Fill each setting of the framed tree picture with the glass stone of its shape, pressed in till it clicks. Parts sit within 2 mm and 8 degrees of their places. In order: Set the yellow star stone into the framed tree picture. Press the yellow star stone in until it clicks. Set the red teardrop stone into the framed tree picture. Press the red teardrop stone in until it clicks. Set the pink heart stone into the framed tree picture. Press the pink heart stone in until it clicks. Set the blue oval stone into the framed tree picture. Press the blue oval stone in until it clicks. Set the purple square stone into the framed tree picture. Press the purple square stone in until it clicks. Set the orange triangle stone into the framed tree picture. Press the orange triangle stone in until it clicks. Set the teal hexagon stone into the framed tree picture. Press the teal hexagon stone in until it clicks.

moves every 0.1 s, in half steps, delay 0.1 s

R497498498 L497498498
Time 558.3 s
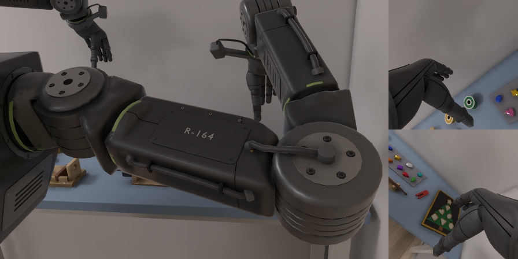C522 R529559415500600500516500599081t513490603i518589604m503590605r489590602l476588586e529548325 L438544489500600500484500401080t513510603i518411604m503410605r489410602l476412586e362493442

Rm500499500
Ri498500500m500484499r500491501l500498501
R498498499i496500500m500463488r500464495l502480506
Ri496500500m501452468r502446473l505455497
Ri497500500m502463463r502455456l506448474
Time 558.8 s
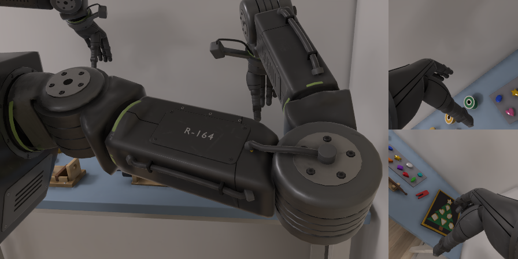C522 R529559414500600500516500599074t513490603i515589604m503563600r489567602l477577590e529548325 L438544489500600500484500401080t513510603i518411604m503410605r489410602l476412586e362493441

Rm502483472l504465460
Rr501496480
Rm500498494l500499487
Rm500500496r500500498l501500498
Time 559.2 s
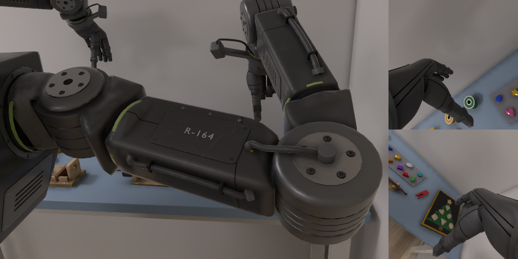C522 R529559415500600500516500599061t513489603i513589604m505537566r492533560l482532553e529548325 L438544489500600500484500401080t513510603i518411604m503410605r489410602l476412586e362493441

Rr500501496l500501497
R497502501502500501500r500501497l500501497
R499506502502500504500
R498512506503500507500r500500499e499514504
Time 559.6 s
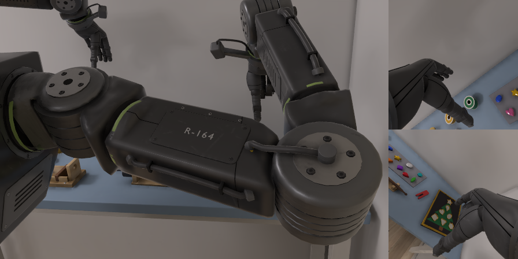C522 R529559415499600500516500599061t513489603i513589604m505537563r492534556l482533550e529548325 L438544489500600500484500401080t513510603i518411604m503410605r489410602l476412586e362493441

R499518509503500509500e500526510
R497526515505500513500e499536512
R495532521506500516500e500540514 L498500499
R491538528508500520500e498546520
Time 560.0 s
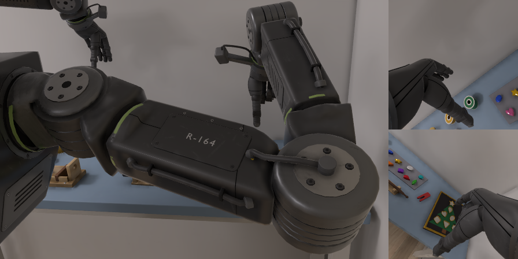C522 R529563417492600502516499599061t513489603i513589604m505537563r492534556l482533550e529553326 L438544489500600500484500401080t513510603i518411604m503410605r489410602l476412586e362493441

R486544534509498523500e497550525
R481548542510496524500e497556532
R472552551509492526500e497558539
R461554560511490527500e497562551
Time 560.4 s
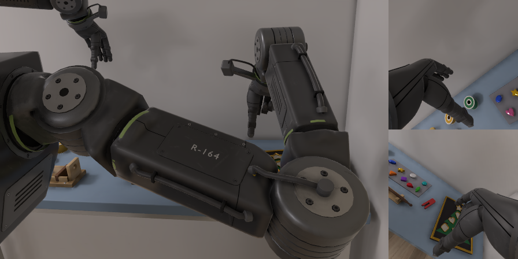C522 R527570423480598507515497599061t513489603i513589604m505537563r492534556l482533550e529560329 L438544489500600500484500401080t513510603i518411604m503410605r489410602l476412586e362493442

R450554570511488527500e496562558
R438554579511486527500e495562567
R426550587510482524500e495558579
R409546593510478524500e493552588
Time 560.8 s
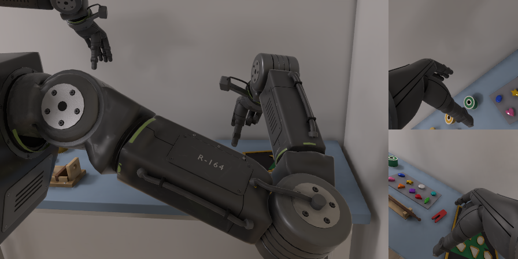C522 R518580436464593509509493599061t513489603i513589604m505537563r492534556l482533550e528570339 L438544489500600500484500401080t513510603i518411604m503410605r489410602l476412586e362493441

R396538598510474521500e494546598
R386532599509472516500e492536606
R377524598509470511500e492526611
R371520593508468506500e490514614
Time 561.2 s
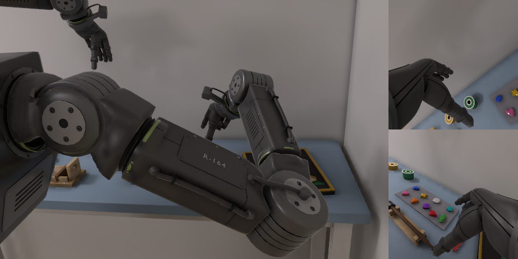C522 R501587452452588507495489599061t513489603i513589604m505537563r492534556l482533550e528578354 L438544489500600500484500401080t513510603i518411604m503410605r489410602l476412586e362493441

R368514586509466501500e490502614
R369512578508466496500e490488614
R373510568507466490500e491476608
R383510558509468484500e491464605
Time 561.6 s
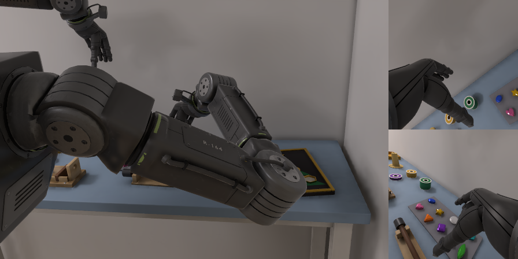C522 R480590467451587500475486596061t513489603i513589604m505537563r492534556l482533550e526579374 L438544489500600500484500401080t513510603i518411604m503410605r489410602l476412586e362493441

R397510551508470478500e491454598
R413512542507474476500e491444591
R429512536506476473500e491436584
R447514531508478471500e492436572
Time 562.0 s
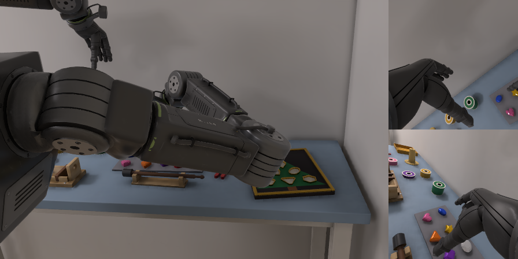C522 R463592475463593496457487589061t513489603i513589604m505537563r492534556l482533550e525572391 L438544489500600500484500401080t513510603i518411604m503410605r489410602l476412586e362493441

R464514528507482468500e490434564
R479514527507484468500e490438554
R491512523507488468500e491438545
R501510520506490473500e491444538
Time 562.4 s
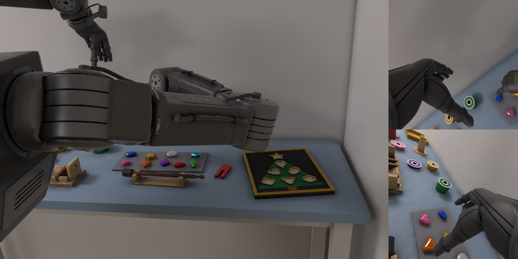C522 R458595481482598496445493583061t513489603i513589604m505537563r492534556l482533550e523558404 L438544489500600500484500401080t513510603i518411604m503410605r489410602l476412586e362493441

R509508518505494475500e494446530
R513504516506496477500e493456524
R514502512505496482500e495462518
R510500510505498486500e497470512
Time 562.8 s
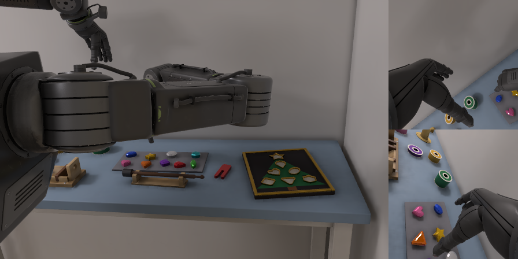C522 R460597484495600499442498581061t513489603i513589604m505537563r492534555l482533550e522551407 L438544489500600500484500401080t513510603i518411604m503410605r489410602l476412586e362493441

R508500506501498491500
hold
hold
R498500499501500498500
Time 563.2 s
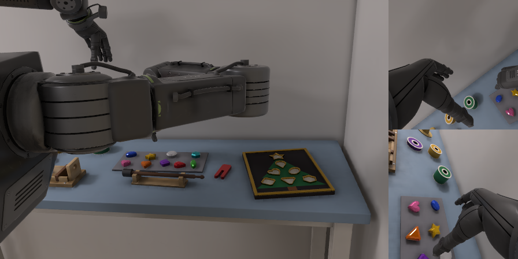C522 R462597485500600500441500581061t513489603i513589604m505537563r492534555l482533550e522547409 L438544489500600500484500401080t513510603i518411604m503410605r489410602l476412586e362493441

hold
hold
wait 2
R498498496
R496496495
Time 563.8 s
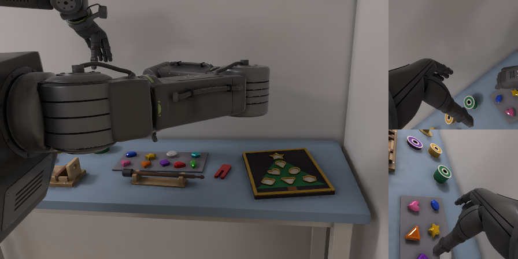C522 R462597486500600500441500581061t513489603i513589604m505537563r492534555l482533550e522547409 L438544489500600500484500401080t513510603i518411604m503410605r489410602l476412586e362493441

hold
hold
hold
R498500499t500501500i500499500
R498504499t500506501i500494501
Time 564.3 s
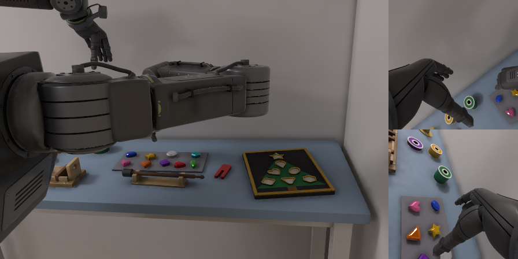C522 R462597485500600500441500581061t513489603i513589604m505537563r492534555l482533550e522547409 L438544489500600500484500401080t513510603i518411604m503410605r489410602l476412586e362493441

R497510498t500511501i500489501
R498514496t500515501i500485501
R499518497t500513500i500486500
R499520497t500512500i500487500
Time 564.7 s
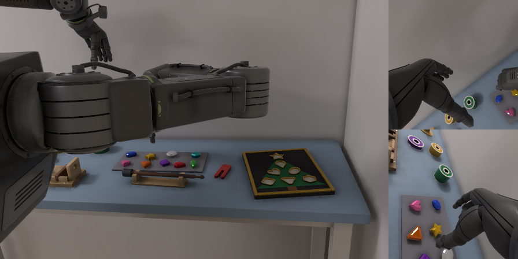C522 R462599485500600500441500581042t513502605i513575605m505537563r492534555l482533550e522548409 L438544489500600500484500401080t513510603i518411604m503410605r489410602l476412586e362493441

R498522499t500513500i500488500
R498524499t500508500i500494500m500500499
R498524499t501520497i501483497m500500497r500500498l500500498
R499524497t500501500i500498500m500499500r499500500l501500500
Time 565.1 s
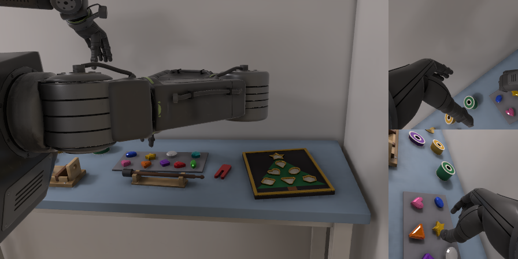C522 R462603485500600500441500581023t513515605i513563605m505537562r492534555l482533550e522550409 L438544489500600500484500401080t513510603i518411604m503410605r489410602l476412586e362493441

R499522497t500503500i500495500r500500501
R499522497t499494501i499506501m500500502r500500501l500500501
R498520499
R497518498
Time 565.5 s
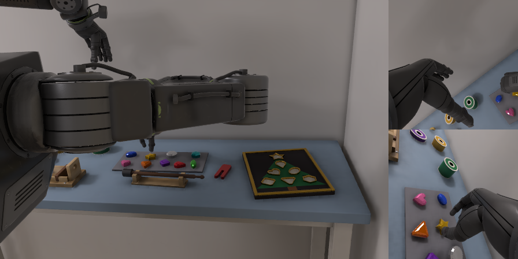C522 R462607485500600500441500581017t513519604i513559605m505536563r492534556l482533550e522552408 L438544489500600500484500401080t513510603i518411604m503410605r489410602l476412586e362493441

R497512498
hold
R499502497
hold
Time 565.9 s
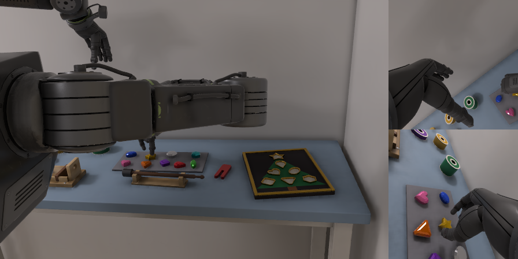C522 R462609485500600500441500581019t512517604i513561605m505537563r492534556l482533550e521553408 L438544489500600500484500401080t513510603i518411604m503410605r489410602l476412586e362493441

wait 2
R498506499500502500500t500503500i500498500
R498514499t500504500m500500499
R498520499t501509499i501493499m500500498r500500498l501500498
R498520499t500504500i500497500m500500499r500501500l501500500
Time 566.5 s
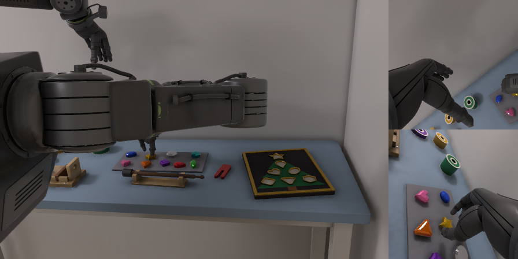C522 R462610485500600500441500581017t512519604i513560605m505537563r492534556l482533550e521553408 L438544489500600500484500401080t513510603i518411604m503410605r489410602l476412586e362493441

R498516499t500504500i500497500r500500501
R498512499t499502501i499498501m500500501r500500501l500500501
Rt500503500
Rt500504500i500496500
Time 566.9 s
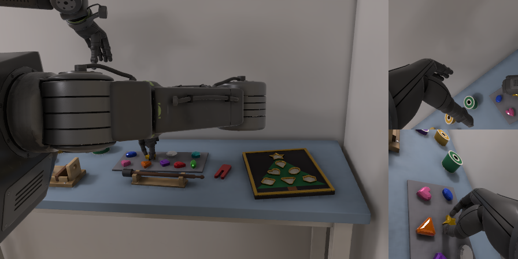C522 R462614485500600500442500581010t513524604i513556605m505536562r492534556l482533550e521555408 L438544489500600500484500401080t513510603i518411604m503410605r489410602l476412586e362493441

Rt500506500i500494500
Rt500503499i500496499
Rt500507498i501492498m500500498r500500498l500500499
Rt501509497i502490497m500500497l501500498
R498492499r500500497
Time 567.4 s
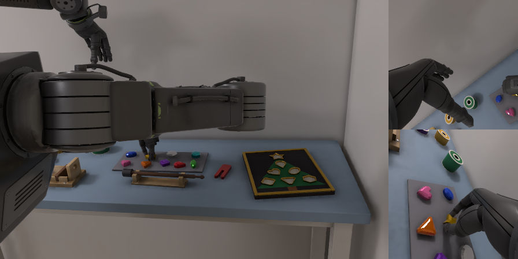C522 R462614485500600500442500581007t512526605i513554606m505537562r492534555l482533550e520555408 L438544489500600500484500401080t513510603i518411604m503410605r489410602l476412586e362493441

R498478499t501511497m500500497l501500498
R505466496500502500500i501490497m500500497r500500498l500500498e506482499
R515460496t501510497r500500498l500500498e512476494
R537462492500504500500
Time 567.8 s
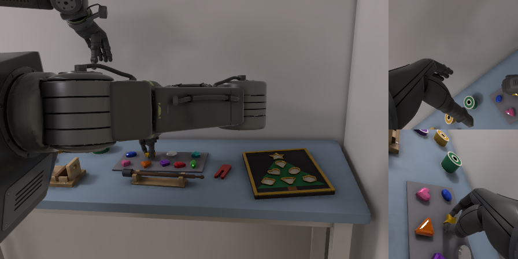C522 R463611485500600500442500581006t512527605i513554606m506537558r492534552l483533547e522553408 L438544489500600500484500401080t513510603i518411604m503410605r489410602l476412586e362493441

R565468486500506500500m500500497r500500498l500500498
R593474484500508500500
R615482482500510500500r500500498l500501498
R626488479500512500500m500501498r500500498
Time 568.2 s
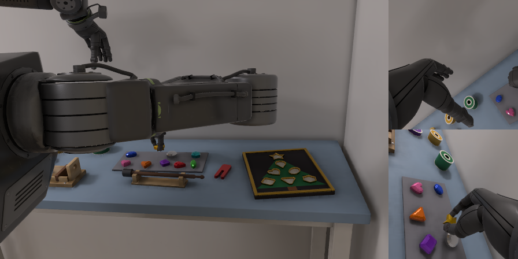C522 R472606483500600500444500583006t512527604i513554606m506537555r492533550l482533545e526550403 L438544489500600500484500401080t513510603i518411604m503410605r489410602l476412586e362493441

R631492478500514500500
R631494478498514499500e528488444
R631496478498512499500r500501499l500501499e525484447
R631498478498512499500
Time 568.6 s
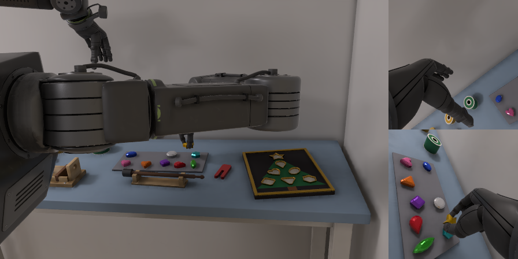C522 R496604480499600500451500587007t512527604i513554606m506538553r492533549l482534544e533548390 L438544489500600500484500401080t513510603i518411604m503410605r489410602l476412586e362493441

R631498478500512500500
R631500478501512498500
R630502477501512498500r499501499
R631504478501514498500
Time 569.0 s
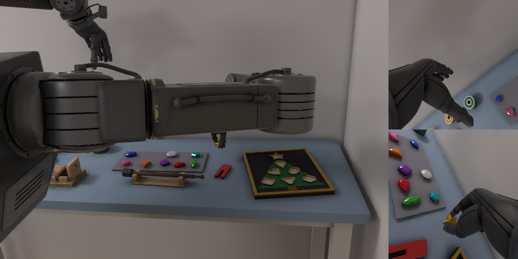C522 R516605477499600500457500590007t512527604i513554606m506538553r492534548l482535543e535547384 L438544489500600500484500401080t513510603i518411604m503410605r489410602l476412586e362493441

R631508478500514500500
R624510478498512499500
R607514481498510499500
R583514484499508497500
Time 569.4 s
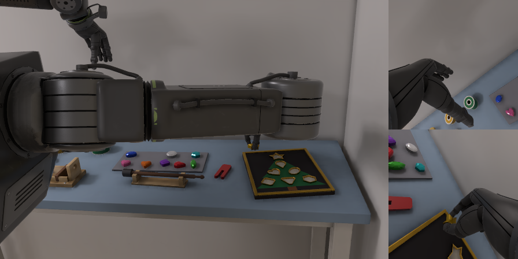C522 R539606473499600500463500593007t512527604i513554606m506538553r491535547l482535543e536548381 L438544489500600500484500401080t513510603i518411604m503410605r489410602l476412586e362493441

R557512488501506498500
R534508492501504498500
hold
hold
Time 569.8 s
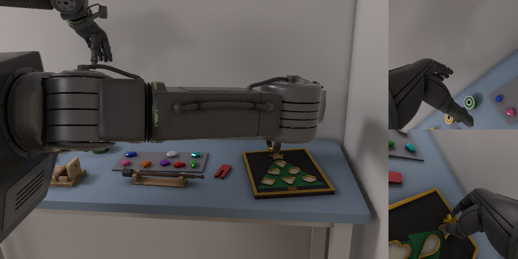C522 R551608471499600500467500594007t512527604i513554606m506538553r491535547l482535543e535549382 L438544489500600500484500401080t513510603i518411604m503410605r489410602l476412586e362493441

hold
hold
R498504499t502512496i502488496r500501500
R498510499500502500500t502513496i502487496
R498516499e495502507
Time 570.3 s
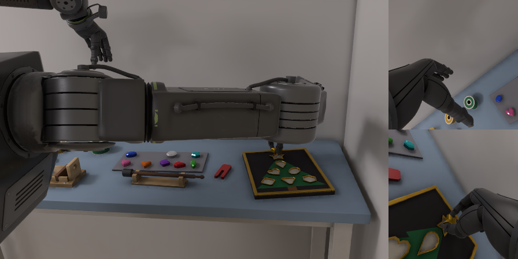C522 R551609471500600500467500595007t513527604i513553605m506538553r491535547l482535543e535550382 L438544489500600500484500401080t513510603i518411604m503410605r489410602l476412586e362493441

R498514499e498500511
R498510499
R497506498t501510497i501490497
R497504498t500503499i500497499
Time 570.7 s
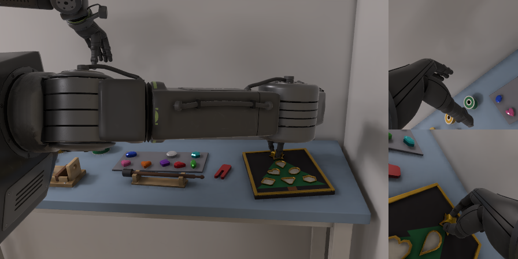C522 R552612471499600500468500595006t513527604i513553605m506538553r491536547l482535543e535550383 L438544489500600500484500401080t513510603i518411604m503410605r489410602l476412586e362493441

Rt500499500i500501500
Rt500499500i500501500
Rt500498500i500502500
Rt500498500i500502500
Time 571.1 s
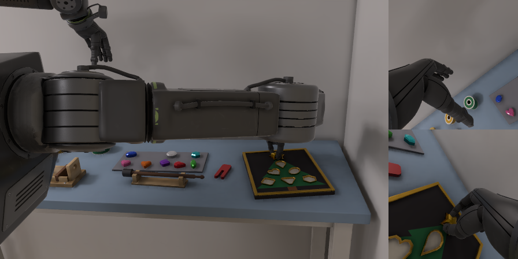C522 R551613471499600500468500595009t513525605i513555606m506538553r491536547l482535543e535550383 L438544489500600500484500401080t513510603i518411604m503410605r489410602l476412586e362493441

Rt500495500i500504500m500500501r500499501l500500501
Ri500503500m500499505r500499504l501498502
Rm500500505r500499503l500499504
R498492499m500500505r500498504l500499503
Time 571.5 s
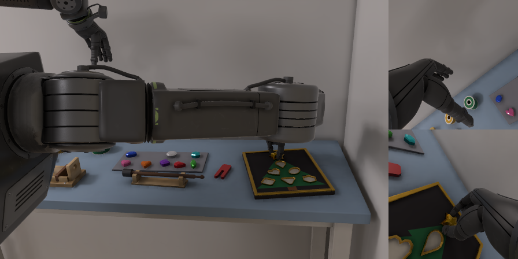C522 R551613471499600500468500595014t512521605i513558606m506537554r491535549l482534544e535550383 L438544489500600500484500401080t513510603i518411604m503410605r489410602l476412586e362493441

R498480499m500500502r500499504
R498472499t500506500i500494500m500499504r500499505l501499504
R500470500
R503476502i500494500
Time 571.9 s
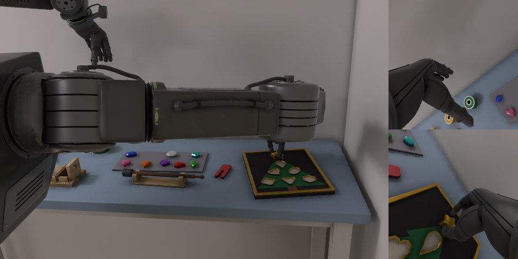C522 R552610471500600500468500595015t512521605i513558606m506537559r491533554l482533547e535549383 L438544489500600500484500401080t513510603i518411604m503410605r489410602l476412586e362493441

R505482503t500505500i501493500
R505490503t500504500i501494500
R504496505t500504500i501493500
R505500503t500505500i501493500
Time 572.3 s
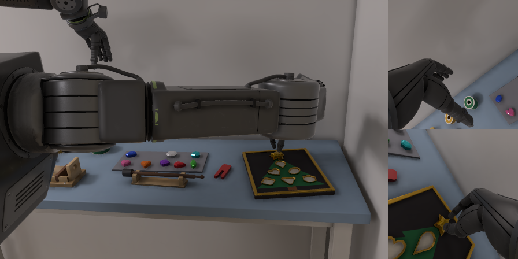C522 R553607472499600500468500595002t513528605i513549606m506536562r491533556l482532550e535549384 L438544489500600500484500401080t513510603i518411604m503410605r489410602l476412586e362493441

R502504501t500505500i501494499
R498508499t500505500
R497512498t500505500
R498514499t500503499i500497499r500500499
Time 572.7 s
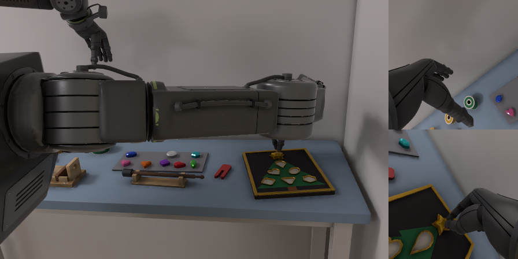C522 R553608473499600500468500595000t513532605i514543605m506536562r491533556l482532550e535549385 L438544489500600500484500401080t513510603i518411604m503410605r489410602l476412586e362493441

R498516499t501508497i501492497m500500499r500500498l500501499
R498518499t501507497m500500497r500500497l501500498
R497522498t501509496i502490496
R498524499t501512495i502487495m500500497r500500497l501500498
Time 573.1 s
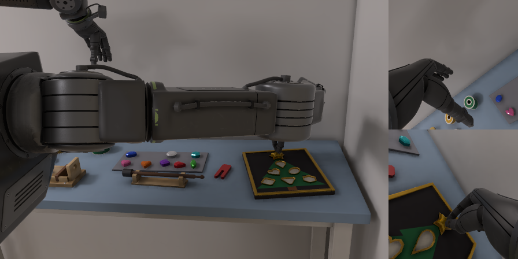C522 R553610472499600500468500595000t512534604i514543605m506536561r491533554l482533549e534550385 L438544488500600500484500401080t513510603i518411604m503410605r489410602l476412586e362493441

Rt502512496m500500497l500500498
Rt502510497i500489496r500500498l500500498
R497522501t501507498i497494497m500500497r500500498l500500498
Rt502508498i498493497l500501498
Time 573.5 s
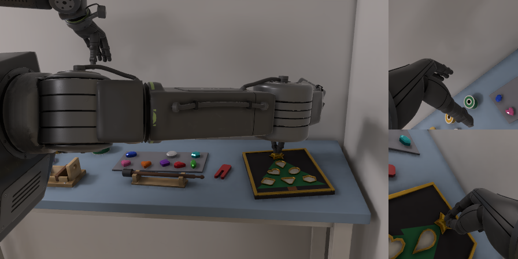C522 R553610472500600500469500595000t512535604i518540605m506536557r492533552l482533547e534551386 L438544488500600500484500401080t513510603i518411604m503410605r489410602l476412586e362493442

Rm500501498r500501498
Rt502507498i500495498m500501500r500501499
Rt502507499i499497499m500500502r500501501l500500501
Rm500500503r500501502l500500502
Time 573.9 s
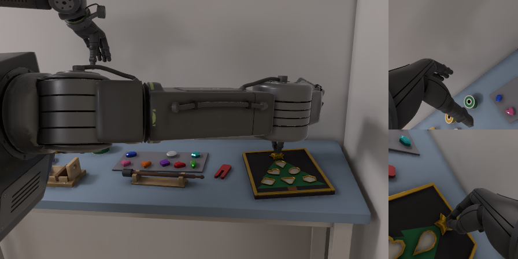C522 R553610472500600500469500595000t511534604i515540605m506537555r492534550l482534545e534551386 L438544488500600500484500401080t513510603i518411604m503410605r489410602l476412586e362493442

Rm500500503r500500502
Rt503510497i502492497r500500501
Rm499500500r500500499l501500500
R501520498i501492497m500500499
R500506500m500500498r500501498l500500499
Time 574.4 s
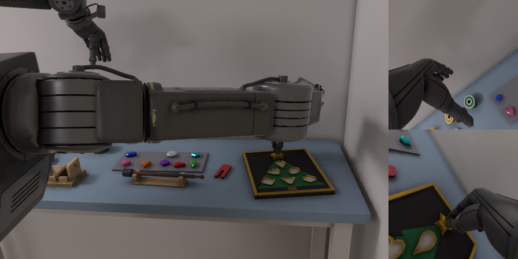C522 R553610472500600500469500595000t511535605i516541605m505537558r492534551l482534547e534551386 L438544488500600500484500401080t513510603i518411604m503410605r489410602l476412586e362493442

R499488502t502510496i501491496m500500498l500500499
R490478500t502503498i501498499m500499500r499500500
R472472498501498498500t501489500i499513501m500499504r500499503l501499502
R440472493501496498500t502479500i499522501m500500505r500500503l500499504
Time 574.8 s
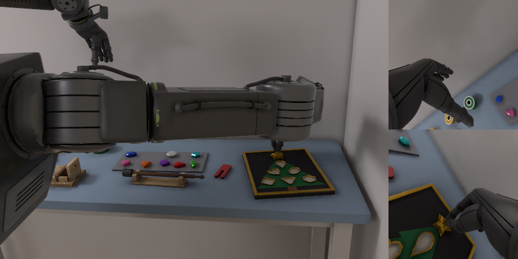C522 R553609473499600499468501595000t510535604i516543605m505537557r492535550l482534546e534550385 L439545489500600500484500401080t513510603i518411604m503410605r489410602l476412586e362494441

R409476491501494498500t501479500i498521500m500500505r500500503
R384484493502492501500t501487500r500500503
R371492494501490503500r500500502l500500501
R364496494499490502500i499501500e503490492
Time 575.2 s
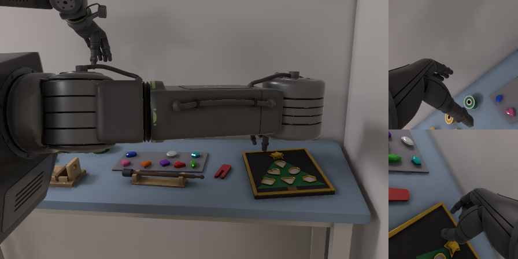C522 R538605472501600500465500594023t512515604i514564605m505536562r492534554l482533549e536547380 L438544489500600500484500401080t513510603i518411604m503410605r489410602l476412586e361493441

R359496493499490502500r500500501e501490503
R358496492500490500500
R358496492502490501500t500501500i499499500
R358496492502490501500i500499500
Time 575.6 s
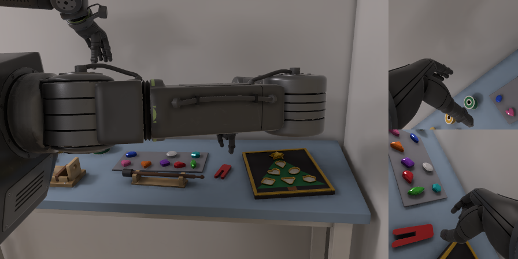C522 R512605471501600500459500591023t512514604i513564606m505536562r492534555l482533550e537546379 L438544489500600500484500401080t513510603i518411604m503410605r489410602l476412586e362493441

R362498493499490502500
R374500493499492502500
R392506494499492502500
R420518496
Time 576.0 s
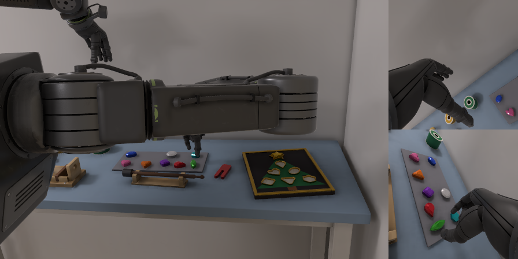C522 R491605471500600500455500589022t512515604i513564606m505536562r492534555l482533550e535548385 L438544489500600500484500401080t513510603i518411604m503410605r489410602l476412586e362493441

R447530495500496500500
R471526497
hold
R494504498
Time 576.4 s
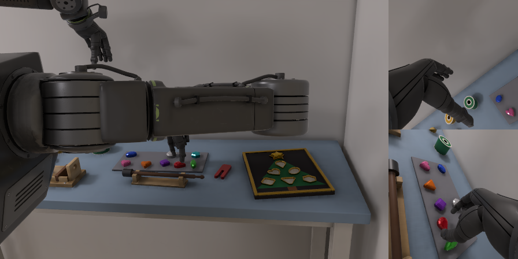C522 R484609470500600499453501588022t512515604i513564606m505536562r492534555l482533550e534550388 L438544489500600500484500401080t513510603i518411604m503410605r489410602l476412586e362493441

hold
hold
R501506498t500501500i500498499
R501514498t500506500i500493499m500500499r500500499l501500499
R501518498t500502500i500497500m500501500r500499500l501500500
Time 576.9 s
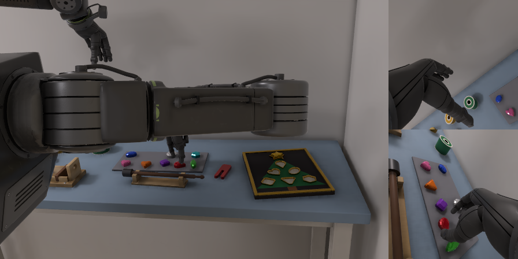C522 R484610470500600500453500588022t512515604i513563605m505536562r492534555l482533550e533550388 L438544489500600500484500401080t513510603i518411604m503410605r489410602l476412586e362493441

R498520499t500502500i500498500
R498516499t501507499i501494499m500500498r500500499l500501499
R498512499t500504500i500496500m500500501r500500501l500500501
Rm500500501
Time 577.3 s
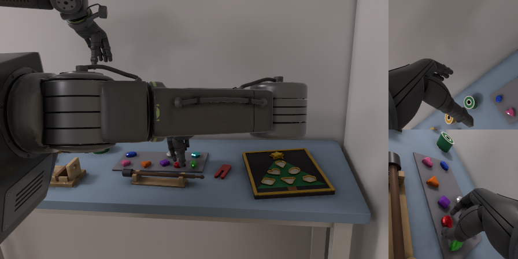C522 R484613470500600499453500588016t513519604i513558605m505537562r492533555l482533549e533551388 L438544489500600500484500401080t513510603i518411604m503410605r489410602l476412586e362493441

Rt499498501i499502501r500500501l500500501
Rt500503499i500498499m500500499r500500499
Rt501510498i501491498m500500497r500500497l500500498
Rl501500498
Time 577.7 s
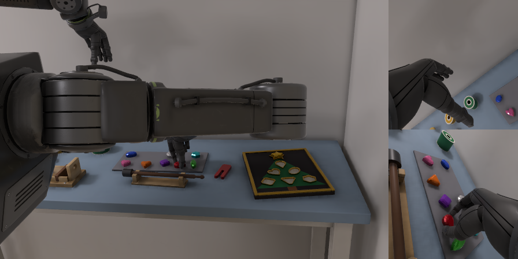C522 R484614470500600500453500588012t513522604i513556605m506537562r492534555l482533550e533552388 L438544489500600500484500401080t513510603i518411604m503410605r489410602l476412586e362493441

Rm500500497r500500497
R498490499i501492498m500500497l501500498e501490503
R498478499t500507498r500500498
R504462498500502500500m500500497r500500498l500500498
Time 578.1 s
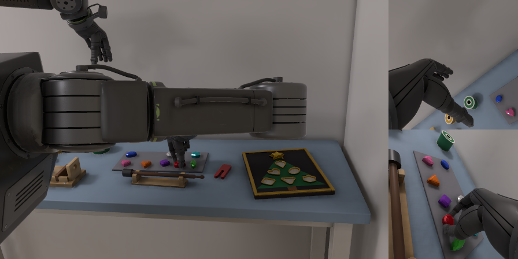C522 R484613470500600500453500588010t513524604i513555605m506537558r492534552l483533547e533551388 L438544489500600500484500401080t513510603i518411604m503410605r489410602l476412586e362493441

R515452496500510500500r500500498l500500498
R539450493500524500500
R567462488500540500500m500500498r500500498l500500498
R597476486500556500500
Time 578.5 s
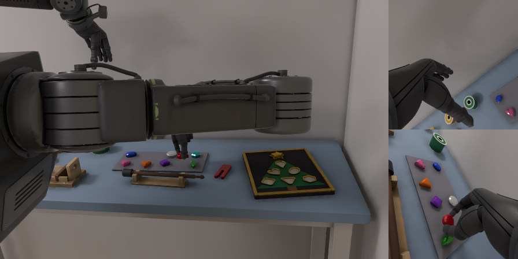C522 R488606470500600500460500592010t513524604i513555605m506537556r492533550l482533545e534548386 L438544489500600500484500401080t513510603i518411604m503410605r489410602l476412586e362493441

R618492484500568500500
R629500482500576500500m500501498r500501499l500501499
R633506482500580500500
R635506481501580498500
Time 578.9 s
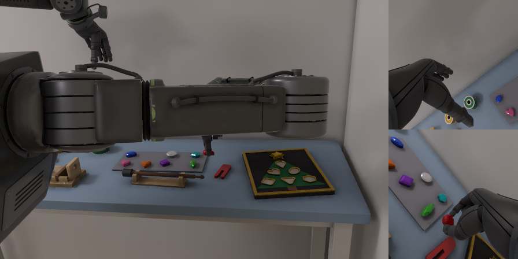C522 R508605467499600499498501600010t512524604i513555605m506537553r492534549l482533544e537546377 L438544489500600500484500401080t513510603i518411604m503410605r489410602l476412586e362493441

R636506482501580498500
R636506482501580498500r499501499l500501499
R636508482499582497500
R626510482498576499500e499500504
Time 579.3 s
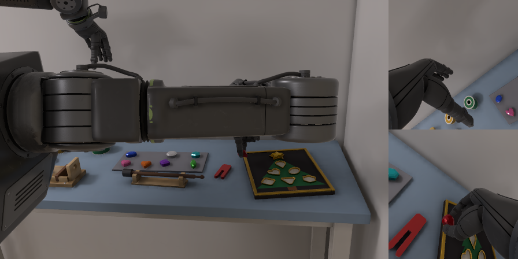C522 R531606464499600500544500590011t512524604i513555605m506538553r492535548l482534543e538545371 L438544489500600500484500401080t513510603i518411604m503410605r489410602l476412586e362493441

R612508485499568497500e499498509
R588508488499554497500
R560508490499538497500r500501499
R536508493500522500500
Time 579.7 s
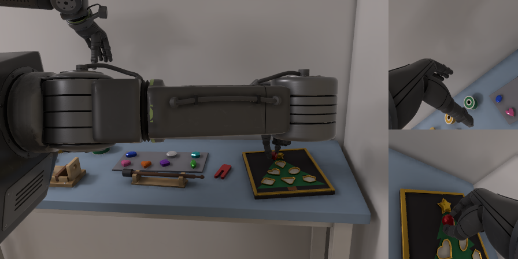C522 R551608462499600500575500566011t512524604i513555605m506538553r491535547l482535543e538545372 L438544489500600500484500401080t513510603i518411604m503410605r489410602l476412586e362493441

R515504496500510500500
hold
R498498499
hold
hold
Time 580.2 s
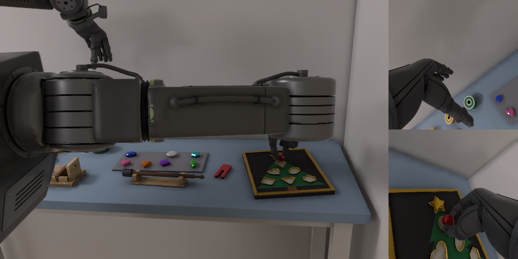C522 R553609461499600500578501562011t512524604i513555605m506538553r491536547l482535543e538545373 L438544489500600500484500401080t513510603i518411604m503410605r489410602l476412586e362493441

R499504497t501510498i501490497
R499510497501502498500i501489497
R499516497t502511498
R497514498i502489497
R497512498t501511497
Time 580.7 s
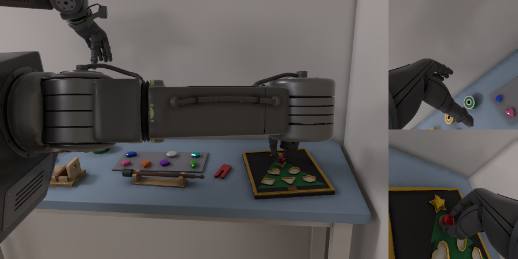C522 R553611461500600500579500562010t513524605i513555605m506538553r491536547l482535543e538546373 L438544489500600500484500401080t513510603i518411604m503410605r489410602l476412586e362493441

R497508498t500509498i501491498
Rt500503499i500497499
R498502499t500499500i500501500
Rt500498500i500501500
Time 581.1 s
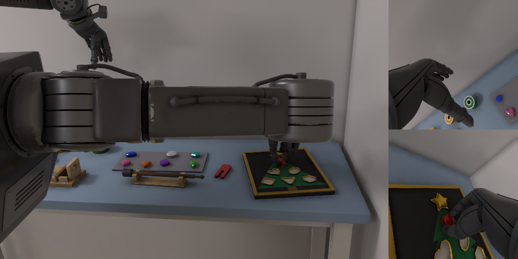C522 R553613461500600500579500562011t513523605i512555605m506538553r491536547l482535543e538547373 L438544489500600500484500401080t513510603i518411604m503410605r489410602l476412586e362493441

Rt500498500i500502500
Rt500498500i500502500
Rt500497500i500503500
Rt500497500m500500501r500499501l500500501
Rm500499505r500498503l501498502
R497490498i500501500m500498506r500499505l500498504
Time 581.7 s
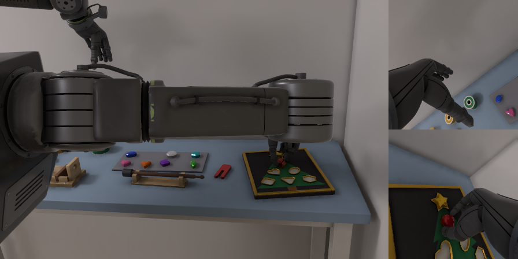C522 R553613461500600500579500562017t513519605i512559605m506538553r492535547l482535543e538547373 L438544489500600500484500401080t513510603i518411604m503410605r489410602l476412586e362493441

R497480498m500499506l500499503
R498472499t500506500i500495500m500500506r500500506l500500505
R499472497i500495500
R499478497i500495500
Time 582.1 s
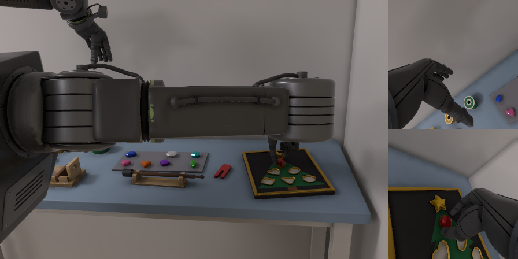C522 R553610461500600500579500562014t513521605i512558605m506536561r492534553l482533548e538546373 L438544489500600500484500401080t513510603i518411604m503410605r489410602l476412586e362493441

R501482496t500504500i500495500
R501486498t500504500i501495500
R501490498t500504500i501495500
R499494497t500505500i501495500
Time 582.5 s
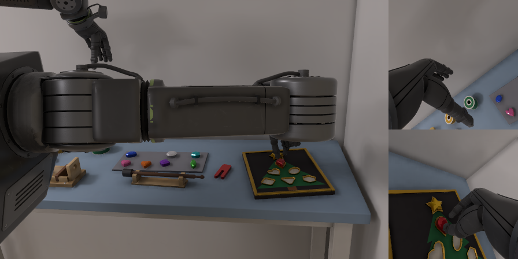C522 R554607461500600500579500562005t513527605i513551605m506537562r492534555l482533550e538545372 L438544489500600500484500401080t513510603i518411604m503410605r489410602l476412586e362493441

R499498497t500505500i500495500
R499502497t500505500i500495500
R498508499t500505500i501495500
R497512498t500505500i501495500
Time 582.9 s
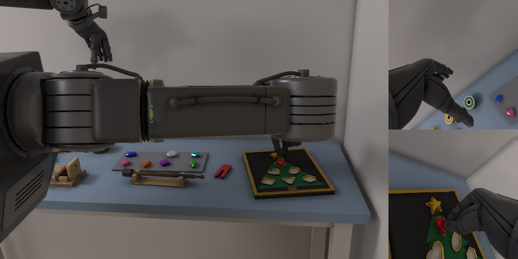C522 R554608461500600500579500562000t513533605i514546606m506537562r492534555l482533550e538545372 L438544489500600500484500401080t513510603i518411604m503410605r489410602l476412586e362493441

R497514498t500502499i501497499
R497516498t500507498i501493498m500500499r500500499
R498516499t501512496i502488496m500500497r500500497l500500498
R498518499t500507498i500495498l501500498
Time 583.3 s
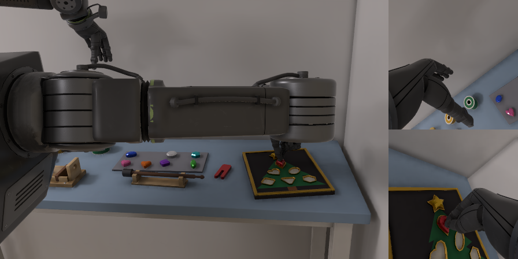C522 R554610461500600501579500562000t512533605i515542605m506537562r492534555l482533550e538546372 L438544489500600500484500401080t513510603i518411604m503410605r489410602l476412586e362493441

R499522497t501510497i500492497m500500497
R499524497i500492497m500500497r500500498l501500498
hold
Rm500500498r500501498
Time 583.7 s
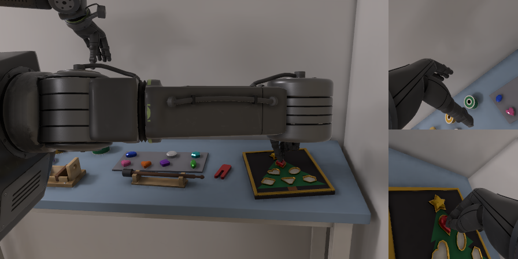C522 R553610461500600501579499562000t511534605i514543605m506537558r492534552l482533547e538546373 L438544488500600500484500401080t513510603i518411604m503410605r489410602l476412586e362493442

Rl500501499
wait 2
R502504497
R501486498t502509497
R491476499499496502500t502502499i501499499m500500501r500500501l500499501
R474466502500490500500t501490500i499512501m500500504r500499502l501499502
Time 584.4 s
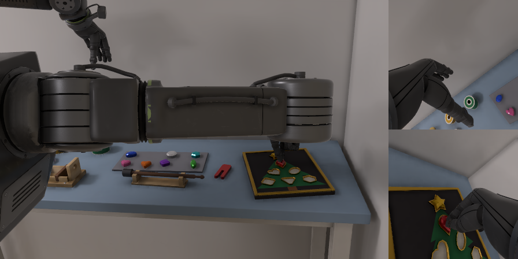C522 R553610461500600500579500561000t511534605i514542605m506537557r492535551l482534546e538546373 L438544489500600500484500401080t513510603i518411604m503410605r489410602l476412586e362493442

R444464503500480500500t501481500i498521501m499500505r500499504l500499503
R417468508500472500500i498522500m499500505r500499504l500499502
R393476514500462500500t500487500i499514499r500500502
R380482519500458500500m500500501r500500502l500500502
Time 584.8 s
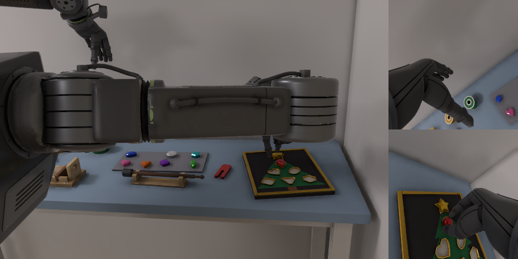C522 R546605462500600500573500569016t512520605i513559606m505537561r492534554l482533548e538545372 L438544489500600500484500401080t513510603i518411604m503410605r489410602l476412586e362493441

R373488519500454500500r500500501e497498522
R368490519500454500500
R369492517500454500500
R367494518500454500500
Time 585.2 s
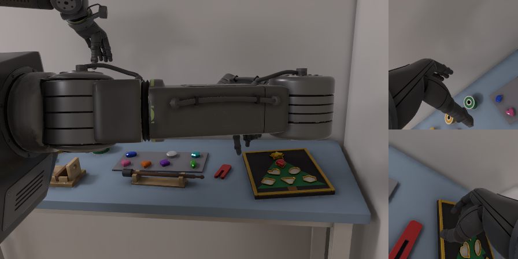C522 R526603466500600500553500585024t512514605i513564605m505537563r492534556l482533550e538545375 L438544489500600500484500401080t513510603i518411604m503410605r489410602l476412586e362493441

R369496517499452502500
R368498519499452502500
R368498519499452502500
R367498518502454501500e477512562
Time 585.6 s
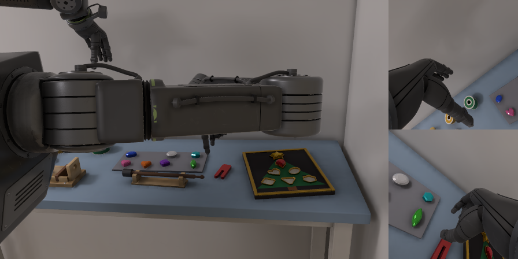C522 R504602469500600500528500596024t512514605i513564605m505537563r492534556l482533550e536547382 L438544489500600500484500401080t513510603i518411604m503410605r489410602l476412586e362493441

R368498519502454501500e474508567
R369498517502454501500
R369500517500454500500
R369500517500454500500
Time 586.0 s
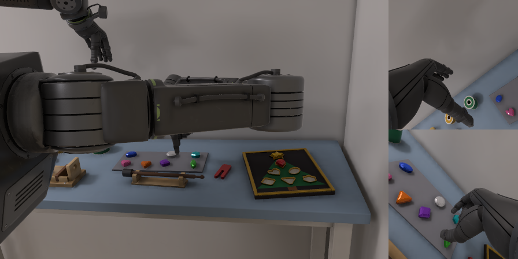C522 R482602473500600500501500600024t512514605i513564605m505537563r492534556l482533550e532549393 L438544489500600500484500401080t513510603i518411604m503410605r489410602l476412586e362493441

R368500519500454500500
R371500518502454501500
R384510517502458501500
R402522513499464502500e449514557
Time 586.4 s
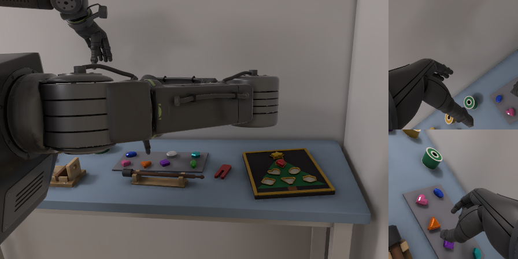C522 R461603476501600500475500597024t512514605i513564605m505537563r492534556l482533550e524552405 L438544489500600500484500401080t513510603i518411604m503410605r489410602l476412586e362493441

R428534509499474502500e460516541
R451538505500482500500
R473530501
hold
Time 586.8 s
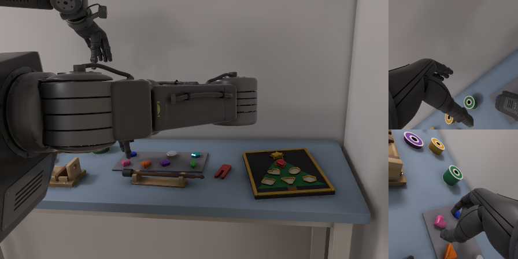C522 R446608478500600499457501590024t512514605i513564605m505537563r492534556l482533550e516555414 L438544489500600500484500401080t513510603i518411604m503410605r489410602l476412586e362493441

R497504498502500501500
hold
hold
hold
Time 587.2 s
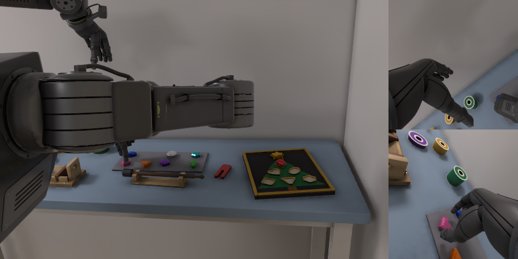C522 R445610478500600500457500590024t512514605i513564605m505537563r492534556l482533550e516555413 L438544489500600500484500401080t513510603i518411604m503410605r489410602l476412586e362493441

R498506499t500504500i500498500
R499512497t501508499i501494499m500500499r500500499l500500499
R499518497t500503500i500499500m500500499r499500500l501500500
R501518498t500506499i500494499m500500499r500500499l500500499
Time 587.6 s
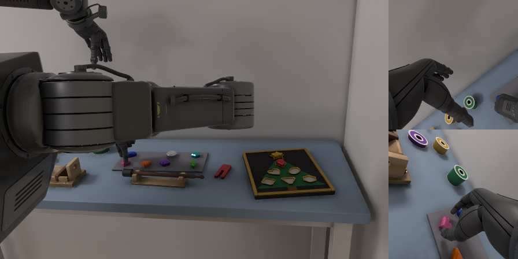C522 R445611478500600500457500590018t513518604i513561605m505537562r492534555l482533550e516556413 L438544489500600500484500401080t513510603i518411604m503410605r489410602l476412586e362493441

R500516500t500501500i499500500m500500501r500500501l501500500
R498512499t500504500i500496500m500500501
Rt500503500
Rt500504500
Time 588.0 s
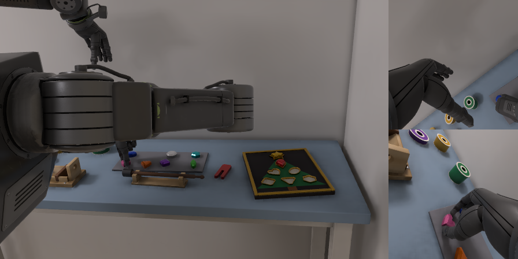C522 R446614478500600500457500590014t513521604i513559605m505536562r492534556l483533550e516557413 L438544489500600500484500401080t513510603i518411604m503410605r489410602l476412586e362493441

Rt500504500i500496500
Rt500502500i500497500r500500499
Rt501506498i501493498m500500498r500500498l500500498
Rt501508498i501492498m500500497r500500497
R498492499t501510498i501491498l500500498
R498478499m500500497r500500497l500500498
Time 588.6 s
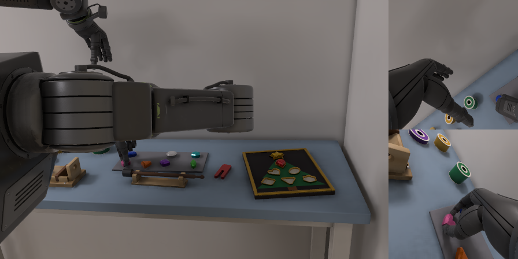C522 R446614478500600500457500590011t513523604i513557605m505537561r492534554l483533548e516558413 L438544489500600500484500401080t513510603i518411604m503410605r489410602l476412586e362493441

R505462496500498500500m500500497
R516450494500496500500t500508498i501491498r500500498l500500498
R541446487500492500500m500500497r500500498
R567448480500486500500
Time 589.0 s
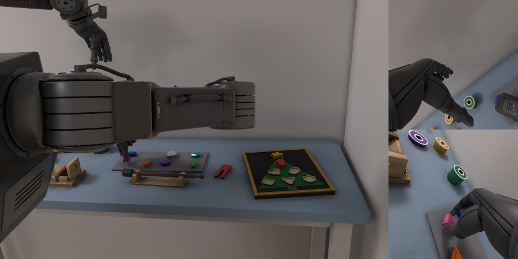C522 R447608478500600500456500590011t513524605i513557605m505537557r492533551l482533546e518554411 L438544489500600500484500401080t513510603i518411604m503410605r489410602l476412586e362493441

R594458472500480500500m500500498r500500498l500501498e559460436
R613474466500476500500m500500498r500500498e562464421
R625486462500474500500e561472408
R631494461498474499500e552476410
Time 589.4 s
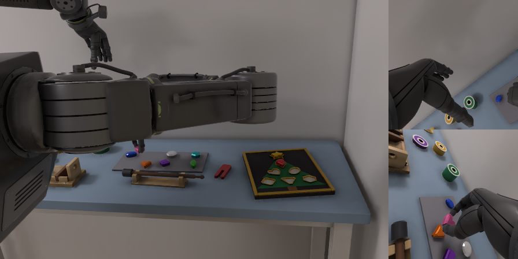C522 R463602473500600500446500584011t513524605i513557605m505537554r492533549l482534544e529548399 L438544489500600500484500401080t513510603i518411604m503410605r489410602l476412586e362493441

R634496461498472499500m500501499r500501499l500501499
R633496462498472499500
R633496462500472500500
R631496461500472500500
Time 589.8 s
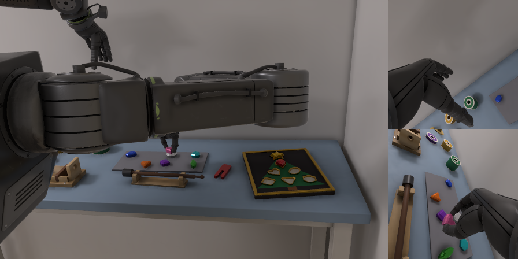C522 R483601468500600500435500576011t513524605i513557605m505537553r492534548l482535543e534546387 L438544489500600500484500401080t513510603i518411604m503410605r489410602l476412586e362493441

R631498461500472500500r499501499
R631500461500472500500
R631504461501472498500
R631510461501472498500
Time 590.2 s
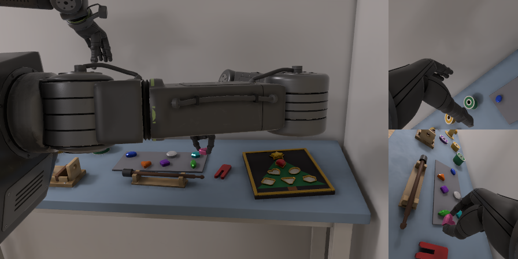C522 R505601461499600500423500564011t513524605i513557605m505538553r491535547l482535543e537545377 L438544489500600500484500401080t513510603i518411604m503410605r489410602l476412586e362493441

R631516461499472497500
R631520461498472499500e498502511
R621522464498472499500
R608520470501476498500
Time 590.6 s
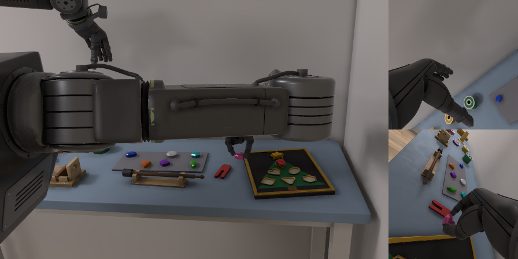C522 R531604454499600500413499550011t512524605i513557605m505538553r491535547l482535543e538545375 L438544489500600500484500401080t513510603i518411604m503410605r489410602l476412586e362493441

R585520476499480497500
R558522482499486497500
R532518488
R515510493
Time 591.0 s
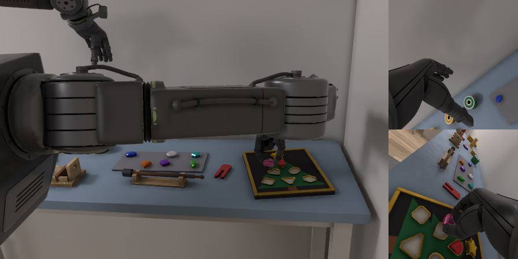C522 R544607451499600500409499540011t512524605i513557605m505538553r491535547l482535543e537547379 L438544489500600500484500401080t513510603i518411604m503410605r489410602l476412586e362493441

hold
hold
hold
R497506501t501510497i501490497r500501500
R497512501t501512496i501489497
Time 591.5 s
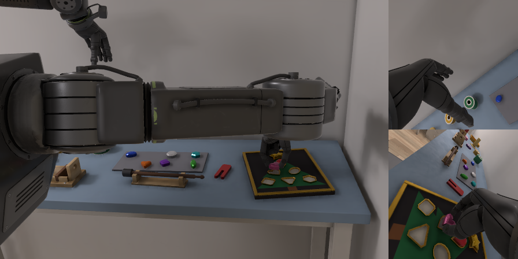C522 R546609450500600500408500539011t512524605i513557605m505538553r491535547l482535543e536548380 L438544489500600500484500401080t513510603i518411604m503410605r489410602l476412586e362493441

R497516501i502488497
R497516501
R497512501
Rt501509498i501491498
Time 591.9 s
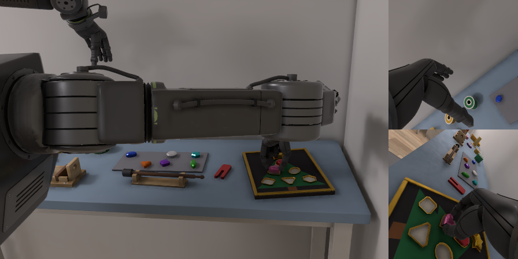C522 R546612450500600500408500539011t513524604i513557605m505538553r491536547l482535543e536549381 L438544489500600500484500401080t513510603i518411604m503410605r489410602l476412586e362493441

R497502498t500503499i500497499
R497502498t500499500i499500500
Rt500499500i500501500
Rt500498500i500502500
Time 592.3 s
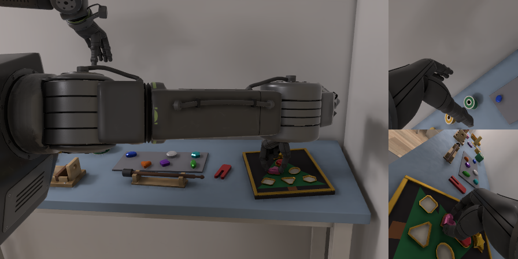C522 R546613450500600500408500539013t512523604i512558605m505538553r491536547l482535543e536549381 L438544489500600500484500401080t513510603i518411604m503410605r489410602l476412586e362493441

Rt500498500i500503500
Rt500497500i500503500
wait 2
R498486499t500498500i500499500m500499503r500500501l500499502
R498474499t500503500i500497500m500499509r500498508l501498507
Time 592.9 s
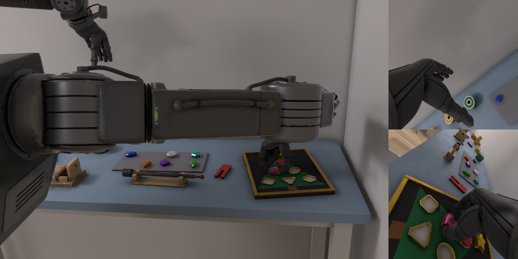C522 R546613450500600500408500539018t512519604i513561605m505538553r491536547l482535543e536549381 L438544489500600500484500401080t513510603i518411604m503410605r489410602l476412586e362493441

R498470499t500505500i500495500
R497474501i500495500
R497480501t500504500i500495500
R496484502t500503500i500495500
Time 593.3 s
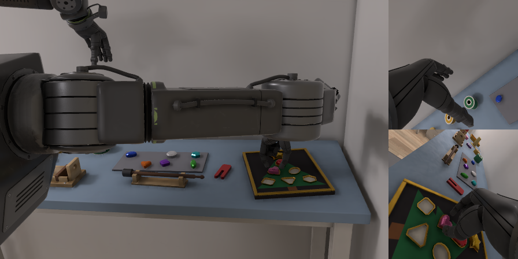C522 R546609450500600500408500539012t512523604i513557605m505536561r491534555l482533550e536548380 L438544489500600500484500401080t513510603i518411604m503410605r489410602l476412586e362493441

R496488502t500503500i500495500
R498492503t500503500i500495500
Rt500504500i500495500
R497500501t500504500i501495500
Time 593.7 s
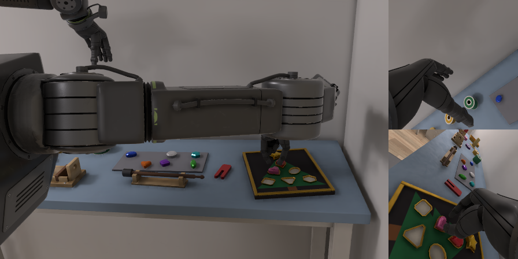C522 R546607451500600500408500539006t512526604i513552605m505537562r491534555l482533550e536548381 L438544489500600500484500401080t513510603i518411604m503410605r489410602l476412586e362493441

R497506498t500504500i501495500
R497510498t500504500i501494500
R497512498t500504500i500495499
R498514499t500504500i500496499
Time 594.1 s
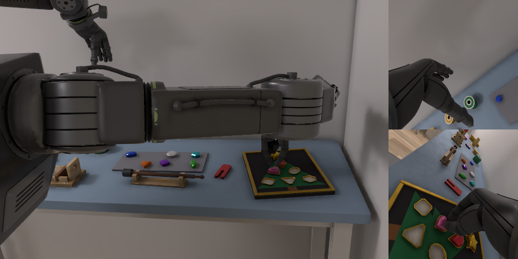C522 R546608451500600500408500539000t513531604i514546606m505537562r491534555l482533550e536548381 L438544489500600500484500401080t513510603i518411604m503410605r489410602l476412586e362493441

R498516499t500504500
R498518499t500502500
R498520496t501505498i501494498m500500499r500500499l500500499
R499524497t501508497i501492497m500500498r500500498l500500498
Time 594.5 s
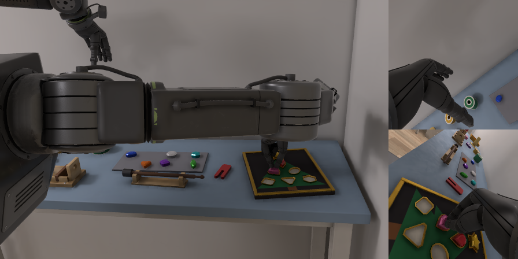C522 R546610451500600500408500539000t512532605i514544605m505537562r491534555l482533550e535549382 L438544488500600500484500401080t513510603i518411604m503410605r489410602l476412586e362493441

R499524497m500500497
R499524497r500500498l500500498
Rm500500497r500500498l500500498
hold
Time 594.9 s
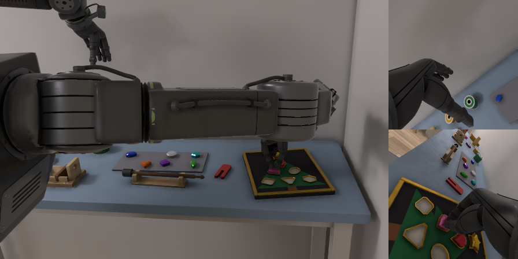C522 R546610451500600500408500539000t512532605i514543605m505537559r491534553l482533547e535549382 L438544488500600500484500401080t513510603i518411604m503410605r489410602l476412586e362493441

hold
R499506497m500500499r500501499l501501499
R498488499t501508497
R489478502499502502500t501503498i501499499m500500501
R475468507500508500500t500492500i499511501m500500503r500500502l500499502
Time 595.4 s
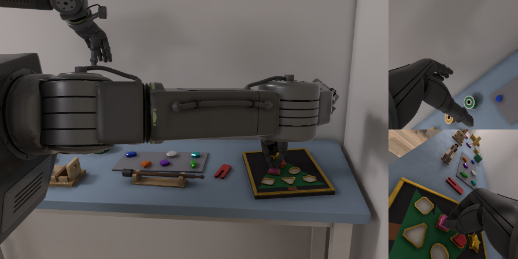C522 R546610452500600500408500539000t512533604i514542605m505537557r492534551l482534546e535549382 L438545489500600500484500401080t513510603i518411604m503410605r489410602l476412586e362494441

R449466514500516500500t500484501i498519501m500500505r500499504l500499503
R425468524501524498500i498518501l500499503e507482476
R403476535500530500500t500490500i499511500m500500502r500500502e505482482
R390484543502536501500m500500501r500500501l500500501
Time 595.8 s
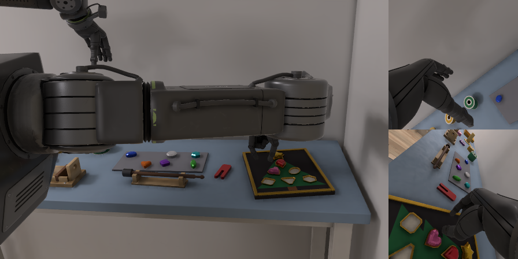C522 R536605456501600499413501550018t512519605i513561606m505537562r492534555l482533549e537546377 L438544489500600500484500401080t513510603i518411604m503410605r489410602l476412586e362493441

R382490545502538501500
R379490546502540501500
R378490547502540501500
R378492547502540501500
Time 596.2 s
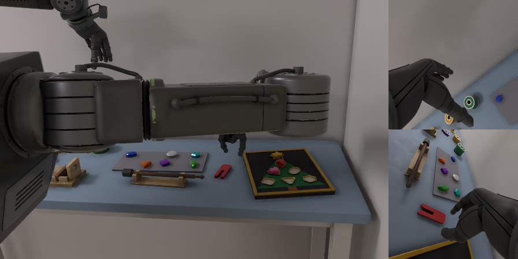C522 R519603463501600499425501566020t513517604i513562606m505537562r492534555l482533550e537545377 L438544489500600500484500401080t513510603i518411604m503410605r489410602l476412586e362493441

R378494547502540501500
R378496547502540501500e484500555
R380496548502540501500e481500560
R379498546502540501500e474502570
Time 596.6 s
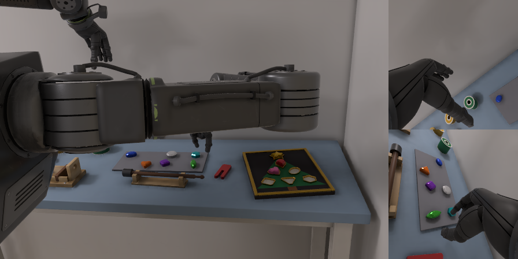C522 R499603471501600499442501582020t513517604i513562606m505537562r492534555l482533550e536545383 L438544489500600500484500401080t513510603i518411604m503410605r489410602l476412586e362493441

R379500546502540501500e467508577
R379502546502540501500e457510587
R381504547502540501500
R381506547502540501500
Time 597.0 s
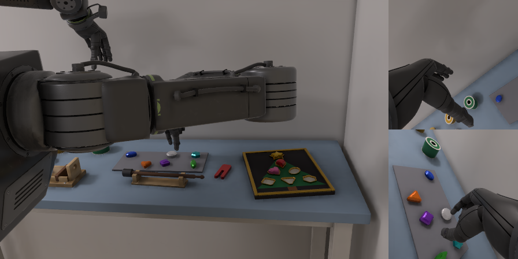C522 R479603479500600499462501593020t513517604i513562606m505537562r492534555l482533550e531546395 L438544489500600500484500401080t513510603i518411604m503410605r489410602l476412586e362493441

R381510547502540501500
R382516545502540501500
R392520540503536499500
R409524534503530499500
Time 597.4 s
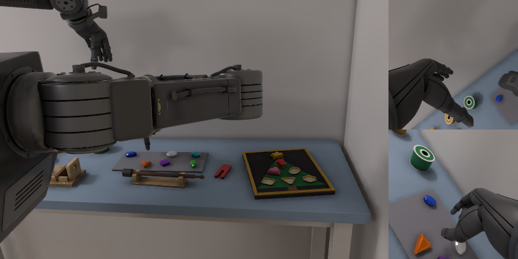C522 R457606488500600499487501599020t513517604i513562606m505537562r492534555l482533550e516552415 L438544489500600500484500401080t513510603i518411604m503410605r489410602l476412586e362493441

R433522524502522501500e436520551
R455518515502516501500
R477512506
hold
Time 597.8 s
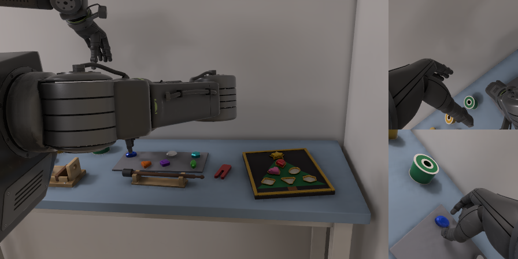C522 R448609492500600500497500600020t513517604i513562606m505537562r492534555l482533550e508554421 L438544489500600500484500401080t513510603i518411604m503410605r489410602l476412586e362493441

hold
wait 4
R500498500
hold
hold
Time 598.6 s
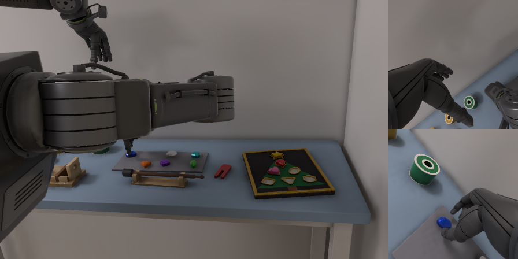C522 R448610492499600500498500600020t513517604i513562606m505537562r492534555l482533550e507555421 L438544489500600500484500401080t513510603i518411604m503410605r489410602l476412586e362493441

hold
R499506497t500502500i500498500
R501514496t500505500i500494499m500500499
R501520496t500502500i500498500m499500500
R499518497t500504499i500495499m500500499
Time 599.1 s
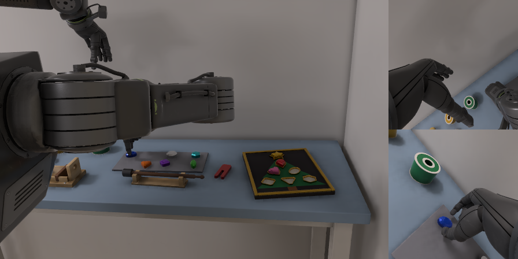C522 R448611492499600500498500600016t513520604i513559605m505537562r492534555l482533550e507555421 L438544489500600500484500401080t513510603i518411604m503410605r489410602l476412586e362493441

R499514497t500501500i500498500m500500501
R499510497t500504500i500495500
R499506497
Rt500503500i500496500
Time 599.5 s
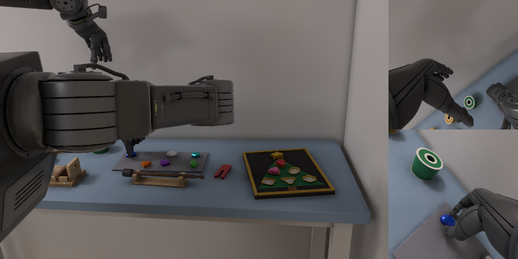C522 R448614492499600500498500600011t513522604i513555605m505536562r492534555l482533550e507557421 L438544489500600500484500401080t513510603i518411604m503410605r489410602l476412586e362493441

Rt500499500i500499500
Rt500503499i501495498m500500499
Rt501508498i502491497m500500497r500500498l501500498
hold
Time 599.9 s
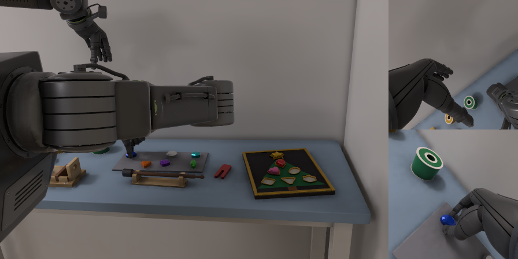C522 R448614492499600500498500600009t513523604i513553605m505537562r492534555l482533549e507557421 L438544489500600500484500401080t513510603i518411604m503410605r489410602l476412586e362493441

R498492499i501493498m500500497r500500497
R498478499m500500497l501500498
R503466495r500500498
R513460492498498499500m500500497r500500498l500500498
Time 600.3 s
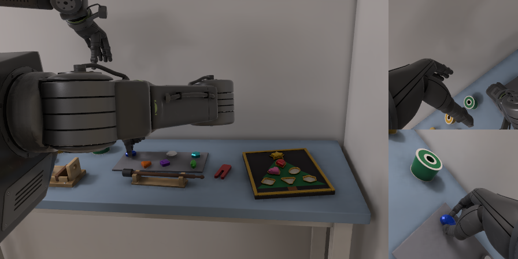C522 R448612492499600500498500600009t513524604i513553605m505537558r492533552l483533547e507556421 L438544489500600500484500401080t513510603i518411604m503410605r489410602l476412586e362493441

R535460485500494500500
R560462476500488500500m500500497r500500498l500500498
R586470467500484500500e571468442
R605476460500480500500m500500498r500500498l500501498
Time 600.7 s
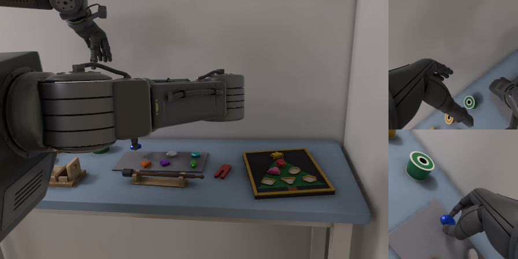C522 R455606489500600500494500600009t513524604i513553605m505537555r492533550l482533545e512553418 L438544489500600500484500401080t513510603i518411604m503410605r489410602l476412586e362493441

R614482457500478500500
R618486455498478499500
R619488453498478499500t501508498m500501499r500501499l500501499
R619492453500478500500
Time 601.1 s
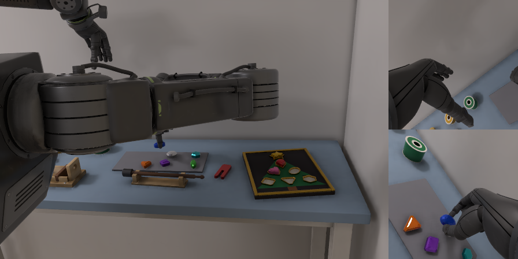C522 R474603482500600500481500598009t513524604i513553605m506537554r492533549l482534544e525548404 L438544489500600500484500401080t513510603i518411604m503410605r489410602l476412586e362493441

R619494453500478500500
R619494453500478500500
R618496455500478500500r499501499
R618496455500478500500
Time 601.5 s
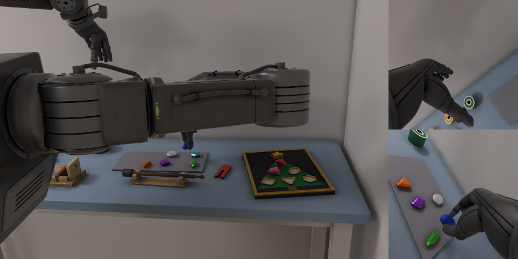C522 R497602474499600500467500594009t513524604i513553605m505538553r492534548l482535543e535545385 L438544489500600500484500401080t513510603i518411604m503410605r489410602l476412586e362493441

R618498455498478499500e517488439
R619500453499478497500e514484444
R618502455499478497500
R618502455501478498500
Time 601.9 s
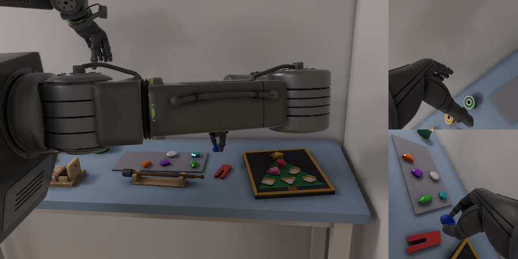C522 R515603467500600500457500590009t513524604i513553605m505538553r491535547l482535543e537543376 L438544489500600500484500401080t513510603i518411604m503410605r489410602l476412586e362493441

R618504455500476500500
R619506453500476500500
R618510452500476500500
R617514454501478498500
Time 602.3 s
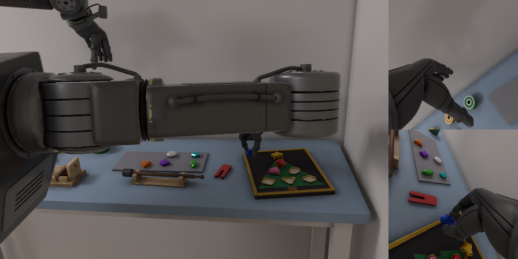C522 R535604459499600500445500584009t513524604i513553605m505538553r491535547l482535543e538543371 L438544489500600500484500401080t513510603i518411604m503410605r489410602l476412586e362493441

R609516458501480498500
R596520462501482498500
R575520469498484499500
R552518477
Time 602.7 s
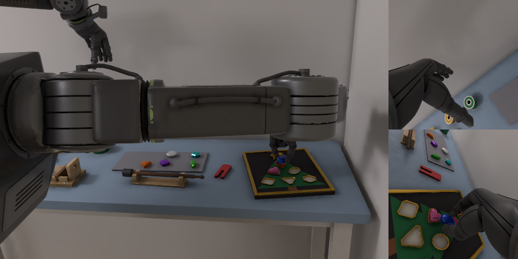C522 R554607452499600500436499577009t513524604i513553605m505538553r491535547l482535543e538545372 L438544489500600500484500401080t513510603i518411604m503410605r489410602l476412586e362493441

R529512486499494497500
R513506492
hold
hold
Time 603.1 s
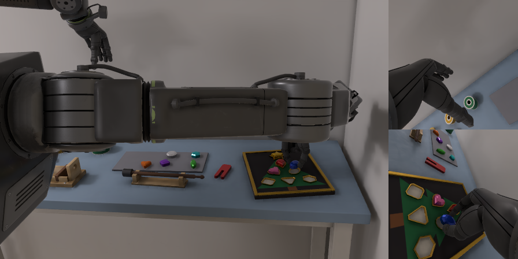C522 R559609450500600500433500574009t513524604i513553605m505538553r491535547l482535543e537547375 L438544489500600500484500401080t513510603i518411604m503410605r489410602l476412586e362493441

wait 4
R496496499
hold
hold
hold
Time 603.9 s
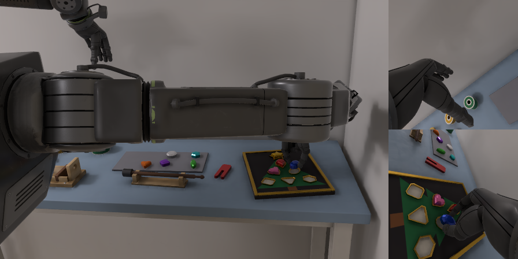C522 R559609450500600500433500575009t513524604i513553605m505538553r491535547l482535543e537547375 L438544489500600500484500401080t513510603i518411604m503410605r489410602l476412586e362493441

R498504499500498500500t501510497i501492498r500501500
R501510498500496500500t501511497i501491498
R501514498
R498514499i501489497
R497510501
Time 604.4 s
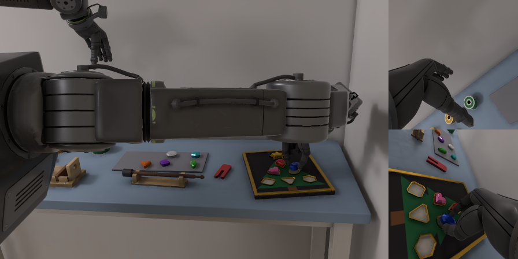C522 R560611450500600500432500573008t514525604i513554605m505538553r491536547l482535543e537548377 L438544489500600500484500401080t513510603i518411604m503410605r489410602l476412586e362493441

R497506498t500508498i501491497
R497504498t500503499i501497499
Rt500499500i500501500
R498500499t500499500i500502500
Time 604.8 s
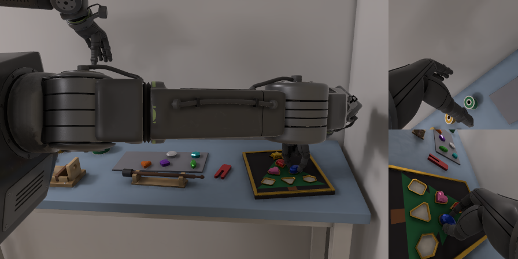C522 R559612450500600500432500573009t514525604i513554605m506538553r491536547l482535543e537548377 L438544489500600500484500401080t513510603i518411604m503410605r489410602l476412586e362493441

Rt500498500i500502500
Rt500498500i500503500
Rt500497500
Rt500499500
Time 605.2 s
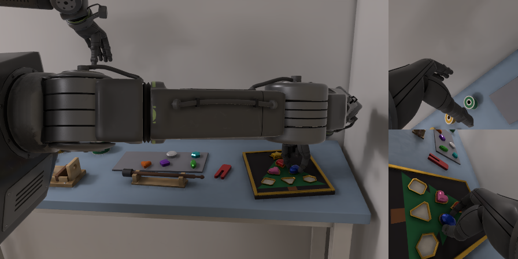C522 R559613451500600500432500573012t513522604i513556605m506538553r491536547l482535543e537549377 L438544489500600500484500401080t513510603i518411604m503410605r489410602l476412586e362493441

Ri500502500m500500502r500500501l500500501
R497492498t500499500m500500505l500499503
R497480498m500498506r500498505
R497472498t499503501i500495500m500499508r500498507l501498506
R498472499i500495500
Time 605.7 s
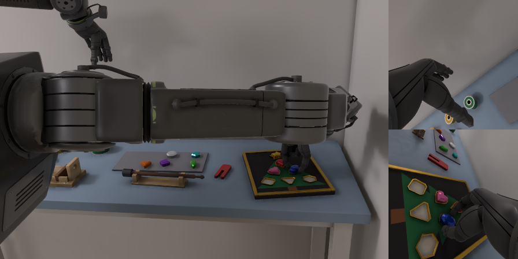C522 R559612451500600500432500573015t513521604i513559605m506537557r491535549l482534545e537548377 L438544489500600500484500401080t513510603i518411604m503410605r489410602l476412586e362493441

R497476501r500500504
R497482501t500505500i500495500
Rt500505500i500495500
Rt500505500i500495500
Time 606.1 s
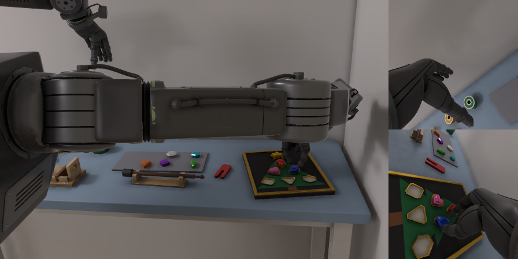C522 R559608451500600500432500573008t513524605i513554605m506536563r491534555l482532550e537547376 L438544489500600500484500401080t513510603i518411604m503410605r489410602l476412586e362493441

R497500498t500505500i501495500
R497504498t500505500i501495500
R497508498t500505500i501495500
R498512499t500505500i501495500
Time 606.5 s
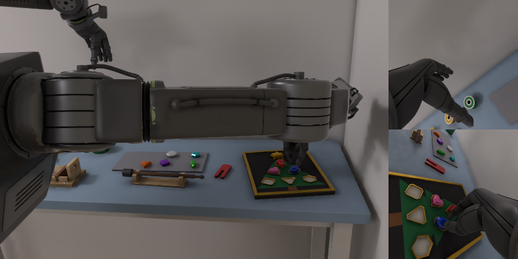C522 R559608451500600500432500573000t513531605i514547606m506536563r491534555l482532550e537547376 L438544489500600500484500401080t513510603i518411604m503410605r489410602l476412586e362493441

R498516499t500503499
R498518499t501507498i501493498m500500499r500500499
R497518498t501512496i502488496m500500497r500500497l500500498
R497520498t501509497i501491497l501500498
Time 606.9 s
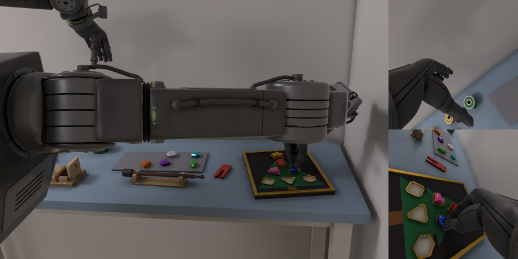C522 R559610451500600500432500573000t513534605i514544606m506536562r492534555l482532550e537548377 L438544489500600500484500401080t513510603i518411604m503410605r489410602l476412586e362493441

R498524499m500500497
Rt501509497m500500497r500500498l501501498
Rr500500498
Rm500500498
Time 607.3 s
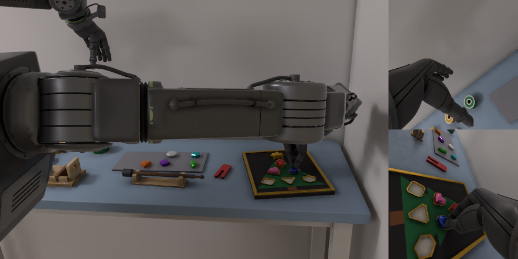C522 R559610451500600500432500573000t512534605i514543605m506537559r492534553l483533548e537548378 L438544488500600500484500401080t513510603i518411604m503410605r489410602l476412586e362493442

Rr500501498l500501499
hold
R500518500
R500504500e500494500
R497488501i501493497e504488498
R489478502t501502499i500500499m500500501r500500501l500500501
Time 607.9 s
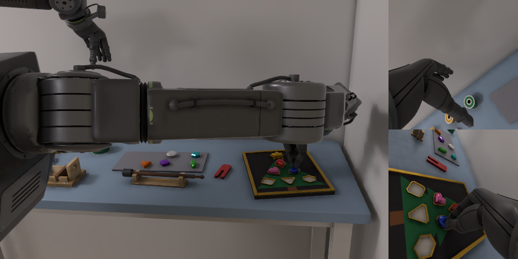C522 R559610451500600500432500573000t512534605i514542605m506537557r492535550l482534546e537548378 L438544488500600500484500401080t513510603i518411604m503410605r489410602l476412586e362493442

R472470505500502500500t501490500i499513501m500500503r500500503
R444468510500504500500t500483500i498520501m500500505l500500503
R418474517500508500500t500483500i498521500r500500503l500500501
R395482525502510501500i499513499l500500501
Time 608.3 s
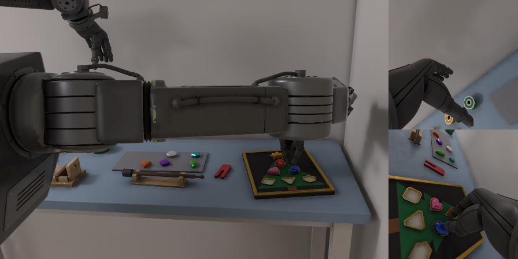C522 R556607452500600499433501574004t513527605i514550606m506536560r492535552l482534547e538545375 L439544489500600500484500401080t513510603i518411604m503410605r489410602l476412586e362493441

R382488531502512501500l500500501
R374492532502512501500r500500501
R371492533502512501500
R369494532502512501500r500499501
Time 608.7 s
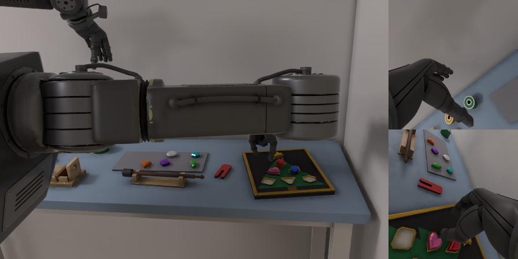C522 R538605457500600499438501578022t512516605i513563605m506537562r492535554l482534549e538544370 L438544489500600500484500401080t513510603i518411604m503410605r489410602l476412586e362493441

R368494533502512501500l500499501e496500527
R369496532502512501500e494500537
R370494534502512501500e492498548
R371496533501512503500
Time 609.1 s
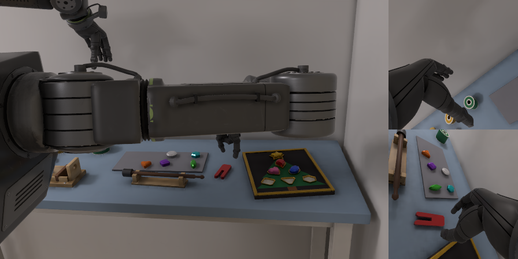C522 R516604463501600500443501582023t512515605i513563605m506537562r492534555l482533549e538544373 L438544489500600500484500401080t513510603i518411604m503410605r489410602l476412586e362493441

R371498533501512503500
R369500532500512500500
R371500533500512500500
R383504529500510500500
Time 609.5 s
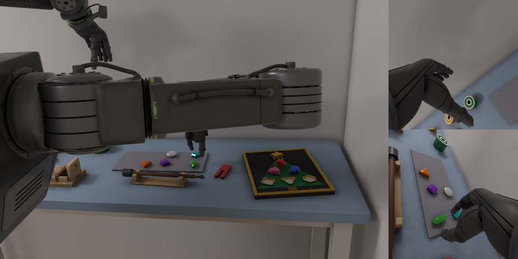C522 R495604469500600500449500586023t512515605i513563605m506537562r492534555l482533550e536544383 L438544489500600500484500401080t513510603i518411604m503410605r489410602l476412586e362493441

R403512525502510501500
R428524516
R452532510502504501500
R473526504
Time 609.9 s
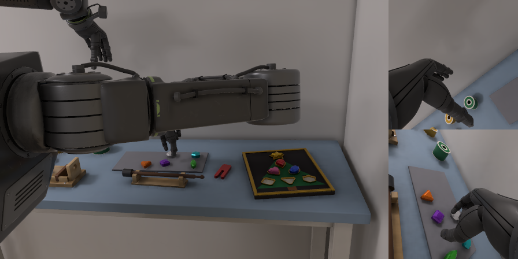C522 R478606474500600500454500589023t512515605i513563605m506537562r492534555l482533550e531547394 L438544489500600500484500401080t513510603i518411604m503410605r489410602l476412586e362493441

Re494500513
hold
hold
hold
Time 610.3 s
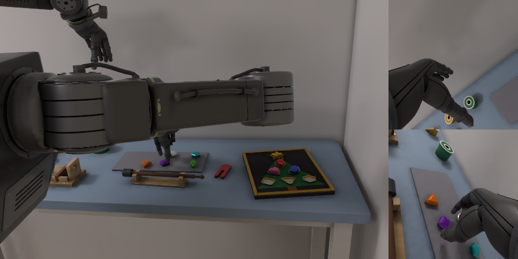C522 R474610475500600500455500589023t512515605i513563605m506537562r492534555l482533550e530548396 L438544489500600500484500401080t513510603i518411604m503410605r489410602l476412586e362493441

hold
R498506499t500502500i500498500
R499512497t501507499i501494499m500500499r500500499l501500499
R499518497t500502500i500499500m500500501r500500501l501500500
R499520497t500506499i500495499m500500499r500500499
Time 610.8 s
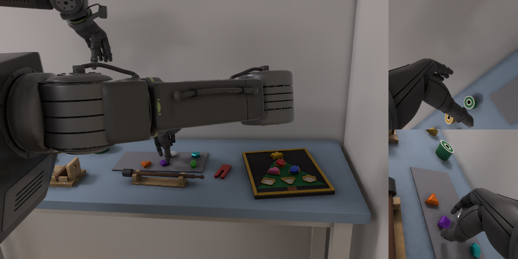C522 R475611474500600500454500589017t513519604i513560605m506537562r492534555l482533549e530549397 L438544489500600500484500401080t513510603i518411604m503410605r489410602l476412586e362493441

R498516499t500500501i500500501m500500501r500500501l500500501
R498512499t500503500i500496500
Rt500503500
Rt500505500i500495500
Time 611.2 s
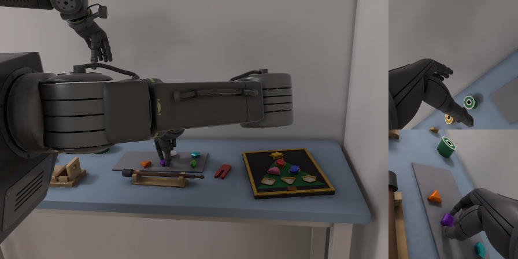C522 R475614475500600500455500589015t513520605i513559605m506536562r492534556l482533550e529550397 L438544489500600500484500401080t513510603i518411604m503410605r489410602l476412586e362493441

Ri500496500
Rt500501500i500499500
Rt501505499i501496499m500500499r500500499l500500499
Rt501508497i501492497m500500497r500500497l500500498
R497492498i501492498l501500498
R497478498t501509498i501491498m500500497l501500498
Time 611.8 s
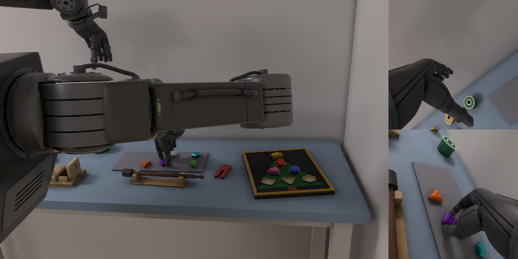C522 R475614474500600500455500589010t513523604i513556605m506537561r492534554l482533549e529550397 L438544489500600500484500401080t513510603i518411604m503410605r489410602l476412586e362493441

R503462495m500500497r500500498l501500498
R514452490500498500500t500509498r500500498
R532446481500492500500m500500497r500500498l500500498
R556444468500486500500
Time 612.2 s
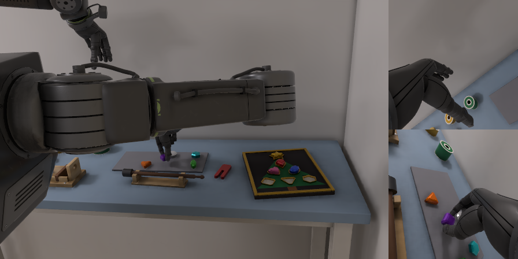C522 R477607473500600500453500588010t513524604i513556605m506537557r492534552l483533546e531547394 L438544489500600500484500401080t513510603i518411604m503410605r489410602l476412586e362493441

R578450457500480500500t501509498m500500497r500500498l500500498
R595460446500476500500
R604472443500474500500
R610484439500472500500m500501498r500501498l500501499
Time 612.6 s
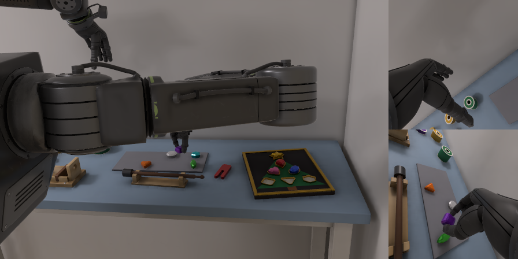C522 R489601467500600500444500583010t513524604i513556605m506537554r492533550l482533545e535544384 L438544489500600500484500401080t513510603i518411604m503410605r489410602l476412586e362493441

R610494439498472499500
R610498439498472499500
R610504439498472499500
R611512440500472500500r499501499l500501499
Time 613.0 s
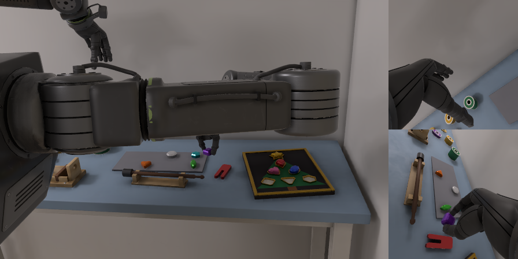C522 R508600457500600500432500573010t513524604i513556605m506538553r492534548l482534544e538542371 L438544489500600500484500401080t513510603i518411604m503410605r489410602l476412586e362493441

R612520439500472500500
R612524439500472500500
R603526442501474498500
R591528449499476497500
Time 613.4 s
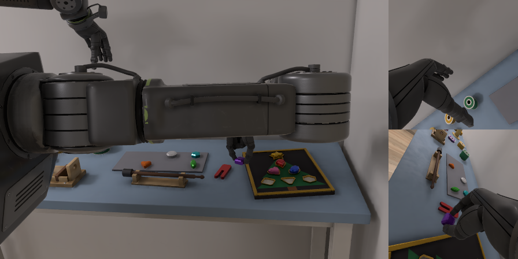C522 R527603446499600500421499561010t513524604i513556605m506538553r491535547l482535543e539542364 L438544489500600500484500401080t513510603i518411604m503410605r489410602l476412586e362493441

R569528460499480497500
R548526472498486499500
R529522483
hold
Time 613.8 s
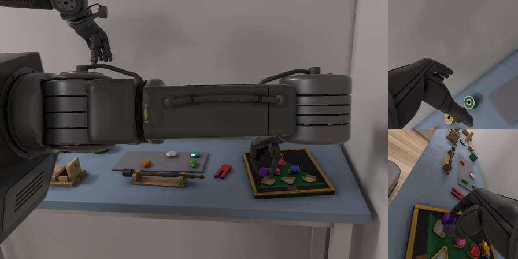C522 R539608440499600500415500552010t513524604i513556605m506538553r491535547l482535543e539543363 L438544489500600500484500401080t513510603i518411604m503410605r489410602l476412586e362493441

hold
hold
hold
R498504499t501511497i501489497r500501499
R499510497i501488497
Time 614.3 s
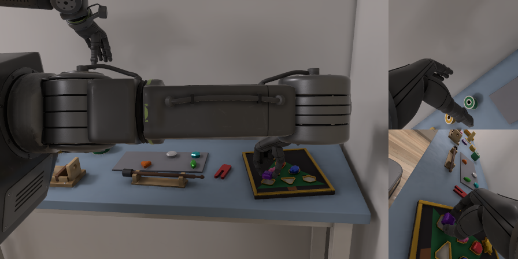C522 R540609439500600499414500552010t513524604i513556605m506538553r491535547l482535543e539543363 L438544489500600500484500401080t513510603i518411604m503410605r489410602l476412586e362493441

R499514497500498500500t502512497
R498514499
R498512499
Rt501509498i502491498
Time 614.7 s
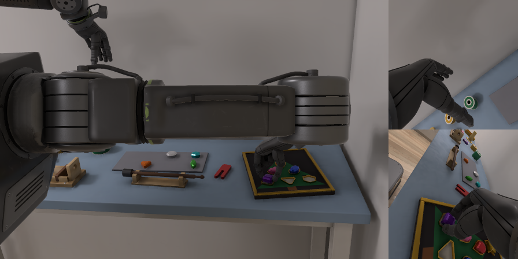C522 R540612439500600499414500551010t513524604i512556605m506538553r491536547l482535543e539543364 L438544489500600500484500401080t513510603i518411604m503410605r489410602l476412586e362493441

R498504499t500503499i501497499
Rt500499500i500501500
R497502498t500498500
Rt500498500i500502500
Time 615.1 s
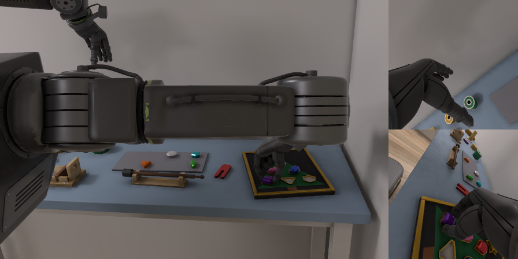C522 R540613439500600500414500551012t513523604i513557605m506538553r491536547l482535543e539544365 L438544489500600500484500401080t513510603i518411604m503410605r489410602l476412586e362493441

Rt500498500i500502500
Rt500496500i500504500
Ri500504500
R498498499
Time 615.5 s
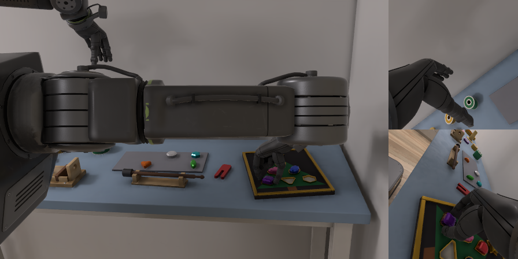C522 R540613439500600499414500551017t513520604i512560605m506538553r491536547l482535543e539544365 L438544489500600500484500401080t513510603i518411604m503410605r489410602l476412586e362493441

R498490499i500501500m500499503r500499502l500499502
R498480499m500499506r500499503l501498503
R498472499t500506500i500495500m499499509r500498508l501498507
R497472501t500505500r500499507
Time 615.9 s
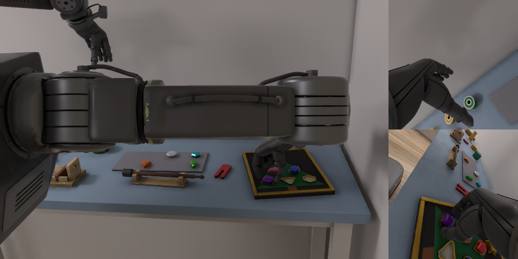C522 R540611439500600499414500551019t513518604i513562605m506536557r491535549l482534545e539544364 L438544489500600500484500401080t513510603i518411604m503410605r489410602l476412586e362493441

R497476501t500505500i500494500
R497482501t499504500i500494500
R497486501t499504500i500494500
R497490501t500504500i501494500
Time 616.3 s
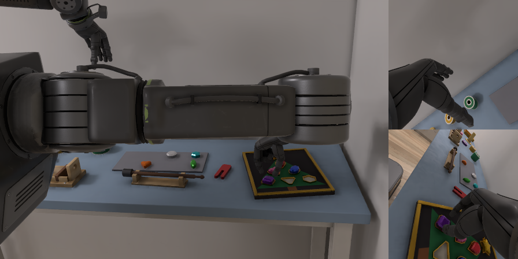C522 R540608440500600499414500551009t513524605i513555606m505536562r491534555l482533550e539543364 L438544489500600500484500401080t513510603i518411604m503410605r489410602l476412586e362493441

R497494501t500504500i500494500
R496500499t500504500i500494500
R496504499t500504500i500494500
R497508498t500505500i501494499
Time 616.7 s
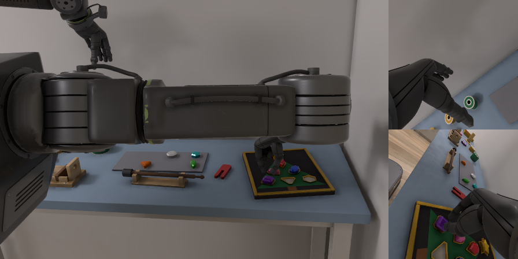C522 R540607440500600499414500551001t513529605i513548606m505536562r491534555l482533550e539543364 L438544489500600500484500401080t513510603i518411604m503410605r489410602l476412586e362493441

R498512499t500505500i501495499
R498514499t500505500
R498516499i500499500e500498510
R497516498t501506498i501494498r500500499l500500499
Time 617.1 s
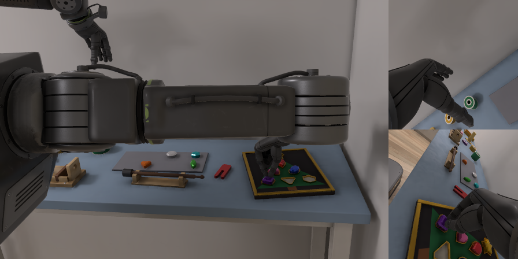C522 R540610440500600499414500551000t513533605i514544605m505536562r491534555l482533550e539543364 L438544489500600500484500401080t513510603i518411604m503410605r489410602l476412586e362493441

R497518498t501508497i501491497m501500498r500500498l500500498
R498524499m501500497
R498526499r500500498l500500498
Rm500500497r500500498l500500498
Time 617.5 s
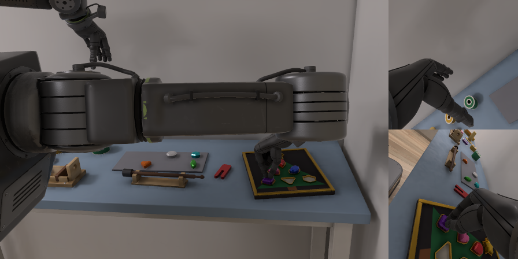C522 R540610440500600500414500551000t512533605i514543605m506536560r492534553l482533548e539543365 L438544488500600500484500401080t513510603i518411604m503410605r489410602l476412586e362493442

Rr500500498
hold
Rm500501499r500501498l501501499
hold
R501520498
R501506498
R498490499i501493497
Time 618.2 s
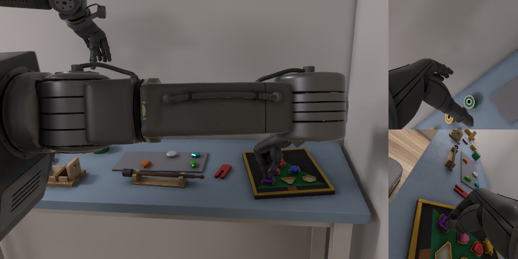C522 R540610440500600500414500551000t512533605i514542605m506537557r492535550l482534546e539543365 L438544488500600500484500401080t513510603i518411604m503410605r489410602l476412586e362493442

R489476502500500500500t501502499i500500499m500499501r500500501
R474464509t501490500i499513501m500499503r500500502l500499502
R447458517503502499500t500482500i498521500m500500505l500499503
R423458527t500482500i499520500r500500502l500499503
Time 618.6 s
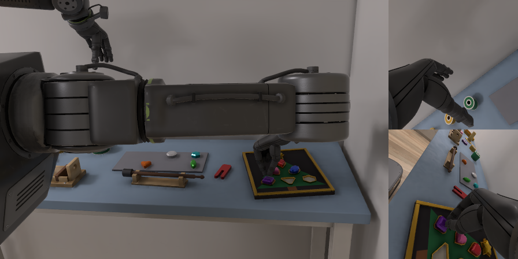C522 R539608441500600499414500551000t512532604i514544605m506537558r492535551l482534546e539542364 L439545489500600500484500401080t513510603i518411604m503410605r489410602l476412586e362493441

R401460539500504500500m500500502r500500502
R388464547500504500500m500500501l500500502
R381474549499504502500r500500502l500500501
R378484550502504501500
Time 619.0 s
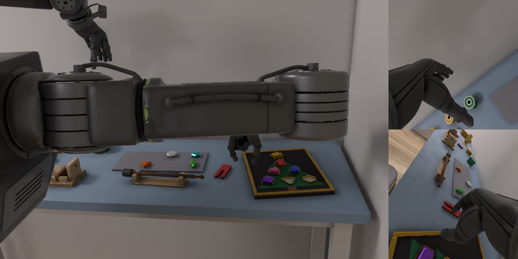C522 R525601447501600499415501553023t512515604i513564605m506537562r492535554l482533549e539541365 L438544489500600500484500401080t513510603i518411604m503410605r489410602l476412586e362493441

R380492548502504501500r500499501
R378496547502504501500e490504564
R377496549502504501500
R377496549500504500500
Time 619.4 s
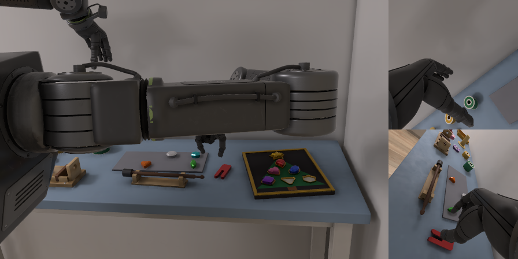C522 R502600457500600500416501555024t512514604i513564605m506537562r492534555l482533550e537543377 L438544489500600500484500401080t513510603i518411604m503410605r489410602l476412586e362493441

R378498550500504500500
R378498550502504501500
R378500550502504501500e465502590
R381506547502504501500e460506587
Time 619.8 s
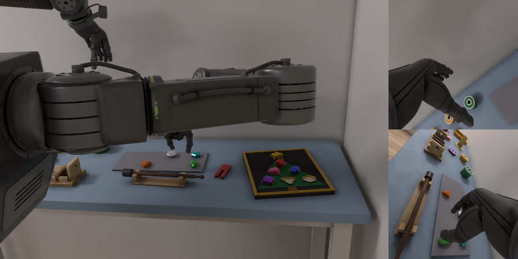C522 R484600464500600499418501557024t512514604i513564605m506537562r492534555l482533550e535544387 L438544489500600500484500401080t513510603i518411604m503410605r489410602l476412586e362493441

R391522542e457508584
R407538536502504501500
R431550526
R455552515
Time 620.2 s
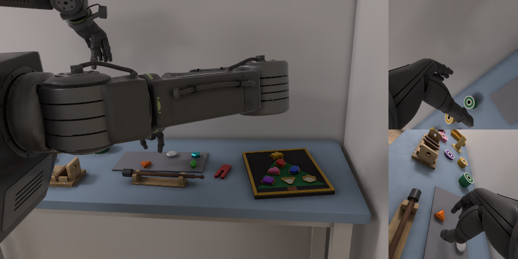C522 R466603472500600499419500558024t512514604i513564605m506537562r492534555l482533550e528545401 L438544489500600500484500401080t513510603i518411604m503410605r489410602l476412586e362493441

R475538507
hold
hold
hold
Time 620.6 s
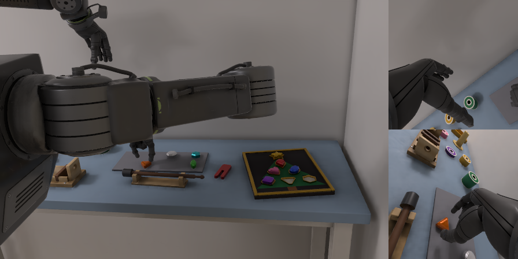C522 R460610475500600500419500559024t512514604i513564605m506537562r492534555l482533550e524548406 L438544489500600500484500401080t513510603i518411604m503410605r489410602l476412586e362493441

hold
R499506497t500501500i500499500
R501512498t500506500i500495500m500500499r500500499l500500499
R501518498t500502500i500499500m499500500r500500501l501500500
R499518497t500503500i500498500r500500501
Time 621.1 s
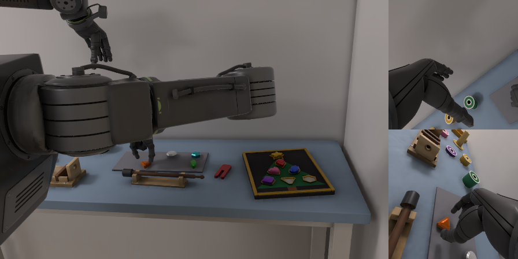C522 R460611475500600500419500559022t512515604i513563605m506537562r492534555l482533550e524549406 L438544489500600500484500401080t513510603i518411604m503410605r489410602l476412586e362493441

R499516497t501507499i501493499m500500498r500500499l500500499
R499512497t500504500i500496500m500500501r499500500l500500501
Rt500503500i500496500r499500500
Rt499498500i499502500r500500501l500500501
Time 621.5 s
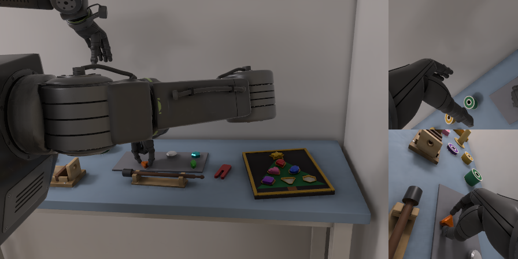C522 R461614475500600500419500559014t513521604i513558605m505537561r491534555l482533550e524550406 L438544489500600500484500401080t513510603i518411604m503410605r489410602l476412586e362493441

Rt500503499i500497499m500500499r500500499l500500499
Rt501507498i501493498m500500497r501500497l501500498
Rt501508499i501492499
Rm500500497l501500498
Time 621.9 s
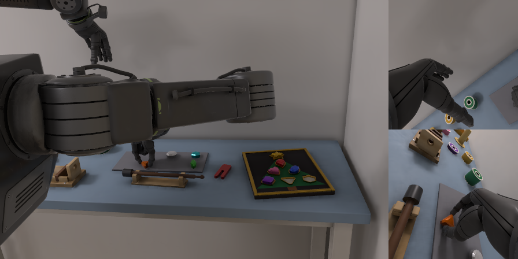C522 R461614475500600500419500559013t513522604i513557604m505537561r491534554l482533549e524550406 L438544489500600500484500401080t513510603i518411604m503410605r489410602l476412586e362494441

R497490498m500500497r500500498l501500498
R498478499t500508498i500492498r500500498
R502462497m500500497r500500498l500500498
R515450493r500500498l500500498
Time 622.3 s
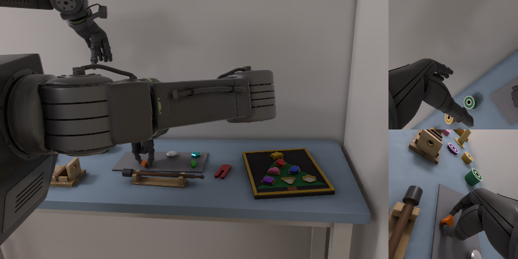C522 R461613475500600500419500559012t513523604i513557605m505537558r492534552l483533547e524550406 L438544489500600500484500401080t513510603i518411604m503410605r489410602l476412586e362494441

R533442484
R559438475m500500498r499500498l500500498
R584448466498498499500e540476435
R603462459e540476428
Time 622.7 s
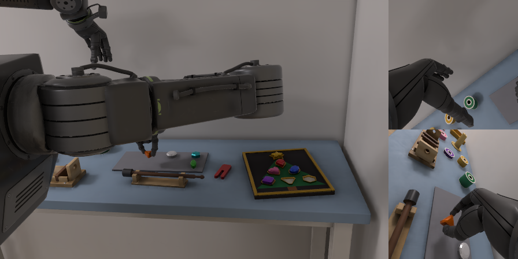C522 R466604473500600500419500559012t512523604i512557605m505537555r492533550l483533545e528546401 L438544489500600500484500401080t513510603i518411604m503410605r489410602l476412586e362493441

R614480454m500501498r500501499l500501499
R618490452500498500500
R619496453500498500500
R619498453
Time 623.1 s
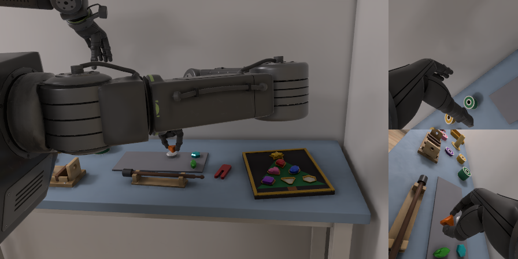C522 R484600466500600500419500558012t512523604i512557605m505538553r492534548l482533544e534543387 L438544489500600500484500401080t513510603i518411604m503410605r489410602l476412586e362493441

R619500453498498499500r500501499l500501499
R618498452
R620502452498498499500
R620508452
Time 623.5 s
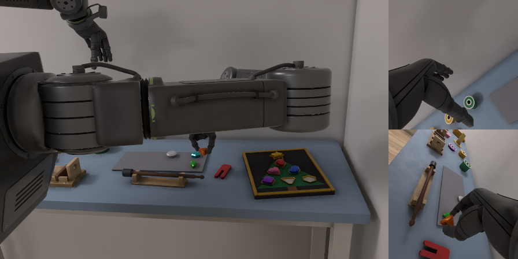C522 R507600457500600500418500557012t512523604i512557605m505538553r492535547l482535543e538542372 L438544489500600500484500401080t513510603i518411604m503410605r489410602l476412586e362493441

R620516452500498500500
R619520453
R618522452499498497500
R618522452499498497500
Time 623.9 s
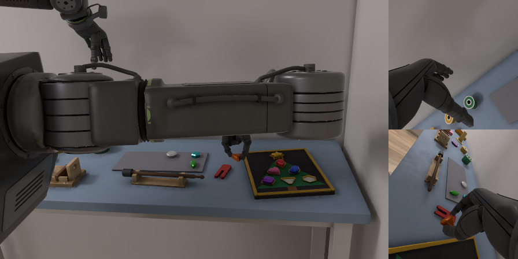C522 R525602450499600500418499557012t512523604i512557605m505538553r492535547l482535543e539542367 L438544489500600500484500401080t513510603i518411604m503410605r489410602l476412586e362493441

R611520455
R598520460500498500500
R576520470
R552522477e499502516
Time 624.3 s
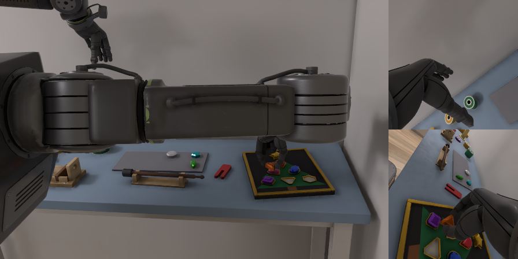C522 R544606442499600500417499556012t512523604i512557605m505538553r492535547l482535543e539543366 L438544489500600500484500401080t513510603i518411604m503410605r489410602l476412586e362493441

R531516487
R515508493499500497500
hold
hold
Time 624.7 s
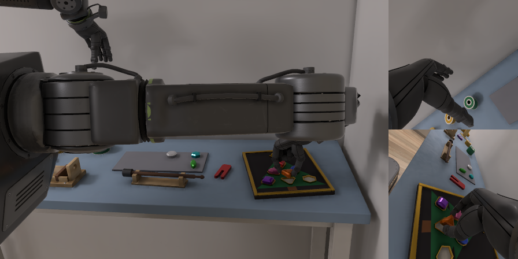C522 R552609440499600500417499555012t512523604i512557605m505538553r492535547l482535543e539543368 L438544489500600500484500401080t513510603i518411604m503410605r489410602l476412586e362493441

hold
R497496498500494500500
R497494498500488500500
R498494499500480500500
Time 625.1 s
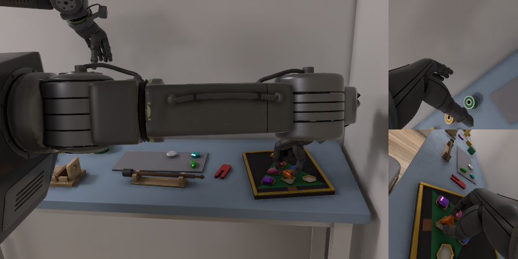C522 R552609439500600500416500554012t512523604i512557605m505538553r492535547l482535543e539543368 L438544489500600500484500401080t513510603i518411604m503410605r489410602l476412586e362493441

R499496497500474500500
R499498497500476500500
R498500499500480500500
hold
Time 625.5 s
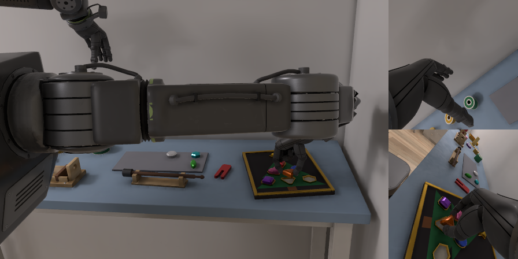C522 R552609439499600500409500542012t512523604i512557605m505538553r492535547l482535543e538544371 L438544489500600500484500401080t513510603i518411604m503410605r489410602l476412586e362493441

hold
hold
hold
R499504497t499510498i502489498r500501500
R501512496501498498500t499511497i502489497
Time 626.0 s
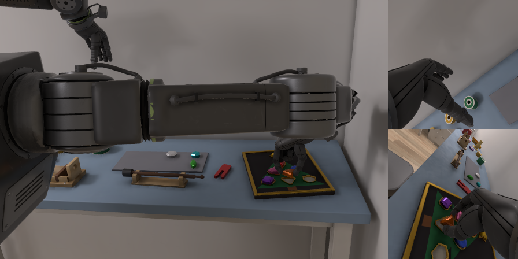C522 R552609439499600500408500539012t512523604i512557605m505538553r492535547l482535543e538545373 L438544489500600500484500401080t513510603i518411604m503410605r489410602l476412586e362493441

R499516497
R499516497t501512497i502489497
R497510498
R497508498t502509498i501492498
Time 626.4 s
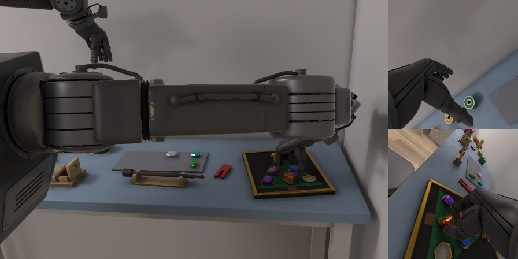C522 R553611439500600500408500538012t511523604i513556605m505538553r492536547l482535543e538545373 L438544489500600500484500401080t513510603i518411604m503410605r489410602l476412586e362493441

Rt501503499i500497499
Rt500499500i499500500
R498502499t500499500i500501500
R498502499t500498500i500502500
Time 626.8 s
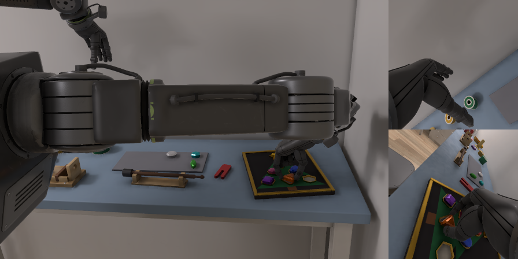C522 R553612439500600500408500538013t510522604i513557605m505538553r492536547l482535543e538546374 L438544489500600500484500401080t513510603i518411604m503410605r489410602l476412586e362493441

Rt500498500i500503500
Rt500497500i500504500
Ri500505501
Rt500499500
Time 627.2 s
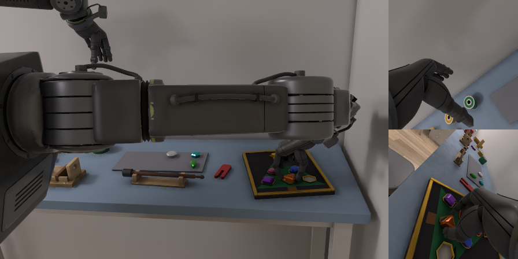C522 R553612439500600500408500538016t510519604i513557604m505538553r492536547l482535543e538546374 L438544489500600500484500401080t513510603i518411604m503410605r489410602l476412586e362493441

R498498499i499505501
R498488499m500500501r500499501l500500501
R498476499t502503500i499498500m500499510r500498508l501498507
R497470498t502505500i500495500
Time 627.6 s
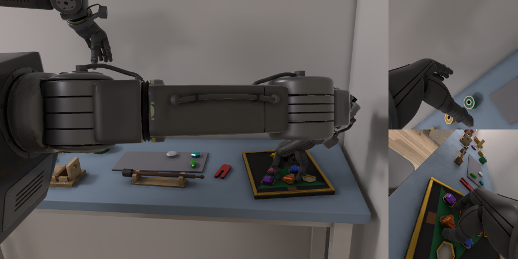C522 R553612439500600500408500538020t510518604i513562605m505538553r492536547l482535543e538546374 L438544489500600500484500401080t513510603i518411604m503410605r489410602l476412586e362493441

R496474499
R497480501t501504501i500495500l500500502
R497484501i500495500
R497488501t500503500i500495500
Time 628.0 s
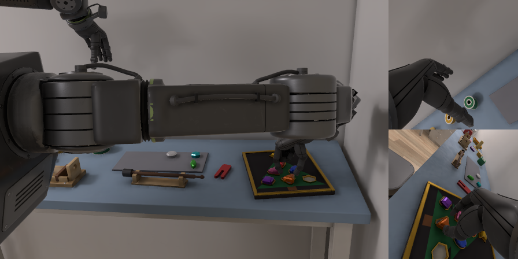C522 R553608439500600500408500538012t512523604i513558605m505537562r492534555l482533550e538545373 L438544489500600500484500401080t513510603i518411604m503410605r489410602l476412586e362493441

R497492501t501505500i501494500
R497498501t501505500i501494500
R498502499t500505500i500494500
R498506499t500505500i500494500
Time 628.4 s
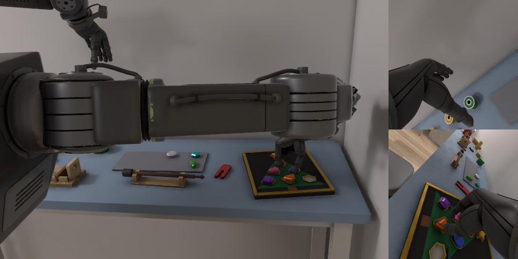C522 R553607440500600500408500538004t513527605i513551606m505537562r492534555l482533550e538544373 L438544489500600500484500401080t513510603i518411604m503410605r489410602l476412586e362493441

R497510498t500505500i501494500
R497512498t500505500i501494500
R497514498t500505500
R498516499t500504498i501495498
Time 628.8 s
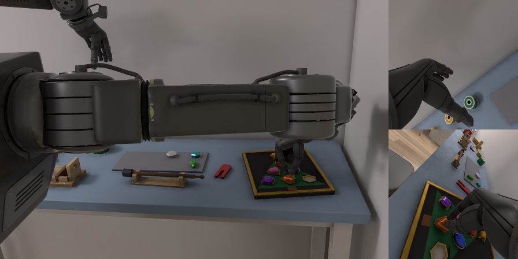C522 R552609440500600500408500538000t513533605i514544606m505537562r492534555l482533550e538545373 L438544489500600500484500401080t513510603i518411604m503410605r489410602l476412586e362493441

R498520499t500509497i501491497m500500498r500500498l500500499
R498526499t501513495i502486495m500500497l500500498
R498528499r500500497l501500498
Rm500500497l501500498
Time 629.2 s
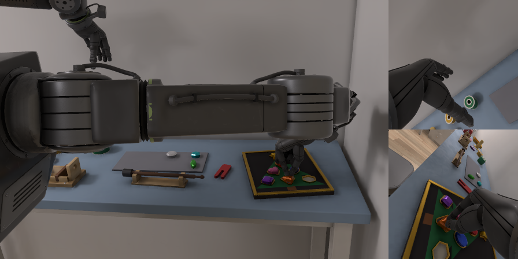C522 R553610440500600501408500539000t511533605i514542605m505537561r492534554l482533549e538545374 L438544488500600500484500401080t513510603i518411604m503410605r489410602l476412586e362493441

Rt502509498i500496498m500500497r500500498l501500498
Rt502507499i499499500l500501499
Rt502509498i499497499m500500501r500501500
Rt503517494i501490495m500500499r500501499l500501499
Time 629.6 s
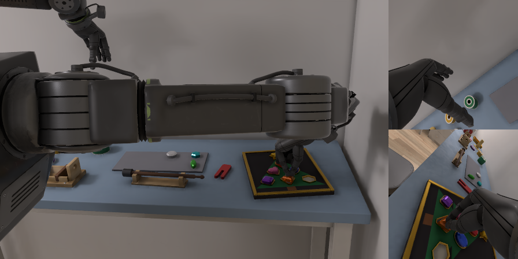C522 R552610440501600501408500539000t510532605i515540605m505537557r492534552l483533547e538546374 L438544488500600500484500401080t513510603i518411604m503410605r489410602l476412586e362493442

Rt503515495i501491496m500500498r500500498l500500498
R500528500t503509498i500497499r499500498l500500498
R500530500t503516495i501490496m500500498r499501498
R500532500
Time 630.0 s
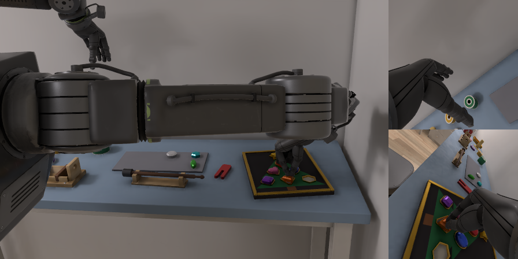C522 R552610439501600501408500539000t510533605i515539604m505537556r491535550l482534545e538546374 L437544488500600500484500401080t513510603i518411604m503410605r489410602l476412586e362493442

R500534500t503512496i501493497m500501499r500501499l500501499
hold
Rm500500501l500500501
Rr500500501
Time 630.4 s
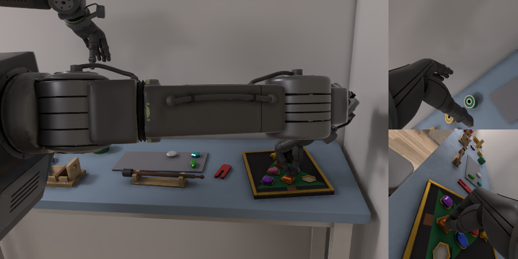C522 R552610440501600501408500539000t510531606i515538604m505538555r492535549l482534544e538546374 L437544488500600500484500401080t513510603i518411604m503410605r489410602l476412586e362493442

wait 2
R500514500
R500496500
R500488500
R498482499
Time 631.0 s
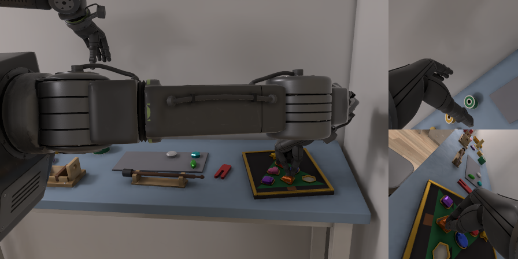C522 R552610440501600500408501539000t510531605i515538604m505537556r492535550l482534545e538546374 L438544489500600500484500401080t513510603i518411604m503410605r489410602l476412586e362493442

R497478498t503506498i500502500m500500502r500500501l501500501
R495478497500500500500t503493500i498515503m500500504r500500502l501499502
R495484497t503485500i498523502m500500505r500499505l501498503
Rt503485500i498523502m500500505
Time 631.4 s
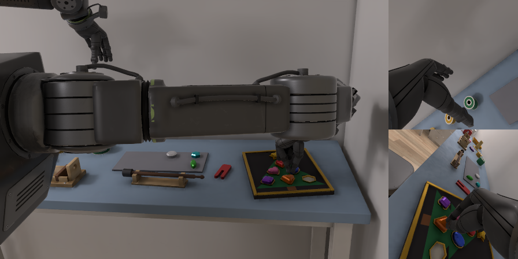C522 R553607440500600500408500538000t510531605i515540604m505537558r492535551l482534546e538545373 L438544489500600500484500401080t513510603i518411604m503410605r489410602l476412586e361493441

R498498499i499515499r500499503l500500501
Rt500495499l500500501
hold
Rr500500501l500500501
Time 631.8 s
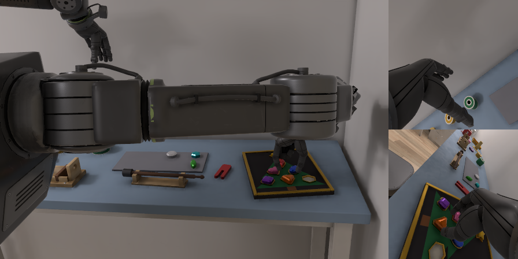C522 R553607440500600500408500538020t513517605i513562606m505537562r492534555l482532548e538545373 L438544489500600500484500401080t513510603i518411604m503410605r489410602l476412586e362493441

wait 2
Rt500505500i500494499l500501501
R497500498
R497502498i500494500
R497504498t500504500i500496500
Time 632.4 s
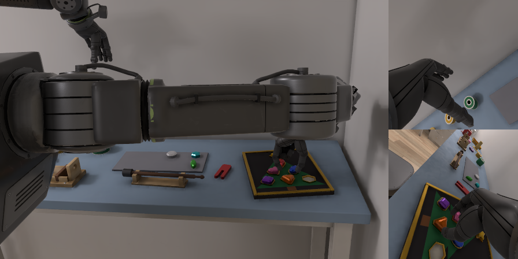C522 R553607440500600500408500538016t512520604i513559605m505537562r492534556l482533550e538545373 L438544489500600500484500401080t513510603i518411604m503410605r489410602l476412586e362493441

Ri500496500
R498502499t500503500i500495500
R498502499t500503500
R498504499t500504500i500496500
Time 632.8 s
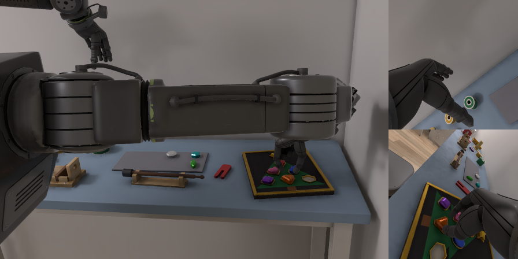C522 R552608440500600500408500538009t513524604i513553605m505537562r492534556l482533550e538545373 L438544489500600500484500401080t513510603i518411604m503410605r489410602l476412586e362493441

Ri501495500
R496504499t500504500i501495500
R496508499t500504500i501495500
R497512498t500504500i500495500
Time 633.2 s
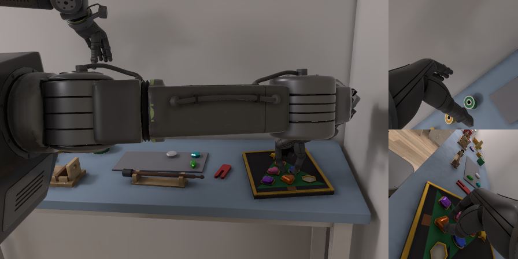C522 R552608440500600500408500538003t513527604i514549605m505537562r492534556l482533550e538545373 L438544489500600500484500401080t513510603i518411604m503410605r489410602l476412586e362493441

R498516499t500504500i500495500
R498518499t500504500
R498520499t500504500
R499522497t500502500i501497499
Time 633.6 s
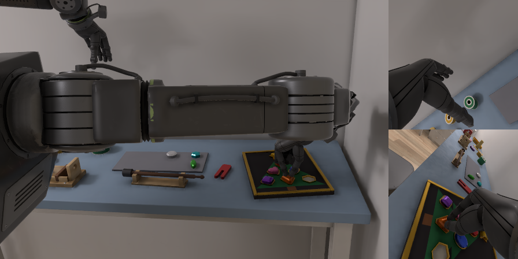C522 R552610440500600500408500538000t513531605i514544606m505537562r492534556l482533550e538546374 L438544489500600500484500401080t513510603i518411604m503410605r489410602l476412586e362493441

R499522497t500505498i501493498m500500499r500500499l500500499
Rt501508497i502491497m500500497r500500497l500500498
hold
R502522497m500500497l501500498
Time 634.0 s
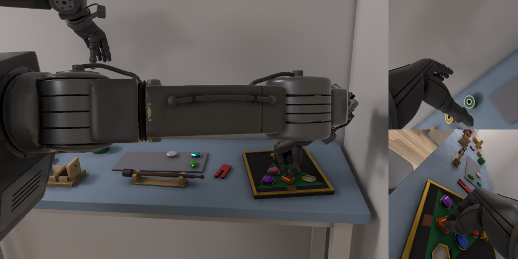C522 R552610440500600501408500539000t513530605i514543605m505537561r492534555l482533549e538546374 L438544488500600500484500401080t513510603i518411604m503410605r489410602l476412586e362493442

Rm500500497r500500498l501500498
hold
R503512495
R503496495m500500499r500501498l500501499
R498484499t500507498i500495498r500501499
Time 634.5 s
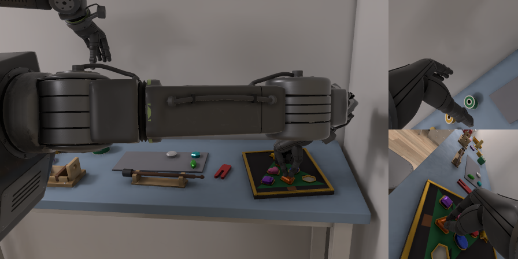C522 R552610440500600500408500538000t513531604i515542605m505537557r492534551l482533547e538546374 L438544489500600500484500401080t513510603i518411604m503410605r489410602l476412586e362493442

R488476506498504499500t500497500i499506501m500500502r500500501l500500501
R468472519500510500500t500486500i498519501m500500504r500499504l500499503
R446474536500518500500t500484500i498520501m500500505r500499504
R427480550500526500500i498519499l500499502e501490498
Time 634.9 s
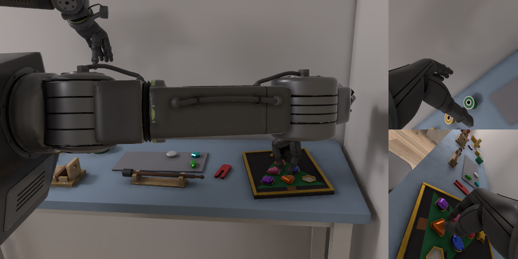C522 R550607442500600500409500541006t513525604i514549607m505537560r492534553l482533548e538545373 L439544489500600500484500401080t513510603i518411604m503410605r489410602l476412586e362493441

R414488565500532500500l500500501e500490507
R406494569502534501500t500497500r500500501l500500501
R404496572502536501500
R401496573502536501500
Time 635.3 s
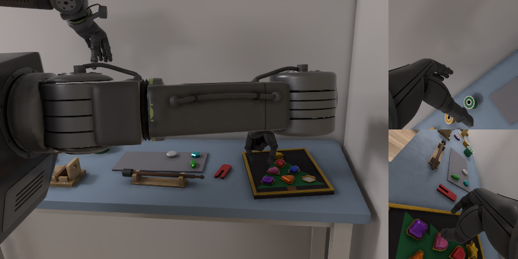C522 R536606453500600499418501557023t513515604i512564605m505537562r492534555l482533550e538543373 L438544489500600500484500401080t513510603i518411604m503410605r489410602l476412586e362493441

R400496575502536501500
R399498574502536501500
R400500575502536501500
R400504575503536499500e484496559
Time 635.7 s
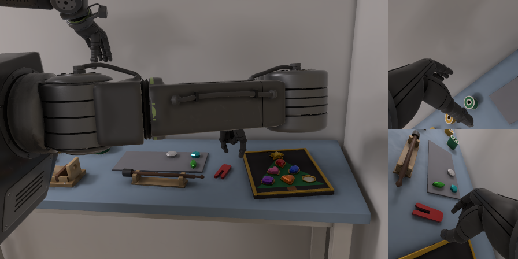C522 R520606466500600499431501573024t513515604i512564605m505537562r492534555l482533550e537544378 L438544489500600500484500401080t513510603i518411604m503410605r489410602l476412586e362493441

R400506575503536499500
R405510568503534499500
R416512559502530501500
R434514547502522501500
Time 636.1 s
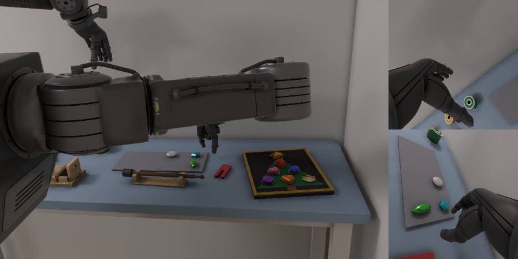C522 R504607478500600499448500585024t513515604i512564605m505537562r492534556l482533550e534543388 L438544489500600500484500401080t513510603i518411604m503410605r489410602l476412586e362493441

R453514533500516500500
R472510520501510498500
hold
hold
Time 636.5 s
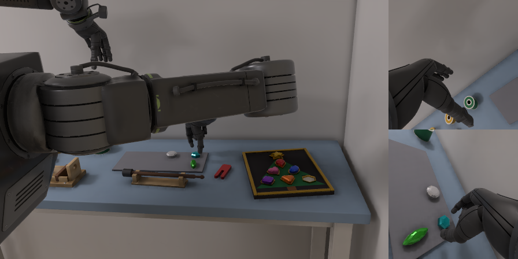C522 R497610484500600499456500590024t513515604i512564605m505537562r492534556l482533550e531544396 L438544489500600500484500401080t513510603i518411604m503410605r489410602l476412586e362493441

hold
hold
R498506499t500502500i500499500
R498514499t500507499i501494499m500500499r500500499l500500499
R499520497t500502500i500498500m500500501r499500500l501500500
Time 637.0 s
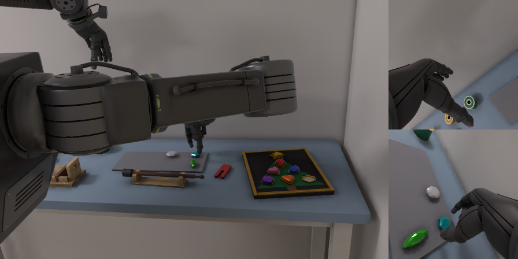C522 R497610484500600500456500590023t513515604i512564605m505537562r492534556l482533550e531544396 L438544489500600500484500401080t513510603i518411604m503410605r489410602l476412586e362493441

R499520497t500503500i500498500m500499500
R499516497t500506499i500494499m500500499r500500498l500500499
R498510499t500504500i500496500m500500501r501500500l500500501
Ri500496500m500500501
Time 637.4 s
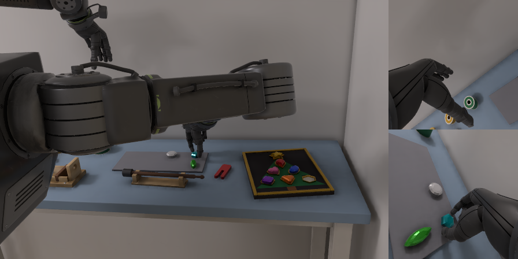C522 R497613484500600500456500590016t513520604i513560605m505536562r491534555l482533550e530546397 L438544489500600500484500401080t513510603i518411604m503410605r489410602l476412586e362493441

Rt500497501i500503501m500500501r500500501l500500501
Rt500502500i500498500m500500499l500500499
Rt501509498i501492498m500500497r500500498l500500498
Rl501500498
Ri501492498m500500497r500500497l501500498
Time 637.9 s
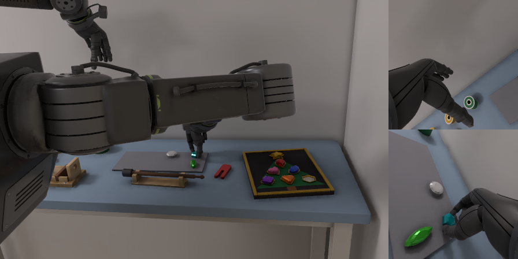C522 R497614484500600500456500590011t513523604i513556605m505537560r492534554l482533549e530546397 L438544489500600500484500401080t513510603i518411604m503410605r489410602l476412586e362493441

R497492498m500500497l501500498
R497478498r500500498
R503466495500502500500m500500497r500500498l500500498
R513462487500508500500r500500498l500500498
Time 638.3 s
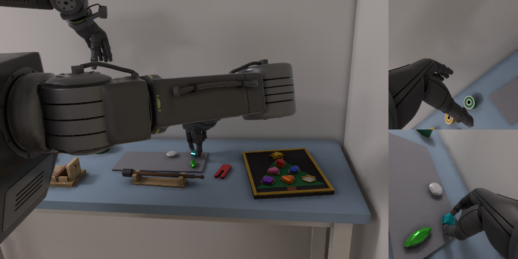C522 R497612484500600500456500590011t513523604i513556605m506537557r492533551l483533547e530545396 L438544489500600500484500401080t513510603i518411604m503410605r489410602l476412586e362493441

R534464475500518500500
R557470459500528500500m500500498r500500498l500500498
R582478445500540500500
R600484433500550500500
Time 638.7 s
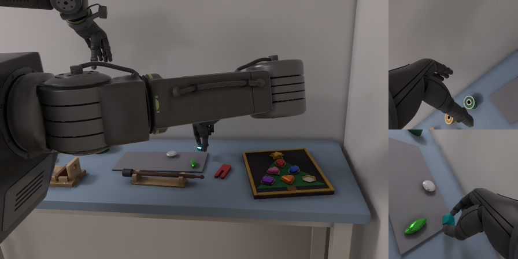C522 R503607480500600500466500594011t513523604i513556605m506537555r492533550l482533545e533543391 L438544489500600500484500401080t513510603i518411604m503410605r489410602l476412586e362493441

R609490427500554500500m500501498r499501499l500501499
R614494423500556500500
R614498423500556500500
R614498423500558500500
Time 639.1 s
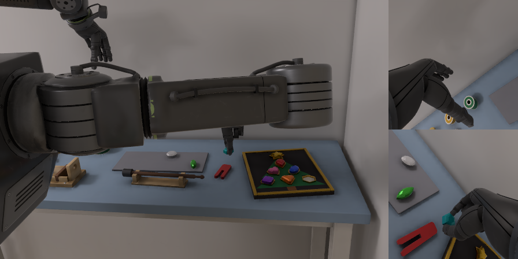C522 R524606466500600500501500600011t513523604i513556605m506538553r491534548l482534544e538541372 L438544489500600500484500401080t513510603i518411604m503410605r489410602l476412586e362493441

R615500424500558500500r500501499l500501499
R616500422498558499500
R616502422498558499500
R615504421498556499500
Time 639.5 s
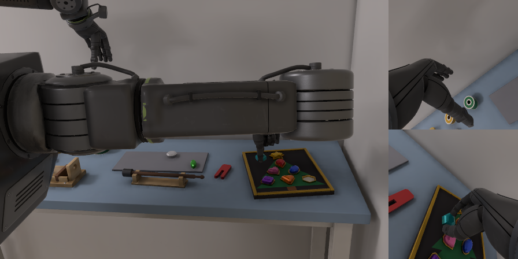C522 R542606455499600500530500595011t513523604i513556605m506538553r491535547l482535543e539541362 L438544489500600500484500401080t513510603i518411604m503410605r489410602l476412586e362493441

R607508428500554500500
R595510436500548500500
R574512449499538497500
R552512463499526497500
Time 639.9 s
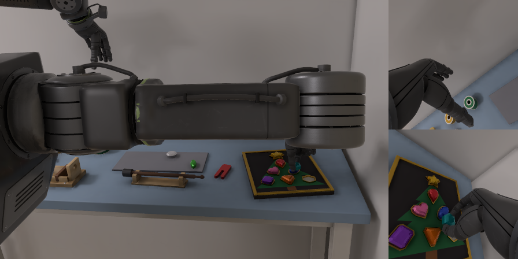C522 R559608443499600500558500582011t513523604i513556605m506538553r491535547l482535543e539539353 L438544489500600500484500401080t513510603i518411604m503410605r489410602l476412586e362493441

R530508477499516497500
hold
hold
hold
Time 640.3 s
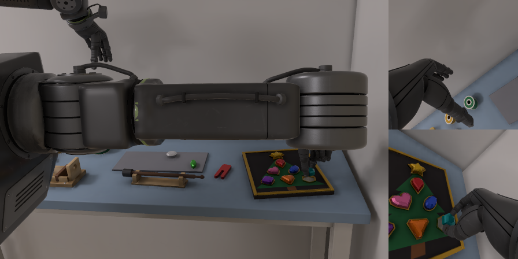C522 R565609439500600500565500576011t513523604i513556605m506538553r491535547l482535543e538539351 L438544489500600500484500401080t513510603i518411604m503410605r489410602l476412586e362493441

hold
R497504498t500509498i501491498r500501499
R497510498t500510498i501490498
R498516496
R498514499t501511497i502489497
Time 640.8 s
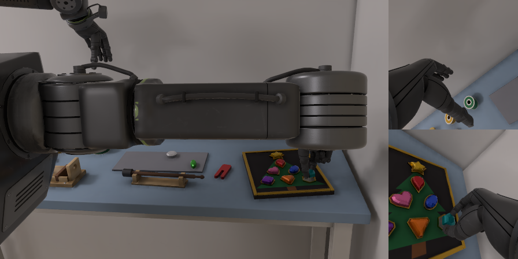C522 R565610439500600500565500576011t513524604i513556605m506538553r492536547l482535543e538539351 L438544489500600500484500401080t513510603i518411604m503410605r489410602l476412586e362493441

R498510499
R498506499500498500500t501508498i501492498
R497504498t500503499i500497499
R497502498t500499500i499501500
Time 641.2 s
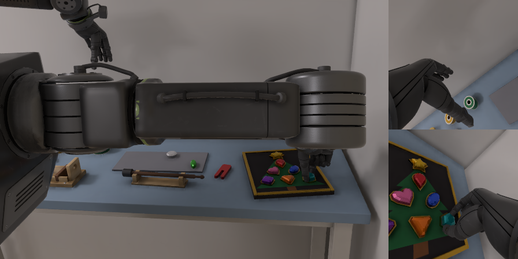C522 R565613439500600500565500576011t513523604i513556605m506538553r492536547l482535543e539540352 L438544489500600500484500401080t513510603i518411604m503410605r489410602l476412586e362493441

Rt500499500i500501500
R498500499t500498500i500502500
Rt500498500i500503500
Rt500497500i500503500
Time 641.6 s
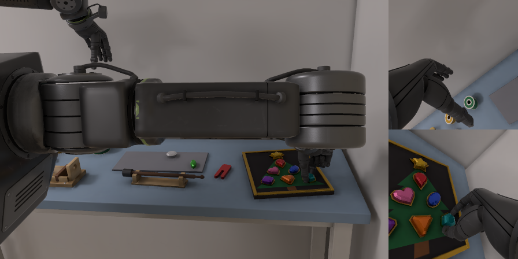C522 R565613439500600500565500576014t512521604i513558605m506538553r492536547l482535543e539540352 L438544489500600500484500401080t513510603i518411604m503410605r489410602l476412586e362493441

Ri500503500
Ri500501500
R497492498t500498500m500499504r500498502l500498502
R497480498m500500505r500498505l500499504
R498472499t500505500i500496500m500499509r500498509l501498507
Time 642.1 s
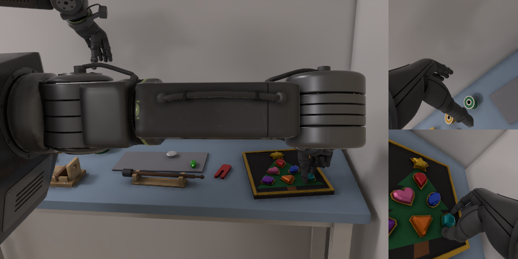C522 R565613439500600500565500576018t512519604i513561605m506537554r492535548l482534543e539540352 L438544489500600500484500401080t513510603i518411604m503410605r489410602l476412586e362493441

R498472499t501505500
R500476500i500496500
R500482500t500504500i500496500
R500486500t500503500i500496500
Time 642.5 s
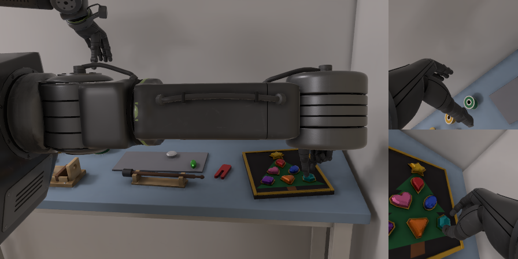C522 R565608439500600500565500576011t513523604i513557605m506536562r492533556l482532550e538539351 L438544489500600500484500401080t513510603i518411604m503410605r489410602l476412586e362493441

R500490500t500503500i500496500
Rt500503500i500496500
R498498499t500503500i500496500
R498504499t500504500i501496500
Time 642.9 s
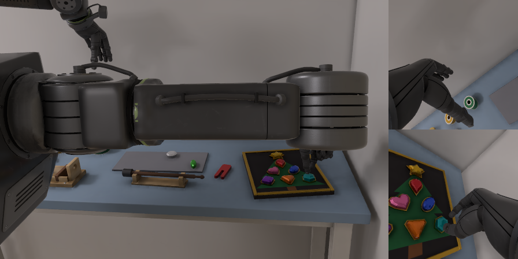C522 R565607439500600500565500576006t513526604i513553605m506536562r492533556l482532550e538539351 L438544489500600500484500401080t513510603i518411604m503410605r489410602l476412586e362493441

R498508499t500504500i501496500
R498512499t500504500i501496500
R498514499t500504500i500496500
R497516498t500504500i500496500
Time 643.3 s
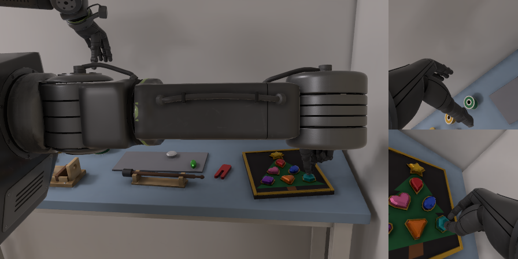C522 R566609439500600500565500576000t513531604i514548605m506536562r492533556l482532550e538539351 L438544489500600500484500401080t513510603i518411604m503410605r489410602l476412586e362493441

R497516498t500504500i500496500
R497518498t499500500i501496500
R499522497t501504498i501496498r500501499
R501526498t501506498i501493497m500500498r500500498l500501499
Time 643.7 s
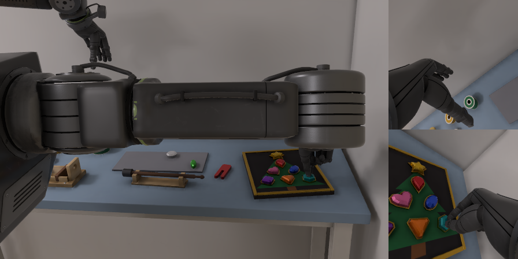C522 R565610439500600501565499576000t512533604i514545606m506536562r492533556l482532550e539539352 L438544488500600500484500401080t513510603i518411604m503410605r489410602l476412586e362493441

Rm500500497r500500497l500500498
hold
Rm500500497r500500497l500500498
hold
hold
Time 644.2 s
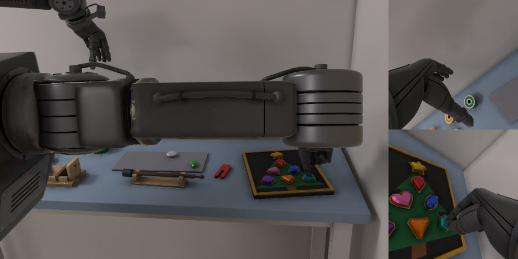C522 R565610439500600501565499576000t512533604i514546606m506536558r492534552l482533547e539540353 L438544488500600500484500401080t513510603i518411604m503410605r489410602l476412586e362493442

R502506497m500500498r500501499l500501499
R501484496i501493497
R491452489t501498500i500502500m500500501r500501500
R473422476t501481502i499519502m500500504r500500502l501499502
R440412454t500470501i498530501r500499504l501499503
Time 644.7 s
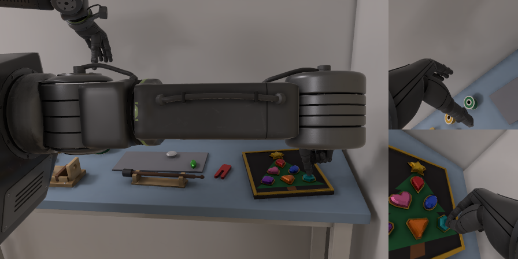C522 R565609439500600500565500576000t512534604i514544605m506536557r492534551l482534546e538539351 L439545489500600500484500401080t513510603i518411604m503410605r489410602l476412586e362494441

R414424434t500473500i499527500m500500504l500499503
R404450427r500500502e479488418
R409472431t500493499r500500501l500500501
R428486446
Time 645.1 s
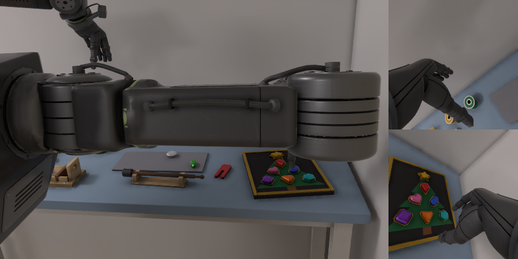C522 R554596430501600500565499576037t512506605i512574606m506536562r492533555l482533549e536536338 L438544489500600500484500401080t513510603i518411604m503410605r489410602l476412586e362493441

R447494461
R470496477
R484498489
hold
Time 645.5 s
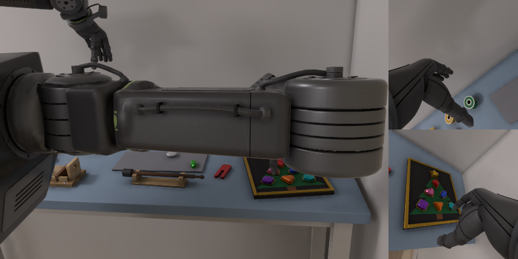C522 R544594423500600500565500576041t512503605i512575606m506536562r492533555l482533550e533535330 L438544489500600500484500401080t513510603i518411604m503410605r489410602l476412586e362493441

hold
hold
hold
hold
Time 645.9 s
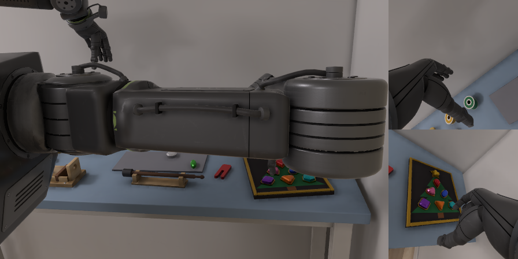C522 R543594423500600500565500576041t512503605i512576606m506536562r492533555l482533550e533535330 L438544489500600500484500401080t513510603i518411604m503410605r489410602l476412586e362493441

hold
hold
hold
hold
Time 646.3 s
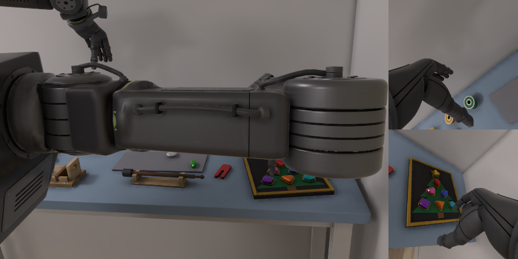C522 R543594423500600500565500576041t512503605i512576606m506536562r492533555l482533550e533535330 L438544489500600500484500401080t513510603i518411604m503410605r489410602l476412586e362493441

done
